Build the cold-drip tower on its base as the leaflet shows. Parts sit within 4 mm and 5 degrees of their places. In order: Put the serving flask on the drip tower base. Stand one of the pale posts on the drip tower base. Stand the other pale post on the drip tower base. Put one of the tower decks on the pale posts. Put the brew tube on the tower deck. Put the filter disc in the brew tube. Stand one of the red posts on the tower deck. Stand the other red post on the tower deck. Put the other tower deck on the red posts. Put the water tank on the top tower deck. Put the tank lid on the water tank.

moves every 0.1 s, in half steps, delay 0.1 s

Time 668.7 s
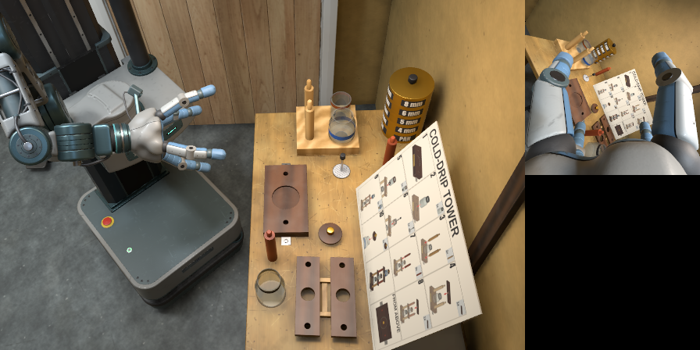C556 R455711418592529528536472411161t500407658i593500658m500593658r407500658e358658437

hold
R500496500
R500484500e500484500
R500468500e502466499
R500454500e500456500
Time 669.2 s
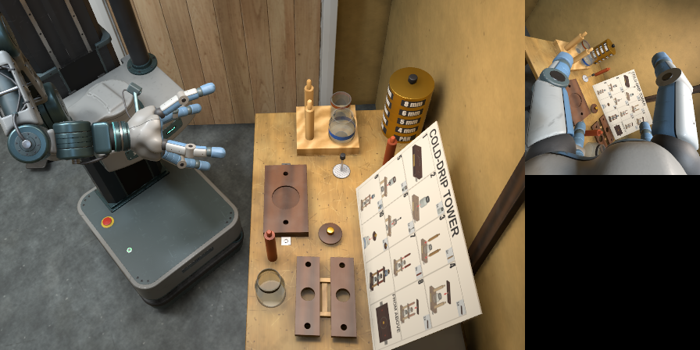C556 R455708418592529528536472411161t500407658i593500658m500593658r407500658e358657437

R500446500e497456505
R500450500e498456504
R500454500e500456500
R500458500e500456500
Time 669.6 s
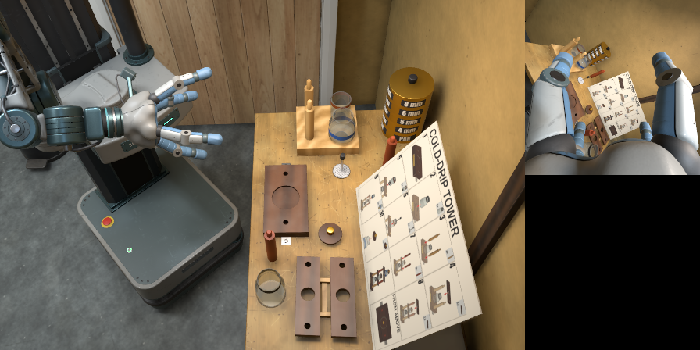C556 R455696418592529528536472411161t500407658i593500658m500593658r407500658e357645438

R500456500e500458500
R500460500e500458500
R500460500e502458499
R500462500e500458497
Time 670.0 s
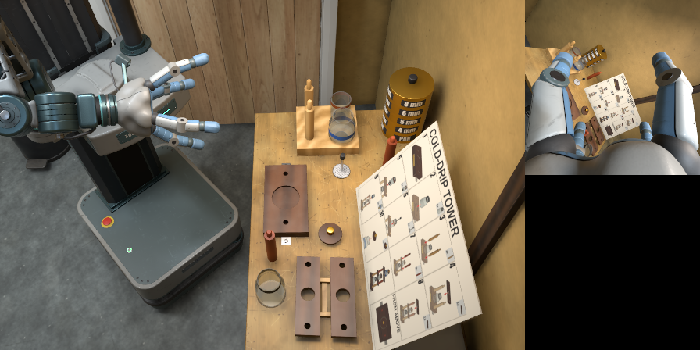C556 R454687418592529528536472411161t500407658i593500658m500593658r407500658e357636438

R500472500e502460493
R500488500
hold
hold
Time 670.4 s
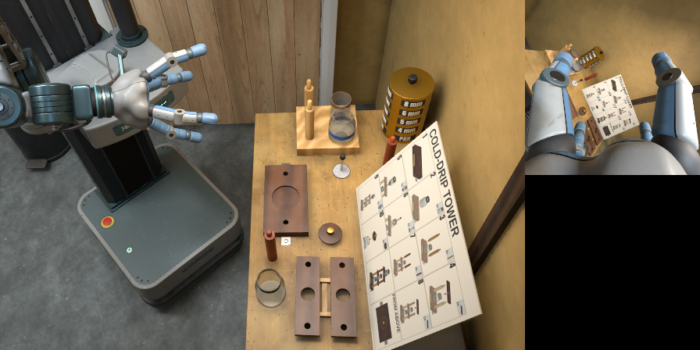C556 R455684418592529528536472411161t500407658i593500658m500593658r407500658e358631436

hold
hold
B501500500
B509500500
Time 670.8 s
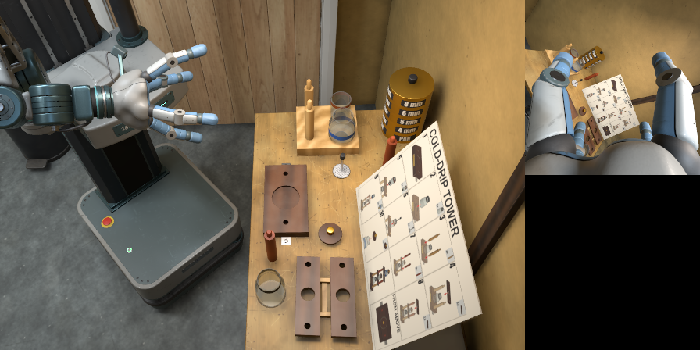C556 R455684418592529528536472411161t500407658i593500658m500593658r407500658e358631436

B521500500
B528500500
B524500500
hold
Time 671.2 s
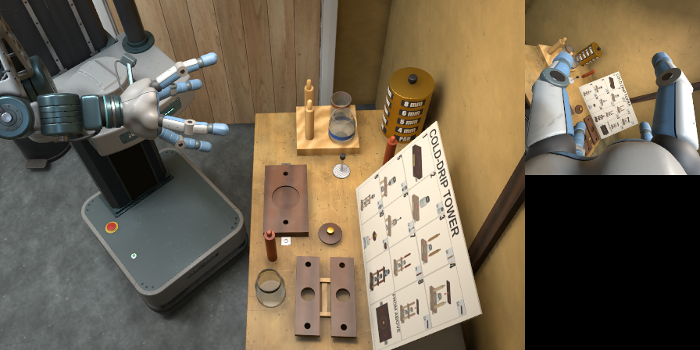C556 R461684410592529528536472411161t500407658i593500658m500593658r407500658e364631429

hold
hold
hold
hold
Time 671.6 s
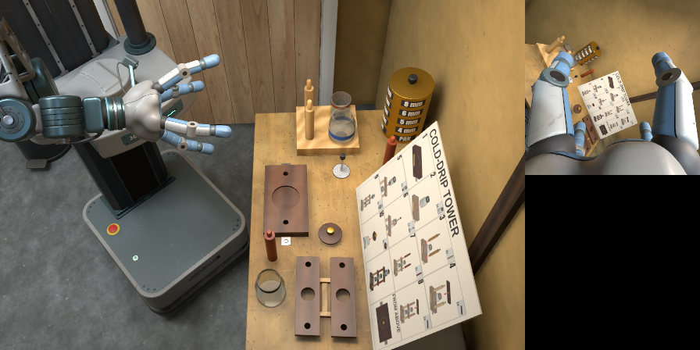C556 R461684410592529528536472411161t500407658i593500658m500593658r407500658e364631429

hold
hold
hold
R508520481486500498500t500508500i492500500m500492500r508500500
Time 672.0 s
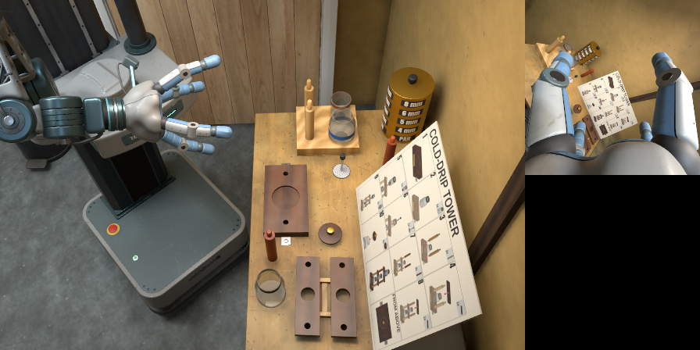C556 R461684410592529528536472411161t500407658i593500658m500593658r407500658e364631429

R514540463472500500500t500512500i488500500m500488500r512500500
R518546455464500500500t500511500i489500500m500489500r511500500
R516544459462500500500t500511499i490500499m500490499r510500499
R514540463462498500500t500511500i489500500m500489500r511500500
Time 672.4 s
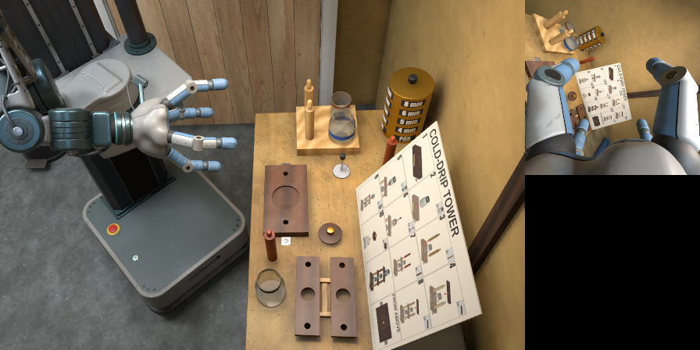C556 R464692403592534522536454419144t500419658i582500658m500582658r418500658e367632425

R514538463463498502500t500511500i489500500m500489500r511500500
R514536463464498503500t500512500i489500500m500489500r511500500
R513534464463498504500t500511500i489500500m500489500r511500500
R511532466464498506500t500504500i489500500m500489500r511500500
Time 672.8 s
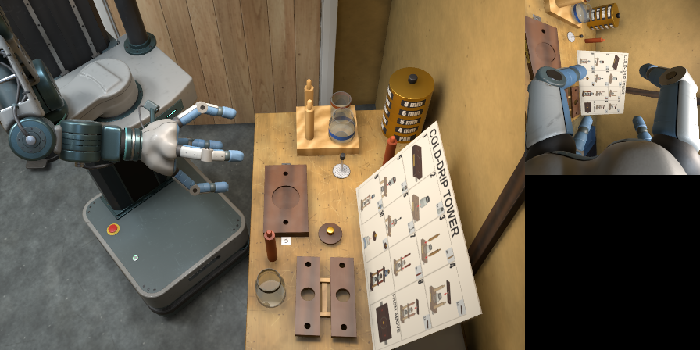C556 R467701394591540512538432437113t500435658i567500658m500567658r433500658e371634420

R511532468464498506500t500505500i496500500m500496500r504500500
R511530468464496506500t500503500i496500500m500496500r504500500
R511532468462494507500t500508499i490500499m500490499r510500499
R512530467463494509500t500501500i498500500m500498500r502500500
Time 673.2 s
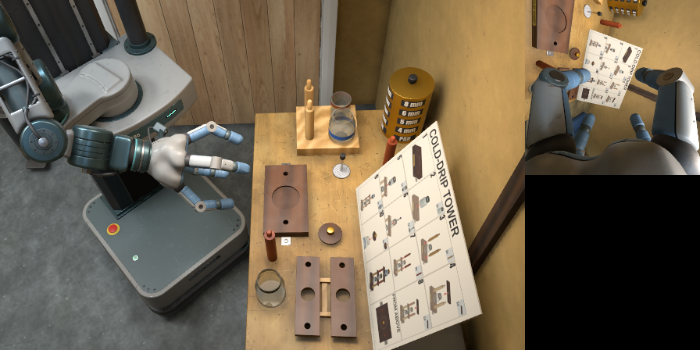C556 R469708387589546504543420459100t500441657i560500658m500560658r440500658e374635418

R512530467465494510500
R512530467465494510500i503500500m500503500r497500500
R509530467465494510500
R509530467466492512500
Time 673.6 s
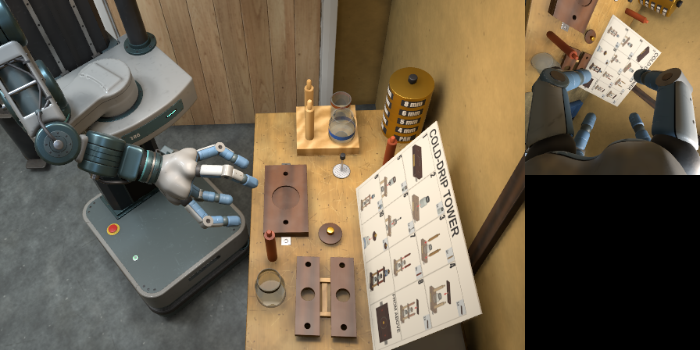C556 R472714379585552495551415483100t500440658i560500658m500560658r440500658e377636416

R512530467466492512500
R513532464467492513500
R513532464467490513500
R511532463468488515500
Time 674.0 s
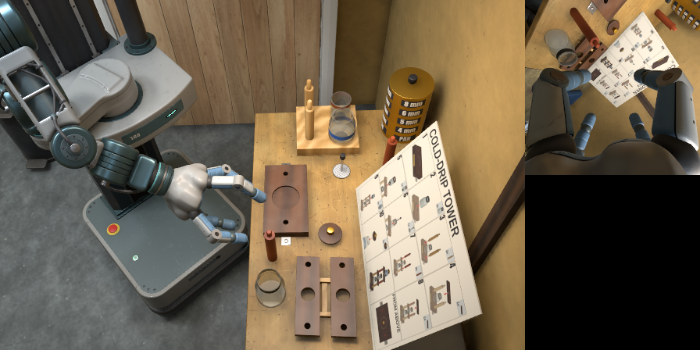C556 R474720373581557489558418505101t500440658i560500657m500560657r440500657e381637414

R513536462468488515500
R514538460468488515500
R516540462470488517500
R518544462471488518500
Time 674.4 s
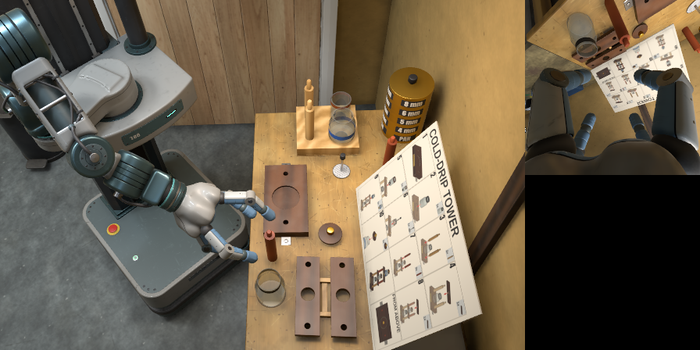C556 R477729363575563482565431531101t500440658i560500657m500560657r440500657e388640409

R520550464471488518500
R522554470474488516500e538528480
R519550479478490515500
R513530490
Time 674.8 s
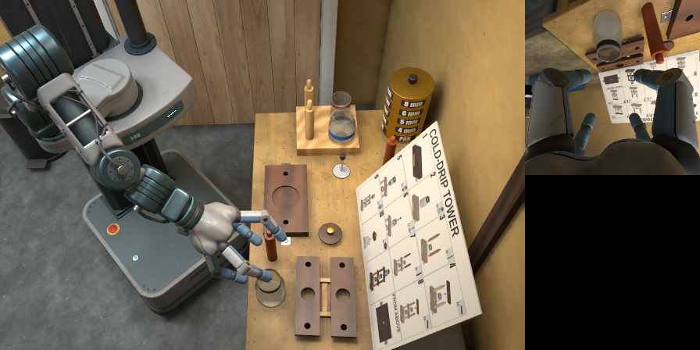C556 R481740357570568476569446549101t500440658i560500657m500560657r440500657e397646404

R506510498495498504500
hold
hold
hold
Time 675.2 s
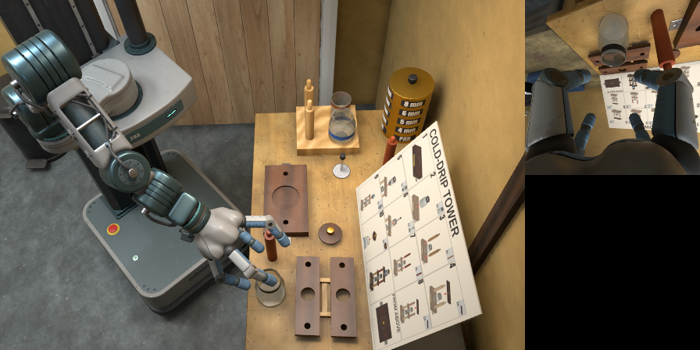C556 R482742356569568475569449551101t500440658i560500657m500560657r440500657e398646404

R506518501
R512538498502502499500
R516548498
R517548496i499500500
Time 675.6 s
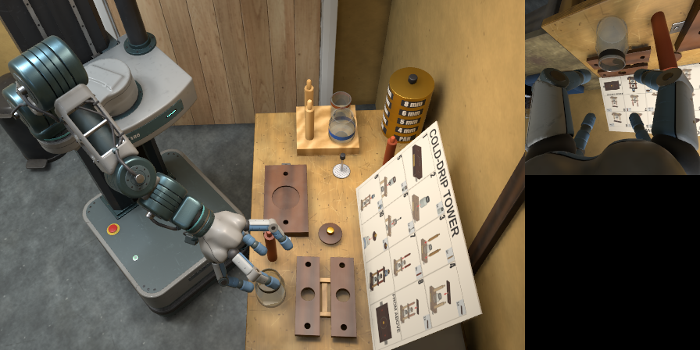C556 R484747356569568475569448550101t500440658i560500657m500560657r440500657e400648402

R515542496t500506499i490500499m500490499r510500499
R515536496t500503500i497500500m500497500r503500500
R513530494t500509499i487500499m500486499r514500499
R510528497t500499500i503500500m500502500r498500500
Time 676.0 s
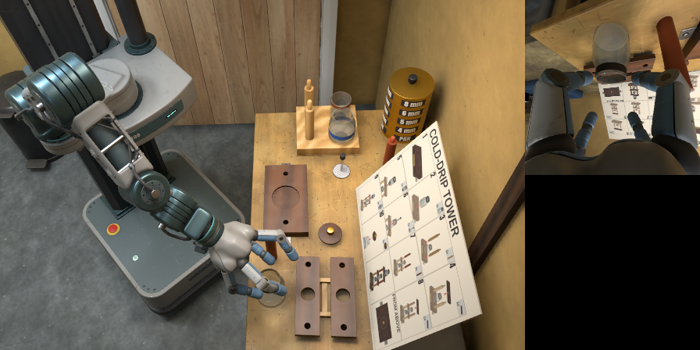C556 R487755355569568475569448550092t500444657i555500657m500555657r445500657e406654398

R506518498
hold
R500500500
hold
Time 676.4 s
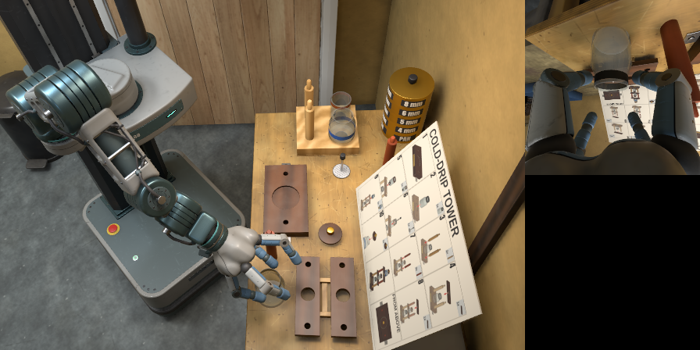C556 R488758355569568475569448550094t500443657i557500657m500556657r444500657e409657396

hold
Rt500512500i488500500m500488500r512500500
hold
Rt500512500i488500500m500488500r512500500
Rt500503500i496500500m500496500r504500500
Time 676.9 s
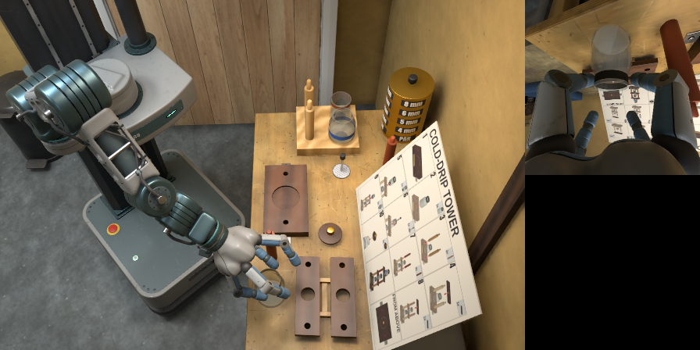C556 R488758355569568475569448550075t500453657i548500657m500547657r453500657e409657396

Rt500512497i480500495m500482495r518500495
Rt500522492i464500487m500467487r533500487
Rt500528489i457500481m500462482r538500482
Rt500526490i460500482m500476488r524500488
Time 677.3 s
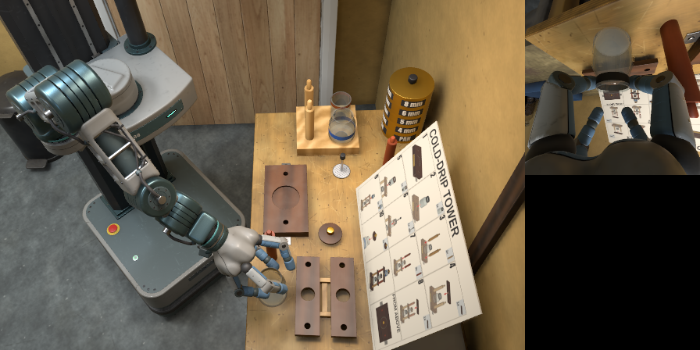C556 R488758355569568475569448550056t500456657i545500657m500530653r470500653e409657396

Rt500520494i465500487m500497500r503500500
Rt500514497i472500491m500512508r488500508
Rt500510498i479500494m500517509r483500509
Rt500507499i484500496m500518507r482500507
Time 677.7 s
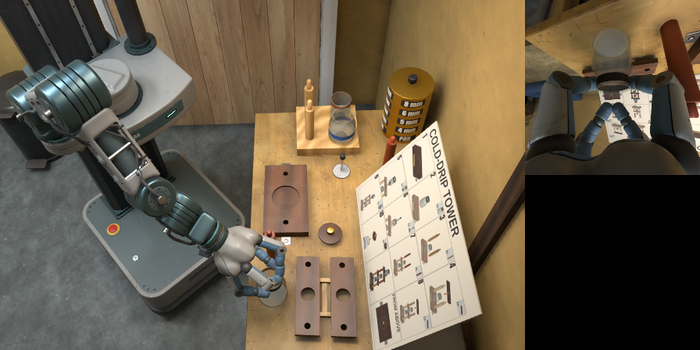C556 R488758355569568475569448550038t500457656i545500657m500514647r486500647e409657396

Rt500506499i488500497m500514505r486500505
R500488500m500508502r492500502
R501466502t500511497i481500495m500498499r502500499
R513442507t500516495i474500491m500488495r512500495
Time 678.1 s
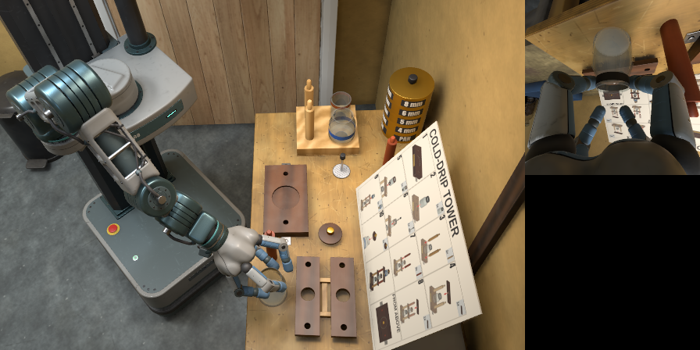C556 R488757355569568475569448550058t500455657i546500657m500532654r468500654e408655397

R534422517503500500500t500519494i470500489m500484493r516500493
R555420530m500489495r511500495
R568426543t500516496i472500491m500497499r503500499
R571438556501500502500t500513497i476500493m500505503r495500503
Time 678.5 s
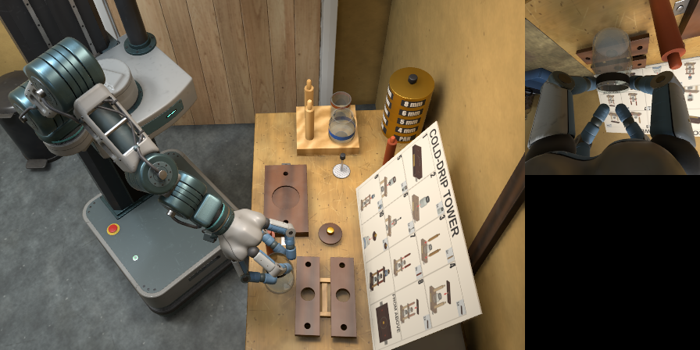C556 R496742360569568476569447549043t500457656i545500657m500518648r482500648e409647405

R570450569503500500500t500511497i479500494m500508504r492500504
R563466583t500510498i481500495m500509504r491500504e525488544
R549484594503500500500t500509498i483500495m500507502r493500502e519490546
R530498602m500504501r496500501
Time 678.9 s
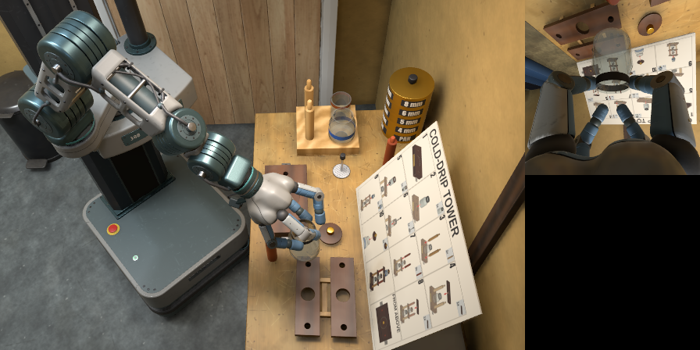C556 R510732375569569477569447548052t500456656i545500657m500526652r474500652e414643414

R508516606t500512497i480500494m500499499r501500499
R488530604t500515496i475500492m500493497r507500497
R470540598t500516496i474500492m500492497r508500497
R459546589501498502500
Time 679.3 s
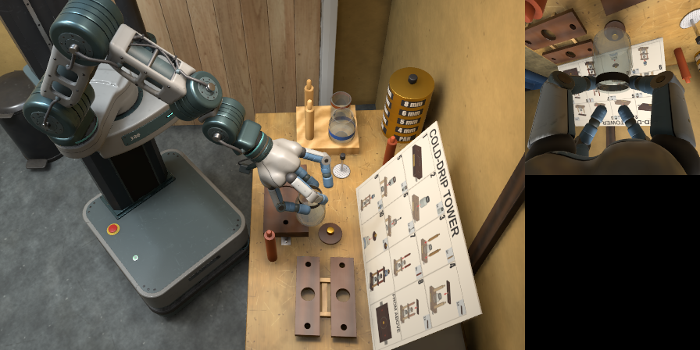C556 R512735394569569478570446548052t500456656i545500657m500526652r474500652e416642422

R448552582t500515496m500498500r502500500
R448552567t500513497i477500493m500503501r497500501
R456548548t500512497i479500494m500505502r495500502
R471534528t500510497i481500494m500506502r494500502e502512519
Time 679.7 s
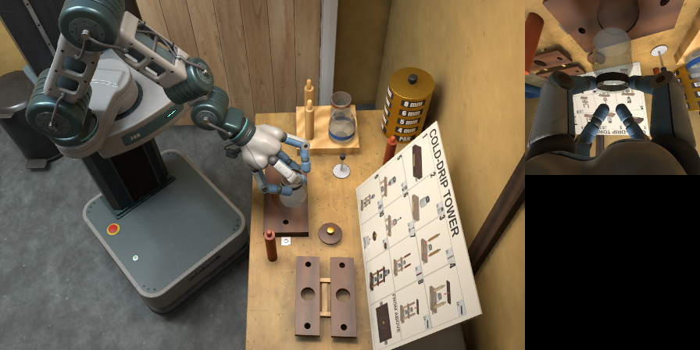C556 R502746412569570479569446548047t500456656i545500657m500522650r478500651e417642430

R487516513t500510498i482500495m500505502r495500502
Rt500511498i481500495m500502501r498500501
Rt500515496i476500492m500496498r504500498
Rt500517495i474500491m500493497r507500497
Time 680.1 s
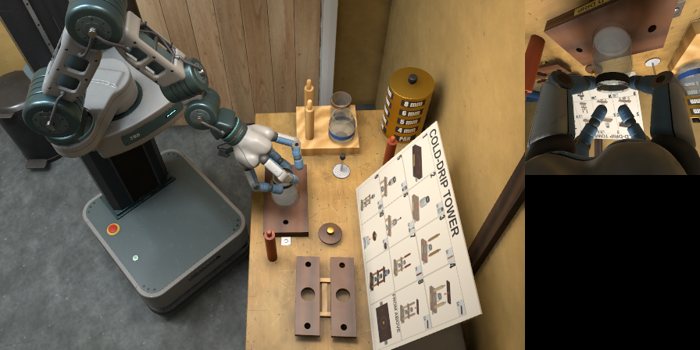C556 R498750415568570479569447548053t500455657i545500657m500527653r473500653e417643433

hold
Rt500515496i475500492m500498499r502500499
Rt500513497i477500493m500502501r498500501
Rt500512497i478500493m500504502r496500502
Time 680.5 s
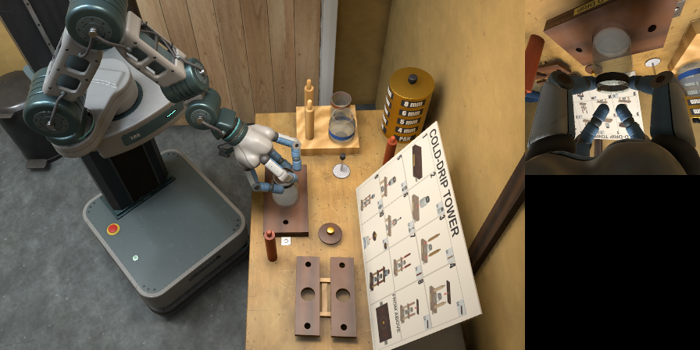C556 R498750415568570479569447548047t500456656i545500657m500522650r478500650e417643432

R498502501t500511497i480500494m500505502r495500502
R498508501497500500500t500511498
R498510501
R501510502t500514497i477500493m500497499r503500499
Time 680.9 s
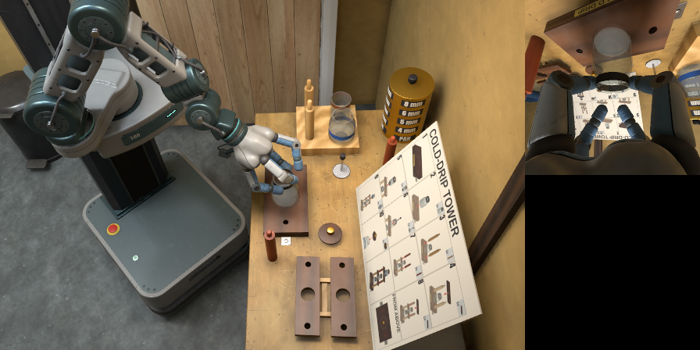C556 R498752416568570478569447549052t500455657i545500657m500526652r474500652e418644433

R500510500t500516496i475500492m500495498r505500498
R500512500
R500510500t500515496i476500492m500498499r502500499
R500504500t500513496i478500493m500502501r498500501
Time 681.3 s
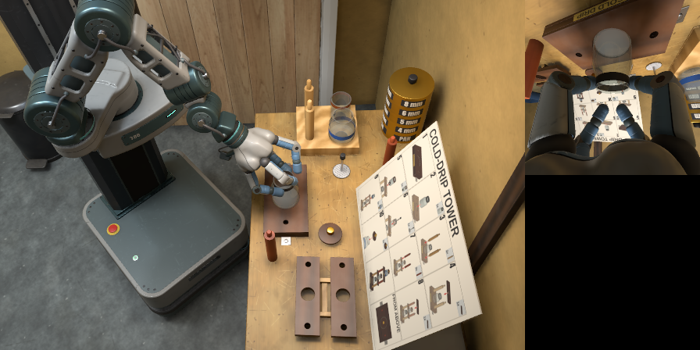C556 R499754416569569478569447549047t500456657i545500657m500522650r478500650e420646433

Rt500511497i480500494m500505502r495500502
Ri482500495m500506503r494500503
Rm500504502r496500502
Rt500506499i491500498m500500499r500500499
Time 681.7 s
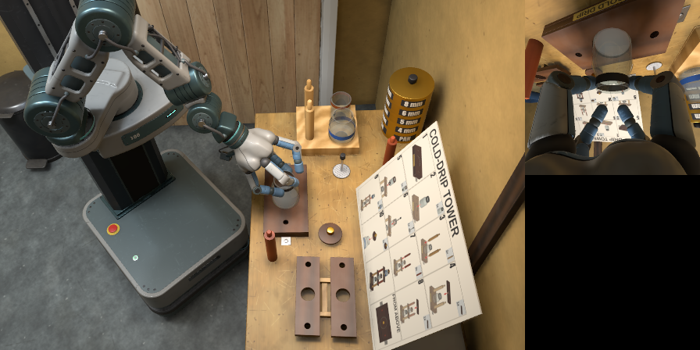C556 R499754416569569478569447549053t500455656i545500657m500526652r474500652e420646433

Rt500501500i499500500m500497498r503500498
R500502500t500498500i502500500m500499499r501500499
R500502500t500496500i504500500m500503500r497500500
R502500499t500489500i510500500m500518503r482500503
R503496498t500484500i515500500m500526505r474500505
R506492498t500489501i511500501m500524505r476500505
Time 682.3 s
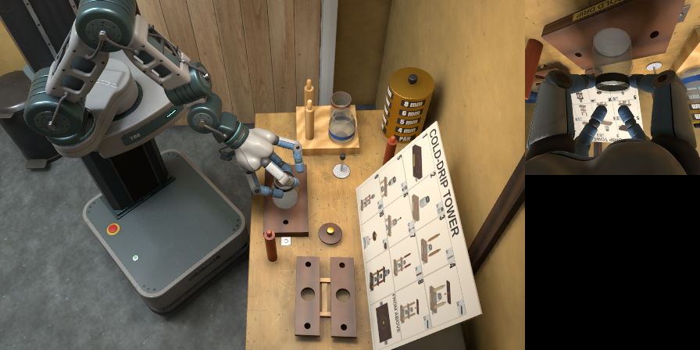C556 R499754415568569478569447549068t500447657i552500657m500534653r466500653e420645433

R504494499t500499500i503500500m500516503r484500503
Rt500503500i498500500m500509501r491500501
Rt500503500
Rm500503500r497500500
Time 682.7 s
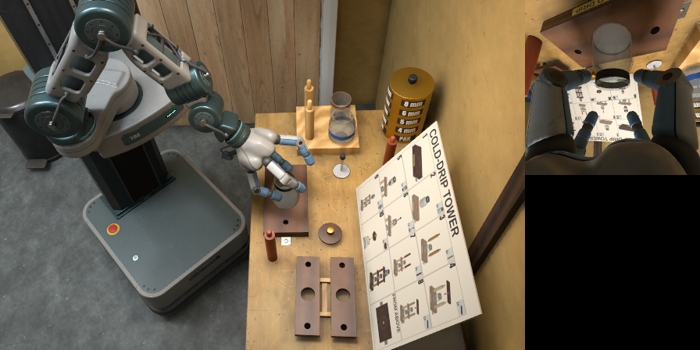C556 R500753415568570478569447549093t500442657i559500657m500554657r446500657e420645433

hold
hold
R485480504
R470458514t500506500i494500500m500494500r506500500
R468444531498498501500t500512500i488500500m500488500r512500500
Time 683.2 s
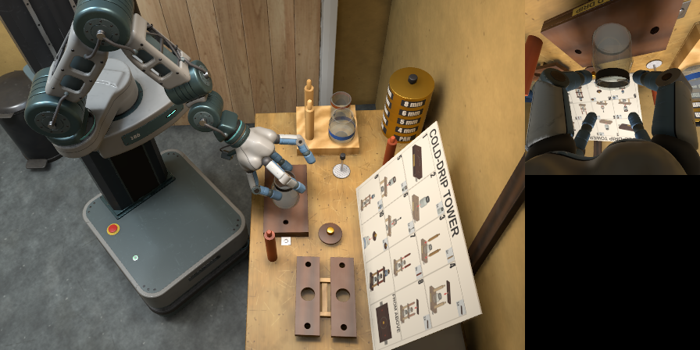C556 R498750416568569478569447549095t500443657i557500657m500556657r444500657e415642434

R480442549500496503500t500512500i488500500m500488500r512500500
R499442570499494506500t500512500i488500500m500488500r512500500
R513444584501490507500t500504499i494500499m500494499r506500499
R523450589501488507500t500513497i480500495m500480495r520500495
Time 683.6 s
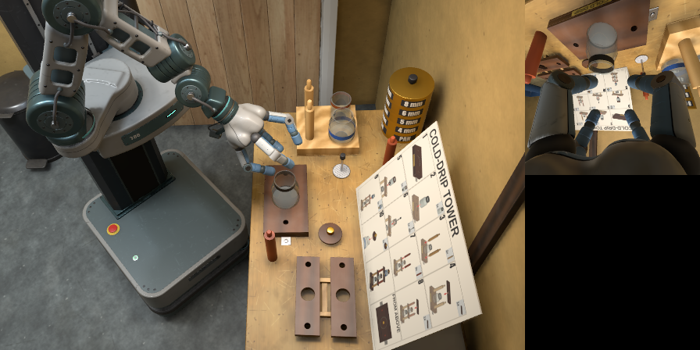C556 R495738427568571480569449552067t500457657i544500657m500543657r457500657e405636437

R527454591501488507500t500504499i494500499m500495499r506500499
R530458592501488507500t500513497i481500495m500482495r518500495
R534462593501488507500t500496502i507500503m500507503r492500503
R538474593499488506500m500508503
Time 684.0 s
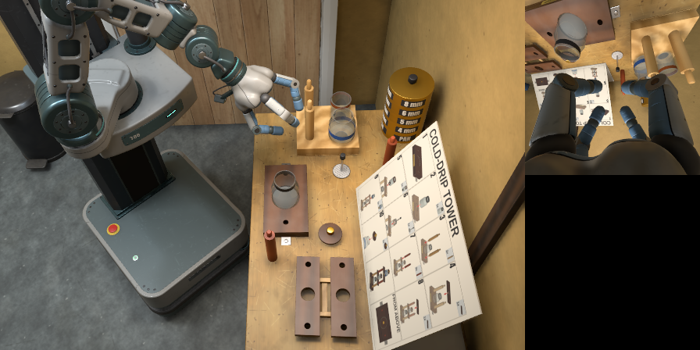C556 R500728447565575486567452557043t500467655i529500654m500529654r471500654e406634440

R540488588499488506500i511500503
R538508564499492506500r495500501
R533522538500494503500
R520520515
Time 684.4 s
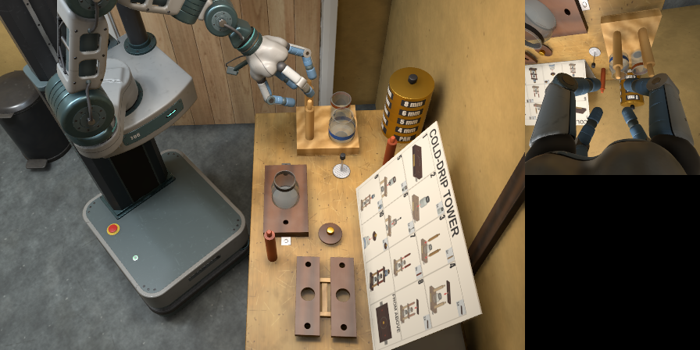C556 R507727462563577490565455562060t500461657i539500657m500539657r461500657e414636444

hold
hold
hold
hold
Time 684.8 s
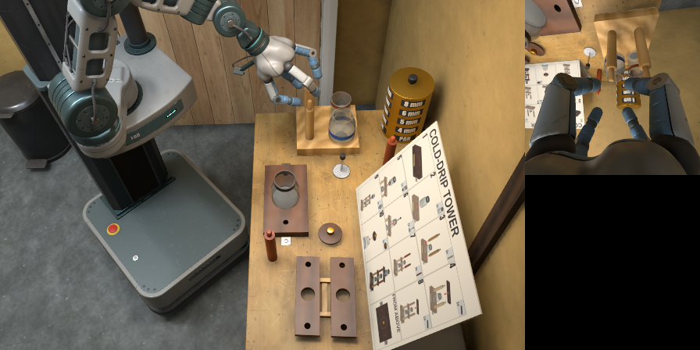C556 R510729464563577491564455563060t500460657i540500657m500539658r460500657e417637446

R504518499
R507538499e518520513
R512550498
R513550500t500504500i496500500m500496500r504500500
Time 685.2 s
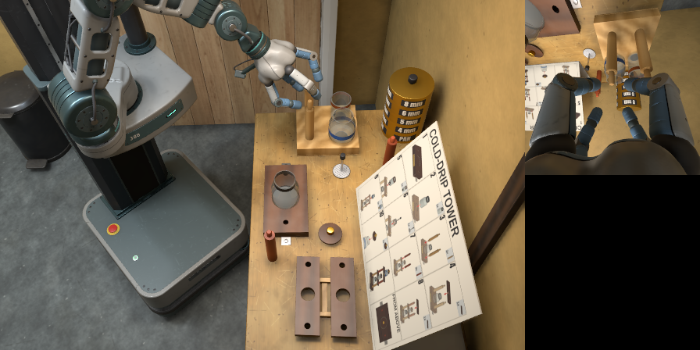C556 R511734464563577491564455563060t500460657i540500657m500540658r460500657e420640448

R514544499t500507498i489500497m500489497r511500497
R516536498t500503500i497500500m500497500r503500500
R513530497t500508498i487500496m500487496r513500496
R513526497t500498501i502500501m500502501r498500501
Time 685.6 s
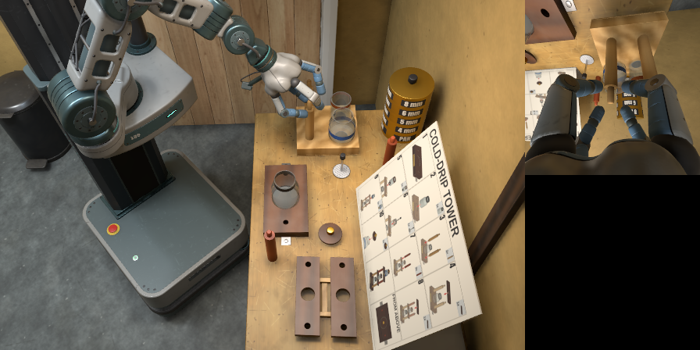C556 R514742464563577491564455563049t500465656i533500656m500533656r467500656e425643450

R507518499t500498501i503500501m500504501r497500501
Rm500507502
hold
hold
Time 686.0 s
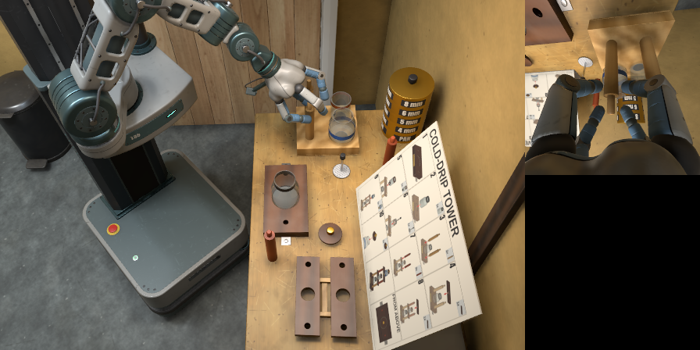C556 R515746463563577491564455563052t500464657i535500657m500535657r465500657e428645451

hold
Rt500505500i491500500m500490500r509500500
hold
Rt500505500i496500500m500495500r504500500
Rt500505500i496500500m500496500r504500500
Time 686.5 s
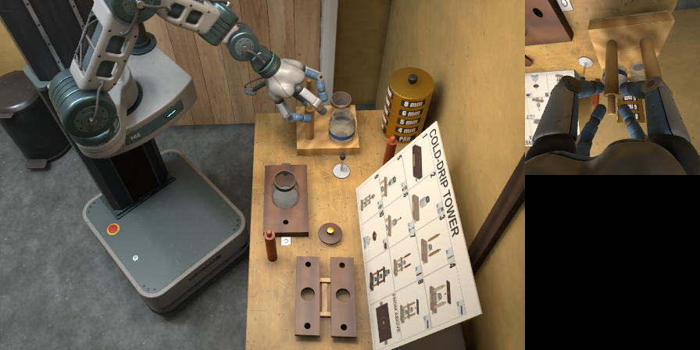C556 R515746463563577491564455563040t500469658i528500657m500528657r472500657e428645451

Rt500505500
Rt500505498i492500497m500491497r508500497
Rt500514493i477500489m500477489r522500489
Rt500521489i467500481m500469481r530500482
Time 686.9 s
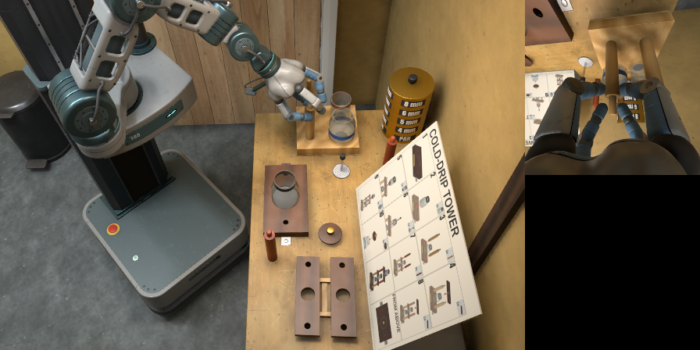C556 R515746463563577491564455563027t500473657i526500657m500519654r480500654e428645451

Rt500517491i472500485m500479487r521500488
Rt500515493i476500487m500492495r508500496
Rt500513494i478500488m500495497r506500497
Ri478500489r505500497
Ri479500489m500495497r505500497
R500490500t500513494
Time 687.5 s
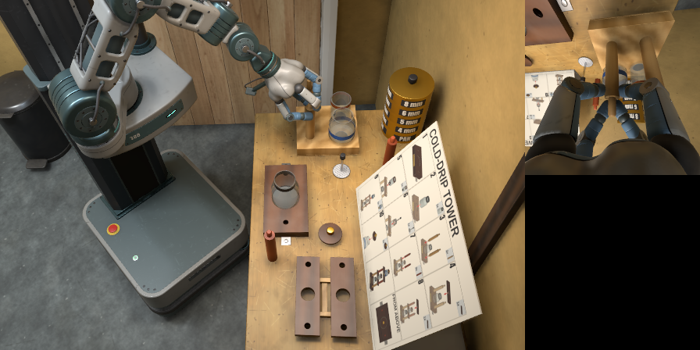C556 R515746463563577491564455563017t500473656i525500656m500509650r489500650e428645451

R500472500
R504456489
R509444470
R512438444
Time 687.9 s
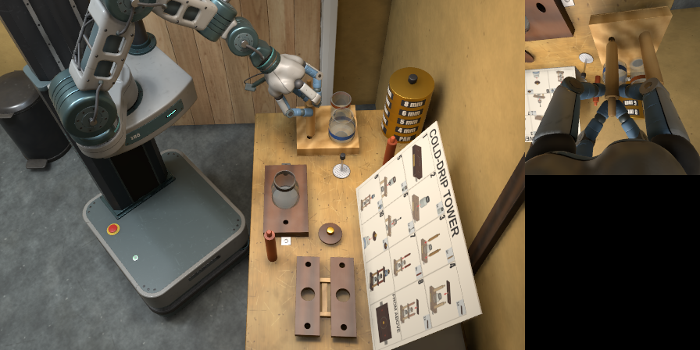C556 R516740462563577491564455563017t500473656i525500656m500509650r489500650e424642447

R512436422
R508440407
R501446399
R492456397502500499500
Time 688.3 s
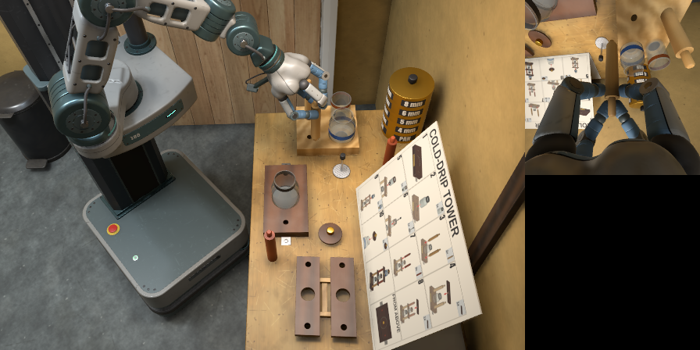C556 R518727445563577491564455563017t500473656i525500656m500509650r489500650e417637437

R480466395
R469480394
R461496396
R453514402
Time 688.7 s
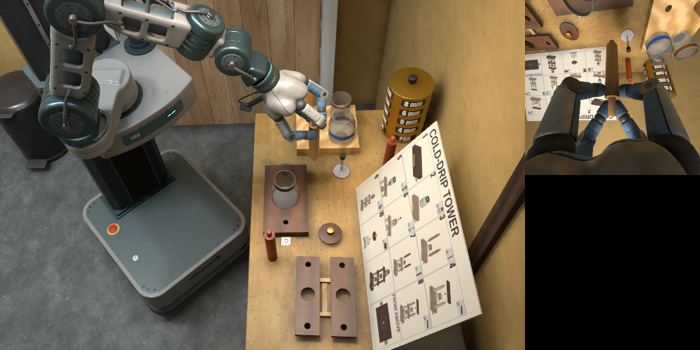C556 R514721426563577492564455562017t500473656i524500656m500509650r489500650e410635431

R446532410500500497500
R442552421
R443570435i478500488m500494496r506500496e490518472
R457578455
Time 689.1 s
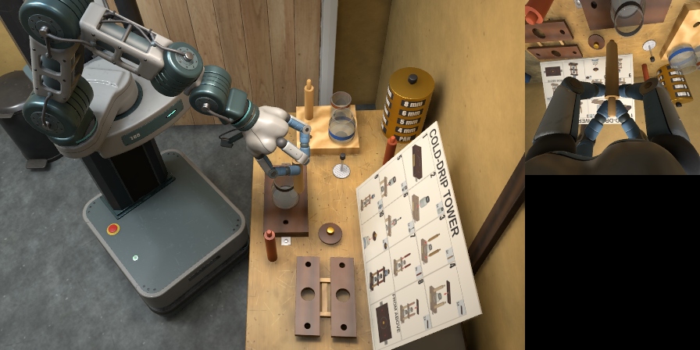C556 R502729405564576492563454562017t500473656i524500656m500509650r489500650e404637423

R472576474
R486556488
R495528497t500515494i477500488m500493496r508500496
hold
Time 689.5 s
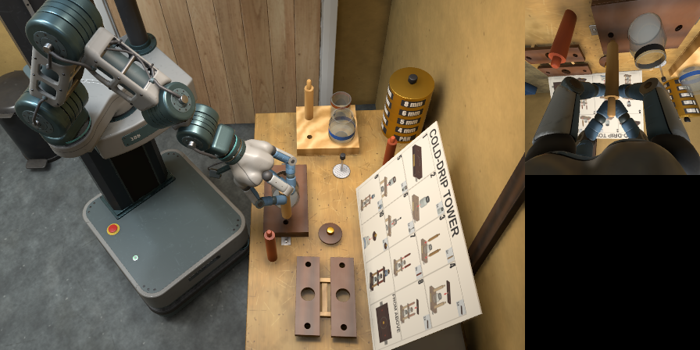C556 R496743399564576492563454562018t500473656i524500656m500509650r489500649e408641419

hold
hold
hold
R497502500498500501500t500513494i479499489m500494497r506500497
R497506500
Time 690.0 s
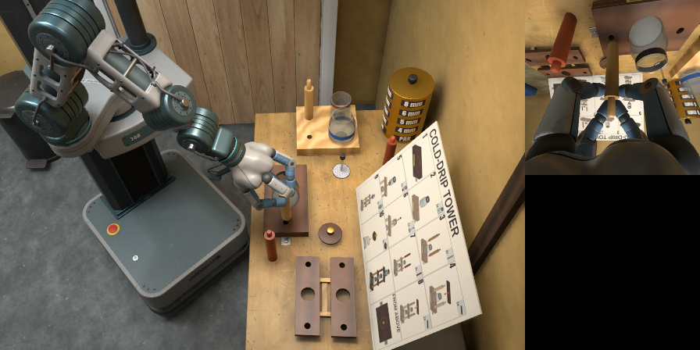C556 R496743399564576491563454562018t500473656i524500656m500509650r490500650e408641419

hold
hold
Ri480499490m500495497r505500497
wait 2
R500500497i479499489
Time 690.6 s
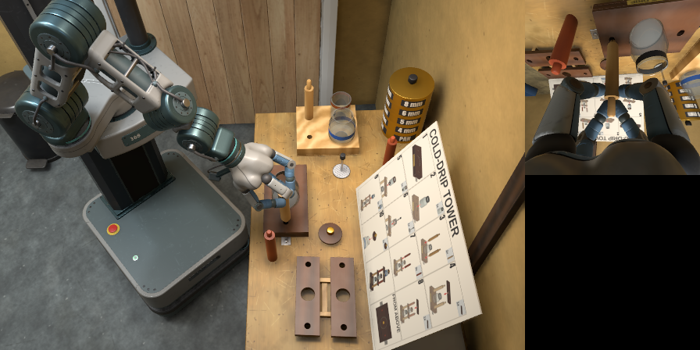C556 R496744399564576491563455563018t500473656i524500656m500510650r489500650e408641419

R499500496
hold
R499500498i479499489m500494496
Ri479499489
Ri479499489
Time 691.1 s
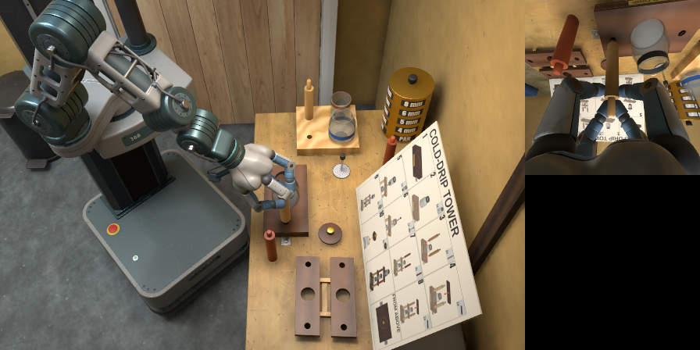C556 R496744399564576491563455563018t500473656i524500656m500509650r489500650e408641419

Ri479499489r506500496
Ri479498489
Ri479498489
Ri479498489
R500500500t500514494i478498488m500494496
R500504500i478498488r507500496
R498510501i478498488
R498512501i478498488
R500512500i478498488
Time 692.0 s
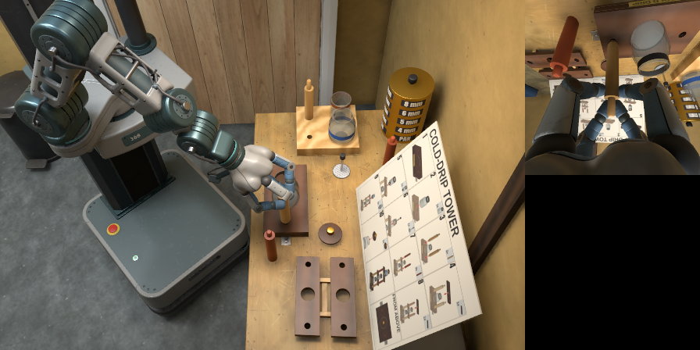C556 R496745399564576491563455563018t500473656i524500656m500509650r489500650e409641419

R500508500i478498489
Ri478498489
Ri478498488
Ri478498488
R500502500i478498488r506500496
R500510500i478498488
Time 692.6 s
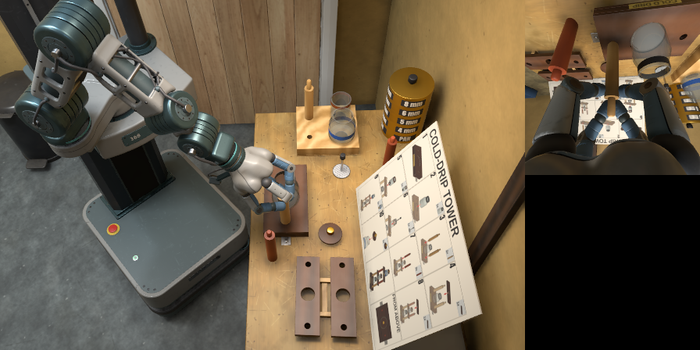C556 R496746399564576491563455563018t500473656i524500656m500509650r489500650e410642419

R500518500t500510496i483498492m500495497r505500497
R500514500t500504499i494499498m500498499r502500499
R500504500t500499500i501500500m500501500r499500500
R500500500t500497500i503500500m500503500r497500500
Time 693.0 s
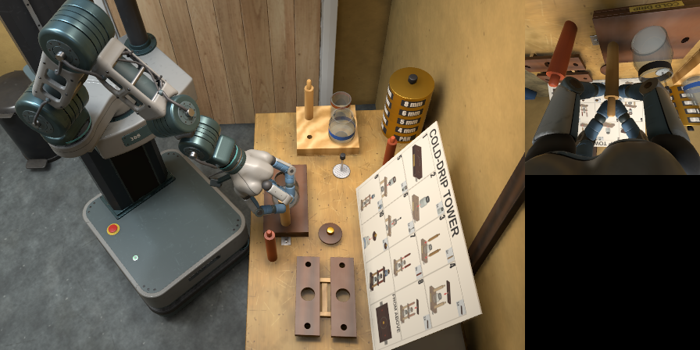C556 R496749399564576491563454563018t500472656i524500656m500510650r489500650e411643418

R502500499t500495499i505500499m500505500r495500500
R504498499t500490500i510500500m500518504r484500504
R507496499t500489501i512500501m500520506r481500506
R507494499t500496502i508500502m500519506r482500506
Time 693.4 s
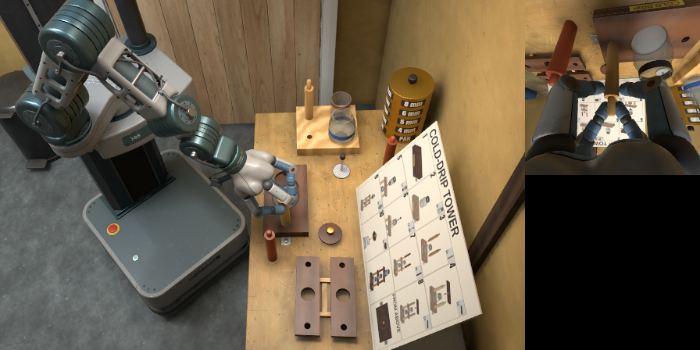C556 R497748399564576491563455563038t500464656i532500656m500520652r479500652e411643418

R504496499t500501501i503500501
Rm500507502r493500502
hold
hold
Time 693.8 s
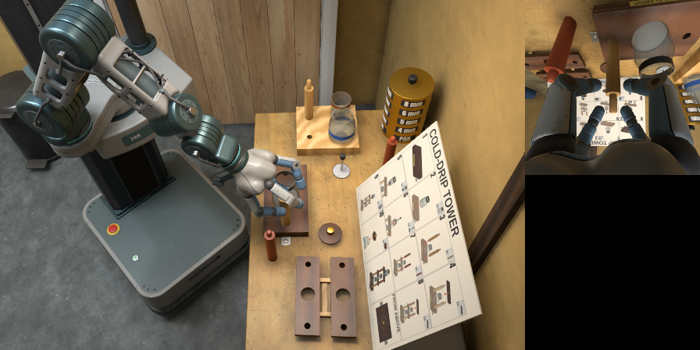C556 R497748399564576491563455563054t500463658i538500657m500535657r465500657e412643418

hold
Rm500501500
hold
hold
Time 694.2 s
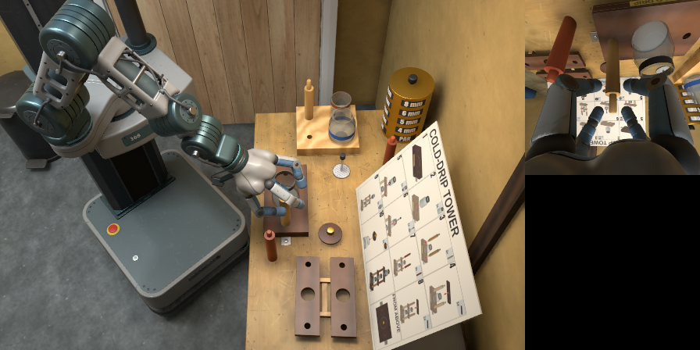C556 R497748399564576491563455563055t500463658i538500657m500537657r463500657e412643418

hold
hold
hold
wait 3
R483478504
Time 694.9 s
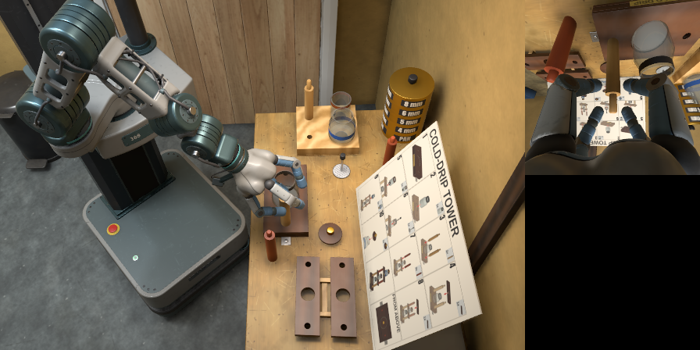C556 R497748399564576491563455563055t500463658i538500657m500537657r463500657e412643418

R466456509t500497500i502500500m500503500r497500500
R461442531
R470444555i502500500r497500500
R488454581500500503500
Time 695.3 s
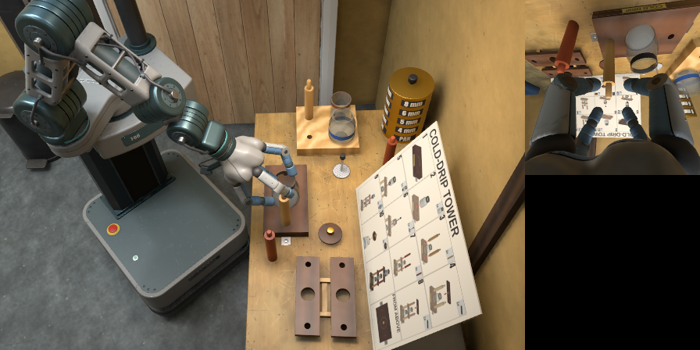C556 R490737405564576491563455563061t500460658i539500657m500540657r461500657e400636424

R505466599500498503500
R518476609
R522484611500498500500e504498537
R524488611500498500500
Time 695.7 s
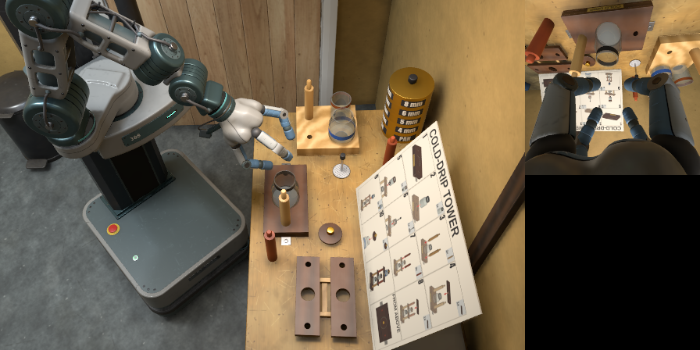C556 R493732427563577492563455564061t500460658i540500657m500540657r460500657e398634432

R525490608
R532494608500496500500
R532498607
R532500608
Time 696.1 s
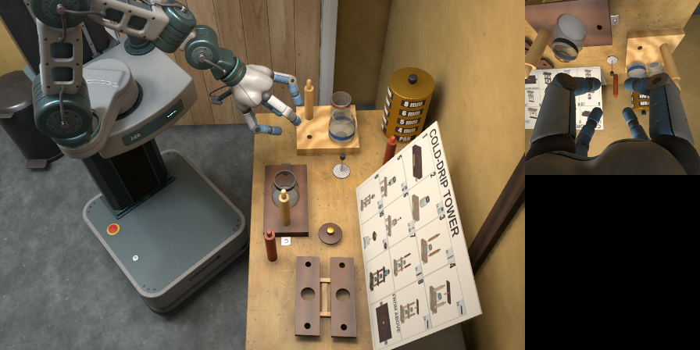C556 R499730450563577493562455565061t500460658i540500657m500540657r460500657e404635439

R536506607501498502500e561508541
R540512604e569510545
R541518600500498500500
R541530587
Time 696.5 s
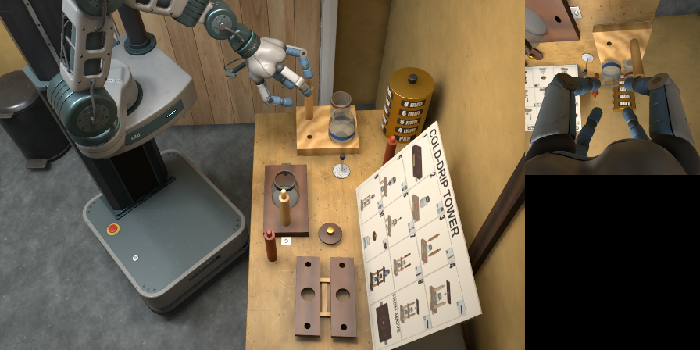C556 R506732469563578494562455565061t500460658i540500657m500540657r460500657e414636446

R540538570t500504500i496500500m500496500r504500500
R533544538502498499500t500507498i489500497m500489497r511500497
R524544511t500503500i497500500m500496500r504500500
R519540498t500509497i487500496m500487496r513500496
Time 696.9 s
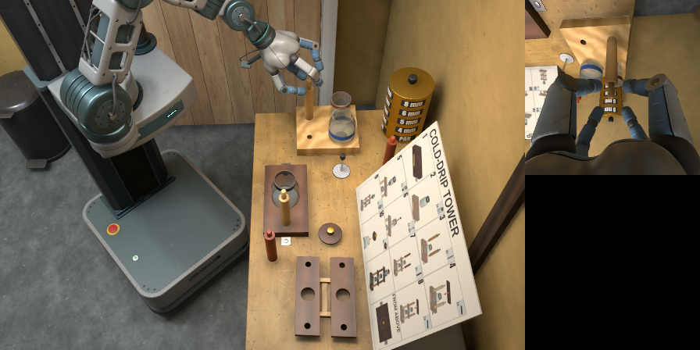C556 R514741481563578494561455565049t500465657i533500656m500533656r467500656e428643458

R517536496t500499501i502500501m500502501r498500501
R510522500i503500501m500504501r496500501
R502508499
R499500498i504500501
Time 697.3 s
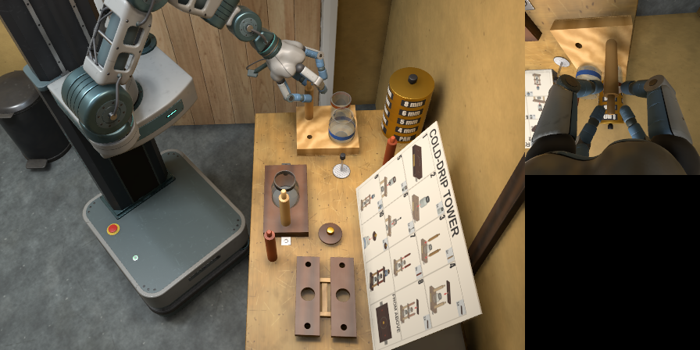C556 R516746481563577495561455565051t500465657i534500657m500535657r465500657e432646459

Rr499500501
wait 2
R498500501
R497500502t500505500i495500500m500495500r505500500
Ri490500500m500490500
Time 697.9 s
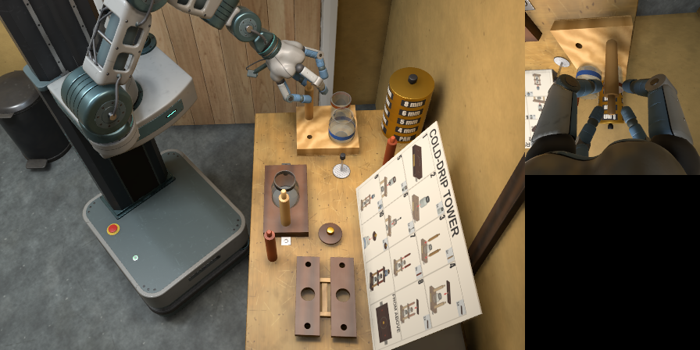C556 R516747481563577495561455565051t500465658i535500657m500535657r465500658e432646459

Rt500505500r506500500
Rt500505500i496500500m500496500r505500500
Rt500505500i497500500m500497500r505500500
Rt500505498i492500497m500493497r508500497
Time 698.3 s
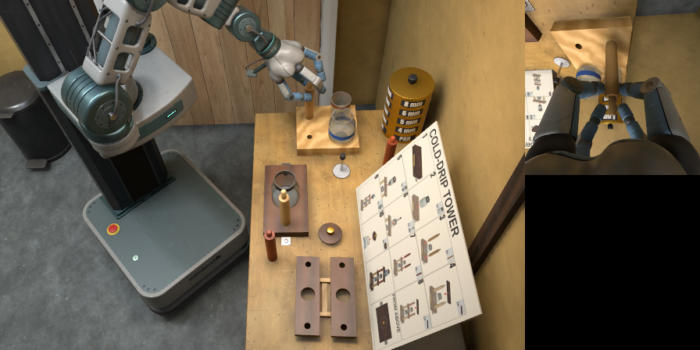C556 R516746481563577495561455565037t500471658i528500657m500527657r472500658e432646459

Rt500514493i476500488m500477489r522500489
Rt500521488i465500479m500468481r531500481
Rt500519491i471500484m500478487r522500487
Rt500517492i473500486m500491495r509500495
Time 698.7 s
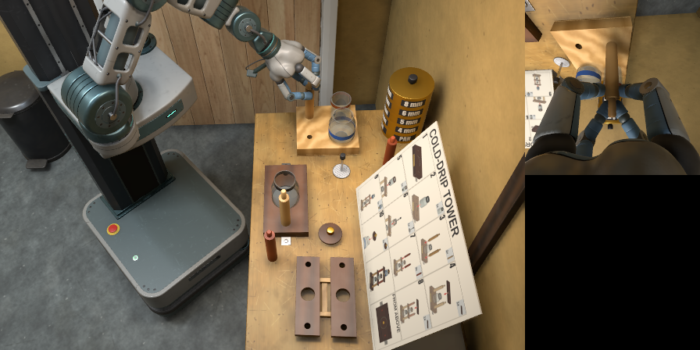C556 R516747481563577495561455565016t500473656i524500656m500508648r490500649e432646459

Rt500516493i475500486m500493496
Rr507500496
Rt500515493i476500487m500494496
R499496498m500494497r506500497
R499482498t500514494i477500488m500495497
R498468497
R495460484
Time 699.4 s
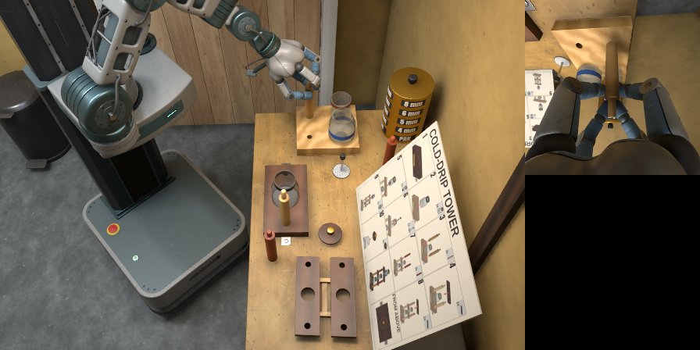C556 R516745481563577495561455565017t500473656i524500656m500509649r489500650e431645459

R488462466
R477466439
R466472419
R462480407
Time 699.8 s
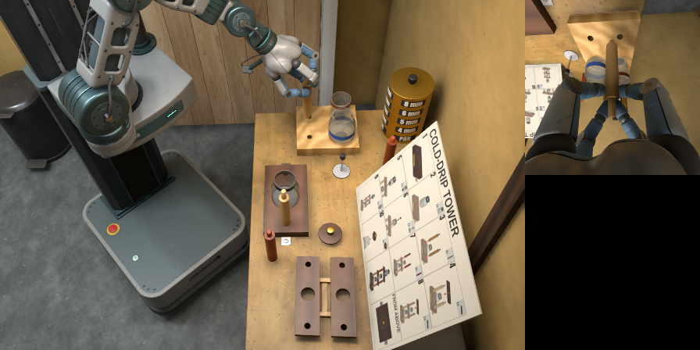C556 R512737472563577495561455566017t500473656i524500656m500509649r489500650e422639449

R462488405t500513494i478501489m500495497r505500497
R464496406500500500500
R462502407
R463516409502500499500
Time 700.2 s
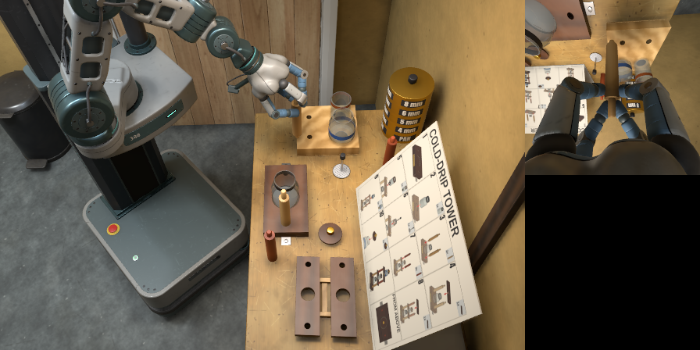C556 R505734454564577495560455565017t500473656i524500656m500509649r489500650e414636441

R467528417t500514494i477501488r506500496
R475538440
R485540466
R494528487
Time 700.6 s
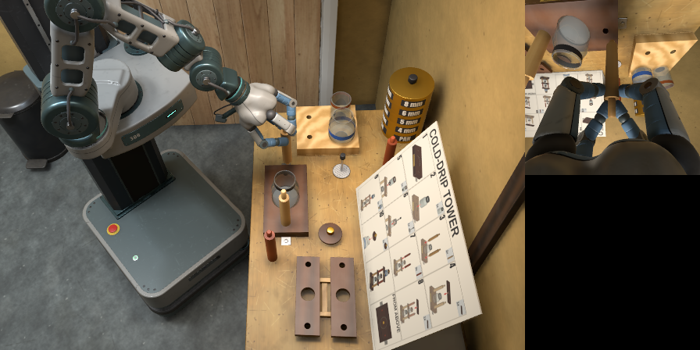C556 R498740438564577495560454565017t500473656i524500656m500509649r489500650e410635435

R498510494
R499500498
hold
hold
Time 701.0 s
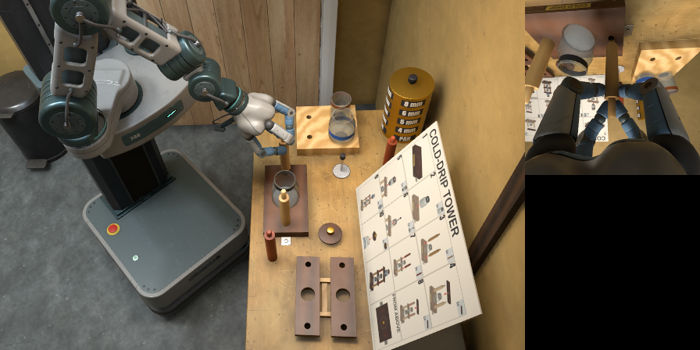C556 R498743436564577495560454565017t500473656i524500656m500509649r489500650e412636434

R500504497
R499506496
R499506496
hold
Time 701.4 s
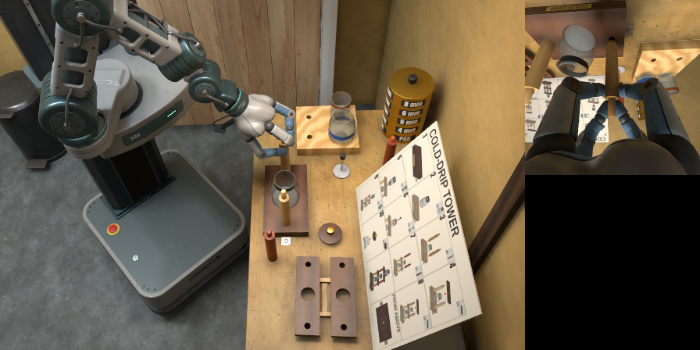C556 R498744435564577495560454565017t500473656i524500656m500509649r489500650e413637434

R500500500
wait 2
R498506501
R498510501
R500514500
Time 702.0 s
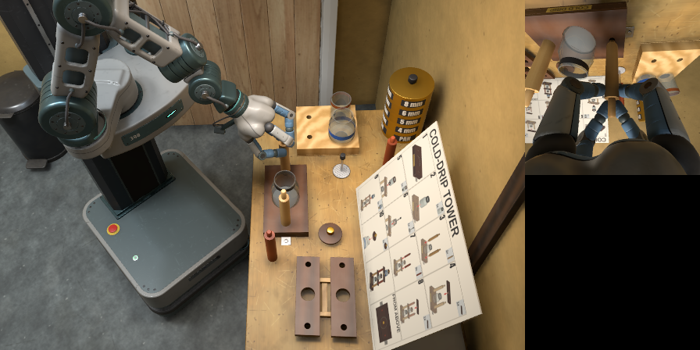C556 R497745435564577495560454565017t500473656i524500656m500509649r489500650e413637434

R500512500e507508502
R500508500e500510503
Re498504501
hold
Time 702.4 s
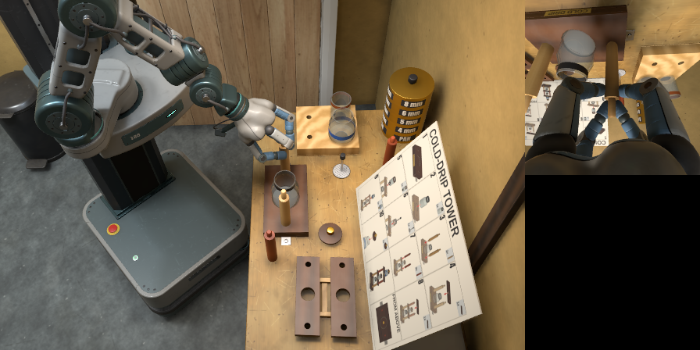C556 R497747435564577495560454565017t500473656i524500656m500509649r489500650e414638435

hold
R500508500
R500516500t500511495i482501491m500496497r505500497
R500514500t500504498i494500497m500499499r502500499
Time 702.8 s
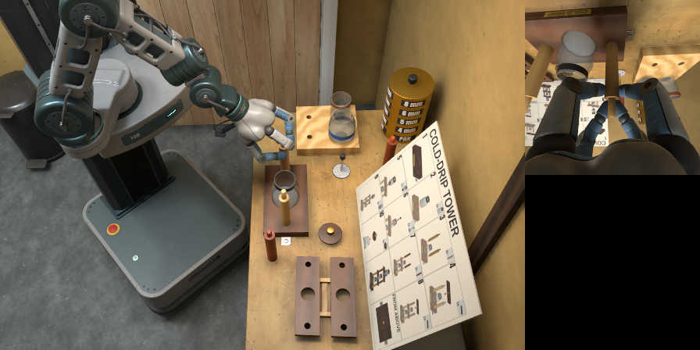C556 R497749435564577495560454565017t500473656i524500656m500509649r489500650e416639435

R503504500t500499500i501500500m500501500r499500500
Rt500497500i503500500m500503500r497500500
R502500499t500495500i504500500m500505500r495500500
R504498499t500490500i510500500m500518504r484500504
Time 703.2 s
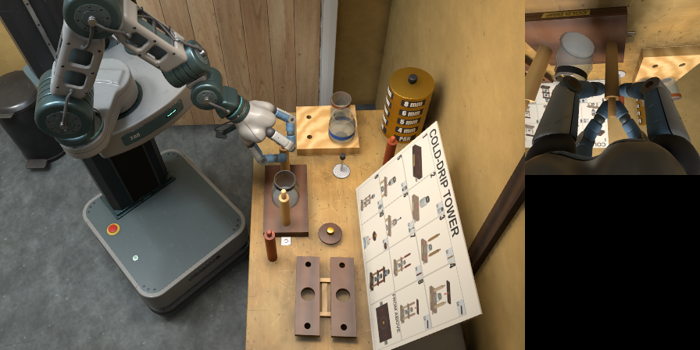C556 R498749435564577495560454565024t500469656i528500656m500512649r486500650e416639435

R507494499t500489501i512500501m500520506r481500506
Rt500496501i508500501m500519506r483500506
R504496499i503500501m500512504r489500504
Rr494500502
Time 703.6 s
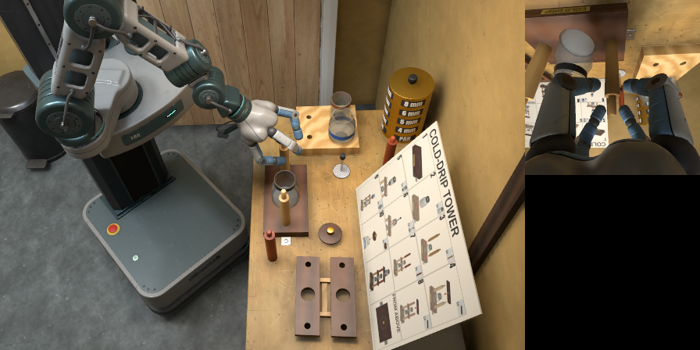C556 R499749435564577495560454565052t500461657i537500657m500532655r468500656e416639435

Rm500504501r496500501
Rm500502501
hold
R497496500m500501501
R483478501
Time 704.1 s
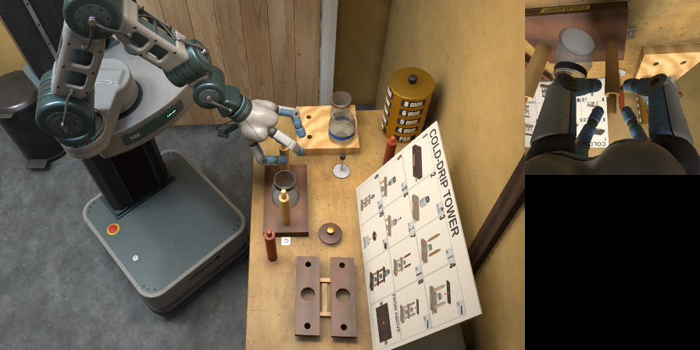C556 R499748435564577495560454565056t500462657i537500657m500537657r463500657e416639435

R466458502500502500500t500494500i506500500m500507500r493500500
R456436502499508498500t500482500i518500500m500518500r481500500
R459422500499516498500
R490414487499526498500
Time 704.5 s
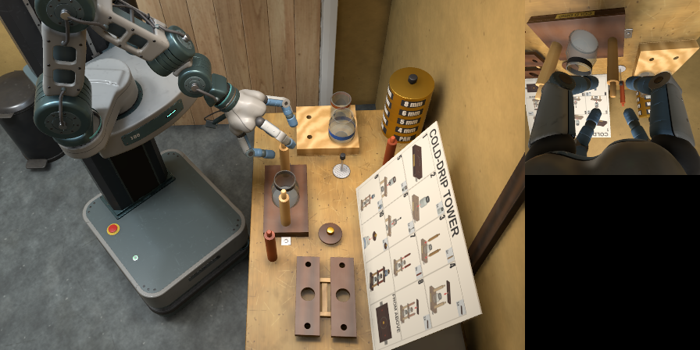C556 R491736435564576491563454562083t500448657i550500658m500550658r450500657e401633435

R524416473499532498500
R557434462500534497500
R572454453498536497500
R576472447498536497500m500501500
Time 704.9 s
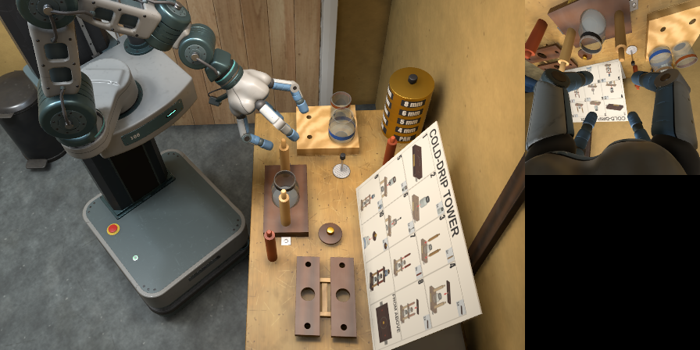C556 R500721427562575476576453545091t500445657i555500657m500555658r445500657e402632435

R572486445498536497500
R563498442498536497500
R559504440498536497500
R554512436496536495500
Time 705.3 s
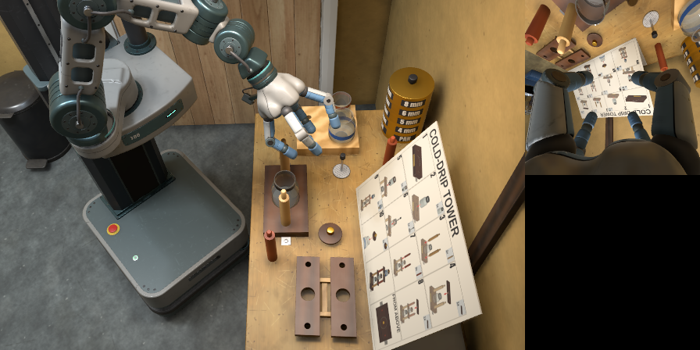C556 R514720415554574460584452524092t500445657i555500657m500555657r445500657e419637437

R546518433496536495500e575540507
R535524431496536498500
R525530429496536498500
R521536430495536497500
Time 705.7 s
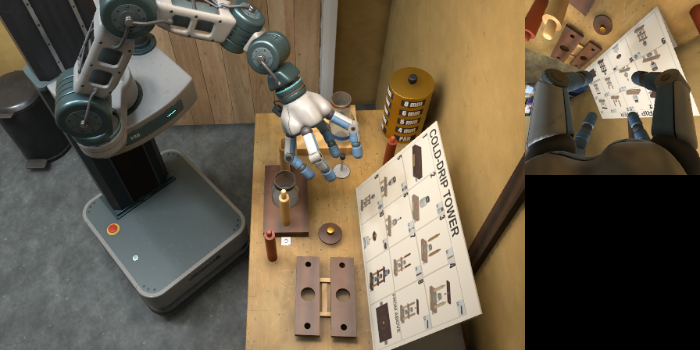C556 R521725400542572445587451503092t500445657i555500657m500555657r445500657e434644437

R512538429495536497500
R501540428496536498500
R494544428496534498500
R487548429496534498500
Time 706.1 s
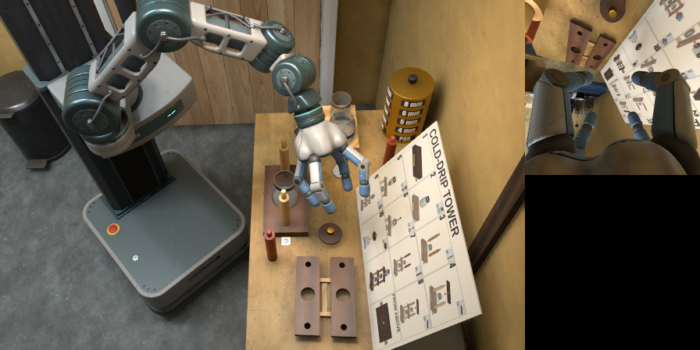C556 R522733384527570434584450481092t500445657i555500657m500555657r445500657e447653436

R478550428496536498500
R468552428497536500500
R461556429497534500500
R455558431497532500500
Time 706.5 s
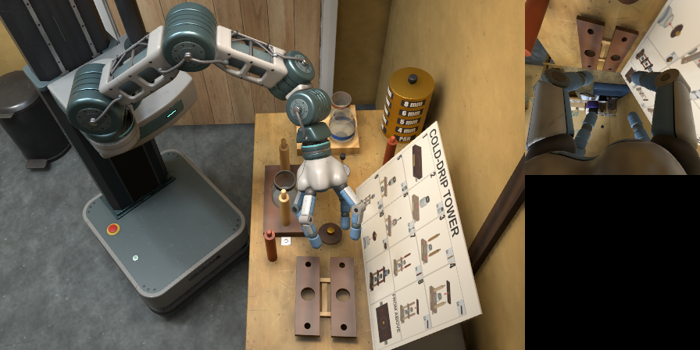C556 R516745369509569428576449461092t500445657i555500657m500555657r445500657e457662431

R451558432496530501500
R455550444497524500500
R466538461497518500500
R481522479
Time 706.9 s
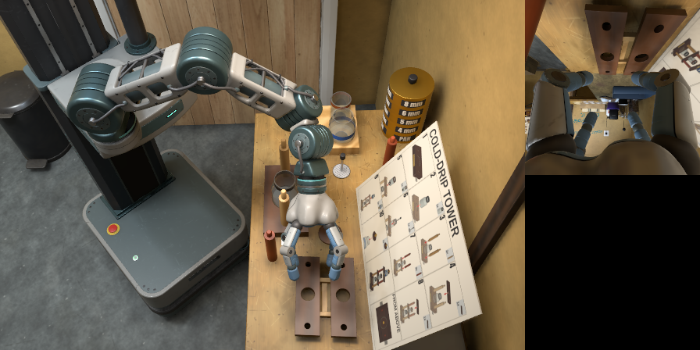C556 R506755357496567426568448448092t500445657i555500657m500555657r445500657e461670425

hold
R498500501500500500500
hold
hold
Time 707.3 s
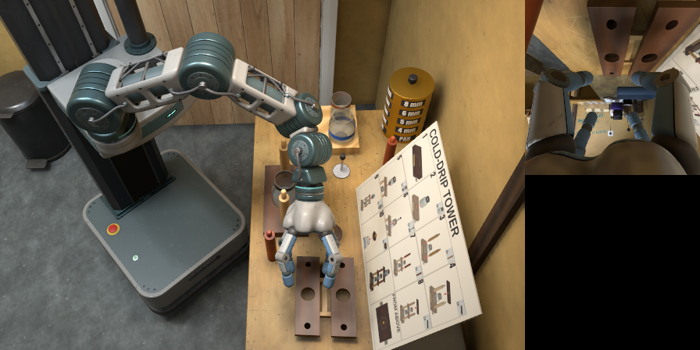C556 R505756356495567426567448448092t500445657i555500657m500555657r445500657e461671425

hold
R498518491502500499500
R498536484504500499500e498526484
R495546478
R497546480504500499500
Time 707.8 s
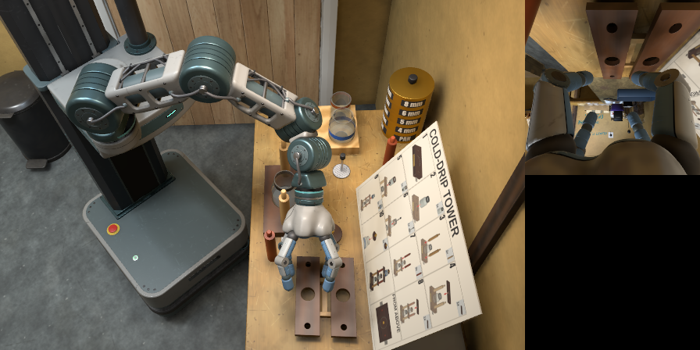C556 R505761354495568427567448447092t500445657i555500657m500555657r445500657e462676422

R498542481
R499534483
R499530486
R500528487
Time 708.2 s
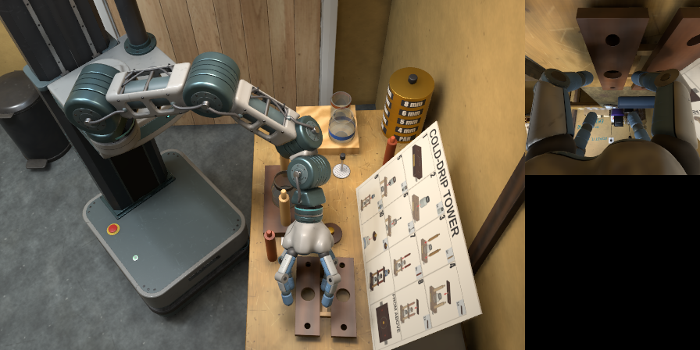C556 R504770350495569428567449446092t500445657i555500657m500555657r445500657e463681420

hold
R500506497
Ri501500500
hold
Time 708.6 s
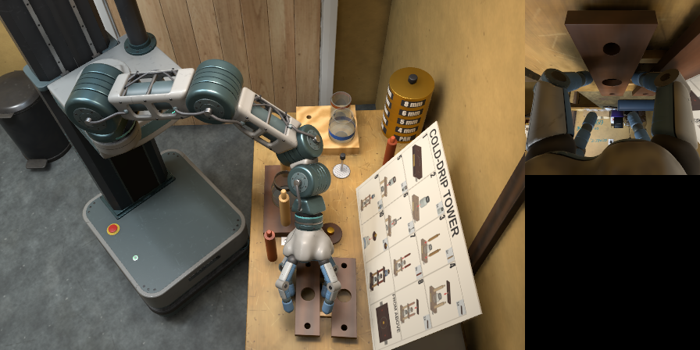C556 R504773349495569428567449446092t500445657i555500657m500555657r445500657e464683419

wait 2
Rt500512500i488500500m500488500r512500500
hold
Rt500507500i493500500m500493500r507500500
Rt500505499i489500498m500491498r509500498
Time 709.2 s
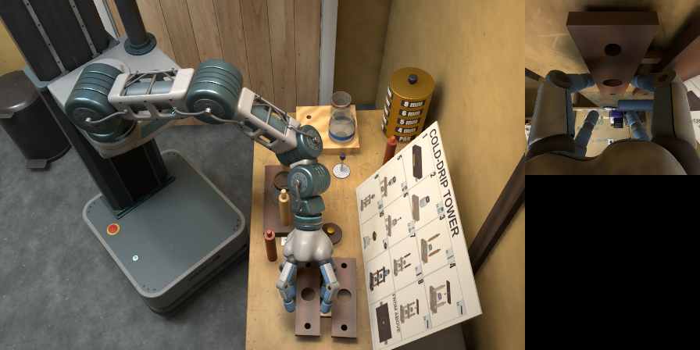C556 R504773349495569428567449446077t500452657i550500658m500548658r452500657e464683419

Rt500516495i471500491m500476492r524500492
Rt500527490i456500482m500462483r538500483
Ri457500482r532500485
Rt500523492i461500484m500486493r514500494
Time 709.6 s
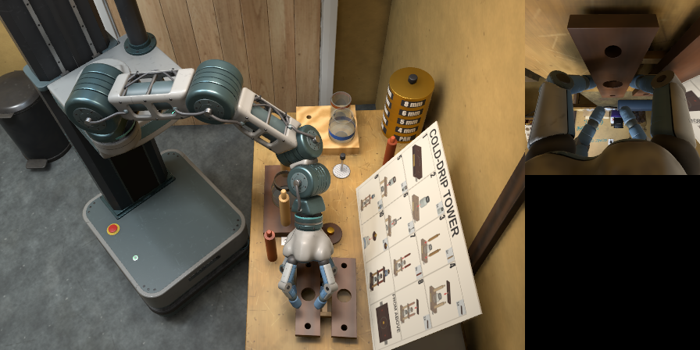C556 R504773349495569428567449446052t500454656i548500657m500525651r475500651e464683419

Rt500517495i467500488m500507505r493500505
Rt500512497i475500492m500517509r483500509
Rt500509499i480500495m500519509r481500509
R501488502t500506499i485500496m500517506r483500506
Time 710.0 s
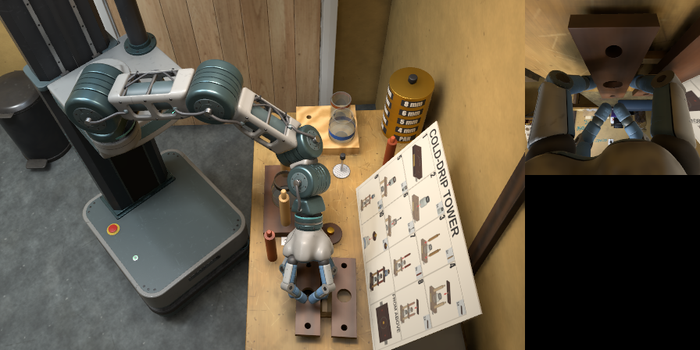C556 R504773349495569428567449446046t500454656i548500657m500518649r482500649e464683419

R502466506t500510498i481500495m500506502r494500502
R507442518t500516496i475500492m500494497r506500497
R513422536t500522494i467500488m500483493r517500493
R520414553502500499500t500523493i464500487m500483492r517500492
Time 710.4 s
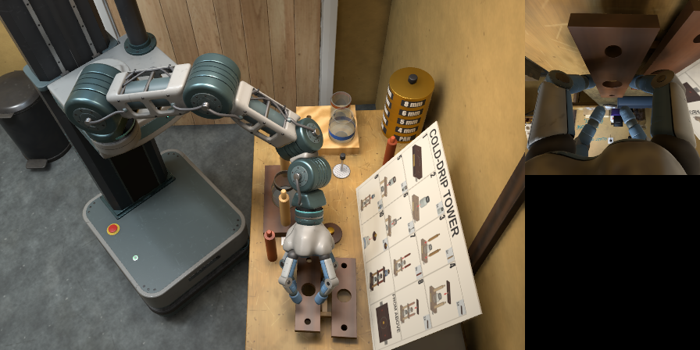C556 R505764351495569428567449446057t500453656i547500657m500528652r472500652e462675422

R521414565t500522494i466500488m500490496r509500496
R516418572t500519495i469500490m500501501r499500501
R511422575500498500500t500515497i474500492m500509505r491500505
R505426580t500513497i478500493m500512505r488500505
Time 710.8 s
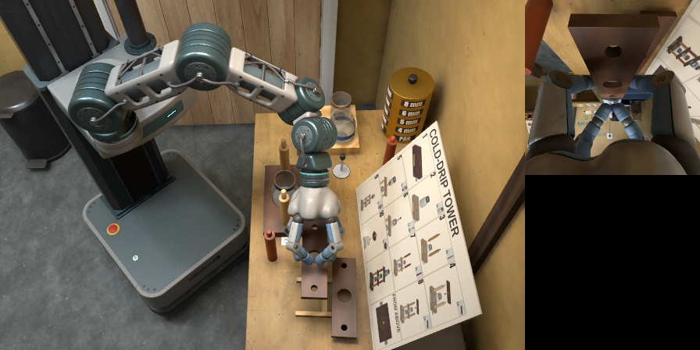C556 R509748363496570429567449446044t500453656i547500657m500516647r484500647e460666428

R500430584502500499500t500511498i480500495m500511504r489500504e479466545
R495436591502500499500i481500495e476464547
R485444594t500514497i476500493m500499500r501500500e475462548
R476454596500500500500t500518495i472500491m500492497r508500497e471468546
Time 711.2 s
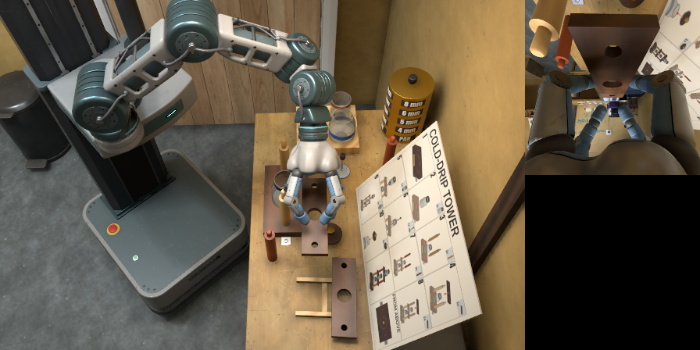C556 R509732383498571429567448447057t500453657i547500657m500529653r471500653e453655440

R468464597500500500500t500520494i469500489m500489495r511500495
R455480595500500500500t500519495i470500490m500493497r507500497
R448500592t500517496i471500491m500499500r501500500
R450518576500500500500t500515496i474500492m500505502r495500502
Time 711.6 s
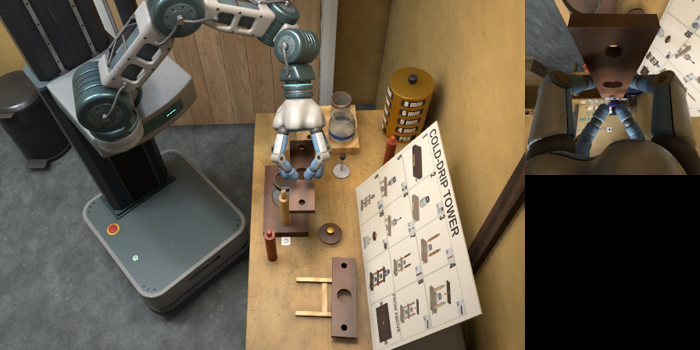C556 R501726403500571429567448447047t500454656i547500657m500519649r480500649e446649449

R459534551t500514497i476500493m500507503r493500503
R474534526t500513498i477500494m500507503r493500503
R490520510i478500494m500504502r496500502
R497506502503500500500t500515497i475500493m500499500r501500500
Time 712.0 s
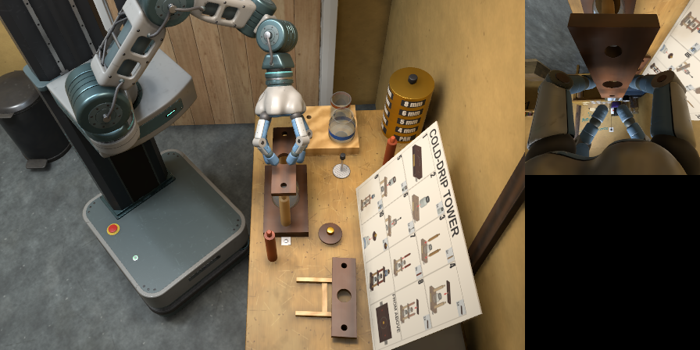C556 R494732413500570429567448448055t500453657i547500657m500526652r474500652e443650453

R500500500t500516496i474500492m500496498r504500498
hold
Rt500515496i475500492m500499499r501500499
Ri476500493m500502501r498500501
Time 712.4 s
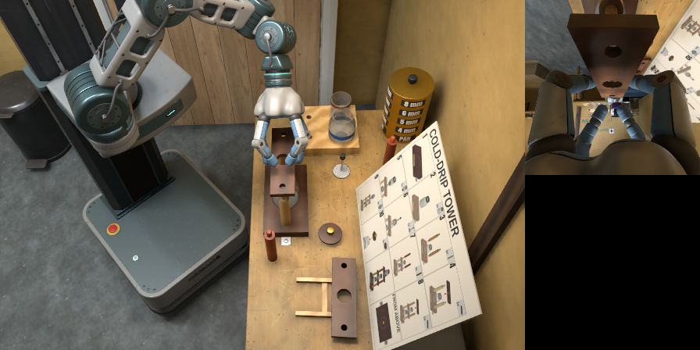C556 R494732413500571430567448447052t500453657i547500657m500523651r476500651e442650452

hold
Rt500514497i477499493
R500504500500500503500
R501510502
R501516502500498503500
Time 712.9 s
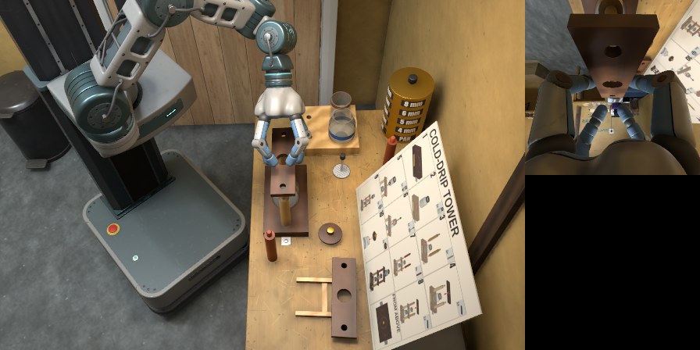C556 R494732413499571430568449447053t500453657i547500657m500525652r474500652e443650452

R500518500
R499514498
R500506500
hold
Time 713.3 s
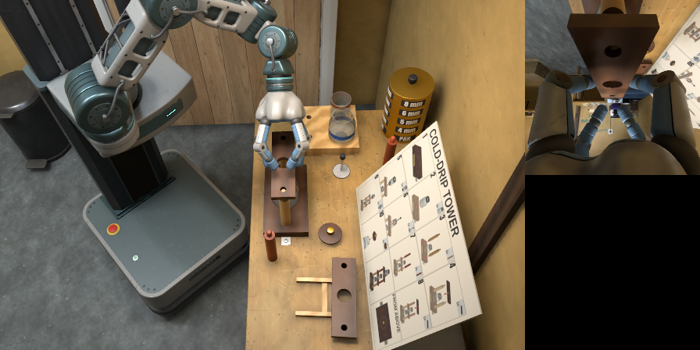C556 R494736413499571430569449448054t500453657i547500657m500525652r474500652e444652453

hold
hold
R500510500
R500520500
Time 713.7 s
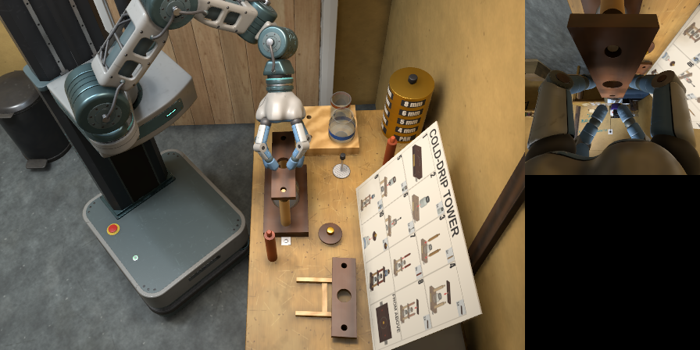C556 R494737413499571430569449448054t500453657i547500657m500525652r474500652e444652453

R500526500
R500524500t500510498i482499496
R499514498t500503499i494500499
Rt500499500i501500500m500501500r499500500
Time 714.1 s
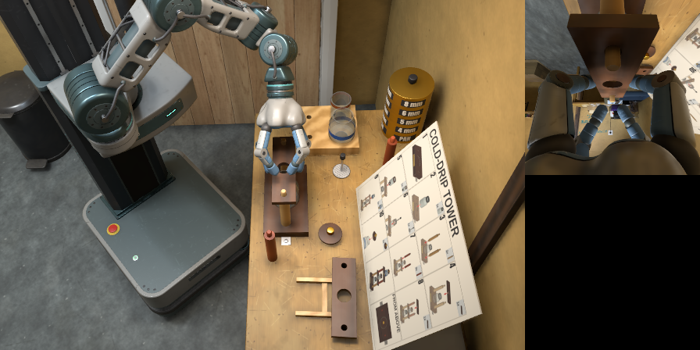C556 R494741413499571430569449448054t500453657i548500657m500525652r474500652e445654453

R499500498t500497500i503500500m500503500r497500500
R500500497t500495500i504500500m500506501r494500501
R499496496t500487500i512500500m500524504r476500504
R499494493t500486501i513500500m500525505r475500505
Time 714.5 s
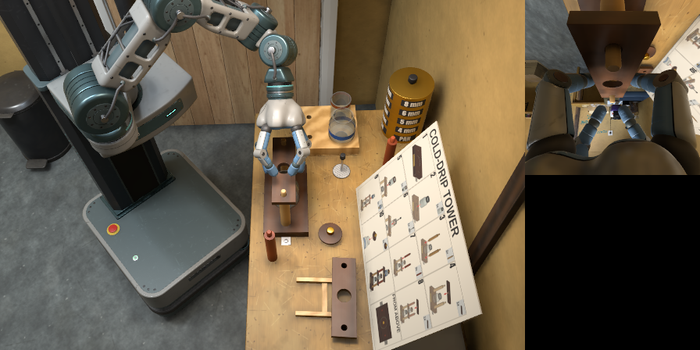C556 R494741413499571430569449448068t500446657i553500657m500533653r467500653e445654453

Rt500494501i507500500m500522504r478500504
R500496497t500503501i499500500m500513502r488500502
Rr494500501
Rr496500500
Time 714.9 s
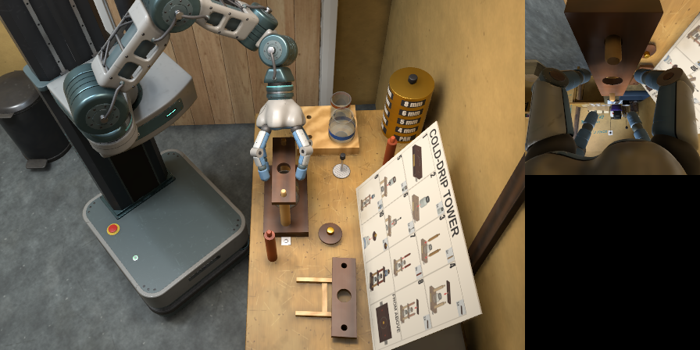C556 R494740412499571430569449448094t500442658i559500657m500555657r445500657e445653453

Rm500502500
Ri499500500
R500498503
R501480517
R502460534t500497499i502500500m500503500r497500500
R508450555498496501500
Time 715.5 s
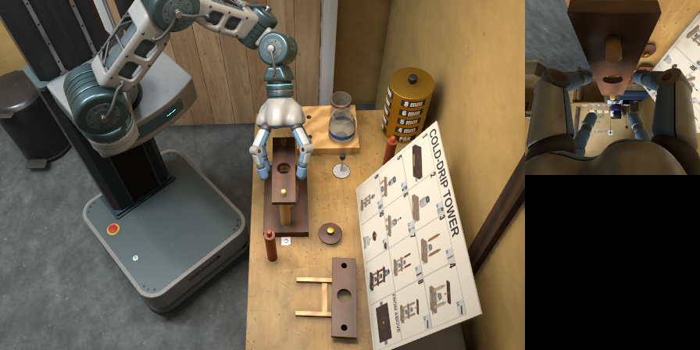C556 R494739413499571430569449448095t500443658i558500657m500557657r443500657e444653453

R516450569498490501500t500498500
R528460583498484501500
R535472589498480501500m500501500
R544484593497476500500e513512551
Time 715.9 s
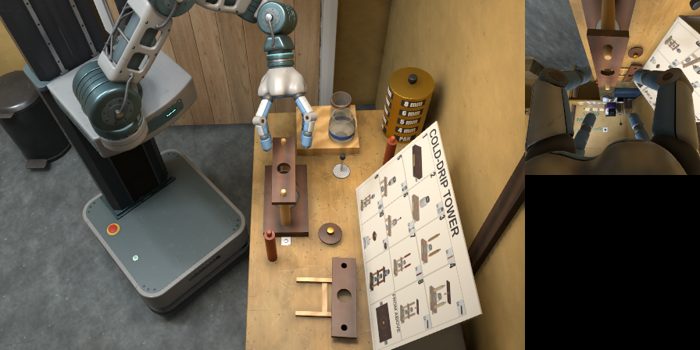C556 R498728430505571430573450455100t500440658i559500657m500559657r440500657e445649463

R548490592497474500500e517516553
R550494591498472501500e521504552
R552498591500472500500e523498551
R552504591499472498500
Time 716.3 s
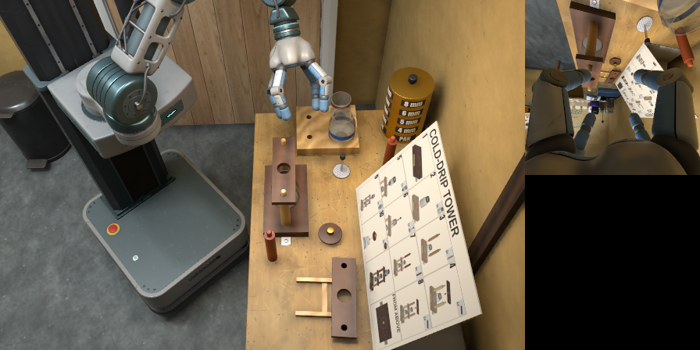C556 R508726447517570431580449468100t500440658i559500657m500559657r440500657e448650471

R554506590499472498500
R554510587499472498500
R557516585499472498500
R559524581500474500500
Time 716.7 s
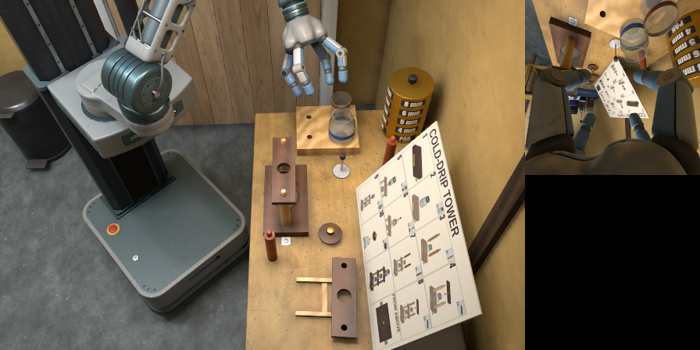C556 R521728468532569435585449487100t500440658i559500657m500559657r440500657e453654484

R557532572500476500500
R549542548499482498500
R533542522499488498500
R518528506
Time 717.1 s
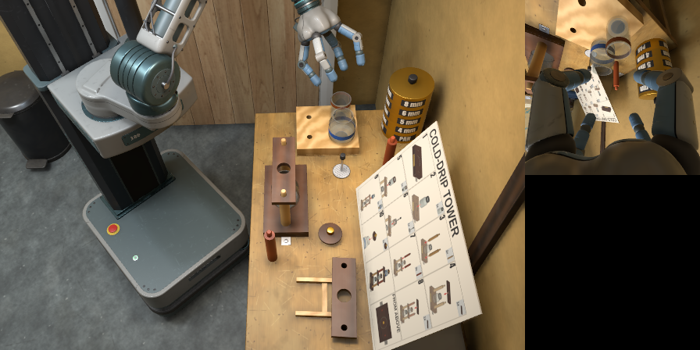C556 R531734481540569440586449500100t500440658i559500657m500560657r440500657e458659491

hold
hold
hold
hold
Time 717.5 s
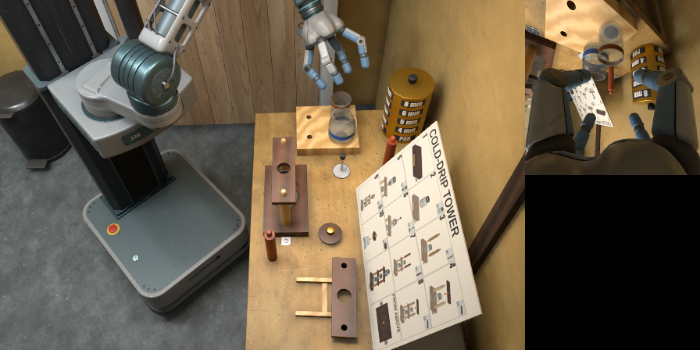C556 R534737482542569441586449502100t500440658i559500657m500560657r440500657e459661492

hold
R501518494
R503538490
R506550485501498502500
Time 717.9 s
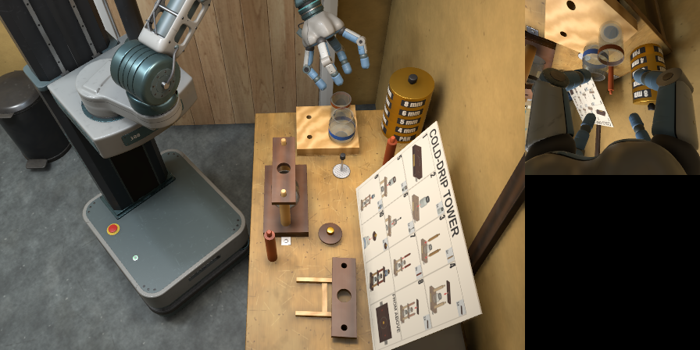C556 R534740481542569441586449502100t500440658i559500657m500560657r440500657e460663492

R507548487i499500500m500499500r501500500e508530491
R508542484t500506500i491500500m500491500r509500500e508528491
R507536487t500503500i498500500m500498500r503500500
R508532488t500509499i487500499m500487499r513500499
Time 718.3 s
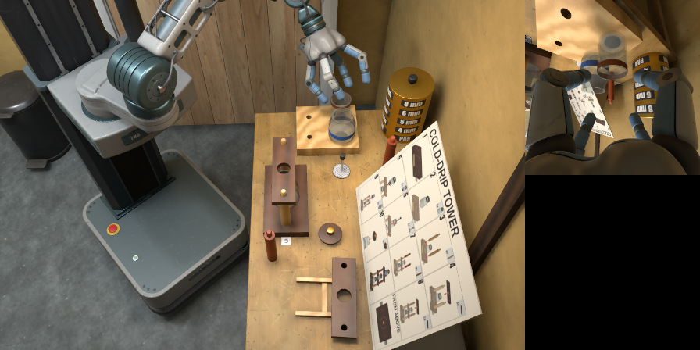C556 R535749478542569441586449502094t500443658i556500657m500556657r444500657e462668490

R507528489t500499500i502500500m500502500r498500500
R504516492
hold
R500500500
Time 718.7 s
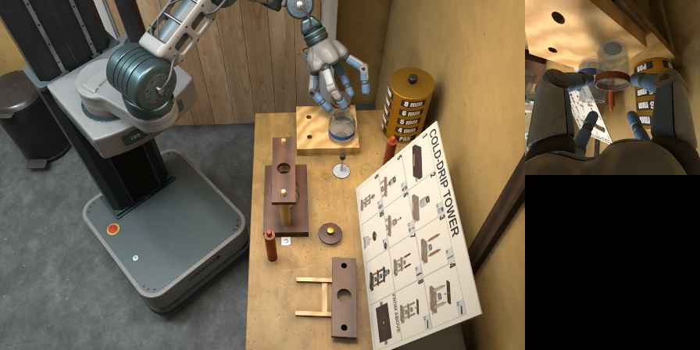C556 R537754476542569441586449502091t500445658i554500657m500554657r446500657e463670490

hold
Ri501500500
hold
R500498500
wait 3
Rt500512500i488500500m500488500r512500500
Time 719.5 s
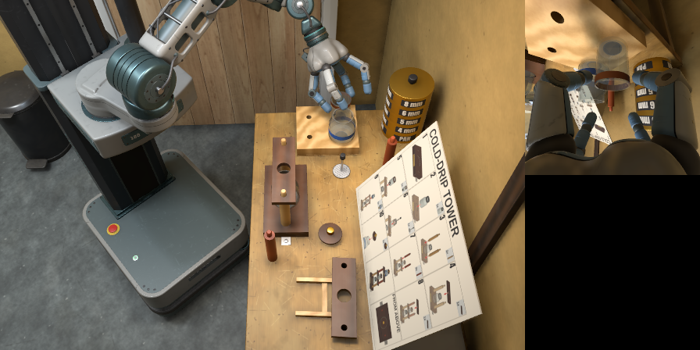C556 R537754476542569442586449502095t500443658i557500657m500557657r443500657e463670490

hold
Rt500512500i488500500m500488500r512500500
Rt500504499i493500499m500494499r506500499
Rt500514495i476500493m500479493r521500493
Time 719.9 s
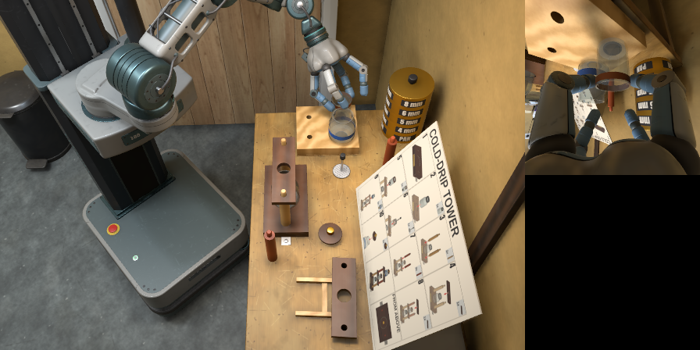C556 R537754476542569442586449502073t500453658i549500658m500544657r456500657e463670490

Rt500524490i460500484m500465485r535500485
Rt500526490i458500482m500467485r533500485
Rt500523493i462500485m500483493r517500493
Rt500518495i467500488m500504503r496500503
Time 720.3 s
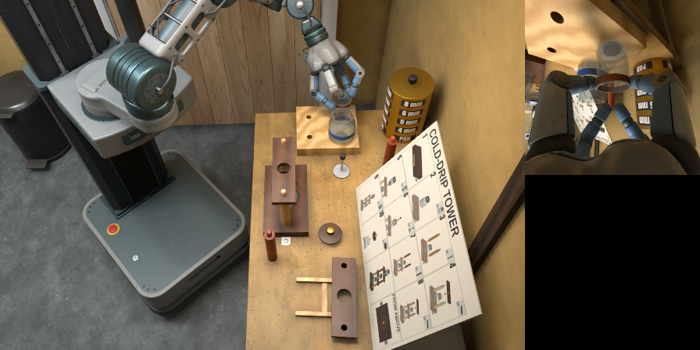C556 R537754476542569442586449502038t500456656i547500657m500513645r487500644e463670490

Rt500513497i475500492m500515508r485500508
Rt500508499i481500495m500519509r481500509
R500490500t500505500i487500497m500519507r481500507
R500474500t500505499i488501497
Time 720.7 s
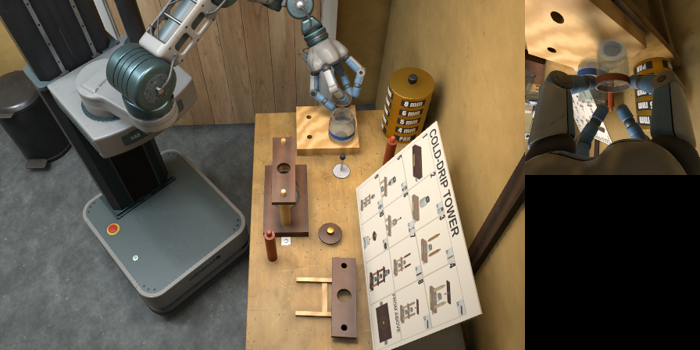C556 R537753476542569442586449502057t500453657i547500657m500530654r470500653e463670490

R493458501t500509498i483501496m500502500r498500500
R480452503t500515496i476500493m500490496r510500496
R455448505t500521494i468500489m500481492r519500492
R428448506t500521494i467500488
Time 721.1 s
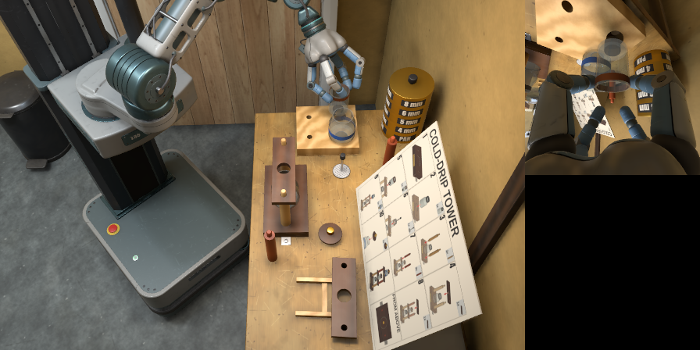C556 R532744477543569442586449502053t500454656i547500657m500526651r474500651e458663488

R408450504t500519495i469500489m500493497r507500497
R399454499500502497500t500515496i473500491m500504502r496500502
R399458491t500512497i478500494m500510505r490500505
R399458483t500510498i482500495m500512505r488500505
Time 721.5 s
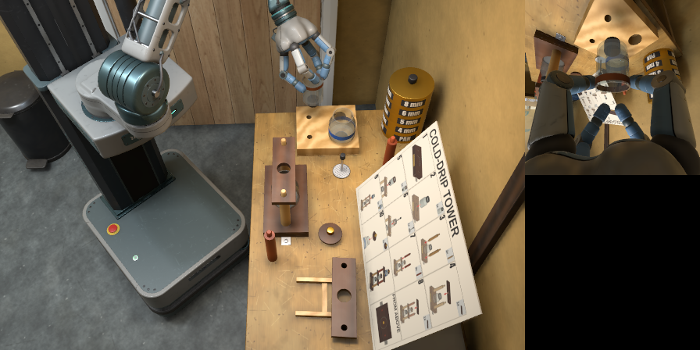C556 R512734477544569442585448502050t500454656i547500657m500522650r478500650e443652483

R402456473t500509499i483500496m500510504r490500504
R406456462t500510498m500505501r495500501
R415456448501502502500t500513497i479500494m500498499r502500499
R426456433t500516496i475500493m500492497r508500497e446446426
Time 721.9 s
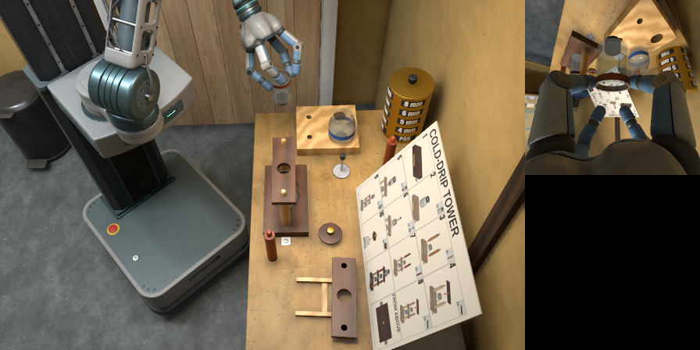C556 R495726471544569442585447502059t500453657i547500657m500531653r469500653e431644475

R442460418500502500500t500518495i472500491m500490496r510500496e458446418
R462464407e461458416
R480470398500502500500t500515496i474500492m500499499r501500499
R496474393t500513497i477500493m500504502r496500502
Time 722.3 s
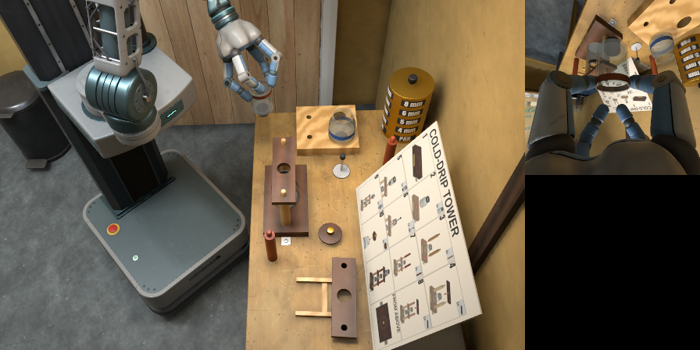C556 R484717450544569443585447501049t500454656i547500657m500522650r478500650e418633453

R515480394t500511497i479500494m500507503r493500503
R527486396t500511498i481500495m500507503r493500503
R536494397
R544500401500500497500t500513498i478500494m500499500r501500500
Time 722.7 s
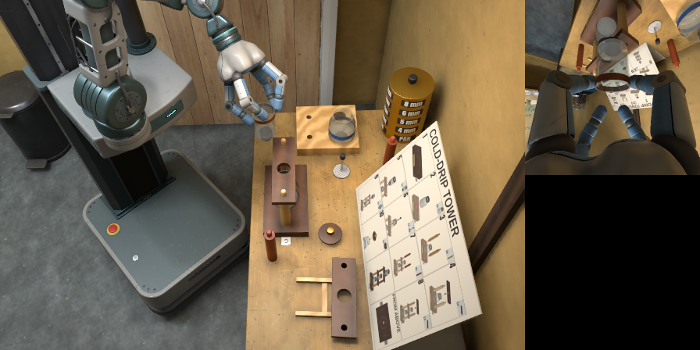C556 R489714428544569443585447501057t500453657i547500657m500529653r471500653e413631442

R544510417t500515496i476500492m500496498r504500498
R537520437i475500492m500494498r505500498
R524522463i476500493m500497499r503500499
R512512486t500513497i477500493m500501500r499500500
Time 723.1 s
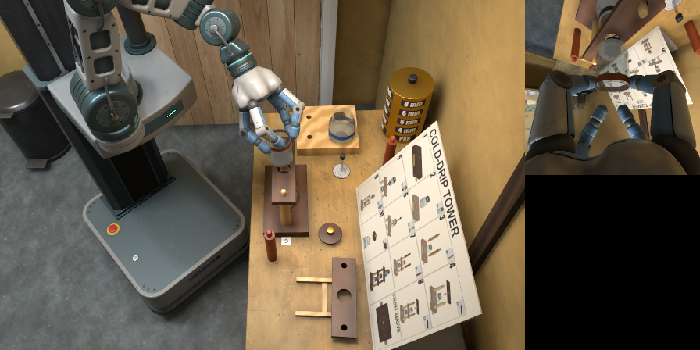C556 R496718414544569443584447501052t500454656i546500657m500524651r475500651e416632440

Ri478500494m500503501r498500501
Rt500512497i479500494r497500501
Rm500502501
hold
Rt500513497i478500494m500499500r501500500
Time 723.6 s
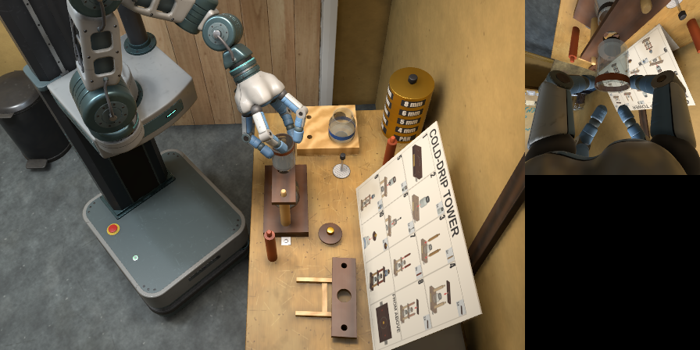C556 R497718414545569443584446501054t500453656i546500657m500526652r474500652e416632440

Rt500514497i477500493m500498499r502500499
hold
R500502500501500502500
R502504499499500506500
R502504499499500506500
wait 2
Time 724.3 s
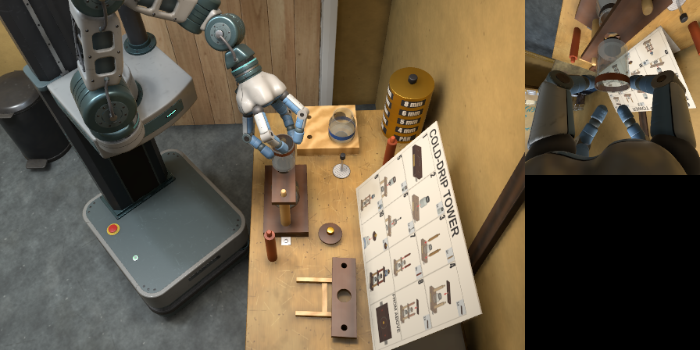C556 R497719414543570443586448501053t500453656i546500657m500526651r474500651e417632440

hold
hold
hold
R498506501t500513497i478499493m500501500r499500500
R497512500
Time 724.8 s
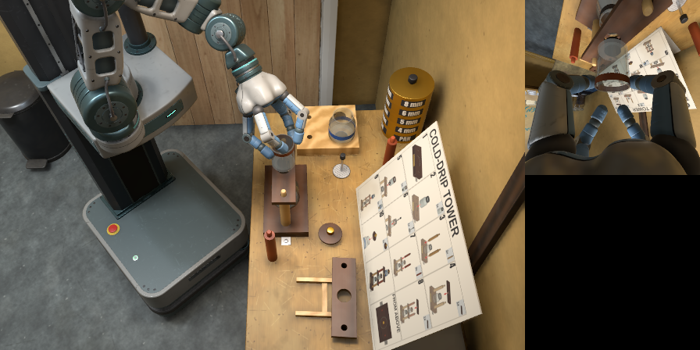C556 R497719414543570443586449501053t500453656i546500657m500526651r474500651e418632440

R499514498
R500512500t500514497i477499493m500499500r501500500
R500508500t500515497i475499493m500498500r502500500
Ri475499492m500497499r503500499
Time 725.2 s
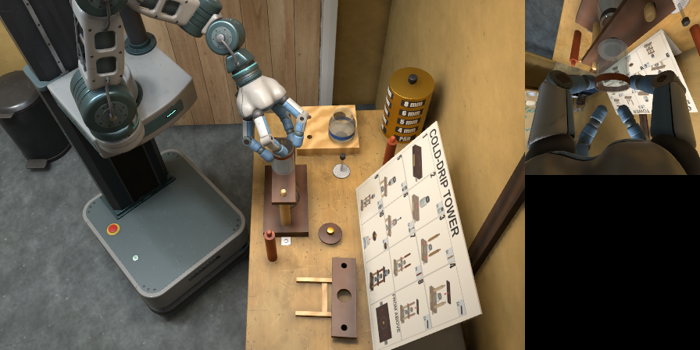C556 R497722414543570443586449501053t500453656i546500657m500525651r474500651e419633441

Ri475499493r502500500
Rt500514497i476499493m500501500r500500501
R500500500t500513497i478499494m500503501r497500501
R500512500t500512497i479499494m500504501r496500501
R500522500t500509498i485499496m500502501r498500501
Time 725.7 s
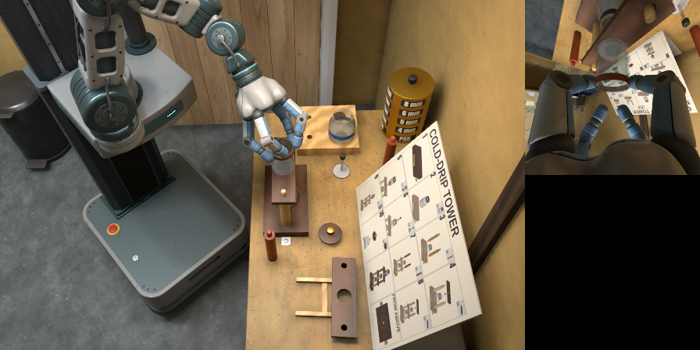C556 R497723414543570443586449501054t500453657i546500657m500526651r474500652e419633441

R500516500t500503500i495500499m500499500r501500500
Rt500499500i501500500
R499500498t500497500i503500500m500501500r499500500
R500500497t500495500i504500500m500504500r496500500
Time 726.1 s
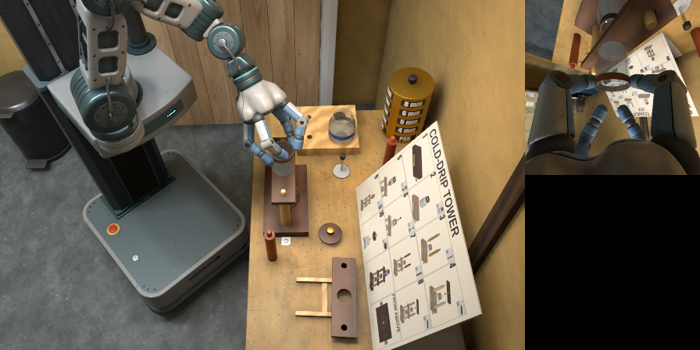C556 R497725414543570443586449501055t500452657i549500657m500526652r474500652e421633442

R502498496t500485500i514500500m500525504r475500504
R503494495t500485501i515500501m500527505r473500505
R503494495t500493500i509500500m500524504r476500504
R503496498t500502500i500500501m500514502r486500502
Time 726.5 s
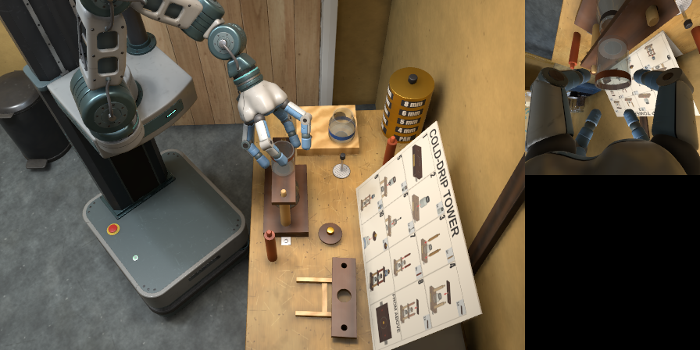C556 R497724413543570443586449501095t500437657i562500657m500550656r449500657e420633441

Ri496500500
R500498500r496500500
Rm500502500r498500500
hold
R500496503
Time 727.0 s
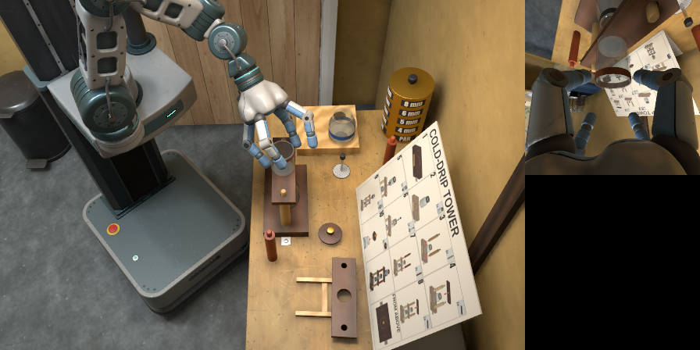C556 R497724412543570443586449501098t500441657i559500657m500557657r442500657e420633441

R492480512
R483462527t500506500i494500500m500494500r506500500
R483448539501496502500t500512500i488500500m500488500r512500500
R494444551501488502500t500512500i488500500m500488500r512500500
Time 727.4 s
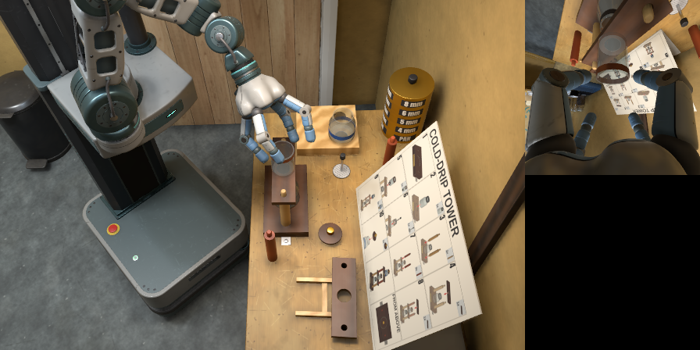C556 R495718416543570443586449501092t500444657i556500657m500555657r445500657e415631440

R523460558502480503500t500512500i488500500m500488500r512500500
R550486563504476505500t500512500i488500500m500489500r512500500
R567518559504472505500t500512500i488500500m500489500r512500500
R570540549504468505500t500510500i488500500m500489500r511500500
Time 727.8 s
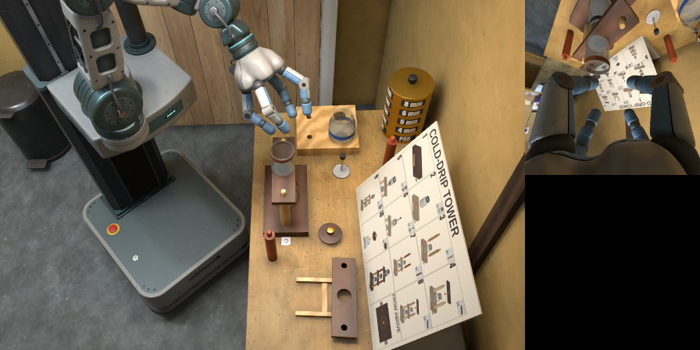C556 R502712429549573451586451513062t500460657i541500657m500541657r459500658e417631441

R563556537504466505500t500507498i489500497m500489497r511500497
R559564529504466505500t500503500i496500500m500497500r504500500
R556572525505466506500t500507498i489500496m500489497r512500496
R553578522505466506500t500515494i477500490m500478491r523500490
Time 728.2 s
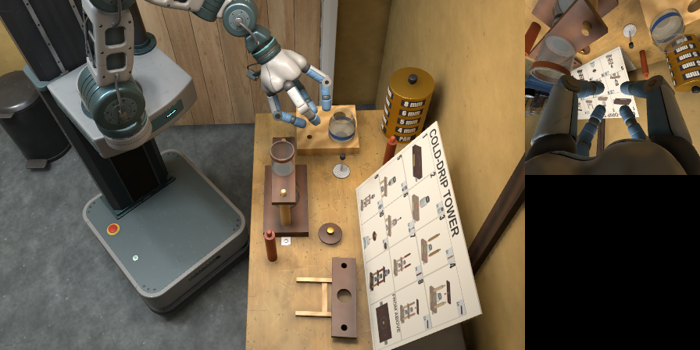C556 R515724437556576465583454532044t500468657i531500656m500531656r470500656e427634444

R549582517504468505500t500502499i496500499m500497499r504500499
R546584512504472505500t500494503i509500504m500508504r490500504
R535572505502478503500m500514506
R526556500501484502500
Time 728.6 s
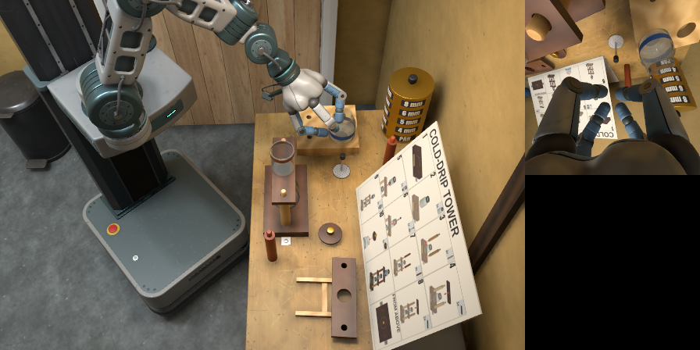C556 R525739441558578478577456547031t500473655i522500654m500523654r478500654e437639445

R512532498
hold
hold
hold
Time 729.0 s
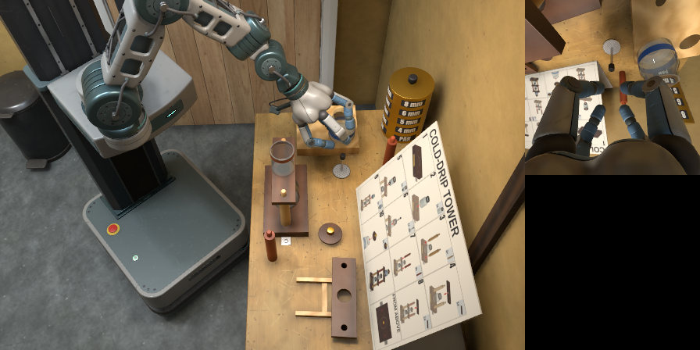C556 R528747441559579482574457552044t500469658i531500657m500531657r469500657e443642445

hold
R505518496501500502500e508514497
R509538495
R512550493
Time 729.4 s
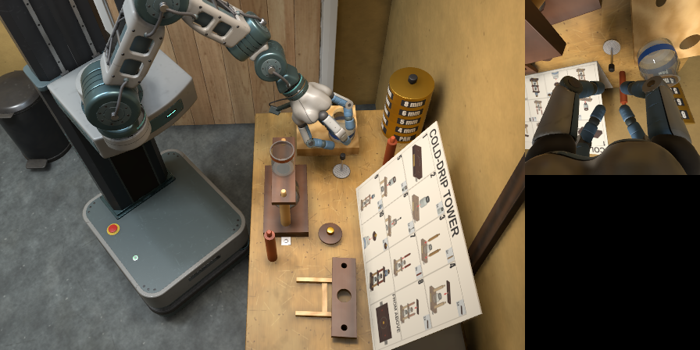C556 R529749440558579482574457552044t500469658i531500657m500531657r469500658e445645445

R515550496i499500500r501500500
R515542496t500505498i492500497m500493497r508500497
R513534494t500502500i498500500m500498500r503500500
R513530497t500507498i491500497m500490497r509500497
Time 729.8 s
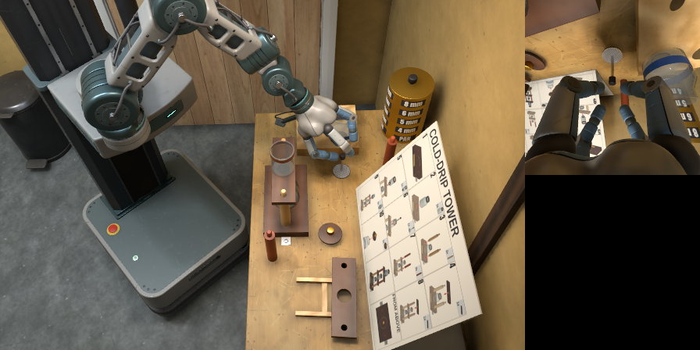C556 R531758439558579482574457552042t500470657i530500657m500530657r470500657e451649446

R510528497t500511496i483500493m500483493r517500493
R508518497t500499501i502500501m500502501r498500501
hold
Rt500492503i512500504
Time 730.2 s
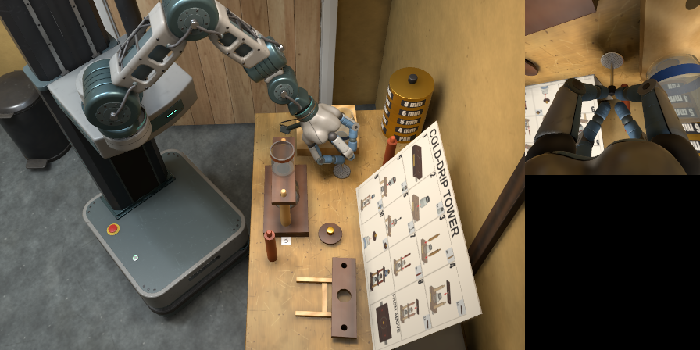C556 R534764439558579483574457552026t500476656i521500654m500521654r480500654e455654446

Rt500497501i506500502
Ri502500501
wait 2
Rt500506500i489500500m500490500r509500500
hold
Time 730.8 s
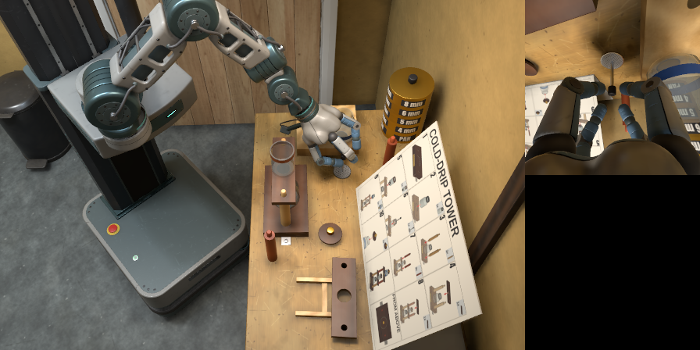C556 R534764439558579483574457552039t500471658i529500658m500529657r472500657e455653446

Rt500506500i494500500m500496500r505500500
Rt500506500i496500500m500496500r504500500
Rt500506497i492500496m500493497r507500497
Rt500514493i477500488m500478489r521500489
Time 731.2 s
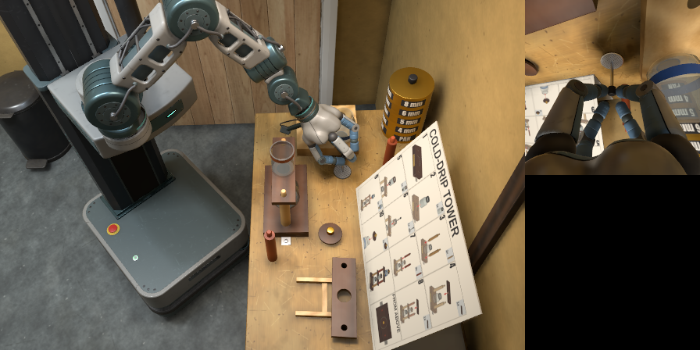C556 R534764439558579483574457552025t500478658i521500658m500521657r479500657e455653446

Rt500520487i467500478m500470480r530500480
Rt500517490i472500483m500479486r522500486
Rt500516492i475500485m500485490r516500490
Rt500516491i474500483m500483489r517500489
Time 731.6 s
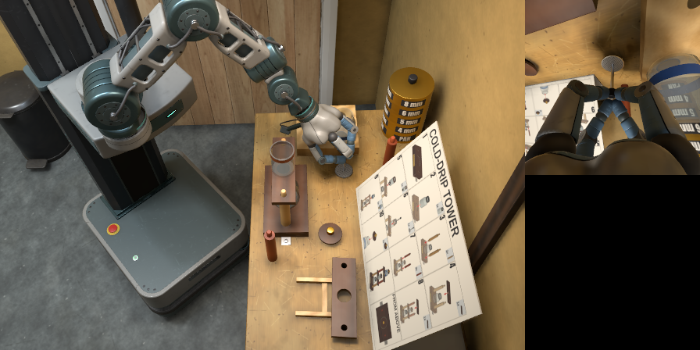C556 R534764439558579483574457552009t500481656i516500656m500509652r491500652e455653446

Rt500518490i472500481m500482487r519500487
Ri472500482m500482488
hold
R497486500
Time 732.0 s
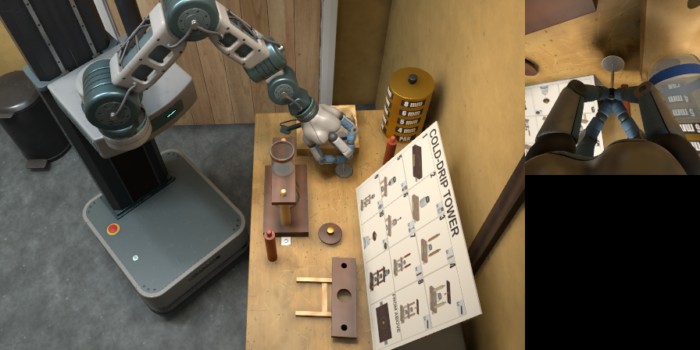C556 R534764439558579483574457552009t500481656i516500656m500509652r491500652e455653446

R497464500
R492436496
R483412491
R473398486
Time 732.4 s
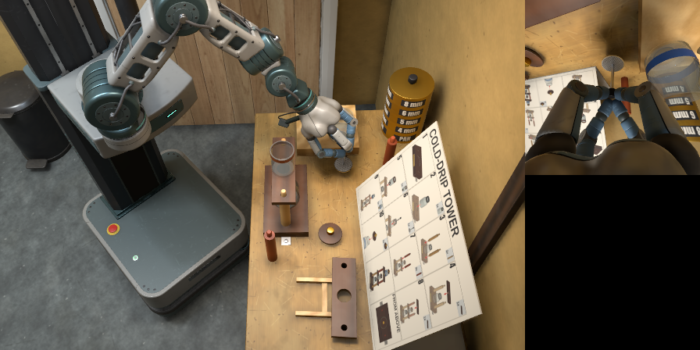C556 R533754438558579483574457552009t500481656i516500656m500509652r491500652e451649445

R468392482498500501500
R465394479
R461396477
R456398474498500501500
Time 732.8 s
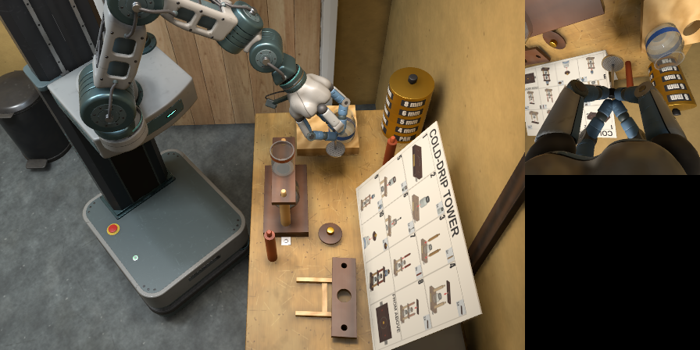C556 R525729434558579482574457552009t500481656i516500656m500509652r491500652e429635438

R450400473
R445406470
R437414463498500501500
R426430459
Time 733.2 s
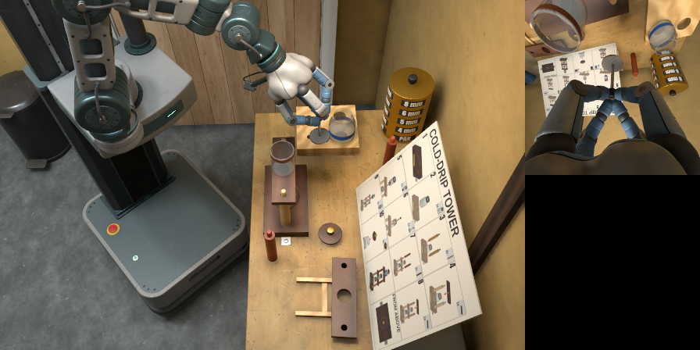C556 R513709427558579481574458553009t500481656i516500656m500509652r491500652e409631433

R417450454
R422482457
R440514466498500501500
R467526481
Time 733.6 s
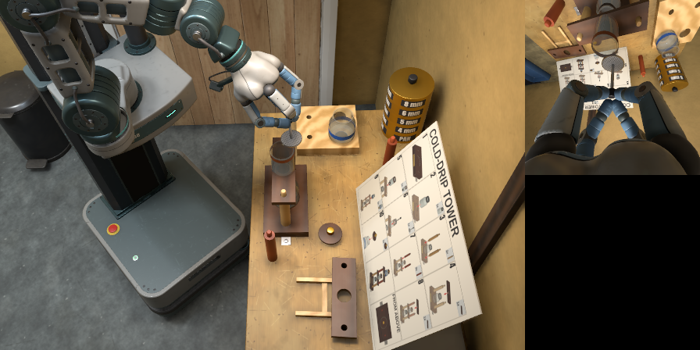C556 R497705419558579481574458553009t500481656i516500656m500509652r491500652e392630430

R487516493
R496504498
hold
hold
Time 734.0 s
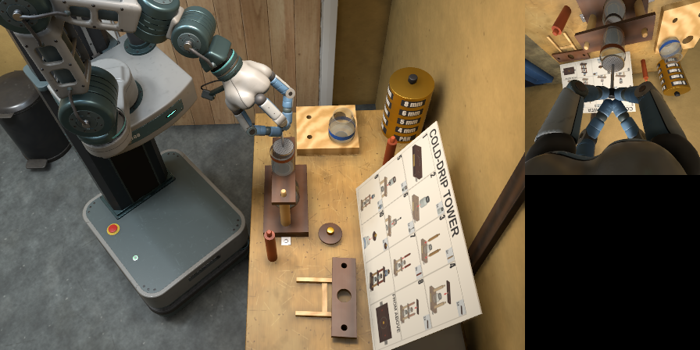C556 R496707418558579481574459553009t500481656i516500656m500509652r491500652e391630430

hold
R500504500500500503500
R500508500499500506500i472499482
Ri472499482
R500502500i472499482
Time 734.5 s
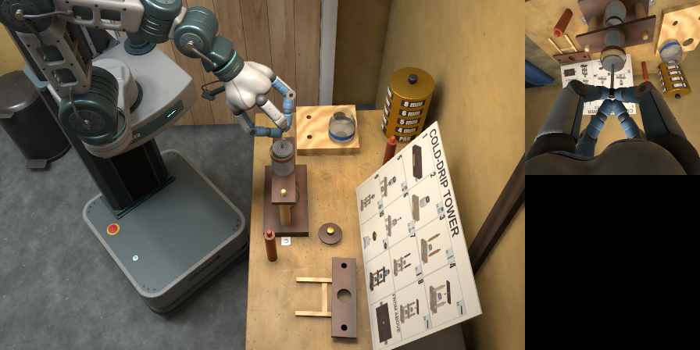C556 R496708418556581480575461553009t500481656i516500656m500509652r491500652e392630430

R499500498i472499482
Rt500517491i472499482
Ri472498482
Ri472498482
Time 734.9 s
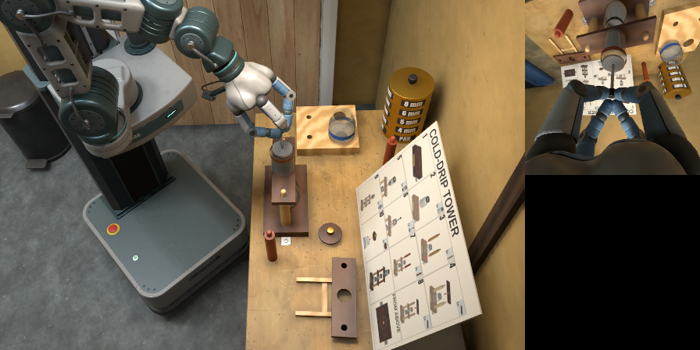C556 R495708417556581480575461553010t500481656i516500656m500509652r491500652e392630430

Ri472498482
Ri473498482
Ri473498482
R498504501i473498482
R498510501i473498482
R498514501i473498482
R498514501i473498482
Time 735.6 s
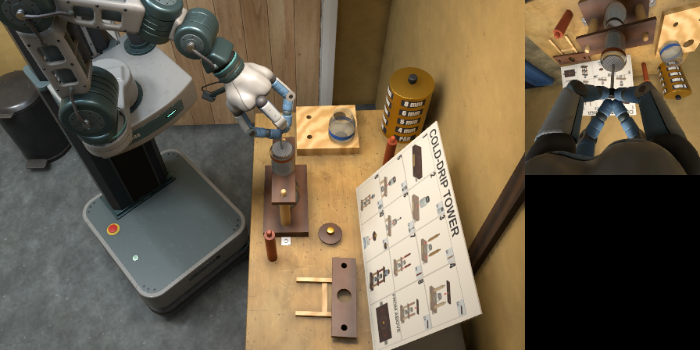C556 R495709418556581480575461553010t500481656i516500656m500509652r491500652e393630430

R500508500i473498482
Ri473498482
Ri473498482
Ri473498482
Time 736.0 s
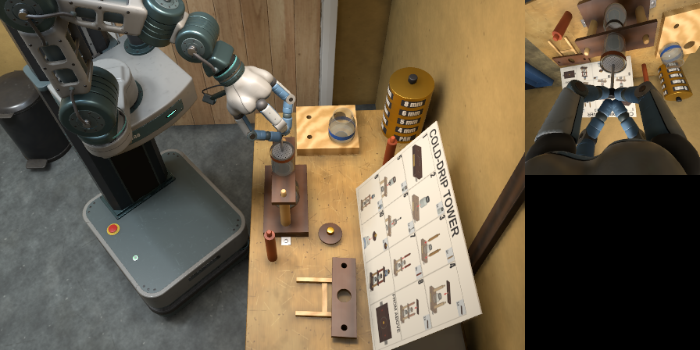C556 R495711418556581480575461553010t500481656i516500656m500509652r491500652e393630430

R500502500i473498482
R500512500i472498482
R500524500i472498482
R500532500i473498482
R498536501i473497482
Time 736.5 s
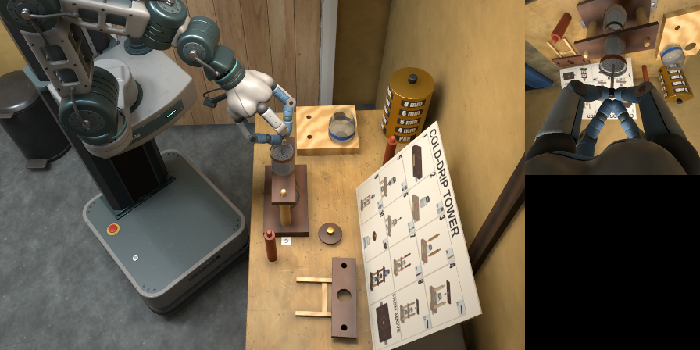C556 R495715418556581480575461553010t500481656i516500656m500509652r491500652e395630430

R498538501i473497482
R500536500i472497482
R500536500i472497482
R500532500t500513493i479498487m500486491r514500491
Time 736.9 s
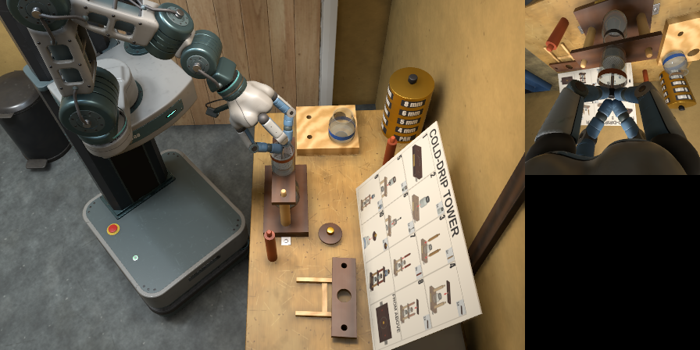C556 R495722418556581480575461553010t500481656i516500656m500509652r491500652e398630431

Rt500505498i492499496m500495497r505500497
Rt500499500i501500500m500501500r499500500
R502498499t500497500i503500500m500503500r497500500
R502496499t500496500i504500500m500504500r496500500
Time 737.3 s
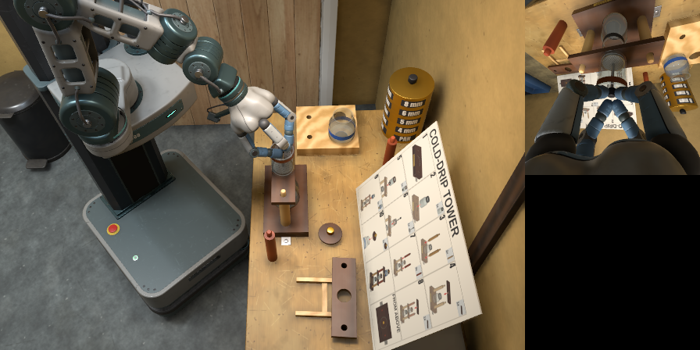C556 R495725418556581480575461553015t500478656i518500656m500512653r488500653e401630431

R504494499
R504492499
R504494499i502500500m500502500r498500500
Ri504500500m500506502r494500502
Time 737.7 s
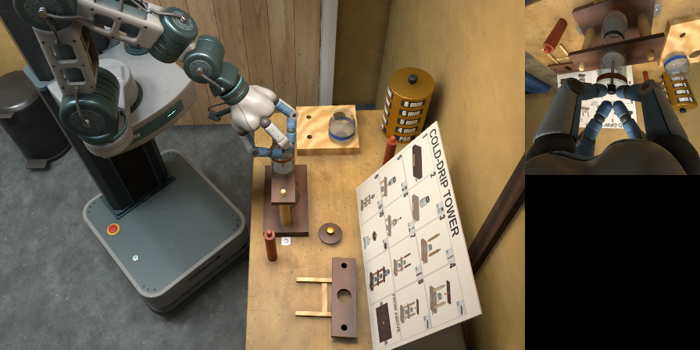C556 R496724417556581480575461553020t500475656i521500656m500514652r486500653e401630431

Rt500500501i504500501m500508504r492500504
Rt500499501i504500501m500509504r491500504
R497496500m500507503r493500503
R484478505
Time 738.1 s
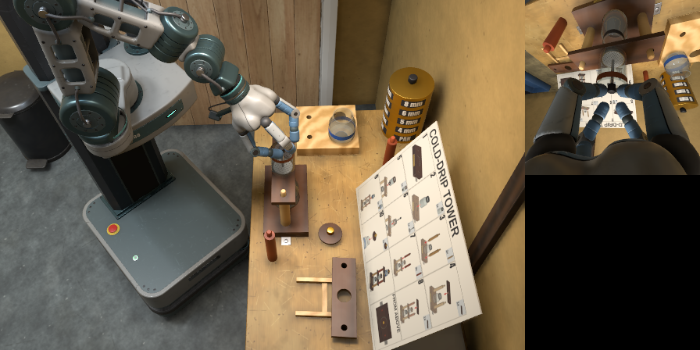C556 R496723417556581480575461553030t500474657i525500657m500523656r477500656e401630431

R465460507t500494500i507500501m500508501r492500501
R450456491502504499500t500486500i514500500m500515500r485500500
R444468468500508497500i513500500m500514500r486500500
R454500439500510497500m500510500
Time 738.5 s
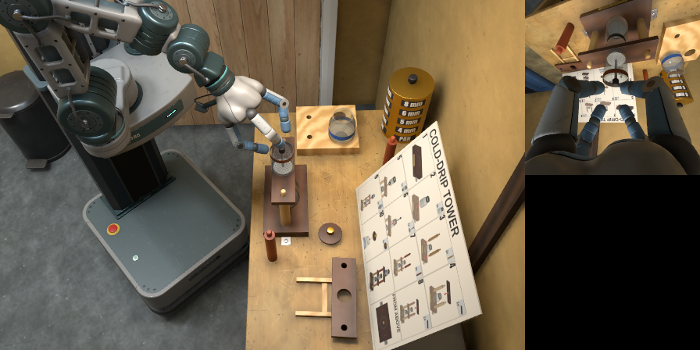C556 R489716417556580480576460551049t500465657i534500658m500533657r467500657e391630430

R470530417501512494500t500497500
R481552405501514494500
R486558406499514493500
R492562409499514493500e549508471
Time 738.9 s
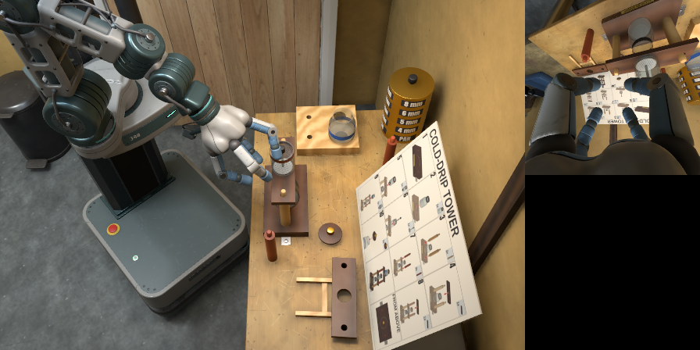C556 R482724397557578474579457544061t500460657i540500657m500540657r460500657e390630429

R497564416499514493500
R499560434501510494500
R508548455499508496500
R507528477
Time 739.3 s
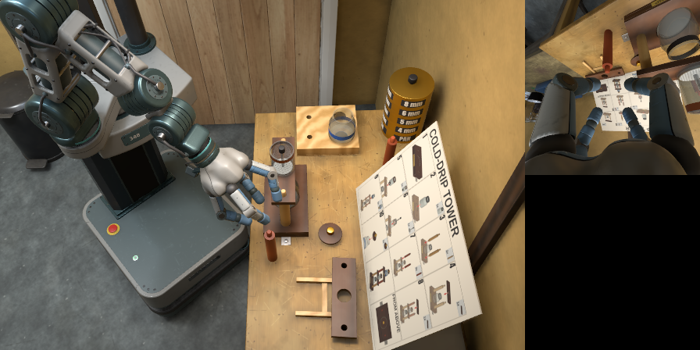C556 R482736383558576470580454538061t500460657i540500657m500540657r460500657e398633423

hold
hold
hold
hold
hold
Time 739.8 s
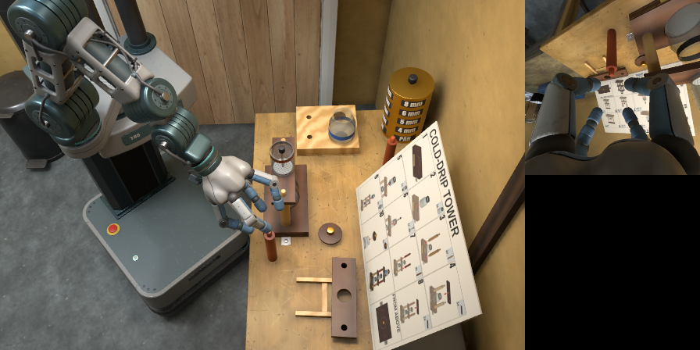C556 R482738381558575469580453537061t500460657i540500657m500540657r460500657e402634421

R503518498
R508538497
R512550493
R514550492t500504500i496500500m500496500r504500500
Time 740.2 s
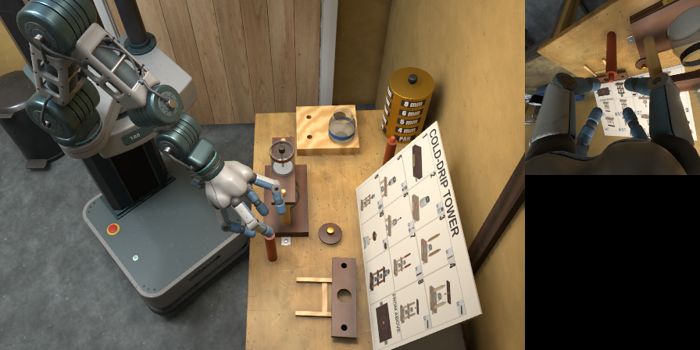C556 R484744381558575469580454537061t500460657i540500657m500540657r460500657e408637419

R511544491t500507498i489500497m500490497r510500497
R512536493t500503500i497500500m500496500r503500500
R513530494500498500500t500508498i487500496m500487496r513500496
R511528494t500498501i502500501m500502501r498500501
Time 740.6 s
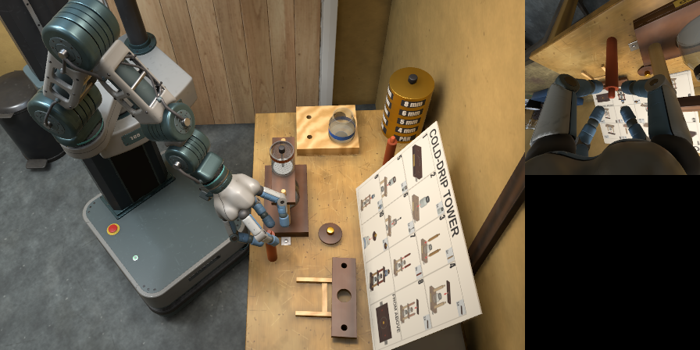C556 R486752379558575469580454537050t500465657i533500656m500534656r466500656e415640416

R506516495t500506498i490500497m500491497r510500497
Rt500496501i507500502m500506502r494500502
Rt500497501i506500502m500505502
hold
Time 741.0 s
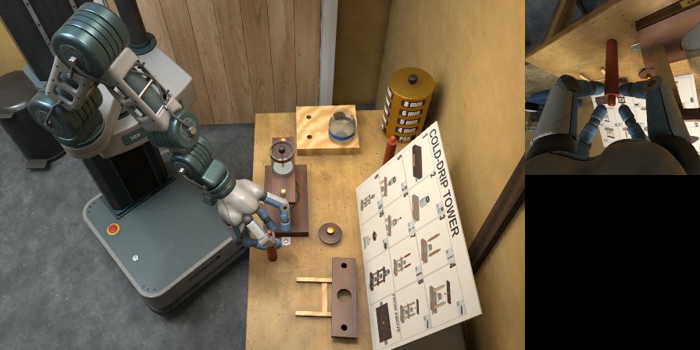C556 R488755378558575469580454538045t500467656i530500656m500530655r470500655e418643414

hold
hold
Rt500510500i495500500m500491500r509500500
hold
Rt500505500i495500500m500495500r504500500
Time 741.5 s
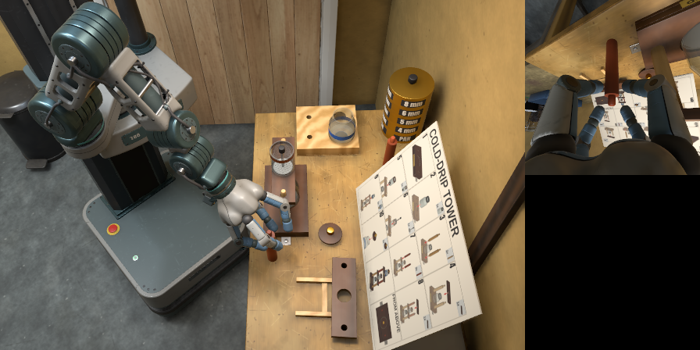C556 R488755378558575469580454538044t500469657i534500657m500532657r468500657e418642414

Rt500503500i495500500m500496500r504500500
Ri495500500
Rt500504499i494500498m500495498r505500499
Rt500512495i482500492m500483492r516500493
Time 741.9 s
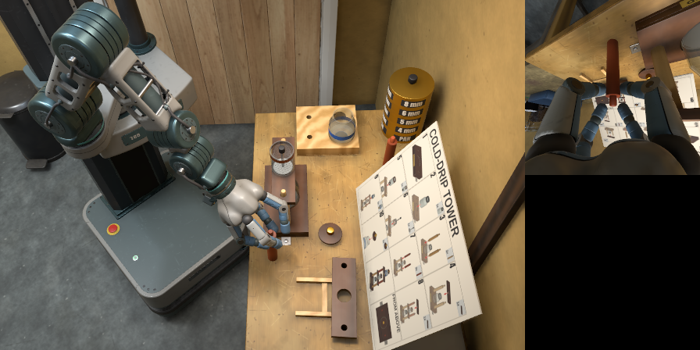C556 R487755378558575469580454538034t500473658i529500658m500526657r474500657e418642414

Rt500519490i472500484m500473485r526500485
Rt500515493i476500488m500481490r519500490
Rt500511495i480500491m500494497r506500497
Rt500509496i482500492m500499500r501500500
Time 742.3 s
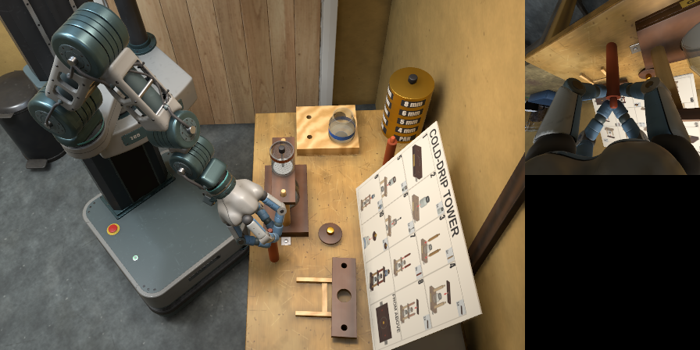C556 R488755378558575469580454538015t500476656i527500656m500510649r490500649e418642414

Ri484500492m500500501r499500500
Rt500508497i485500494m500501501r499500501
R497490502t500507497i486500494m500502501r498500501
R491472507i487500494
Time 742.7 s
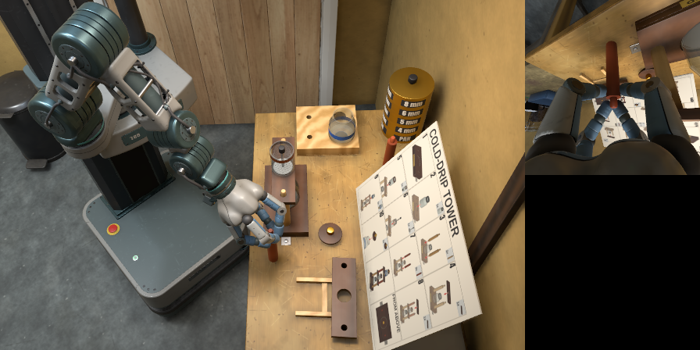C556 R487754378558575469580454538017t500475656i528500657m500512651r487500651e417642414

R477454519m500502500r498500500
R456438535t500507497m500501500
R445428549501500502500i486500494r501500500e395462551
R446420554503500500500t500509496i483500493m500497499r503500499e380468552
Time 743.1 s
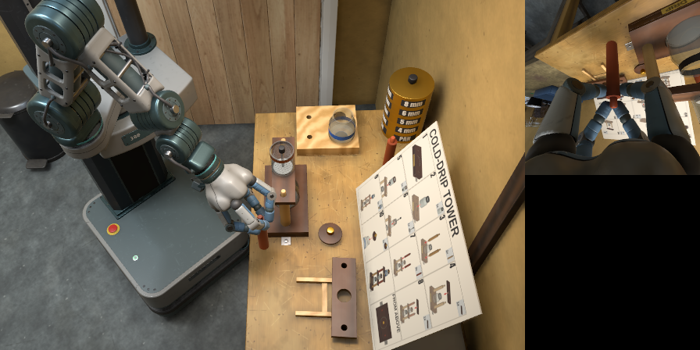C556 R480742385558576469580454537019t500475656i528500656m500513651r486500651e402635422

R457412555503500500500t500510496i481500492m500495498r505500498e382476551
R478406553504500502500
R506402546i482500492m500498499
R534404537t500509496i484500493m500499499r501500499
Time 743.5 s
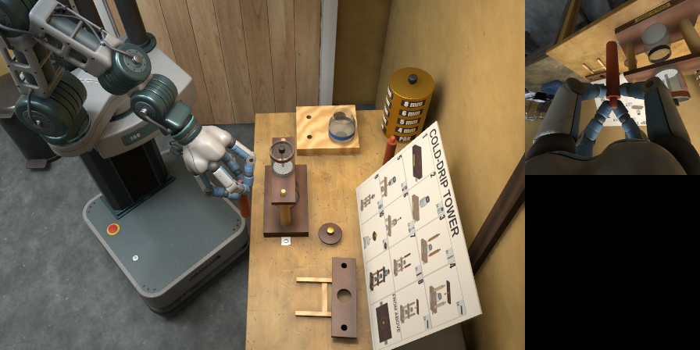C556 R474722396558576471580453536016t500475656i527500656m500511650r488500651e381630430

R564418523503500500500t500508497i485500494m500501500r499500500
R590436510
R591466499501500502500
R572498494
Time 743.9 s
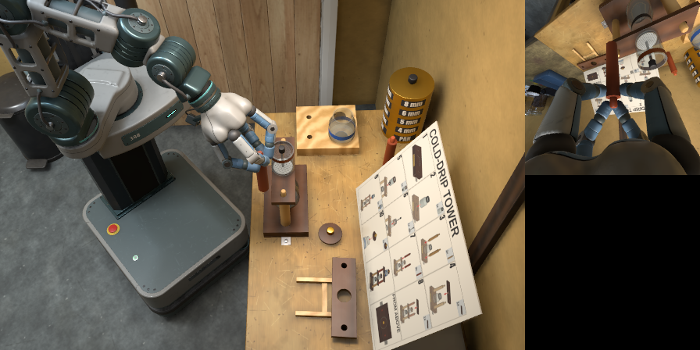C556 R490709399557577472581453535018t500475656i528500657m500512651r487500651e388630429

R545512495
R519508498
hold
hold
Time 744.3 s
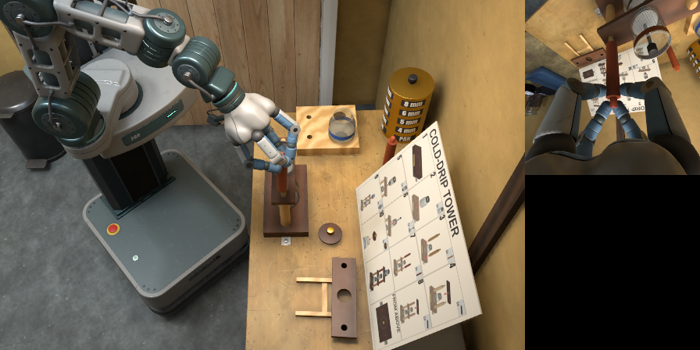C556 R496711398557577472581453536018t500475656i528500657m500512651r487500651e394631428

hold
hold
R502506499
R502508496
R503506498
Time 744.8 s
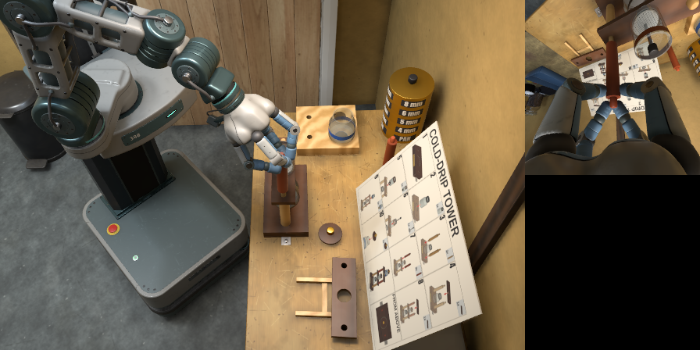C556 R496712398557577472581453536018t500475656i528500657m500512651r487500651e395631428

R500502500
hold
hold
hold
R500504500
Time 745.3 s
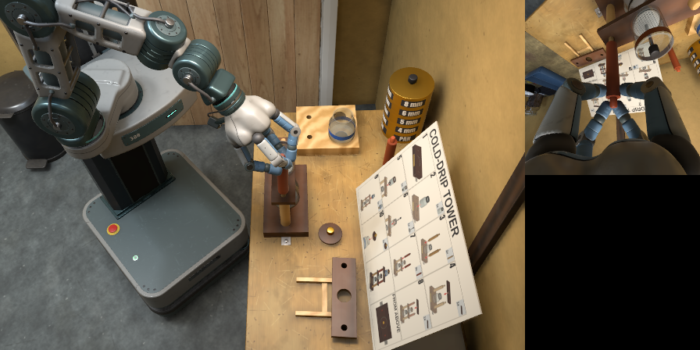C556 R496712398557577472581453536018t500475656i528500657m500512651r487500651e395631428

R500510500
R500512500
R500512500
hold
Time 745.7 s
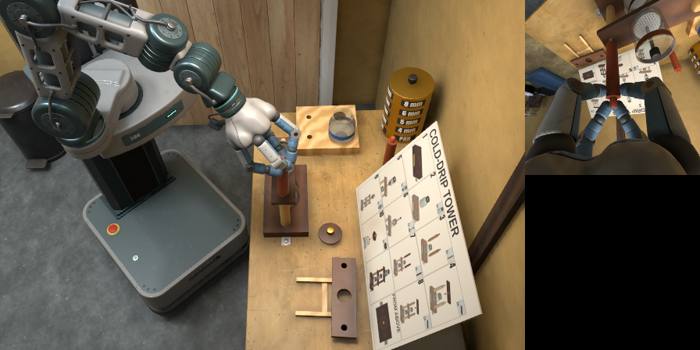C556 R496714398557577472581453536018t500475656i528500657m500512651r487500651e396631428

hold
hold
R500510500
R500518500t500506498i488500495
R502514499t500502499i496500498
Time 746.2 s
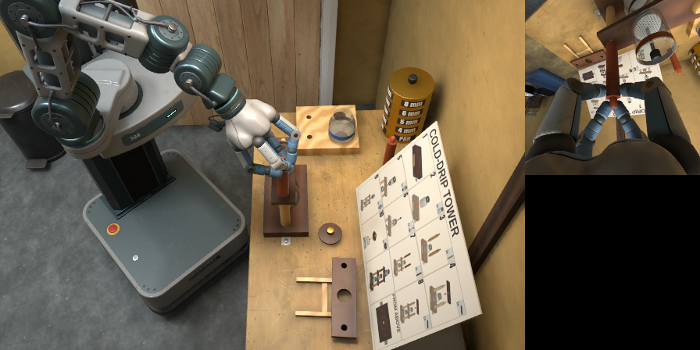C556 R496716398557577472581453536018t500475656i528500657m500512651r487500651e397632428

Rt500499500i501500500m500501500r499500500
R502500499t500497500i503500500m500503500r497500500
Rt500495500i505500500m500506501r494500501
R503498498t500489500i510500500m500517504r484500504
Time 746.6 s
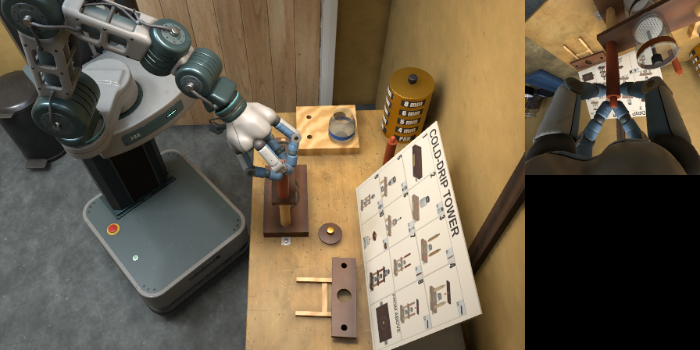C556 R496717398557577472581453536021t500473656i530500657m500513651r486500651e398632428

R505494496t500489501i510500500m500519505r482500505
R506494498t500494501i504500501m500517505r484500505
R504496499m500511503r490500503
Rr494500502
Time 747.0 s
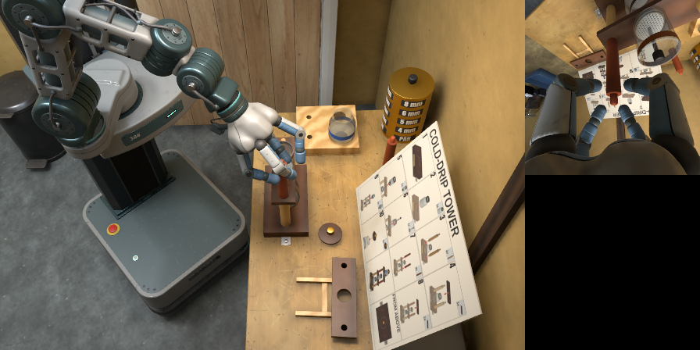C556 R497716397557577472581453536050t500462657i539500657m500531655r469500656e398632428

Rm500503501
hold
R502500499
Rm500501500
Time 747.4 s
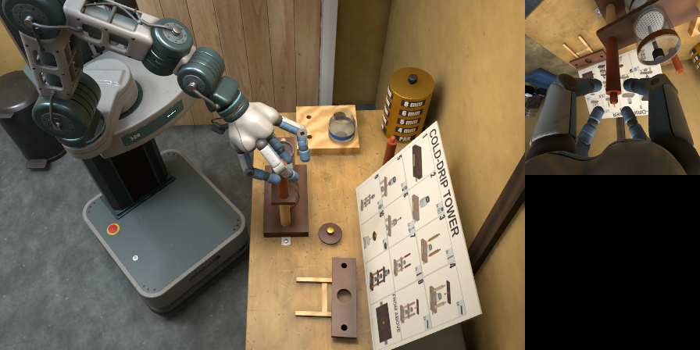C556 R497716397557577472581453536055t500463657i538500658m500536657r464500657e398632428

R500500500
hold
R497496502
R485480507
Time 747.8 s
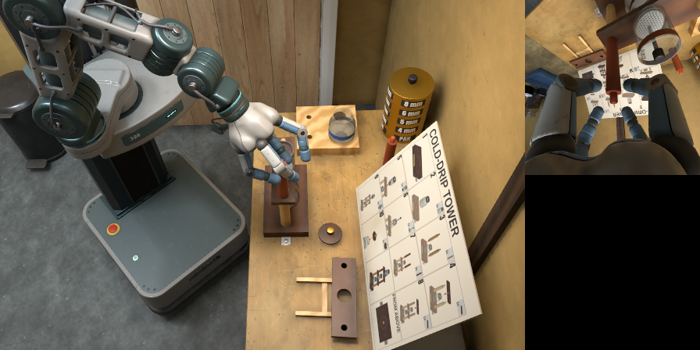C556 R497716397557577472581453536056t500463657i538500658m500537657r463500657e398632428

R472460517t500497500i502500500m500503500r497500500
R481444533
R502442547r497500500
R540458560
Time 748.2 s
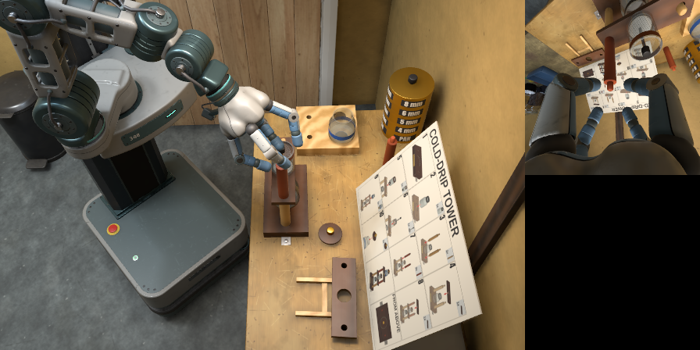C556 R494707402557577472581453536060t500460657i539500658m500539657r461500657e391630429

R570478565
R587498564499500498500
R588510563
R589520560497500500500
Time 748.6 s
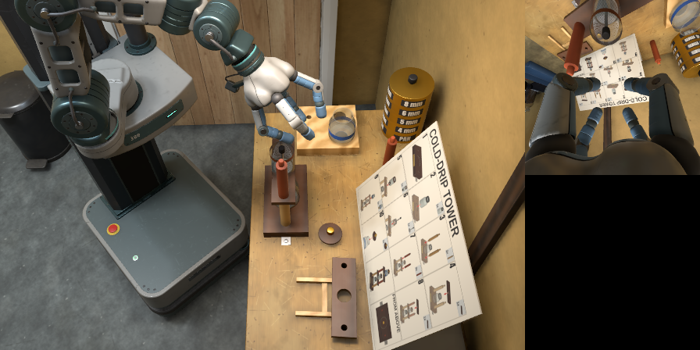C556 R508703415557577472581453536061t500460657i540500658m500540657r460500658e401631431

R587528558497498500500
R586536554
R584540551498498497500
R584546548e587542533
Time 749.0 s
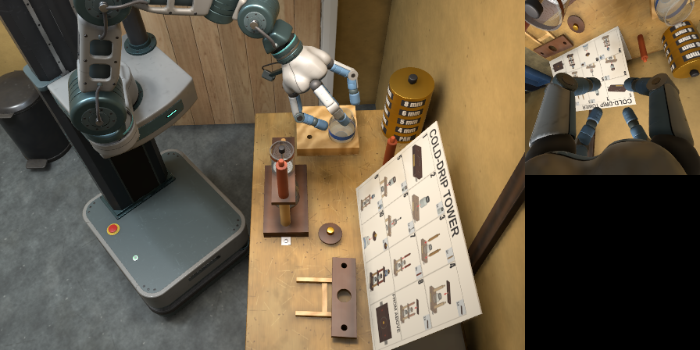C556 R529711428558576471580453537062t500460657i540500658m500540657r460500658e426636439

R583552546e589550534
R578558540498500497500
R577562539
R576570534499498498500
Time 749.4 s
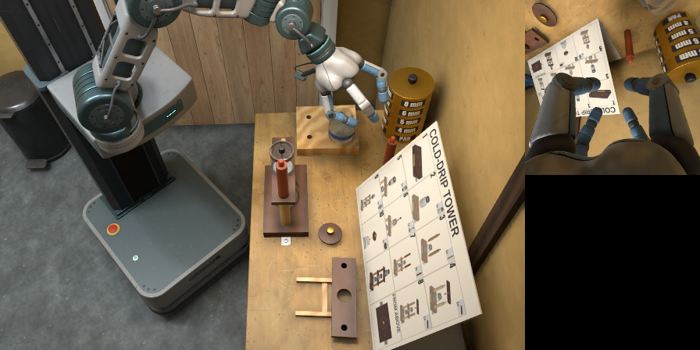C556 R546723438558576470580453538062t500460657i540500658m500540657r460500658e444646446

R569572529499498498500
R554566516
R539554507
R520530499
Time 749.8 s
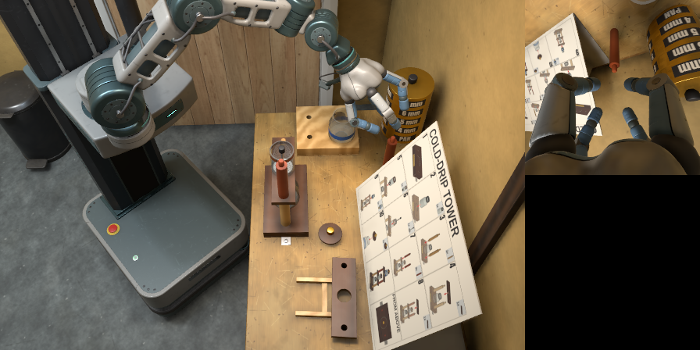C556 R558736442559575470580453539062t500460657i540500658m500540657r460500658e458655451

hold
hold
hold
R500500500
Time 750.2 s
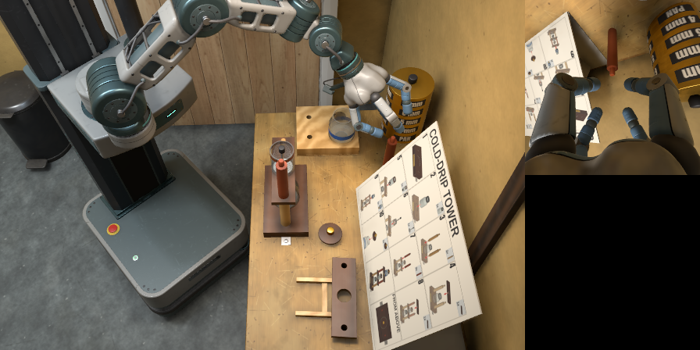C556 R559738442559575470579453539062t500460657i540500658m500540657r460500658e459656451

hold
hold
R503518498
R508538497
R512550496
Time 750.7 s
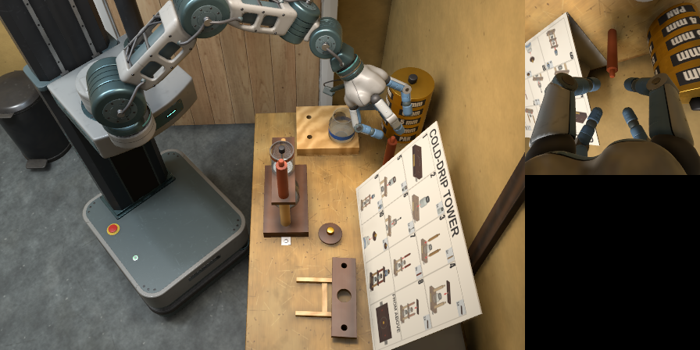C556 R559742441559575470579453539062t500460657i540500658m500540657r460500658e460658452

R513550494t500504500i496500500m500496500r504500500
R512544493t500507498i488500496m500489497r511500497
R512536493t500504500i497500500m500496500r504500500
R511530494t500508498i486500496m500487496r513500496
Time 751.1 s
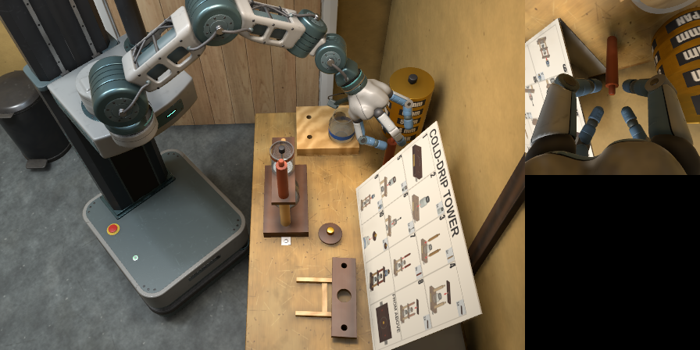C556 R562751440559575470579453539049t500465656i532500656m500533656r467500656e465664452

R511528494t500498501i502500501m500502501r498500501
R506516495t500498501i504500501r496500501
R502506499
R500498500
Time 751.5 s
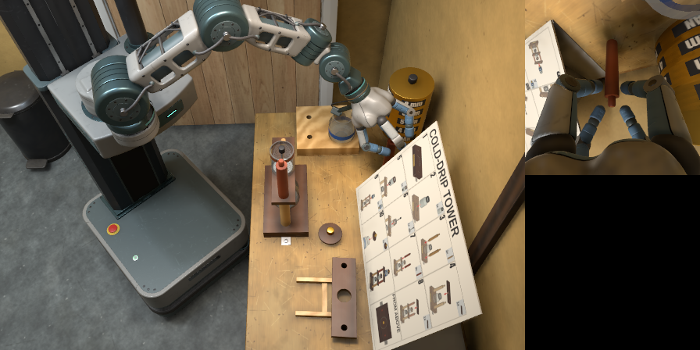C556 R564755439559575470579453539050t500465657i533500657m500533656r466500657e467666452

Rm500502501
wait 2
Rt500505500i495500500m500494500r505500500
Ri490500500m500490500r510500500
Rt500505500i496500500m500495500
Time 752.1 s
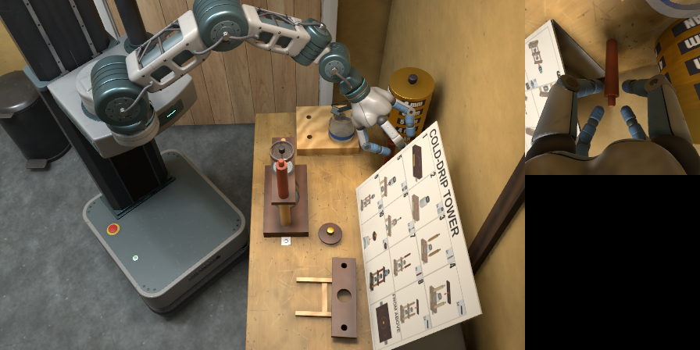C556 R564755439559575470579453539045t500468658i532500657m500531658r468500657e467666452

Rt500505500i495500500m500495500r504500500
Rt500505500i497500500m500497500r503500500
Rt500510496i484500494m500484494r514500494
Rt500519490i470500484m500470484r529500485
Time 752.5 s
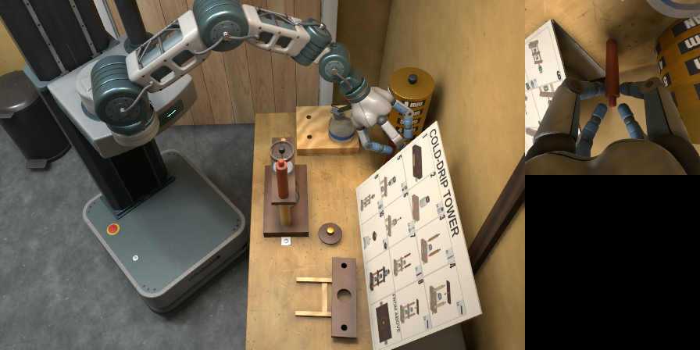C556 R564755439559575470579453539033t500473658i527500657m500524657r476500656e467666452

Rt500521489i467500481m500470482r530500483
Rt500516492i473500485m500485491r515500491
Rt500513494i477500488m500494497r506500497
Rt500511495i479500490m500496498r503500498
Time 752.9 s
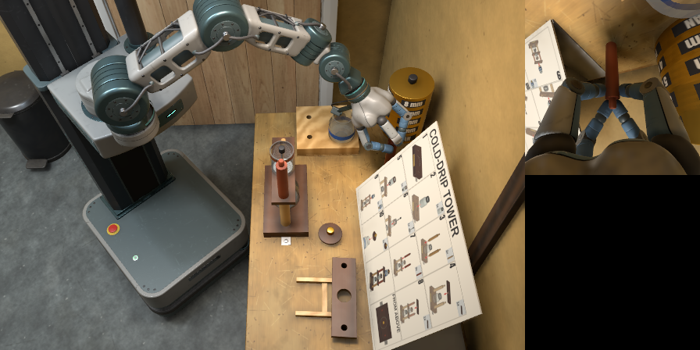C556 R564755439559575470579453539016t500474656i525500656m500509650r490500650e467666452

Rt500510496i481500491m500498499r502500499
Rt500510496i482500492m500498499r502500499
R500496500t500509496i483500492m500499499r501500499
R497480500
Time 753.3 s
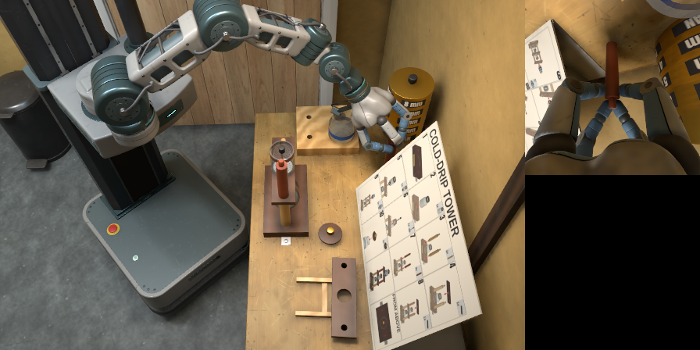C556 R564755439559575470579453539018t500474656i525500656m500511650r489500651e467666452

R492462499m500499499r501500499e479484493
R475442497t500510496m500498499r502500499
R456428496t500511495i481500491m500496498r504500498
R438424496t500512495i480500490m500495497r505500497
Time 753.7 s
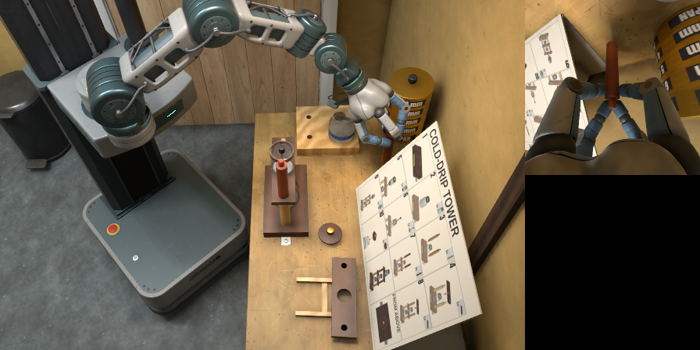C556 R559743439559575470579453539019t500473656i525500656m500511650r489500650e460659450

R428426496501500502500
R421432494t500511495r504500498
R418436494m500496498
R415438493501500502500
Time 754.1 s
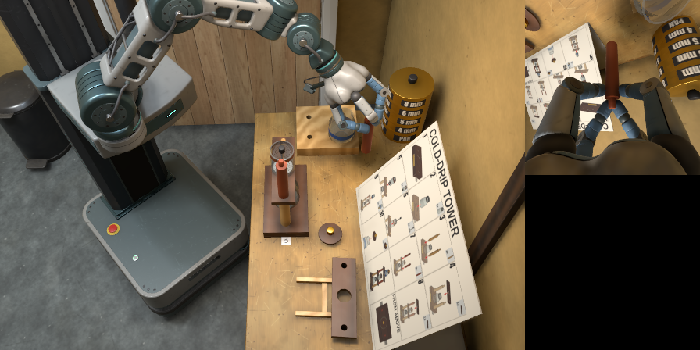C556 R543729438559575471579453539018t500474656i525500656m500510650r489500650e443646446

R413440493
R410444493502500503500t500512495i479500490m500495497r505500497
R410448493
R408452491
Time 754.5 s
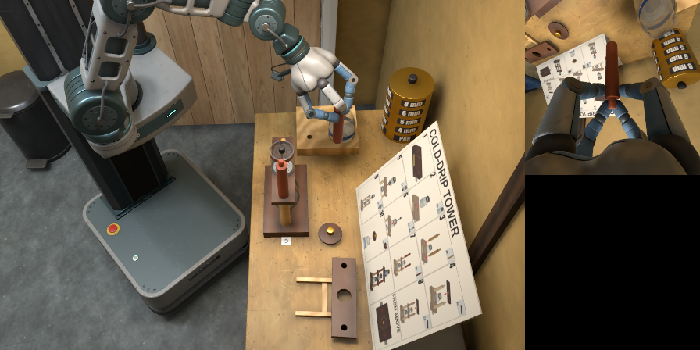C556 R524717437559576472579453538018t500474656i525500656m500510650r489500650e424637441

R407456492
R403464493502502503500
R405474494
R425498493
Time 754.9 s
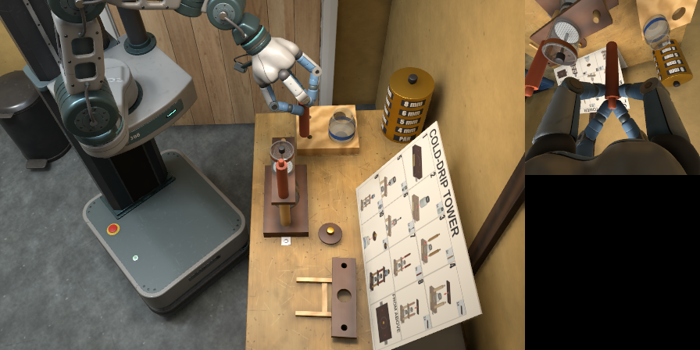C556 R504709435558576472580453537018t500474656i525500656m500510650r489500650e405631436

R451518496
R476518499
hold
hold
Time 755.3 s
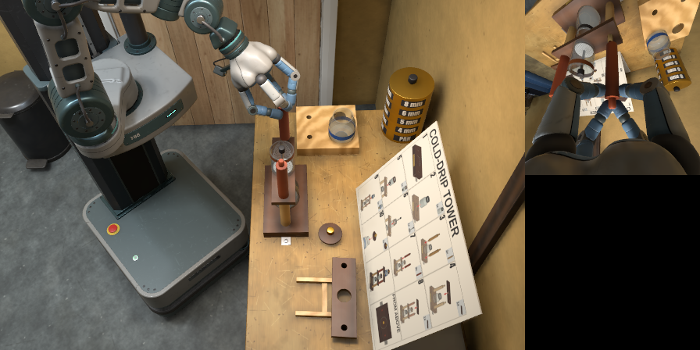C556 R498711434558577472580453537018t500474656i525500656m500510650r489500650e400631434

hold
hold
R499506498
R495510497
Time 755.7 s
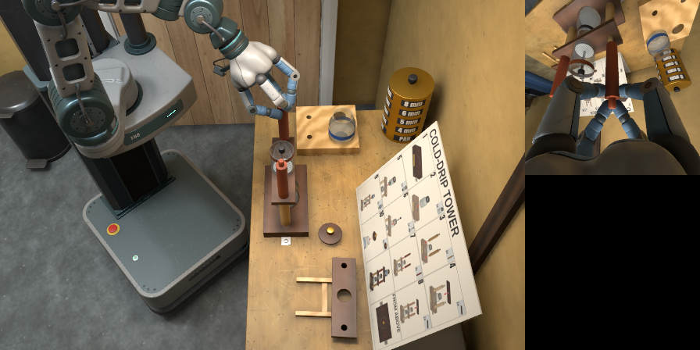C556 R498711434558577472580453537018t500474656i525500656m500510650r489500650e400631434

hold
hold
R501500502
hold
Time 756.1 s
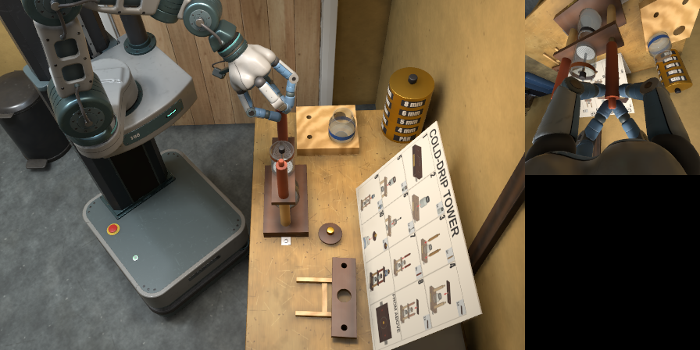C556 R497713434558577472580453537018t500474656i525500656m500510650r489500650e400631434

hold
hold
R502504499
R502508499
R502512499i479499489
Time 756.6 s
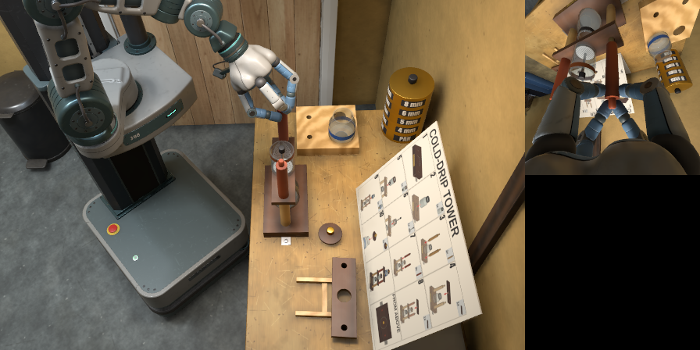C556 R497713434558577472580453537018t500474656i525500656m500510650r489500650e401631435

R500512500
R500508500
hold
Ri478499489
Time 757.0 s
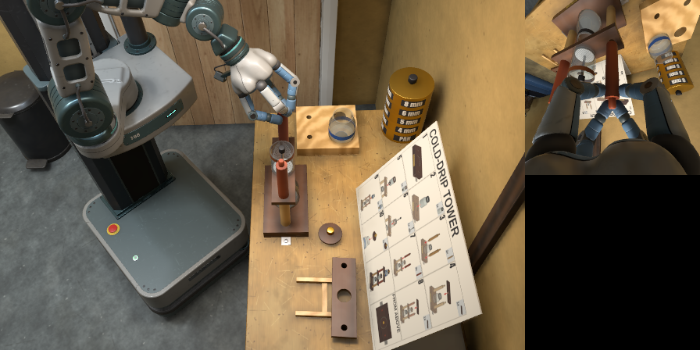C556 R497715434557577472580453537018t500474656i525500656m500510650r489500650e401631435

hold
R500502500
R500510500
R500518500t500509497i483499492m500496498r504500498
Rt500503499i494500498m500499499r501500499
Rt500499500i501500500m500501500r499500500
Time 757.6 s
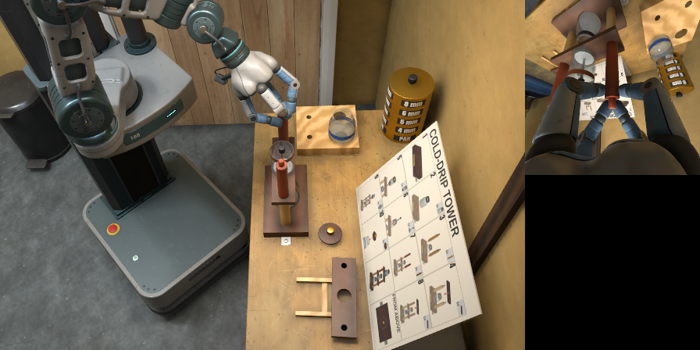C556 R498717434558577472580453537018t500473656i525500656m500510650r489500650e402631435

R502502499t500497500i503500500m500503500r497500500
R503502498t500495500i505500500m500505501r495500501
R505498496t500489500i510500500m500517504r483500504
R505494496t500488501i511500501m500520506r481500506
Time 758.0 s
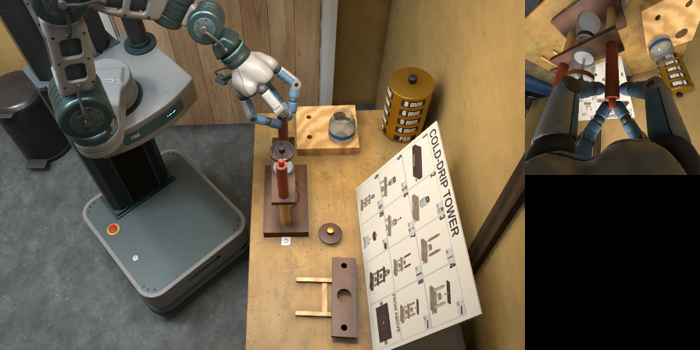C556 R498717434557577472580453537027t500469656i530500657m500514651r485500651e403631436

R506494498t500495501i506500501m500518505r483500505
R504496499t500501500m500512503r489500503
Rt500503500r493500502
Rm500504501
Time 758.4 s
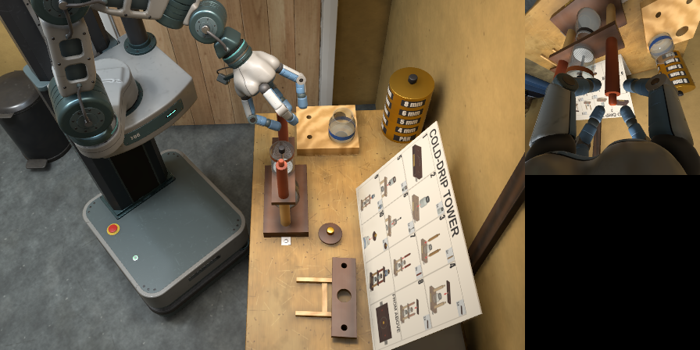C556 R499716433558577472580453537054t500462657i537500658m500535657r465500657e403631435

hold
hold
R483478508
R470456514t500494500i506500500m500507500r493500500
R477434510500506500500t500482500i518500500m500519500r481500500
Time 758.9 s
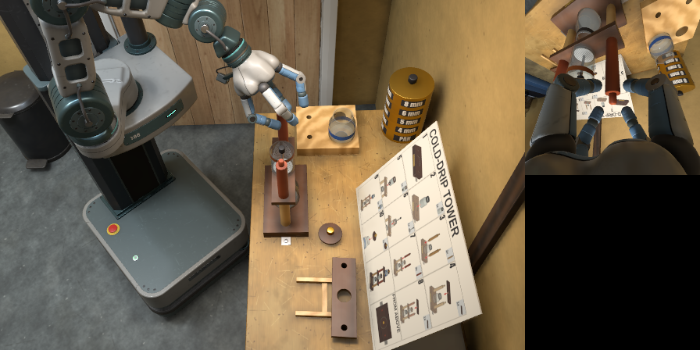C556 R497713434558577472580453537055t500463657i537500658m500537657r463500657e399630434

R501430502498514501500
R543450481497522500500t500488500
R575480456499526498500
R585506437499530498500
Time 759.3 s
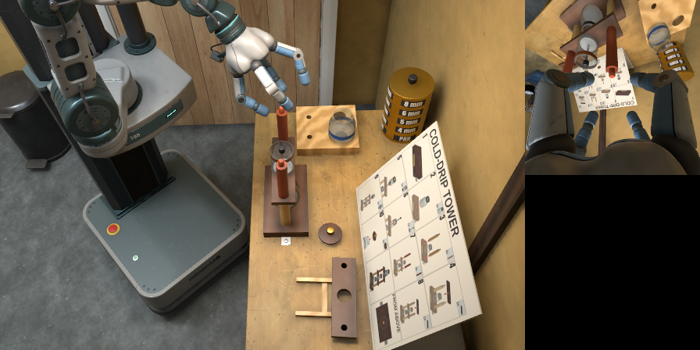C556 R498702434555577467583453530089t500446657i553500658m500554657r447500658e401630434

R581520428498532497500
R571532423496532498500e592534519
R565542418496534498500
R554548414498536497500
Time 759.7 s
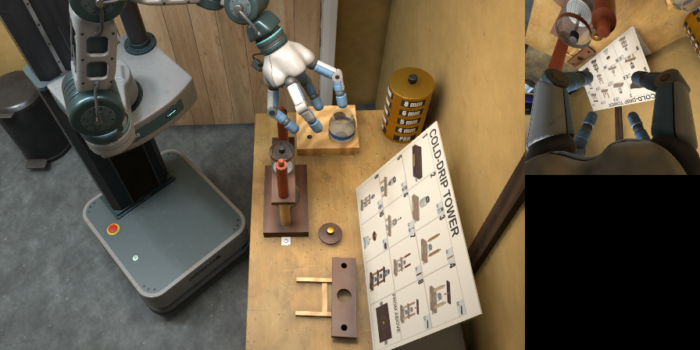C556 R516707417545576453588454509092t500444657i555500658m500555657r445500657e425637440

R550552415496536495500
R539556415495536497500
R531560414496536498500
R524564412496538498500
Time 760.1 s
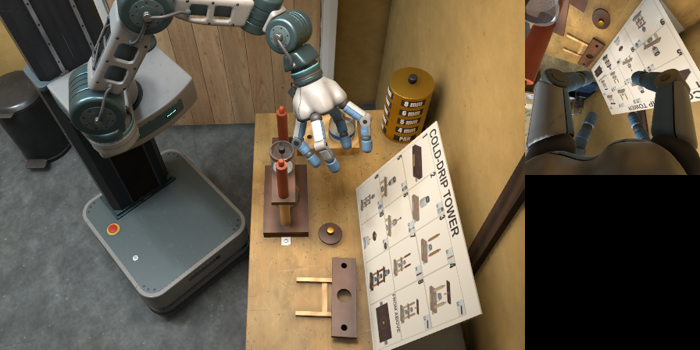C556 R524716401534575443587452489092t500444657i555500658m500555657r445500657e440644440

R519566411496536498500
R513568413496536498500
R507570413496534498500
R501572415496532498500
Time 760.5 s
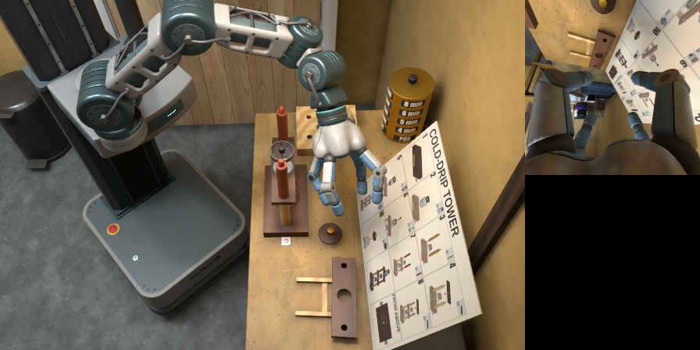C556 R528732380515573434580452465092t500444657i555500658m500555657r445500657e461659435

R495574414497532500500
R491574418497530500500
R489576422496526501500
R487568436497520500500
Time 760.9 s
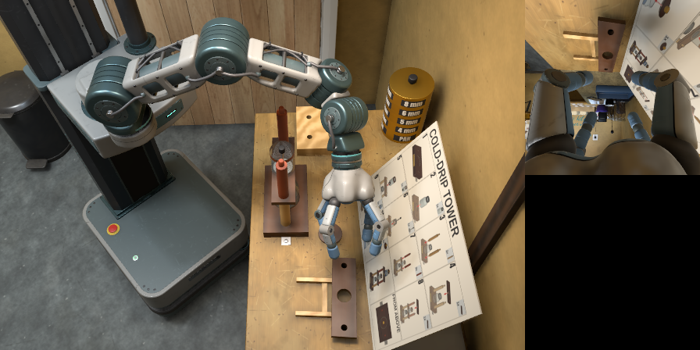C556 R527747362500572431570451449092t500444657i555500658m500555657r445500657e473674429

R488556453497514500500
R493532475
hold
hold
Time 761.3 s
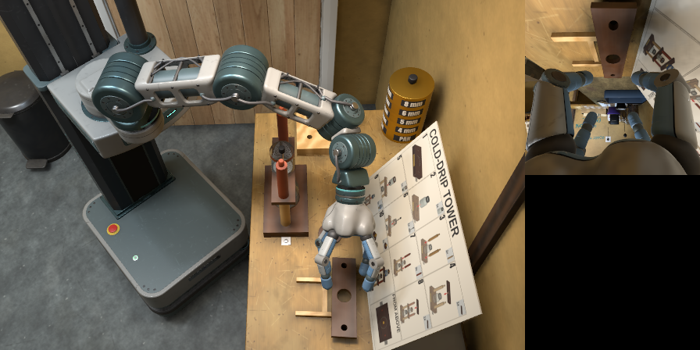C556 R525757354493571430566450443092t500444657i555500658m500555657r445500657e476681426

hold
hold
R501518492503500500500
R499536483504500499500
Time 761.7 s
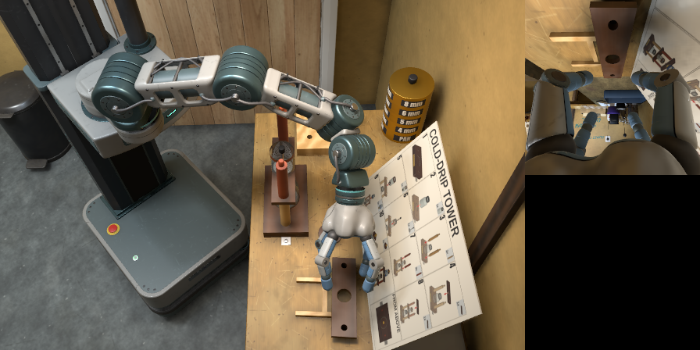C556 R525757354494571430566450444092t500444657i555500658m500555657r445500657e476682425

R497546477504500499500e502534480
R495546478504500499500e498534481
R497542480504500499500e499532483
R499536483
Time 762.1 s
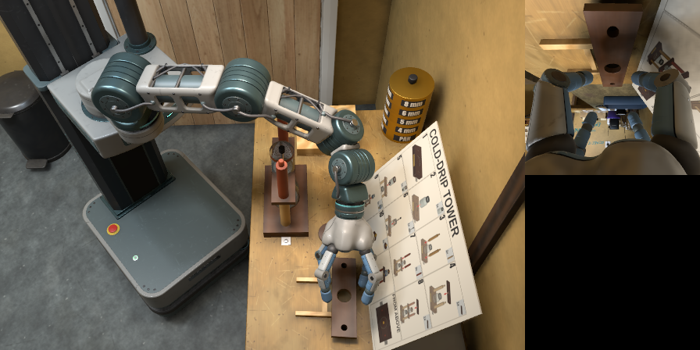C556 R524765350493573432566452442092t500444657i555500658m500555657r445500657e477688423

R499530486
R498528488
R499518493
hold
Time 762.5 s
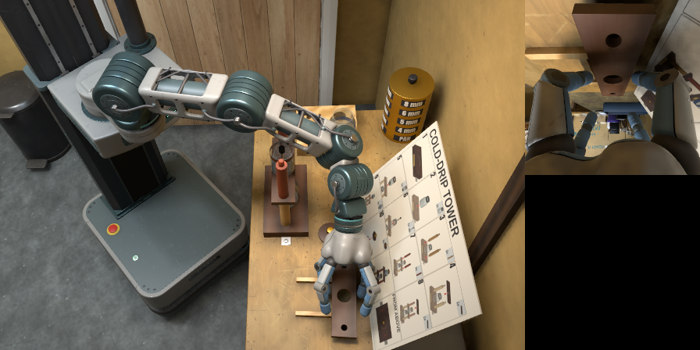C556 R524773346494574433565452441092t500444657i555500658m500555657r445500657e477694420

hold
hold
hold
Rt500512500i488500500m500488500r512500500
hold
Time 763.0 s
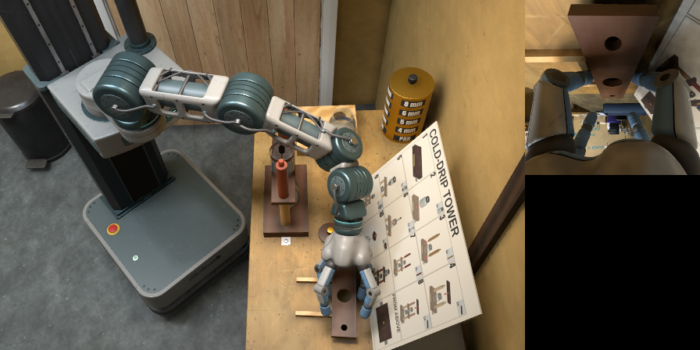C556 R524773346494574433566452442088t500447657i553500658m500554657r447500658e477694420

Rt500511500i489500500m500489500r511500500
Rt500505498i489500497m500492498r509500497
Rt500515495i471500491m500477493r523500492
Rt500526490i456500481m500464484r536500484
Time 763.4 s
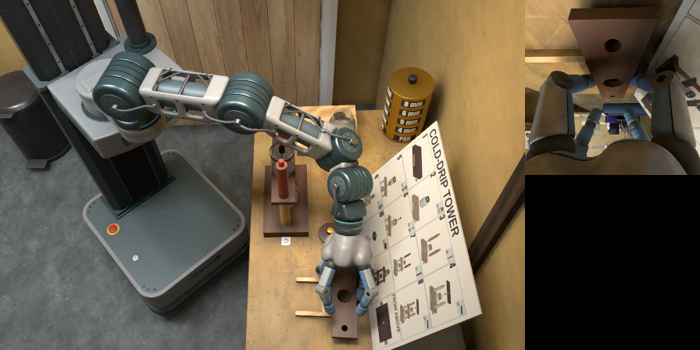C556 R524773346494574433566452442067t500453657i548500657m500538655r463500655e477694420

Rt500527491
Rt500525492i460500483m500485492r515500493
Rt500520495i466500488m500505504r495500504
Rt500514497i473500492m500515509r485500509
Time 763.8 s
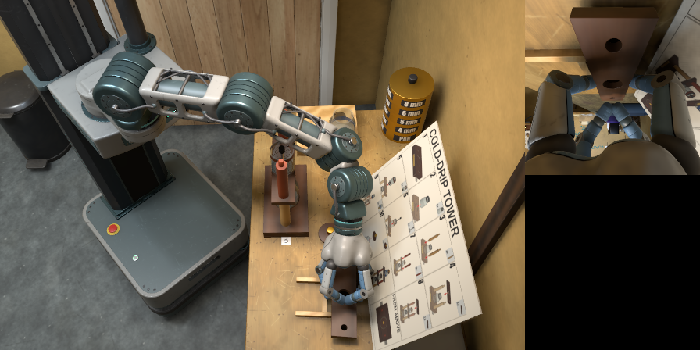C556 R524773346494574433566452442039t500454656i547500657m500512644r489500644e477694420

Rt500511498i479500494m500518509r482500509
R501488502t500507499i485500496m500518506r482500506
R501470507i486500496
R502448522t500511498i481500495m500502500r498500500
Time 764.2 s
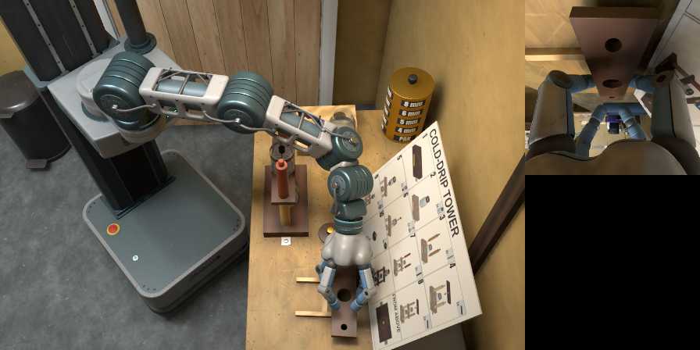C556 R524770347494574433566452442061t500452657i547500657m500533654r468500654e477691421

R503428539t500517495i472500491m500489495r511500495
R503418552t500523493i463500486m500479491r521500491
R499414560502498499500t500524493i463500486
R496414562t500521494i465500487m500492497r508500497
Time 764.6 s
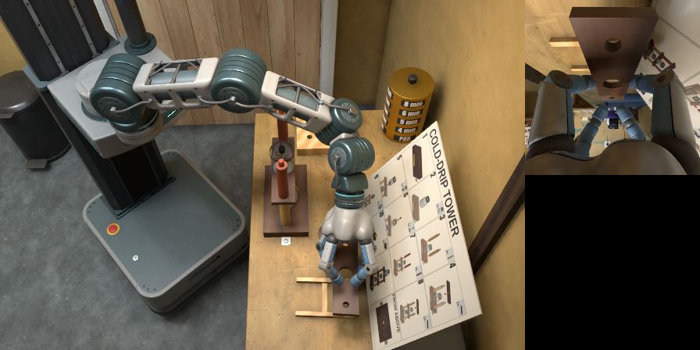C556 R525754357495574433566452442044t500454656i547500657m500517647r484500647e474678426

R491414563501498502500t500518496i469500490m500504503r495500503e476442534
R490418564t500514497i474500492m500512506r488500506
R487418567501498502500t500511498i479500494m500515506r485500506
R481420566t500509498i482500495m500513504r488500504
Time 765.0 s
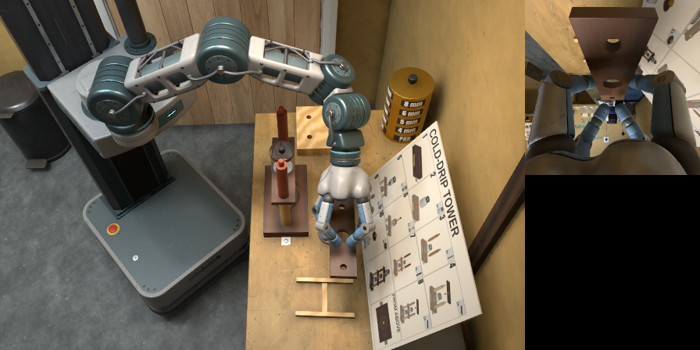C556 R523737371496574433567452443053t500453656i547500657m500524651r476500651e468665433

R480420567502500499500m500507502
R475424568502500499500t500515497i475500493m500497499r503500499
R471424569501498502500t500521494i467500488m500486494r514500494
R465426569501498502500t500523493i464500486m500483492r517500492
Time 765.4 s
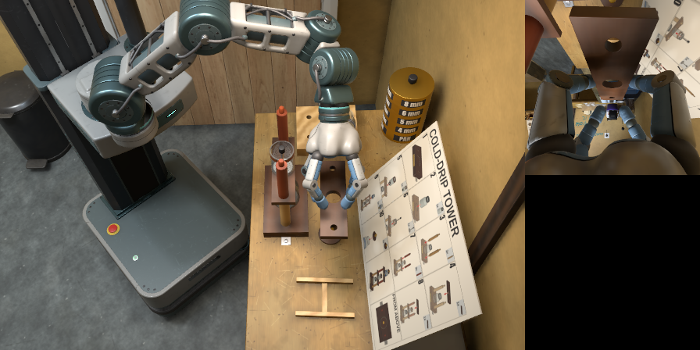C556 R518720385498575434567452444054t500453657i547500657m500526651r474500652e460653440

R462430571i465500487m500489495r511500495
R455434569501500502500t500519495i468500489m500500501r500500501e455448533
R448440570501498502500t500516496i472500491m500508504r492500504e452442533
R441448570t500513497i476500493m500511505r489500505e447444532
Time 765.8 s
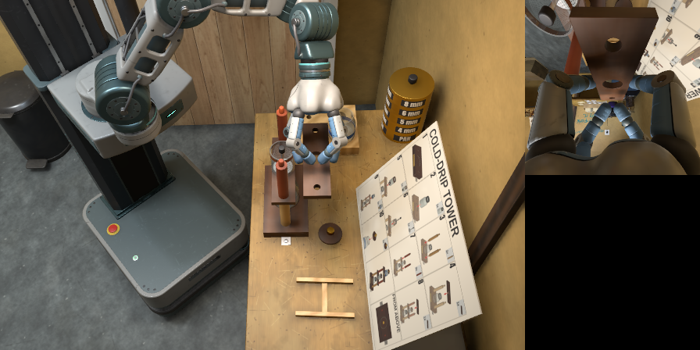C556 R508706399499576434568453445047t500453656i547500657m500519649r482500649e450642447

R434458568501500502500t500511497i479500494m500511504r489500504e441450529
R438480557t500511498e447462520
R450508540501500502500t500515497i475500493m500499500r501500500
R467518523t500519495i469500490m500491496r509500496
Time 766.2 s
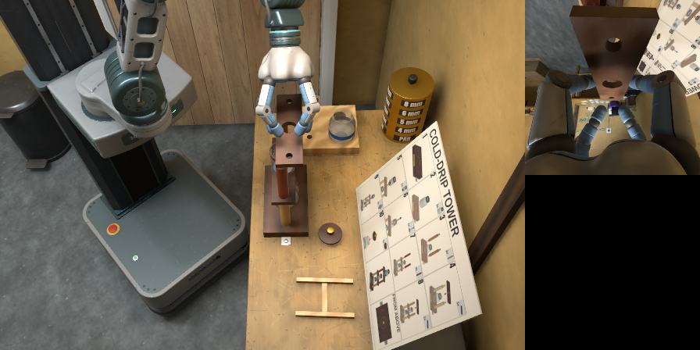C556 R496702411500576435569453445057t500452656i547500657m500528652r472500652e439634451

R486512508t500522494i466500488m500487495r513500495
Rt500521494i467500488m500491496r509500496
Rt500519495i469500489m500499499r502500499
Rt500517496i472500491m500505502r495500502
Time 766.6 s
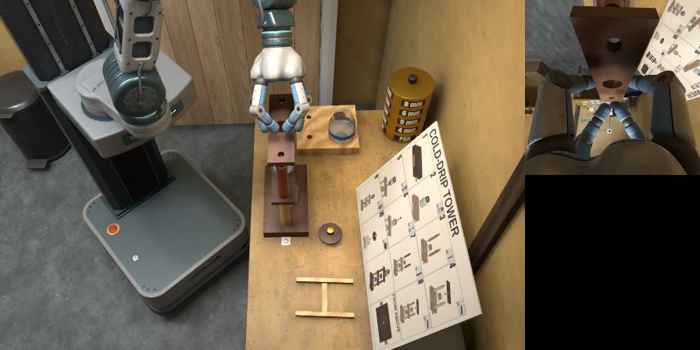C556 R494704412499576435569453445046t500453656i546500657m500517648r483500648e437633451

R498500501t500515497i476500493m500509504r491500504
Rt500514497i477500493m500508504r491500504
Rt500513497
Rt500515497i476499493m500501500r499500500
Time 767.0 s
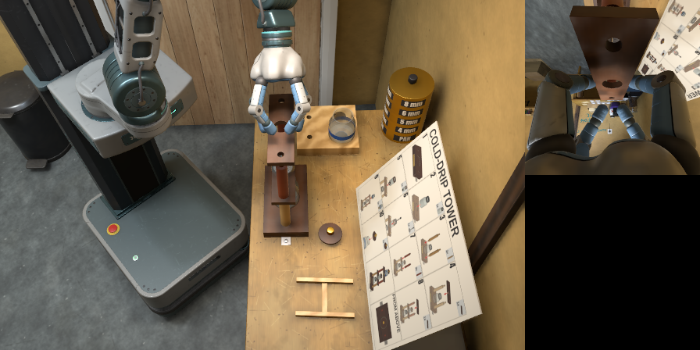C556 R494704412499576435569453445055t500452656i546500657m500526652r474500652e438633451

R500504500t500518496i472499491m500495498r505500498
R500510500t500519495i471499490m500494497r507500497
R499516498i470499490
R500518500t500518496i471499491m500499500r502500500
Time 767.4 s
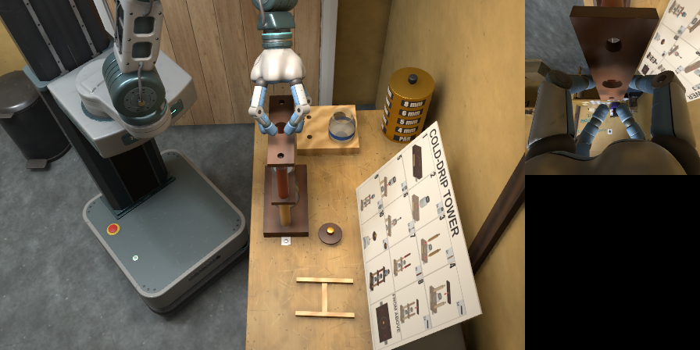C556 R494706412499576435569453445050t500453656i546500657m500521650r479500650e438634451

R500512500t500516496i473499492m500502501r498500501
R500506500t500515497i475499493m500504502r496500502
Rt500514497i476499493m500504502r495500502
Ri477499493m500504501
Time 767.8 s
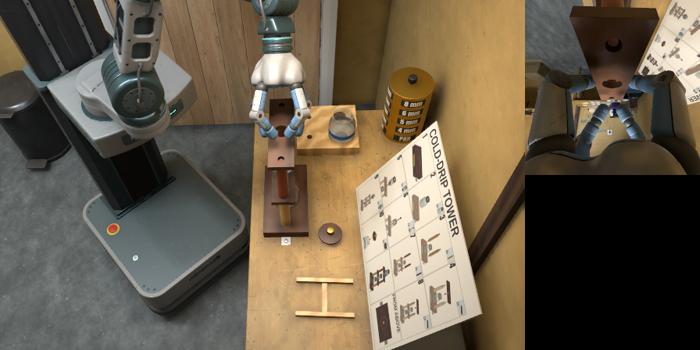C556 R494708412499576435569453445053t500452656i546500657m500524651r477500651e438634450

Ri477499493m500502501
R500504500t500515497i476499493m500500499r500500499
R500512500t500516497i474499492m500497499r502500499
R500514500t500508499i486499497m500499500r501500500
R499508498500498500500t500500499i501500500m500501501r499500501
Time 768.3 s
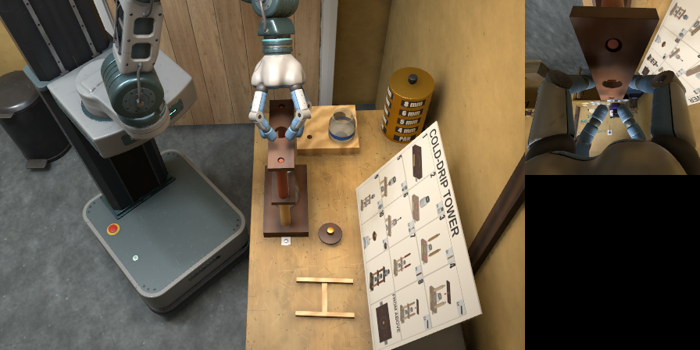C556 R494709412499576435569453445053t500452657i546500657m500525651r476500651e438634450

R499500498t500498500i502500500m500504501r497500501
Rt500496500i504500500m500506501r495500501
R500498497t500490501i509500500m500520503r481500503
R501496494t500487500i512500500m500524504r474500504
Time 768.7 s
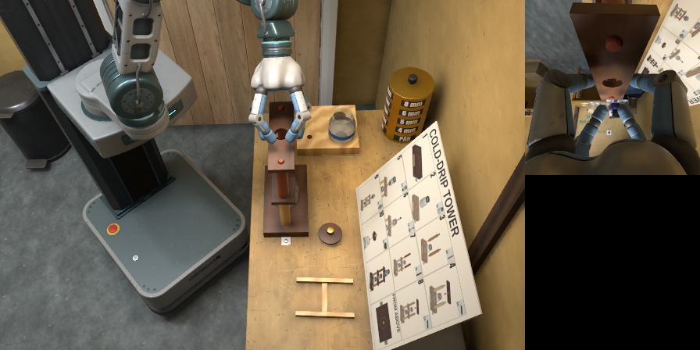C556 R494710412500576435570453445062t500449657i550500657m500529652r472500652e438634450

R499494493t500492500i509500500m500523504r476500504
Rt500501500i502500500m500515502r484500502
Ri498500500m500508501r491500501
R500498500m500504501
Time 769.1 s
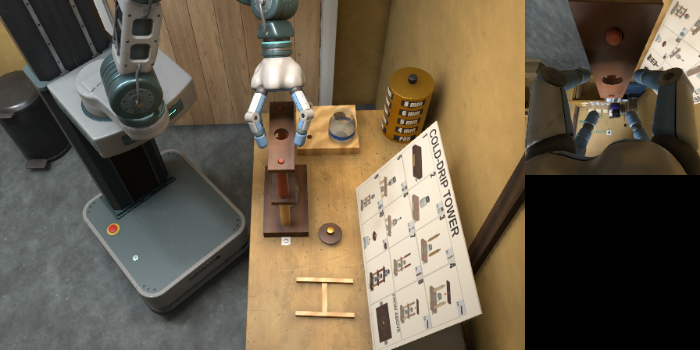C556 R494709411500576435570453445094t500439657i560500657m500552656r448500657e437634450

Rm500503501
Rr499500501
hold
R499490508
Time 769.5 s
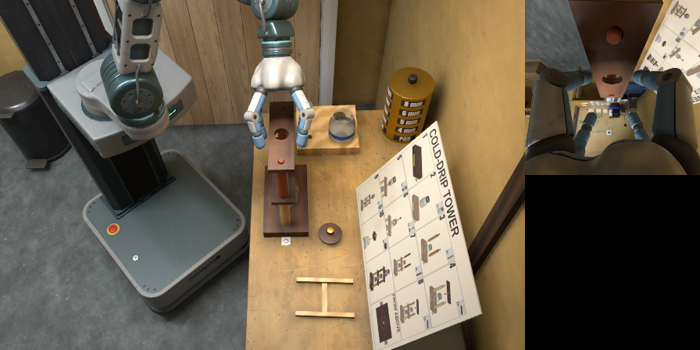C556 R494709411500576435570453445096t500443657i558500657m500557657r443500657e437634450

R500470526
R502456547500496500500t500498500i502500500m500503500r497500500
R501452566500486500500
R504460576500476500500e479486532
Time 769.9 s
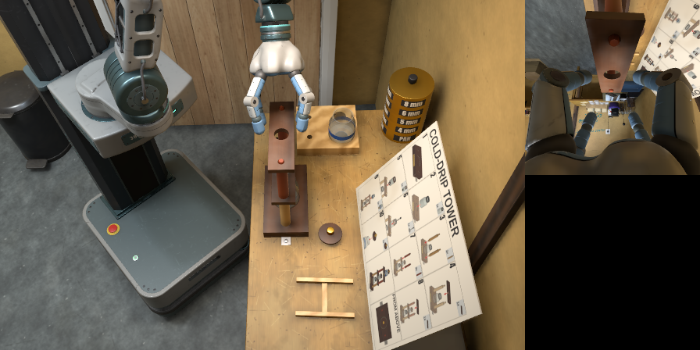C556 R495701420503576435572453448099t500441657i558500657m500559657r442500658e436633453

R509476582500468500500
R518496583498466501500
R521508575498466501500
R525518564500466500500
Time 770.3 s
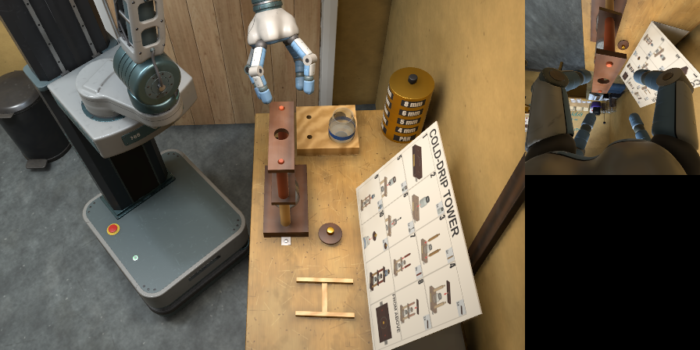C556 R498698437518576437582453467100t500441657i559500657m500560657r441500658e432631458

R529528559500464500500
R530534550500464500500
R531538545501464502500
R531540539503464500500
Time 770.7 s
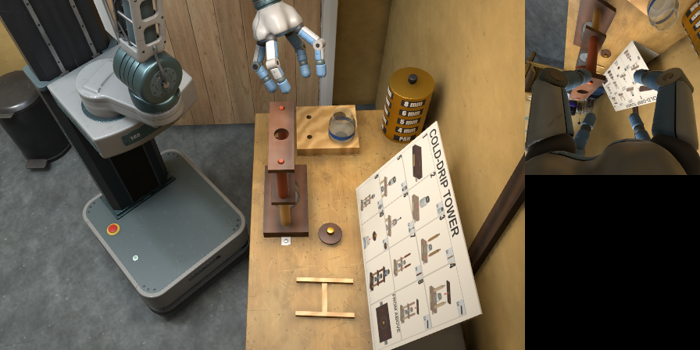C556 R505705448533576444588454490100t500441657i559500657m500560657r441500658e431631458

R533542535503464500500
R534544529503464500500
R535548528500464500500
R536550523500464500500
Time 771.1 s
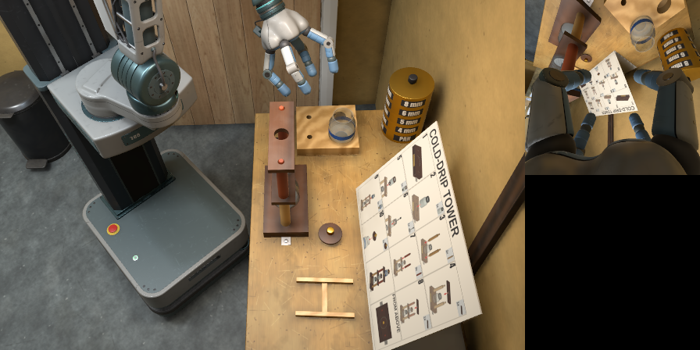C556 R511713455545576453588454510100t500441657i559500657m500560657r441500658e431631458

R536552520503462500500
R537554517503464500500
R538558516502464499500
R542562515500464500500
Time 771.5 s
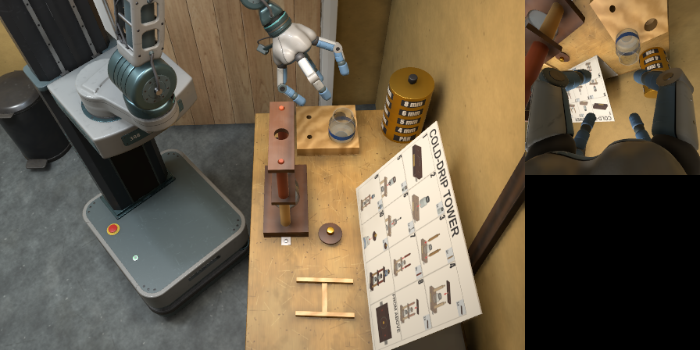C556 R520725460555576466583454532100t500441657i559500657m500560657r441500658e434632458

R546566509500462500500
R548568505502464499500
R548570503502470499500
R544560501500478500500t500503500i496500500m500496500r503500500
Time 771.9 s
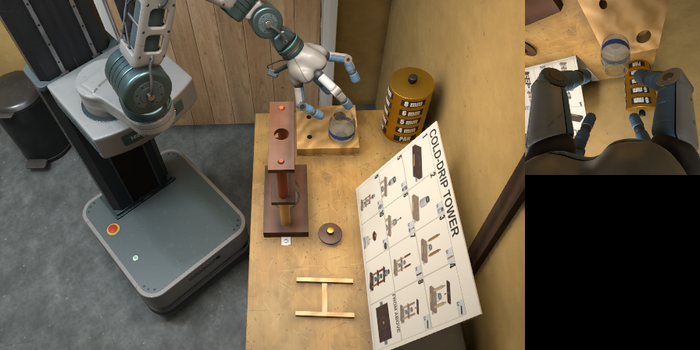C556 R529739463562576481572454552100t500441657i559500657m500560657r441500658e443636459

R539546494500488500500t500509500i487500499m500487499r512500499
R533534489t500504500i495500500m500495500r505500500
R528528490t500499500i502500500m500501500r499500500
R522520493
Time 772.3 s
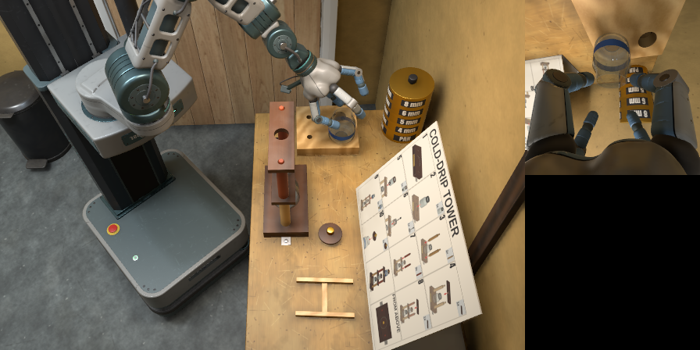C556 R538749462563576486568454558089t500446657i553500657m500553657r447500657e455643460

R510510497
hold
hold
hold
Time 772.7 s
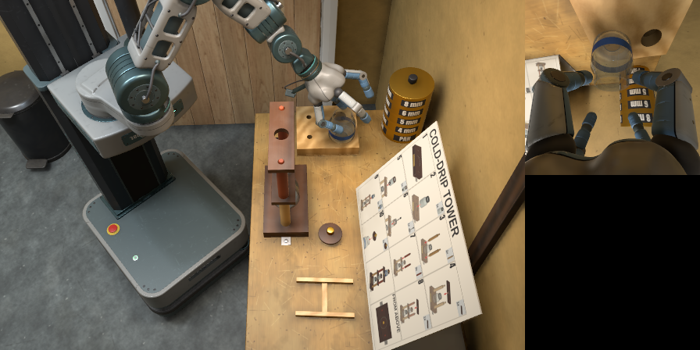C556 R539750462563576486568454558094t500443657i557500657m500557657r443500658e456644460

hold
Rt500512500i488500500m500488500r512500500
hold
Rt500512500i488500500m500488500r512500500
Rt500503499i494500499m500494499r506500499
Rt500513497i477500494m500480494r521500494
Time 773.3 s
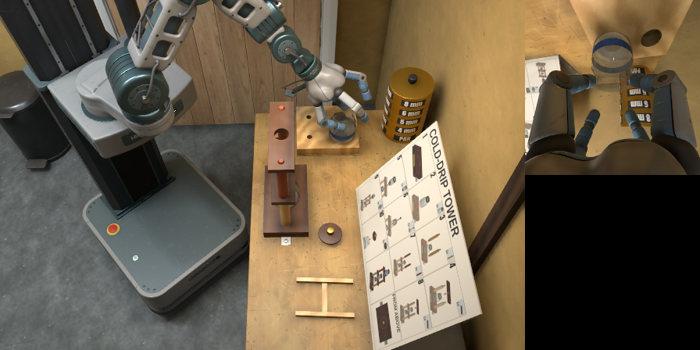C556 R539750462563576486568454558075t500453657i549500657m500546657r454500658e456644460

Rt500524491i461500485m500466485r534500485
Rt500527490i458500482m500466484r534500484
Rt500524492i462500485m500482491r518500491
Rt500518495i468500489m500503503r497500503
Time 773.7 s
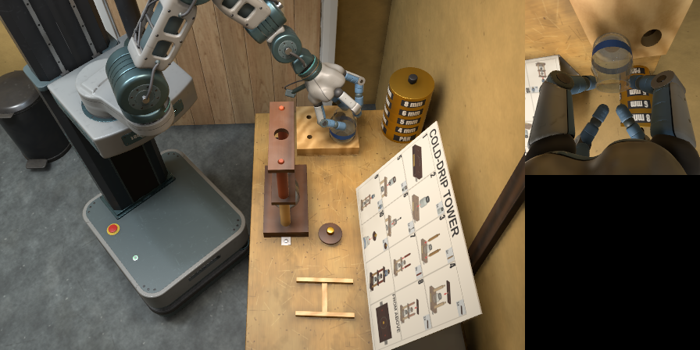C556 R539750462563576486568454558043t500455656i547500657m500517646r483500647e456644460

Rt500513497i475500492m500515509r485500509
Rt500509498i481500495m500519509r481500509
R500490500t500505499i488500497m500519507r481500507
R500474500t500505499i489500498
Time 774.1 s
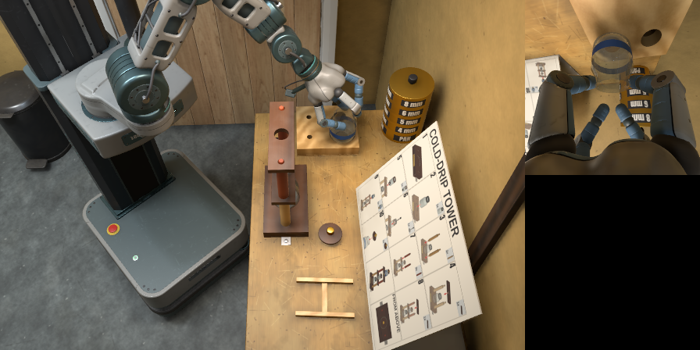C556 R539750462563576486568454558051t500454656i547500657m500524651r476500651e456644460

R500460500t500509498i484500496m500502500r498500500
R499452498t500517496i473500492m500487495r513500495
R496442495t500523493i464500487m500478490r522500490
R490424487t500524493i464500486r519500491
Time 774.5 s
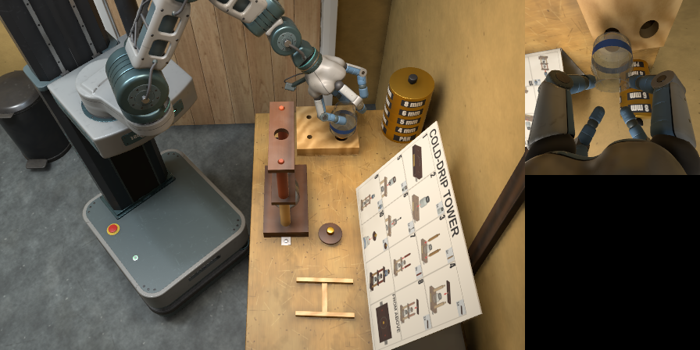C556 R539742461564576486568454558055t500454656i546500657m500527652r473500652e450640457

R481410479t500520494i468500488m500493497r507500497
R475404472502500499500t500516496i473500491m500506504r494500504
R471402467t500512498i478500494m500514507r486500507
R469402464t500509498i483500495m500515506r484500506
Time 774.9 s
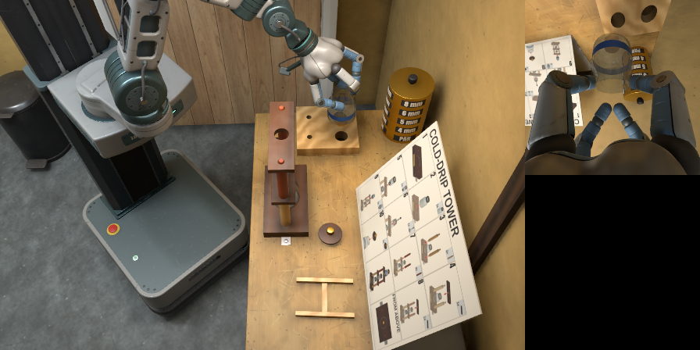C556 R535723457564576486567453558046t500454656i546500657m500519649r482500649e435633449

R465404459t500508498i486500496m500512504r487500504
R462408456t500509498i485500496r493500502
R461410452501500502500t500515496i477500493m500495498r505500498
R459412451t500520495i469499490m500485494r515500494
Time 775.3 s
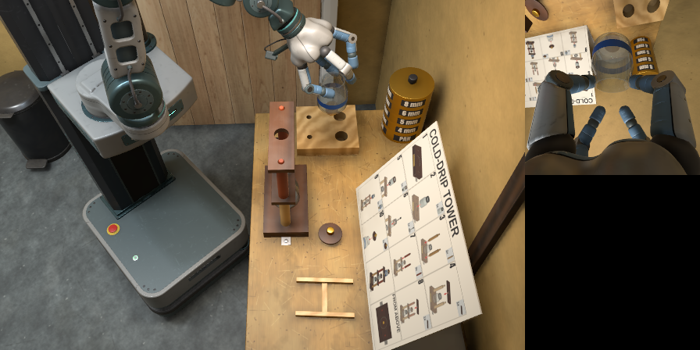C556 R527703448564576487567453558060t500453656i547500657m500532654r468500654e418630441

R455416447502502499500t500521494i467499488m500484493r516500493
R451420442t500520495i468499489m500491496r510500496
R447428437t500516496i472499491m500502501r499500501
R442436431501500502500t500513497i477499493m500509504r491500504
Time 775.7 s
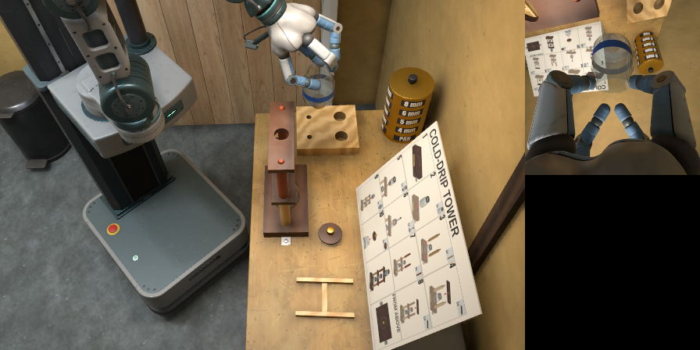C556 R518686437565575487567452557044t500454656i546500657m500517648r483500648e403630436

R437450427t500510498i481499495m500512505r487500505
R433468423t500509498i483499495m500511504r489500504
R441492432i483499496
R456514448t500513497i479499494m500498499r502500499
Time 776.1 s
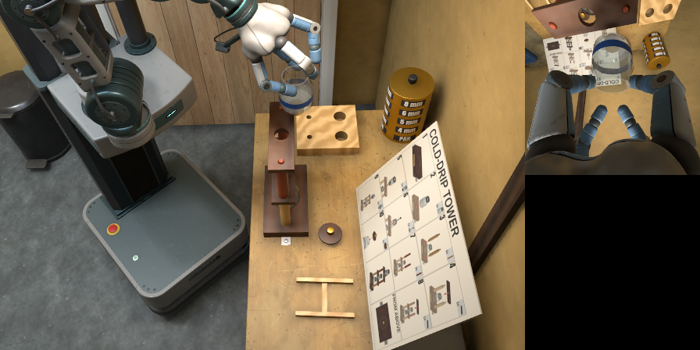C556 R504677422564576488567452557057t500453656i547500657m500529653r471500653e389632434

R473522470t500518495i472499491m500490496r510500496
R490512487502500499500t500520494i469499489m500487494r513500494
Rt500519495i470499489m500491496r509500496
Rt500516496i472499491m500499500r501500500
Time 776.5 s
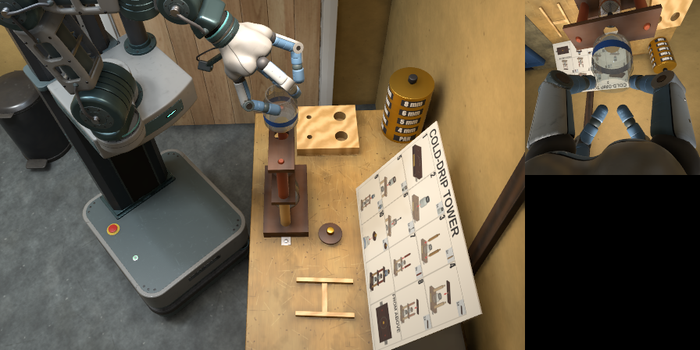C556 R500680416565575488567452556048t500454656i546500657m500521649r479500649e386632435

Rt500514497i475499492m500505503r495500503
Rt500512498i478499494m500508504r491500504
Rt500511498i480499494m500508503r492500503
Rt500511498i482499495m500507502r494500502
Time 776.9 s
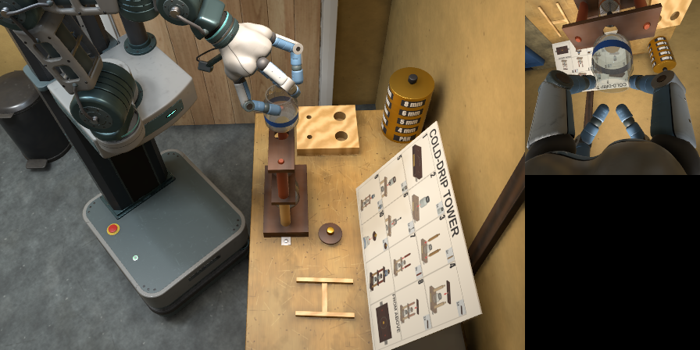C556 R500680416565575488567452556052t500453656i546500657m500524651r475500651e386632435

Rt500513498i480499495m500502501r498500501
R499504498t500515497i476499493m500497499r503500499
R499510498498500501500t500517495i473499491m500493497r507500497
R497516500t500516496i474498492m500494498r506500498
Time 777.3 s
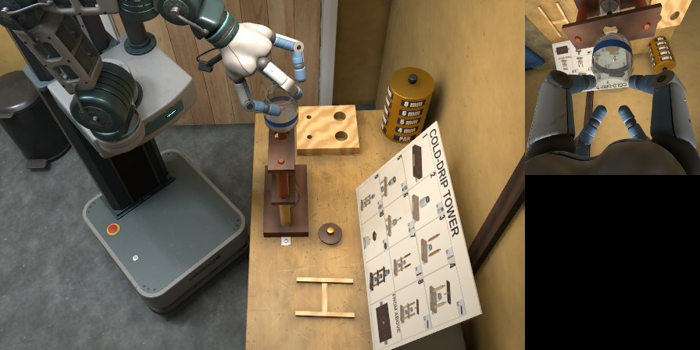C556 R500681416565575488567452556055t500453657i546500657m500527652r473500652e386632435

R497516500500500503500t500514497i476498493m500499500r501500500
R497512500t500513497i478498493m500503501r497500501
R499506498t500511497i480498494m500506502r494500502
Rt500510498i482498495m500506502r494500502
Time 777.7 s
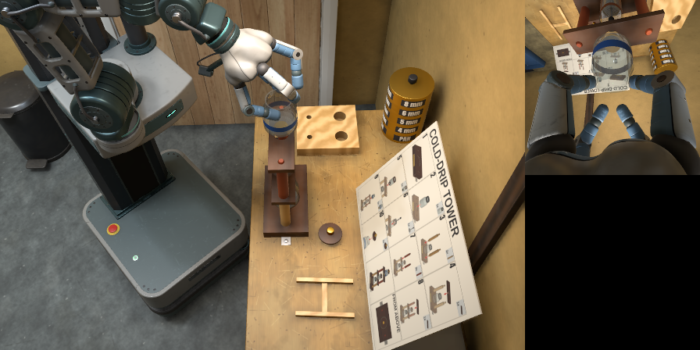C556 R499684416564576488568453557051t500454657i546500657m500524651r476500651e386632434

Ri482498495
Rt500514497i478498494m500498500r501500500
Rt500516496i475498492m500494498r506500498
Rt500517496i474498492m500493497r508500497
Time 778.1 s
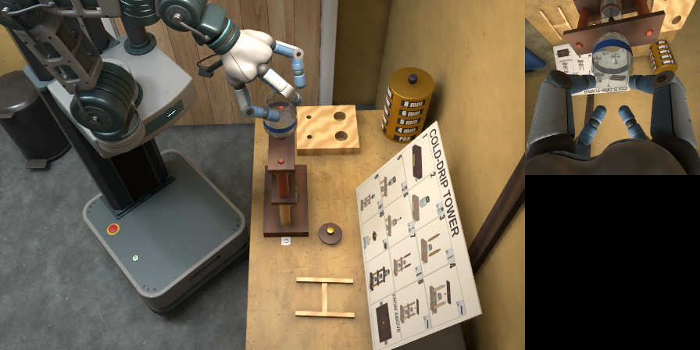C556 R499684416564576488568453557057t500453657i546500657m500529653r471500653e387632434

Rt500516496i475498492m500496498r505500498
Rt500514497i476498493m500501500r499500500
R500502500t500512497i480498494m500505502r495500502
R500506500t500511498i481498495m500506503r493500503
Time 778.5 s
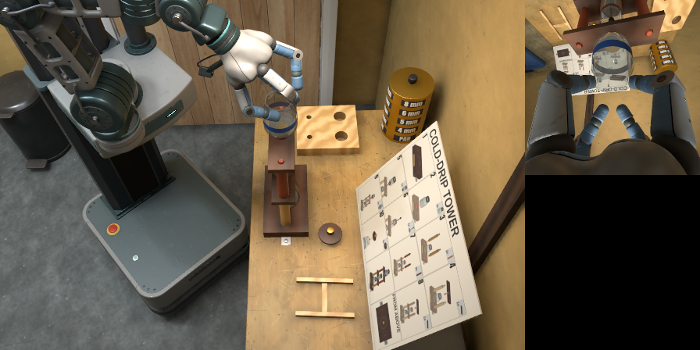C556 R499684416564576488568453557052t500453657i546500657m500525651r476500651e387632434

R500510500i482497495m500505502
R500512500t500512497i480497494m500501500r499500500
R499510498t500513497i479497494m500499499r502500499
Rt500514497i478497494m500497499
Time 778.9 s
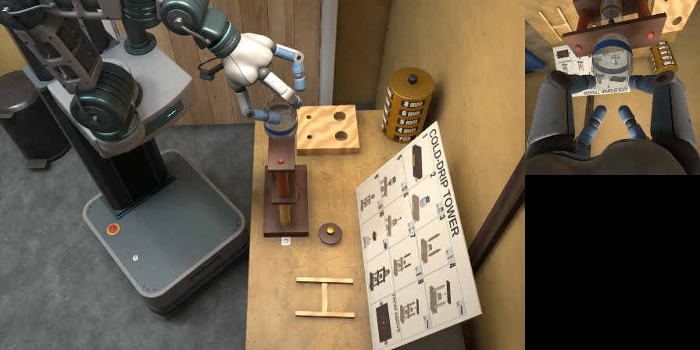C556 R499687416564576488568453557056t500453657i546500657m500528652r472500653e387632434

Ri477497494m500497499r503500499
Ri477497493
Ri478497494m500499500
R498504501t500513497i479497494m500501500r499500500
R498516501i479497494
R501518502t500506499i489498498m500501500r499500500
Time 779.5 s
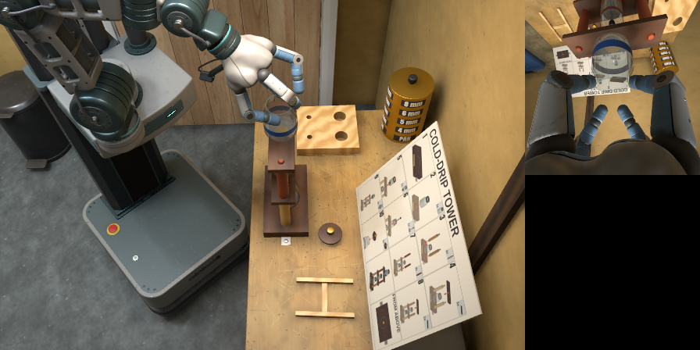C556 R499687416564576488568453557054t500453657i546500657m500526652r474500652e387632434

Rt500501500i499500500m500499500r501500500
R502500499t500498500i502500500m500501500r499500500
Rt500496500i503500500m500504501r496500501
R503498498t500489500i509500500m500519503r481500503
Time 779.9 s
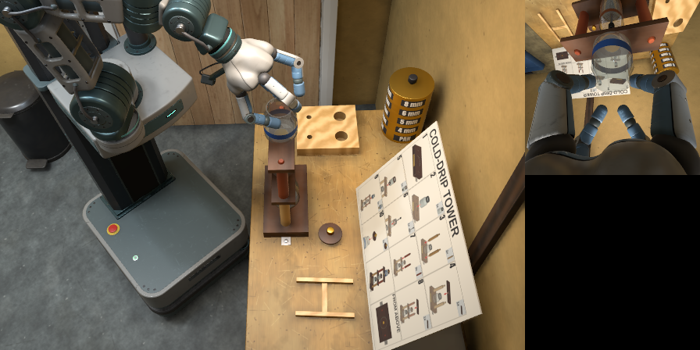C556 R500689416564576488568453557056t500451657i549500657m500526652r474500652e387632434

R506496498t500484501i514500500m500526505r474500505
R507496499t500490500i513500500m500524504r476500504
R506496501t500499500i504500500m500516502r484500502
R503496500t500504500i498500500m500509501r491500501
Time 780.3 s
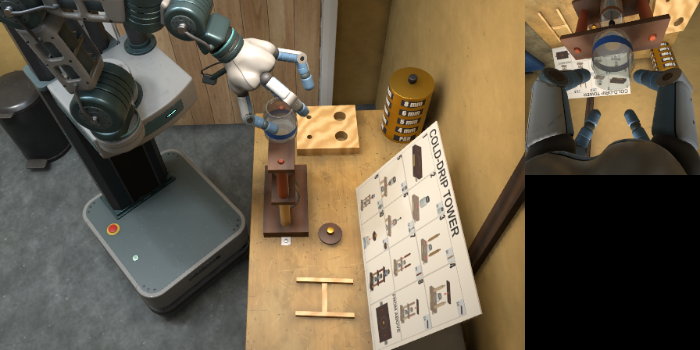C556 R501689416563576488568453557094t500438657i562500657m500551656r449500657e388631434

hold
Rr497500500
Rm500502500r498500500
hold
R491488502
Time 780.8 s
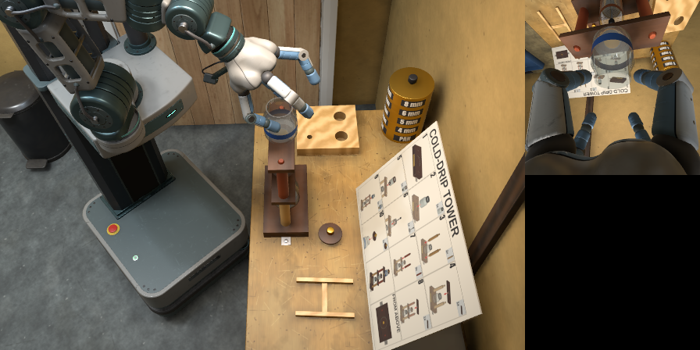C556 R501688416563576488568453557097t500442657i559500657m500557657r442500657e389631434

R475468504
R474450516500504500500t500512500i488500500m500488500r512500500e471506492
R492442535499510498500
R524446553500518500500t500512500i488500500m500488500r512500500
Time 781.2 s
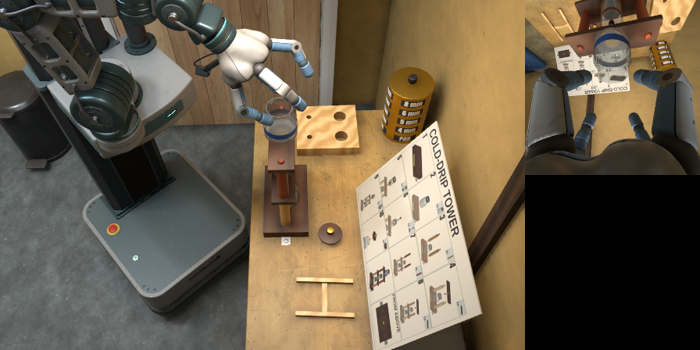C556 R497681418564576486569453555087t500448658i554500657m500553657r447500657e384633433

R555456566500524500500t500512500i488500500m500488500r512500500
R575474571498530501500t500512500i488500500m500489500r512500500
R585492571498534501500t500505500i489500500m500490500r510500500
R587516558497536500500t500505500i495500500m500496500r505500500
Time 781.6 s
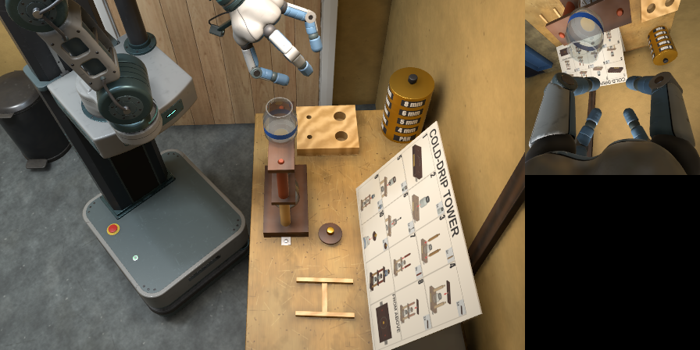C556 R508673431560576476577453542058t500463658i540500657m500539657r461500657e405631437

R585540542496536498500t500502500i499500500r501500500
R573560521497536500500t500508498i492500498m500492498r508500498
R558576502499536498500t500501500i498500500m500498500r501500500
R542584485499536498500t500505499i492500498m500493498r508500498
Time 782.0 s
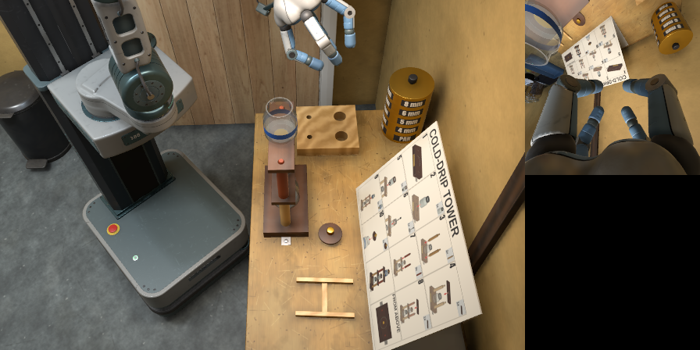C556 R523680438553576462585453524050t500466657i536500657m500535657r465500657e424630448

R527586473499536498500t500497501i502500501m500502501r498500501
R517586466497536500500
R510586464497534500500
R504584461499534498500
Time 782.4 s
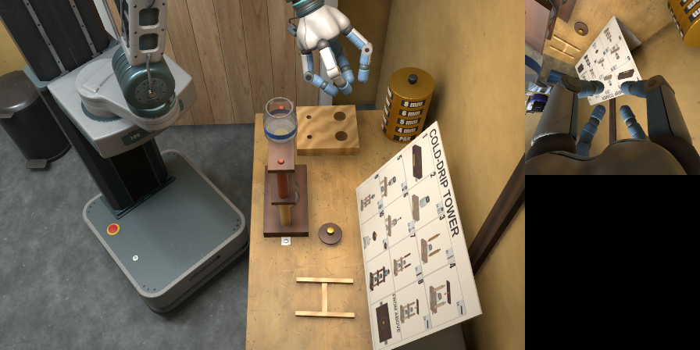C556 R529698433541575449588453501047t500467657i533500657m500533657r468500657e440633455

R499582457499536498500
R495582455500536500500
R494582454500534500500
R491582451500534500500
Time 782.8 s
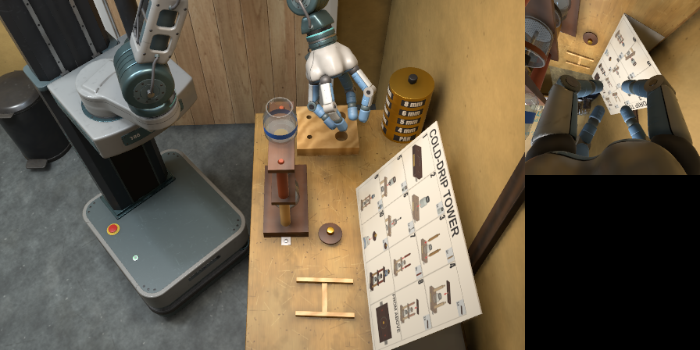C556 R529716424526575439585453478050t500465658i534500657m500534657r466500657e453639459

R489584448498534501500
R488586446498534501500
R484586444500534500500
R482586443499532498500
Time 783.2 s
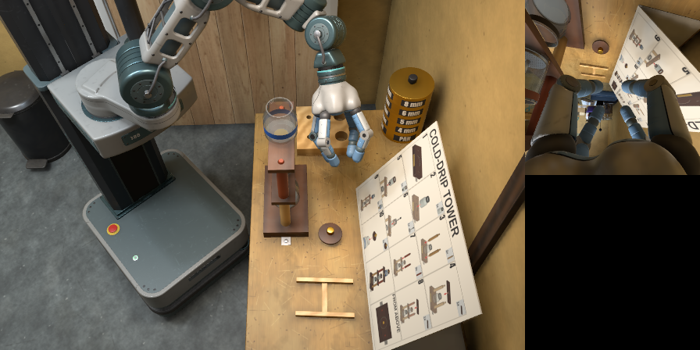C556 R526736411507574434576453455050t500465658i534500657m500534657r466500657e469651458

R481588441499528498500
R483580447500524500500
R485566456500518500500
R490544472500512500500
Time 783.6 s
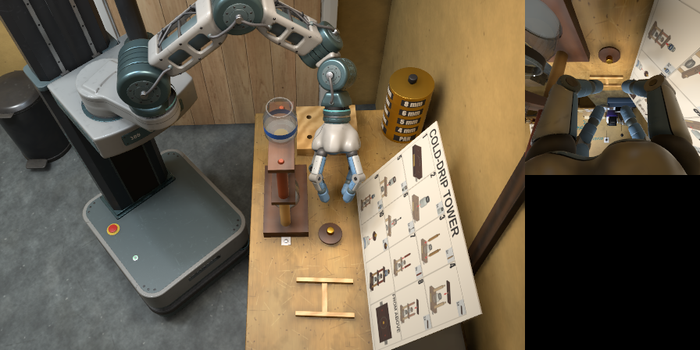C556 R522754399493574433565453441050t500465658i534500657m500534657r466500657e479663453

R496520488
R499504498
hold
hold
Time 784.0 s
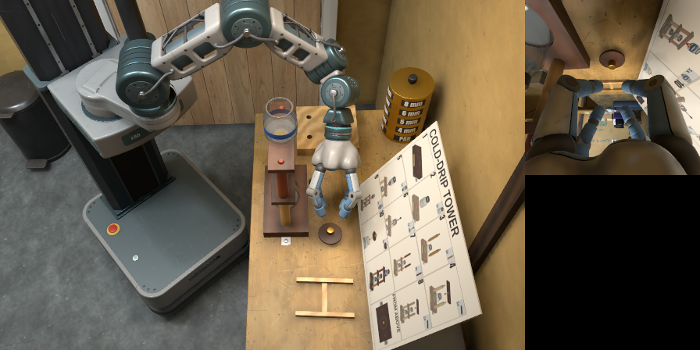C556 R521758397491574433563452439050t500465658i534500657m500534657r466500657e480665452

hold
R498518497e501514494
R495538491e504528489
R495548484e507532487
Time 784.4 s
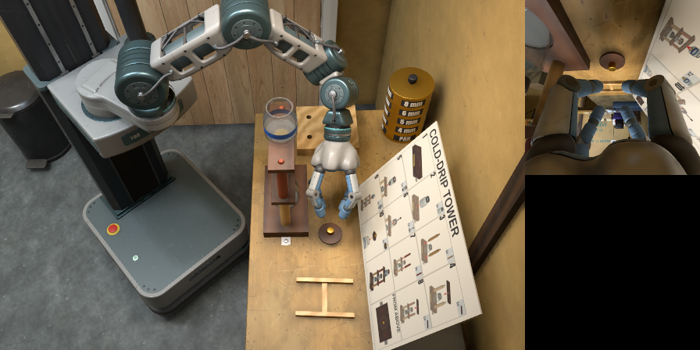C556 R521762396491574433563453439050t500465658i534500657m500534657r466500657e480667451

R496546483t500505500i495500500m500496500r504500500e511528488
R498542484500498500500t500507498i490500497m500490497r510500497
R499536486t500504500i496500500m500496500r504500500
R499530486t500508497i488500496m500489496r512500496
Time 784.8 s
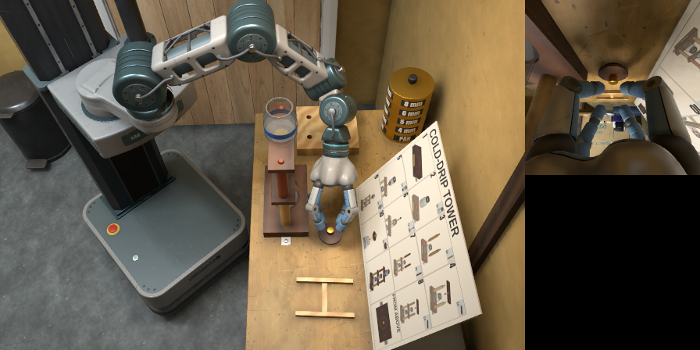C556 R520771392491574433564453439038t500471657i528500656m500528656r472500656e482673449

R497528487t500515494i478500490m500479490r522500490
R498518491t500498501i503500501m500502501r497500501
Rm500509504
Rt500490504i515500506
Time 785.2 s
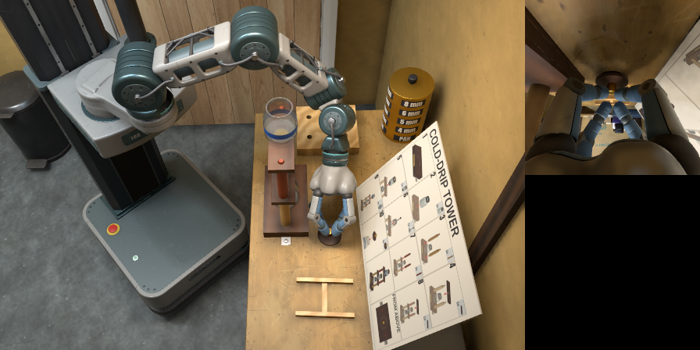C556 R520774391491574433564453439031t500473656i523500655m500523655r477500655e483676447

hold
Rt500498501i502500501
hold
hold
R502478512
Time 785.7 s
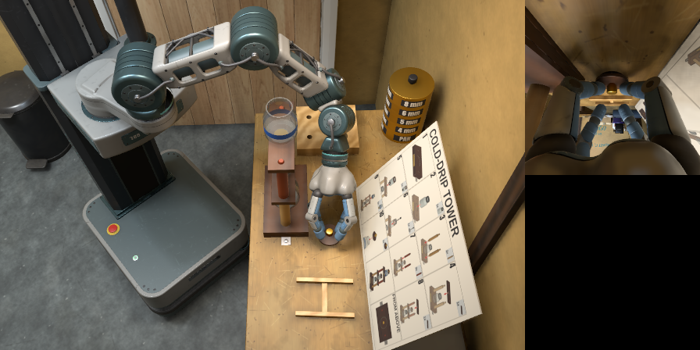C556 R520774391491574433564453439040t500470658i529500657m500529657r471500657e483676447

R505452522t500494500i506500500m500505500r495500500
R511432530500502500500t500495499i505500500
R517424528500504500500
R538426516500506500500t500499500
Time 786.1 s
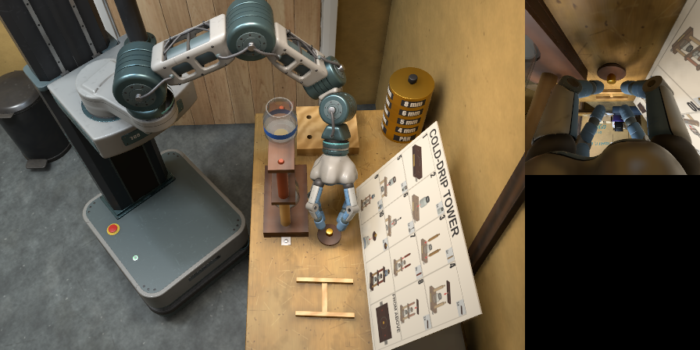C556 R521764395491574433563453439049t500465657i534500658m500533657r467500657e481668451

R551442503500506500500
R523494490500508500500t500501500
R482544481498508501500
R457564481498506501500
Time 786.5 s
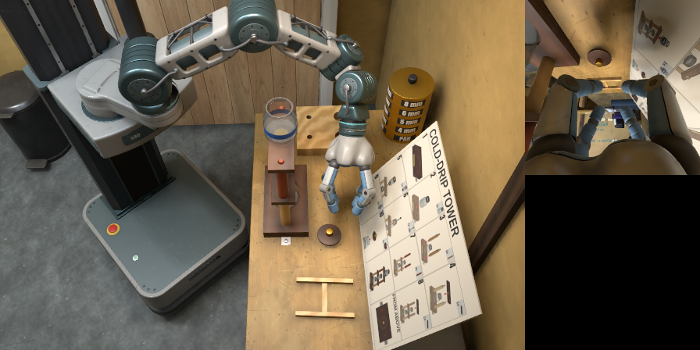C556 R527757396488574434560453436050t500465657i534500658m500534657r466500657e484671451

R457560488499504498500t500504500i495500500m500496500r504500500
R471548492
R486540486t500504500m500496500
R495538484t500506498i490500496m500491497r509500497
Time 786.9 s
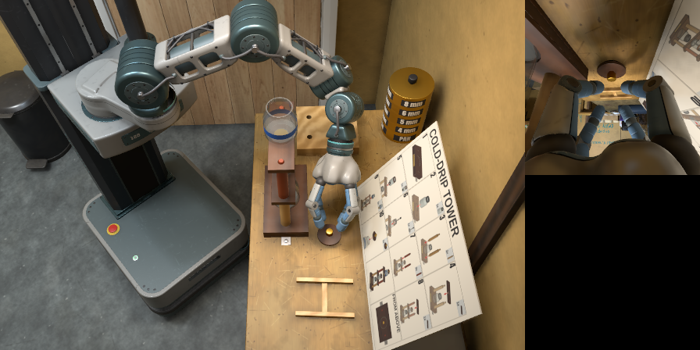C556 R520769393486574434558452434043t500469657i531500658m500531657r469500657e484675449

R496532483t500501500i499500500m500499500r501500500
R497520490t500506498i490500496m500490497r510500497
Rt500498502i504500502m500503502r497500502
Rt500498501
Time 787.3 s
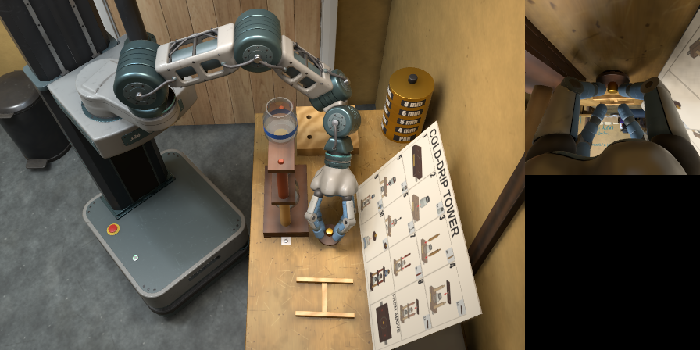C556 R519774390486574434558452434035t500472656i526500656m500526656r474500656e485678447

hold
hold
Rt500505500i495500500m500495500r505500500
Rt500505500
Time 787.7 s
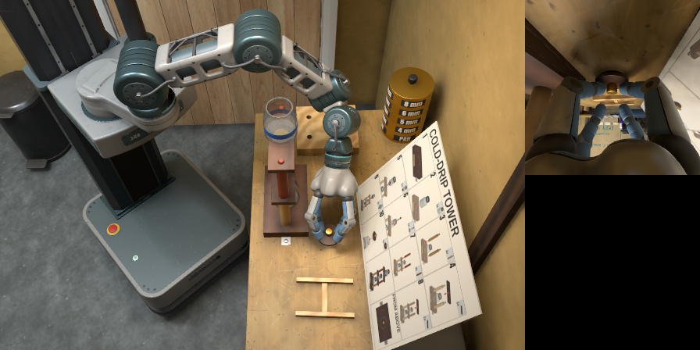C556 R519774390486574434558452434038t500472657i528500658m500528658r471500658e485678447

Rt500505500i495500500m500494500
Rt500501500i499500500m500498500r501500500
Rt500510496i484500493m500484493r516500493
Rt500520490i470500483m500471483r529500484
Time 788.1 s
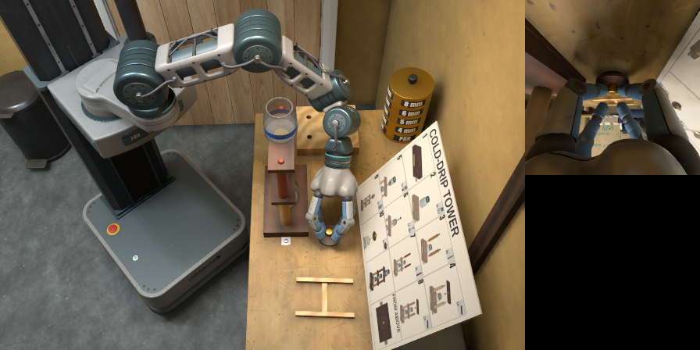C556 R519774390486574434558452434025t500477657i523500657m500521657r478500656e485678447

Rt500523487i466500478m500468478r533500479
Rt500519490i471500482m500482488r518500488
Rt500516492i475500485m500488492r512500492
Rt500514492i476500486m500489493r511500493
Rt500514493i477500487m500490494r510500494
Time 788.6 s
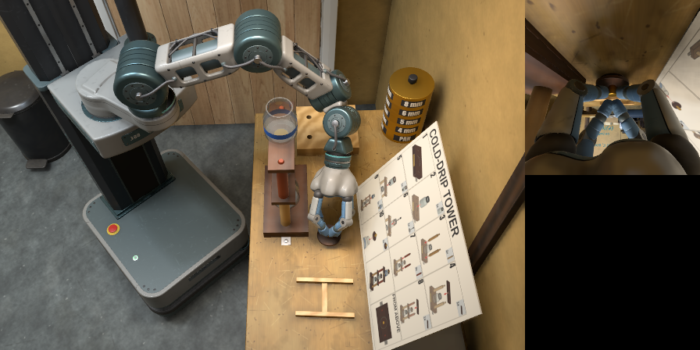C556 R519774390486574434558452434011t500479656i520500656m500509651r490500651e485678447

R501488502t500513493i478500488m500491494r509500494
R502468503m500490494r510500494
R506444513
R512422524t500514493i477500487
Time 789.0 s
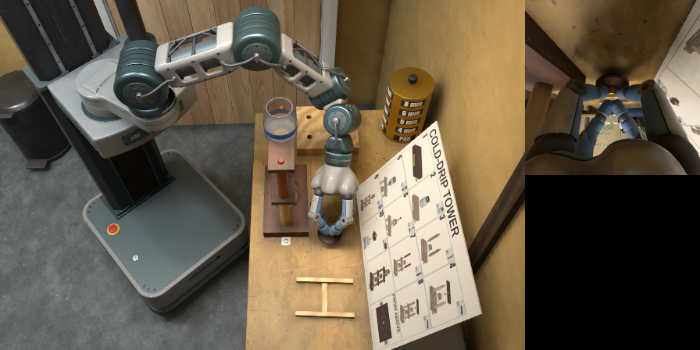C556 R520770390487574434558452434012t500479656i520500656m500509651r490500651e483673448

R516408533m500489493r511500493
R516404539
R514404540
R513404538
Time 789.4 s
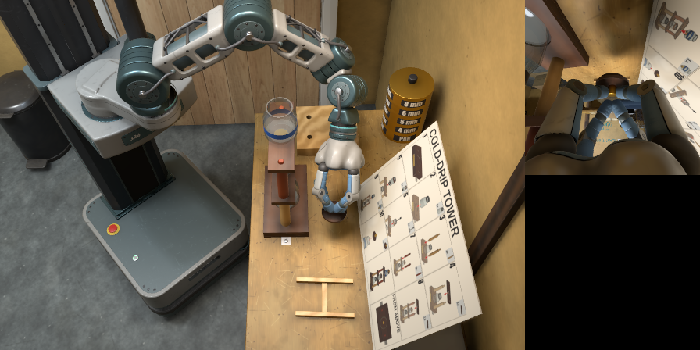C556 R523751398487574434558452434011t500479656i520500656m500509651r490500651e480663454

R511404540501494502500
R507404541501484502500
R501402540498478501500
R497402538498474501500
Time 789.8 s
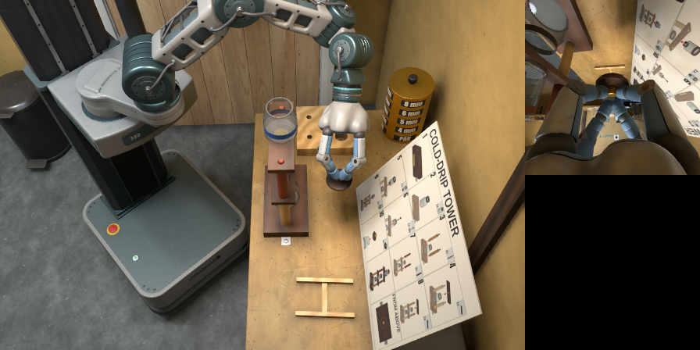C556 R525730406492575434564453439011t500479656i520500656m500509651r490500651e473652459

R496402537500470500500
R491402533500468500500
R484404531500466500500
R481408531501466502500
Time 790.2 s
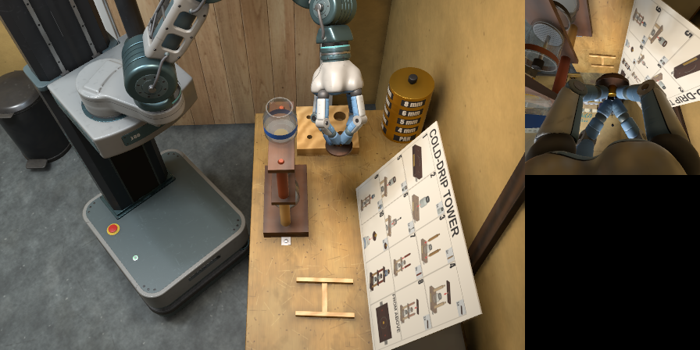C556 R524712413505575434574453452011t500479656i520500656m500509651r490500651e462642460

R474410526501466502500
R465410523500466500500e414468476
R451414516500466500500
R438420509501466502500
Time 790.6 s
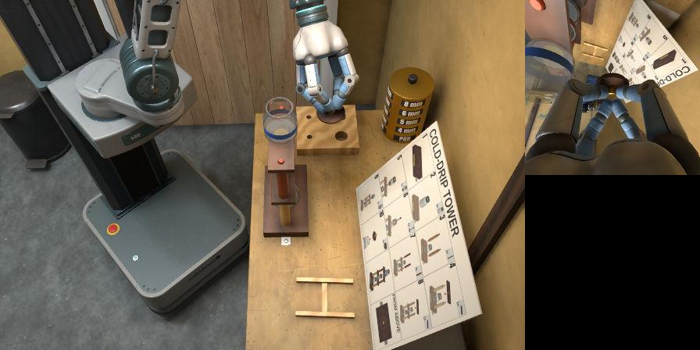C556 R518690420524575438585453476011t500479656i520500656m500509651r490500651e438632455

R425436499500470503500
R412458489500472503500
R417486482501476502500
R437514481501484502500
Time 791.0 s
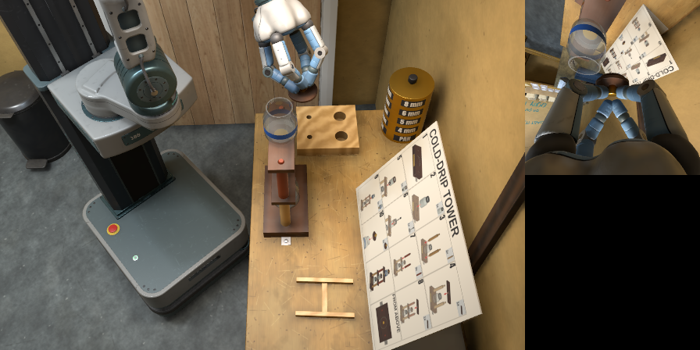C556 R502679419537575445588454496011t500479656i520500656m500509651r490500651e414630444

R466524489501490502500
R488516497
R496504498500500500500
R500500500
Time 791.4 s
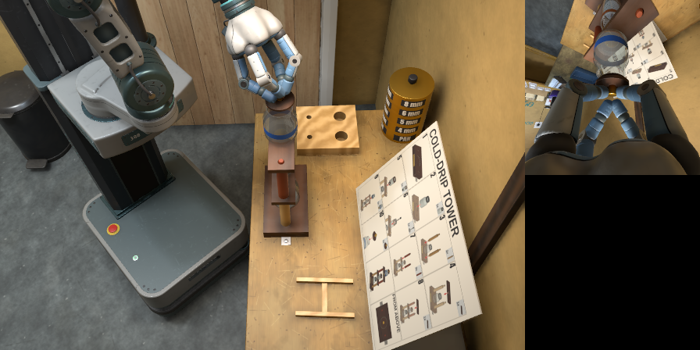C556 R495682417540575448589454502011t500479656i520500656m500509651r490500651e407632440

hold
R500500500i477499487
Ri477499487
Ri477499487
Ri477499487
R499502498i477499487
R498506497i477499487
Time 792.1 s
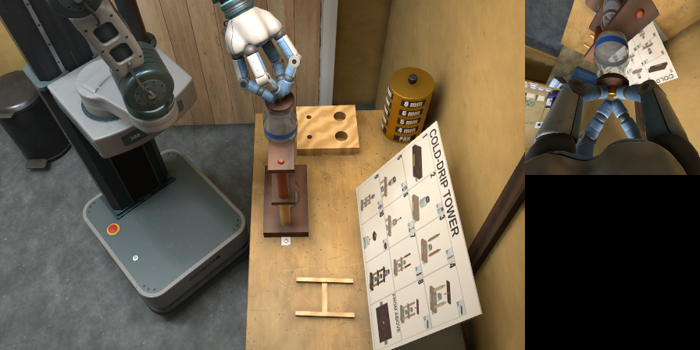C556 R495682417540575448589454501011t500479656i520500656m500509651r490500651e408632440

R498508497i477499487
Ri477499487
Ri477499487
Ri477499487
Ri477499487
Ri477498487
Ri477498487
Ri477498487
Ri477498487
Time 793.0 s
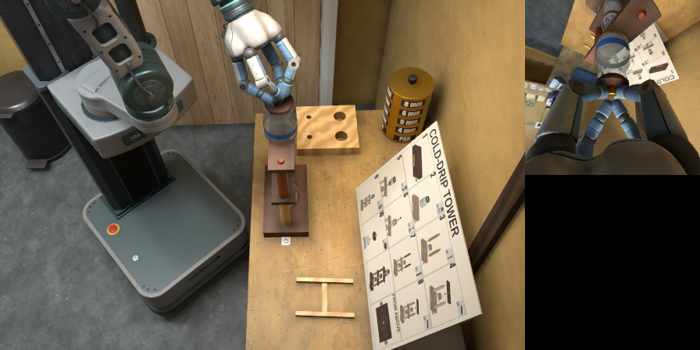C556 R495683417540575447589454501011t500479656i520500656m500509651r490500651e407632439

R498502501i477498487
R498506501i477498487
R498512501i477498487
R500516500i477498487
R499512498i477498487
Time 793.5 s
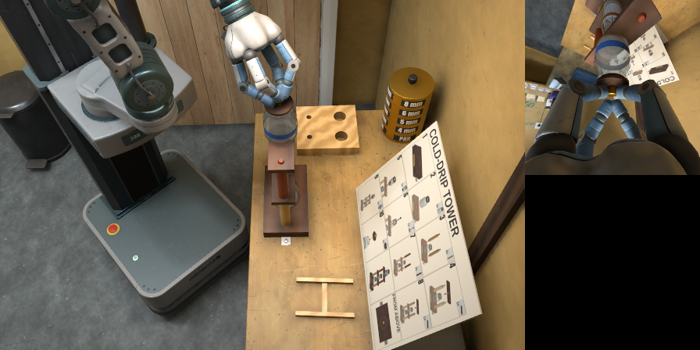C556 R495685417540575447589454501011t500479656i520500656m500509651r490500651e407632439

Ri477498487
Ri477498487
Ri477498486
Ri477498486
Rt500507497i488499494m500494497r506500497
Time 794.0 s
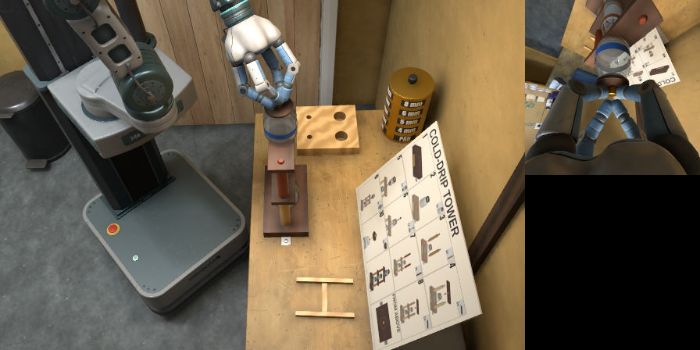C556 R495686417540575447589454501011t500479656i520500656m500509651r490500651e406632439

R502498499t500501500i500500501m500499500r499500500
R502496499t500498500i502500500m500502500r498500500
R502496499t500496500i504500500m500504500r496500500
R502496499t500493500i507500500m500512502r490500502
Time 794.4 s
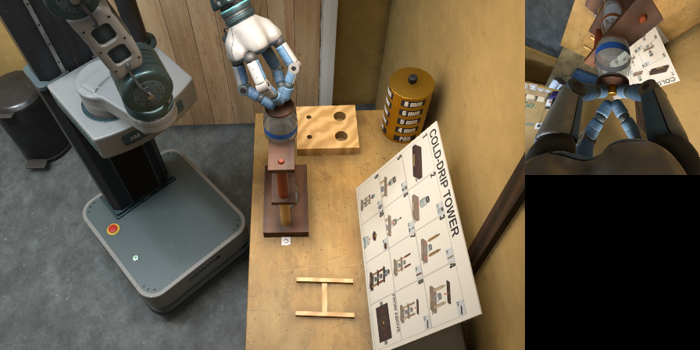C556 R495686416540575448589454501016t500476656i523500657m500511652r488500652e407632439

R502492496t500491501i508500500m500515504r486500504
R503490495t500494501m500514505r486500505
R503492498t500498501m500510504r490500504
R502496499m500507502r494500502
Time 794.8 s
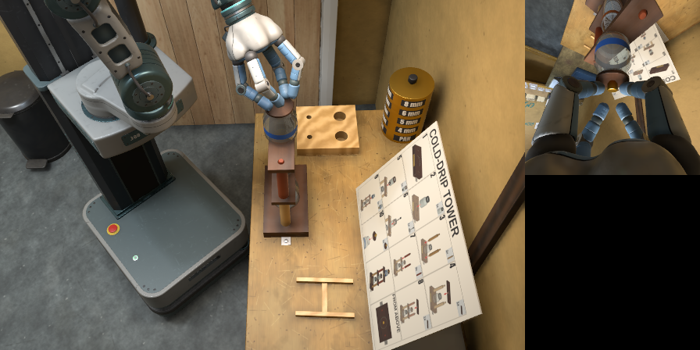C556 R496684416540575448589454501039t500468657i531500657m500526656r474500656e407632440

Ri500500501r496500501
hold
hold
R493484511
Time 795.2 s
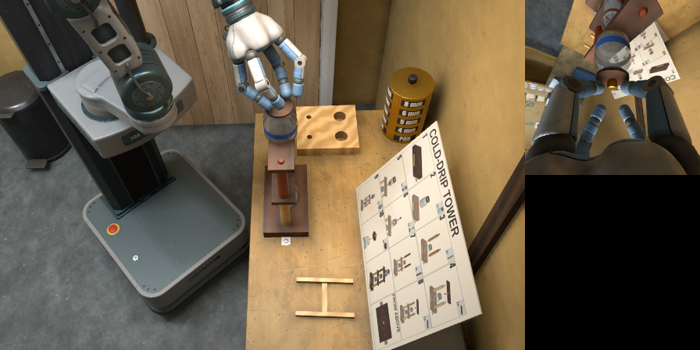C556 R496684416540575448589454501044t500468658i532500657m500531657r469500657e407632440

R485466522t500494500i506500500m500506500r494500500
R483454534500494500500t500487500i513500500m500514500r486500500
R490454539500488500500
R513464538500480500500
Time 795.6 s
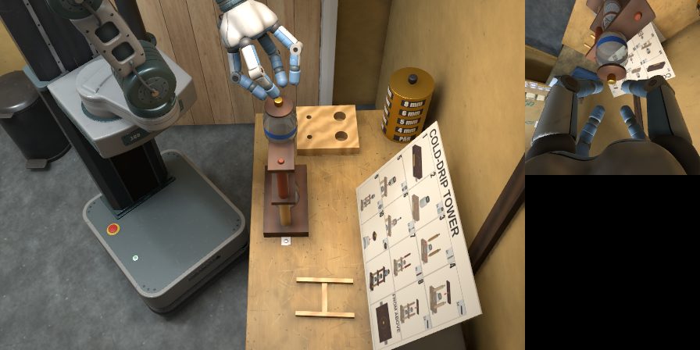C556 R493677421542575449588453504060t500460658i539500658m500539657r461500657e407632439

R533476538498476501500m500503500
R539484533498478501500r499500500
R531488526500484500500
R517492515
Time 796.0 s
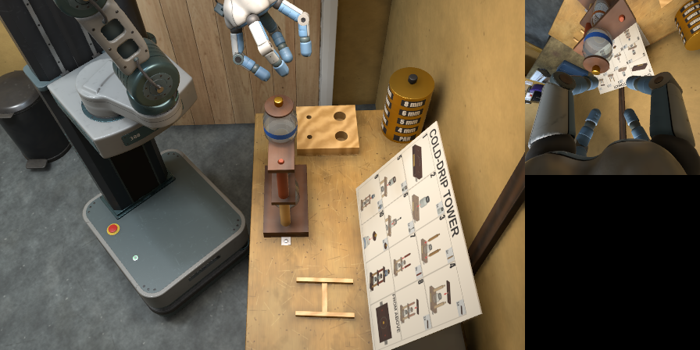C556 R498672428548575455587454516070t500456658i544500658m500544657r455500657e409632441

R505496503500496500500
hold
hold
R500500500
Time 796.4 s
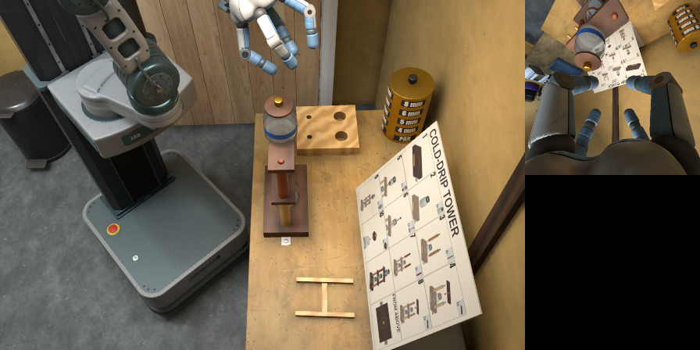C556 R501671430550575457587454520070t500456658i544500658m500544657r455500657e410632441

hold
hold
hold
hold
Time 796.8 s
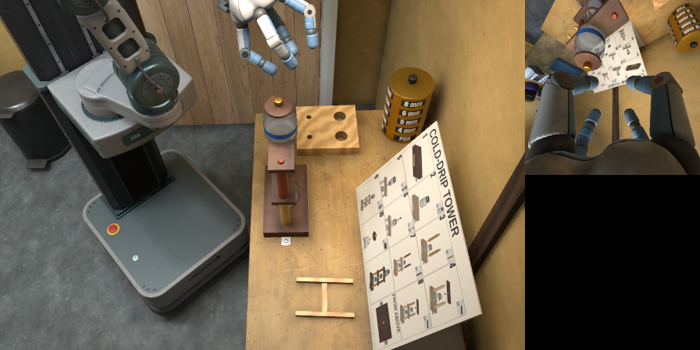C556 R501671430550575457587454520070t500456658i544500658m500544657r455500657e410632441

hold
hold
hold
hold
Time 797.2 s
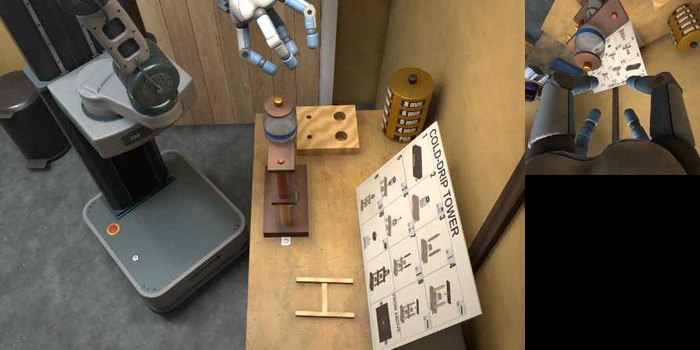C556 R501671430550575457587454520070t500456658i544500658m500544657r455500657e410632441

done
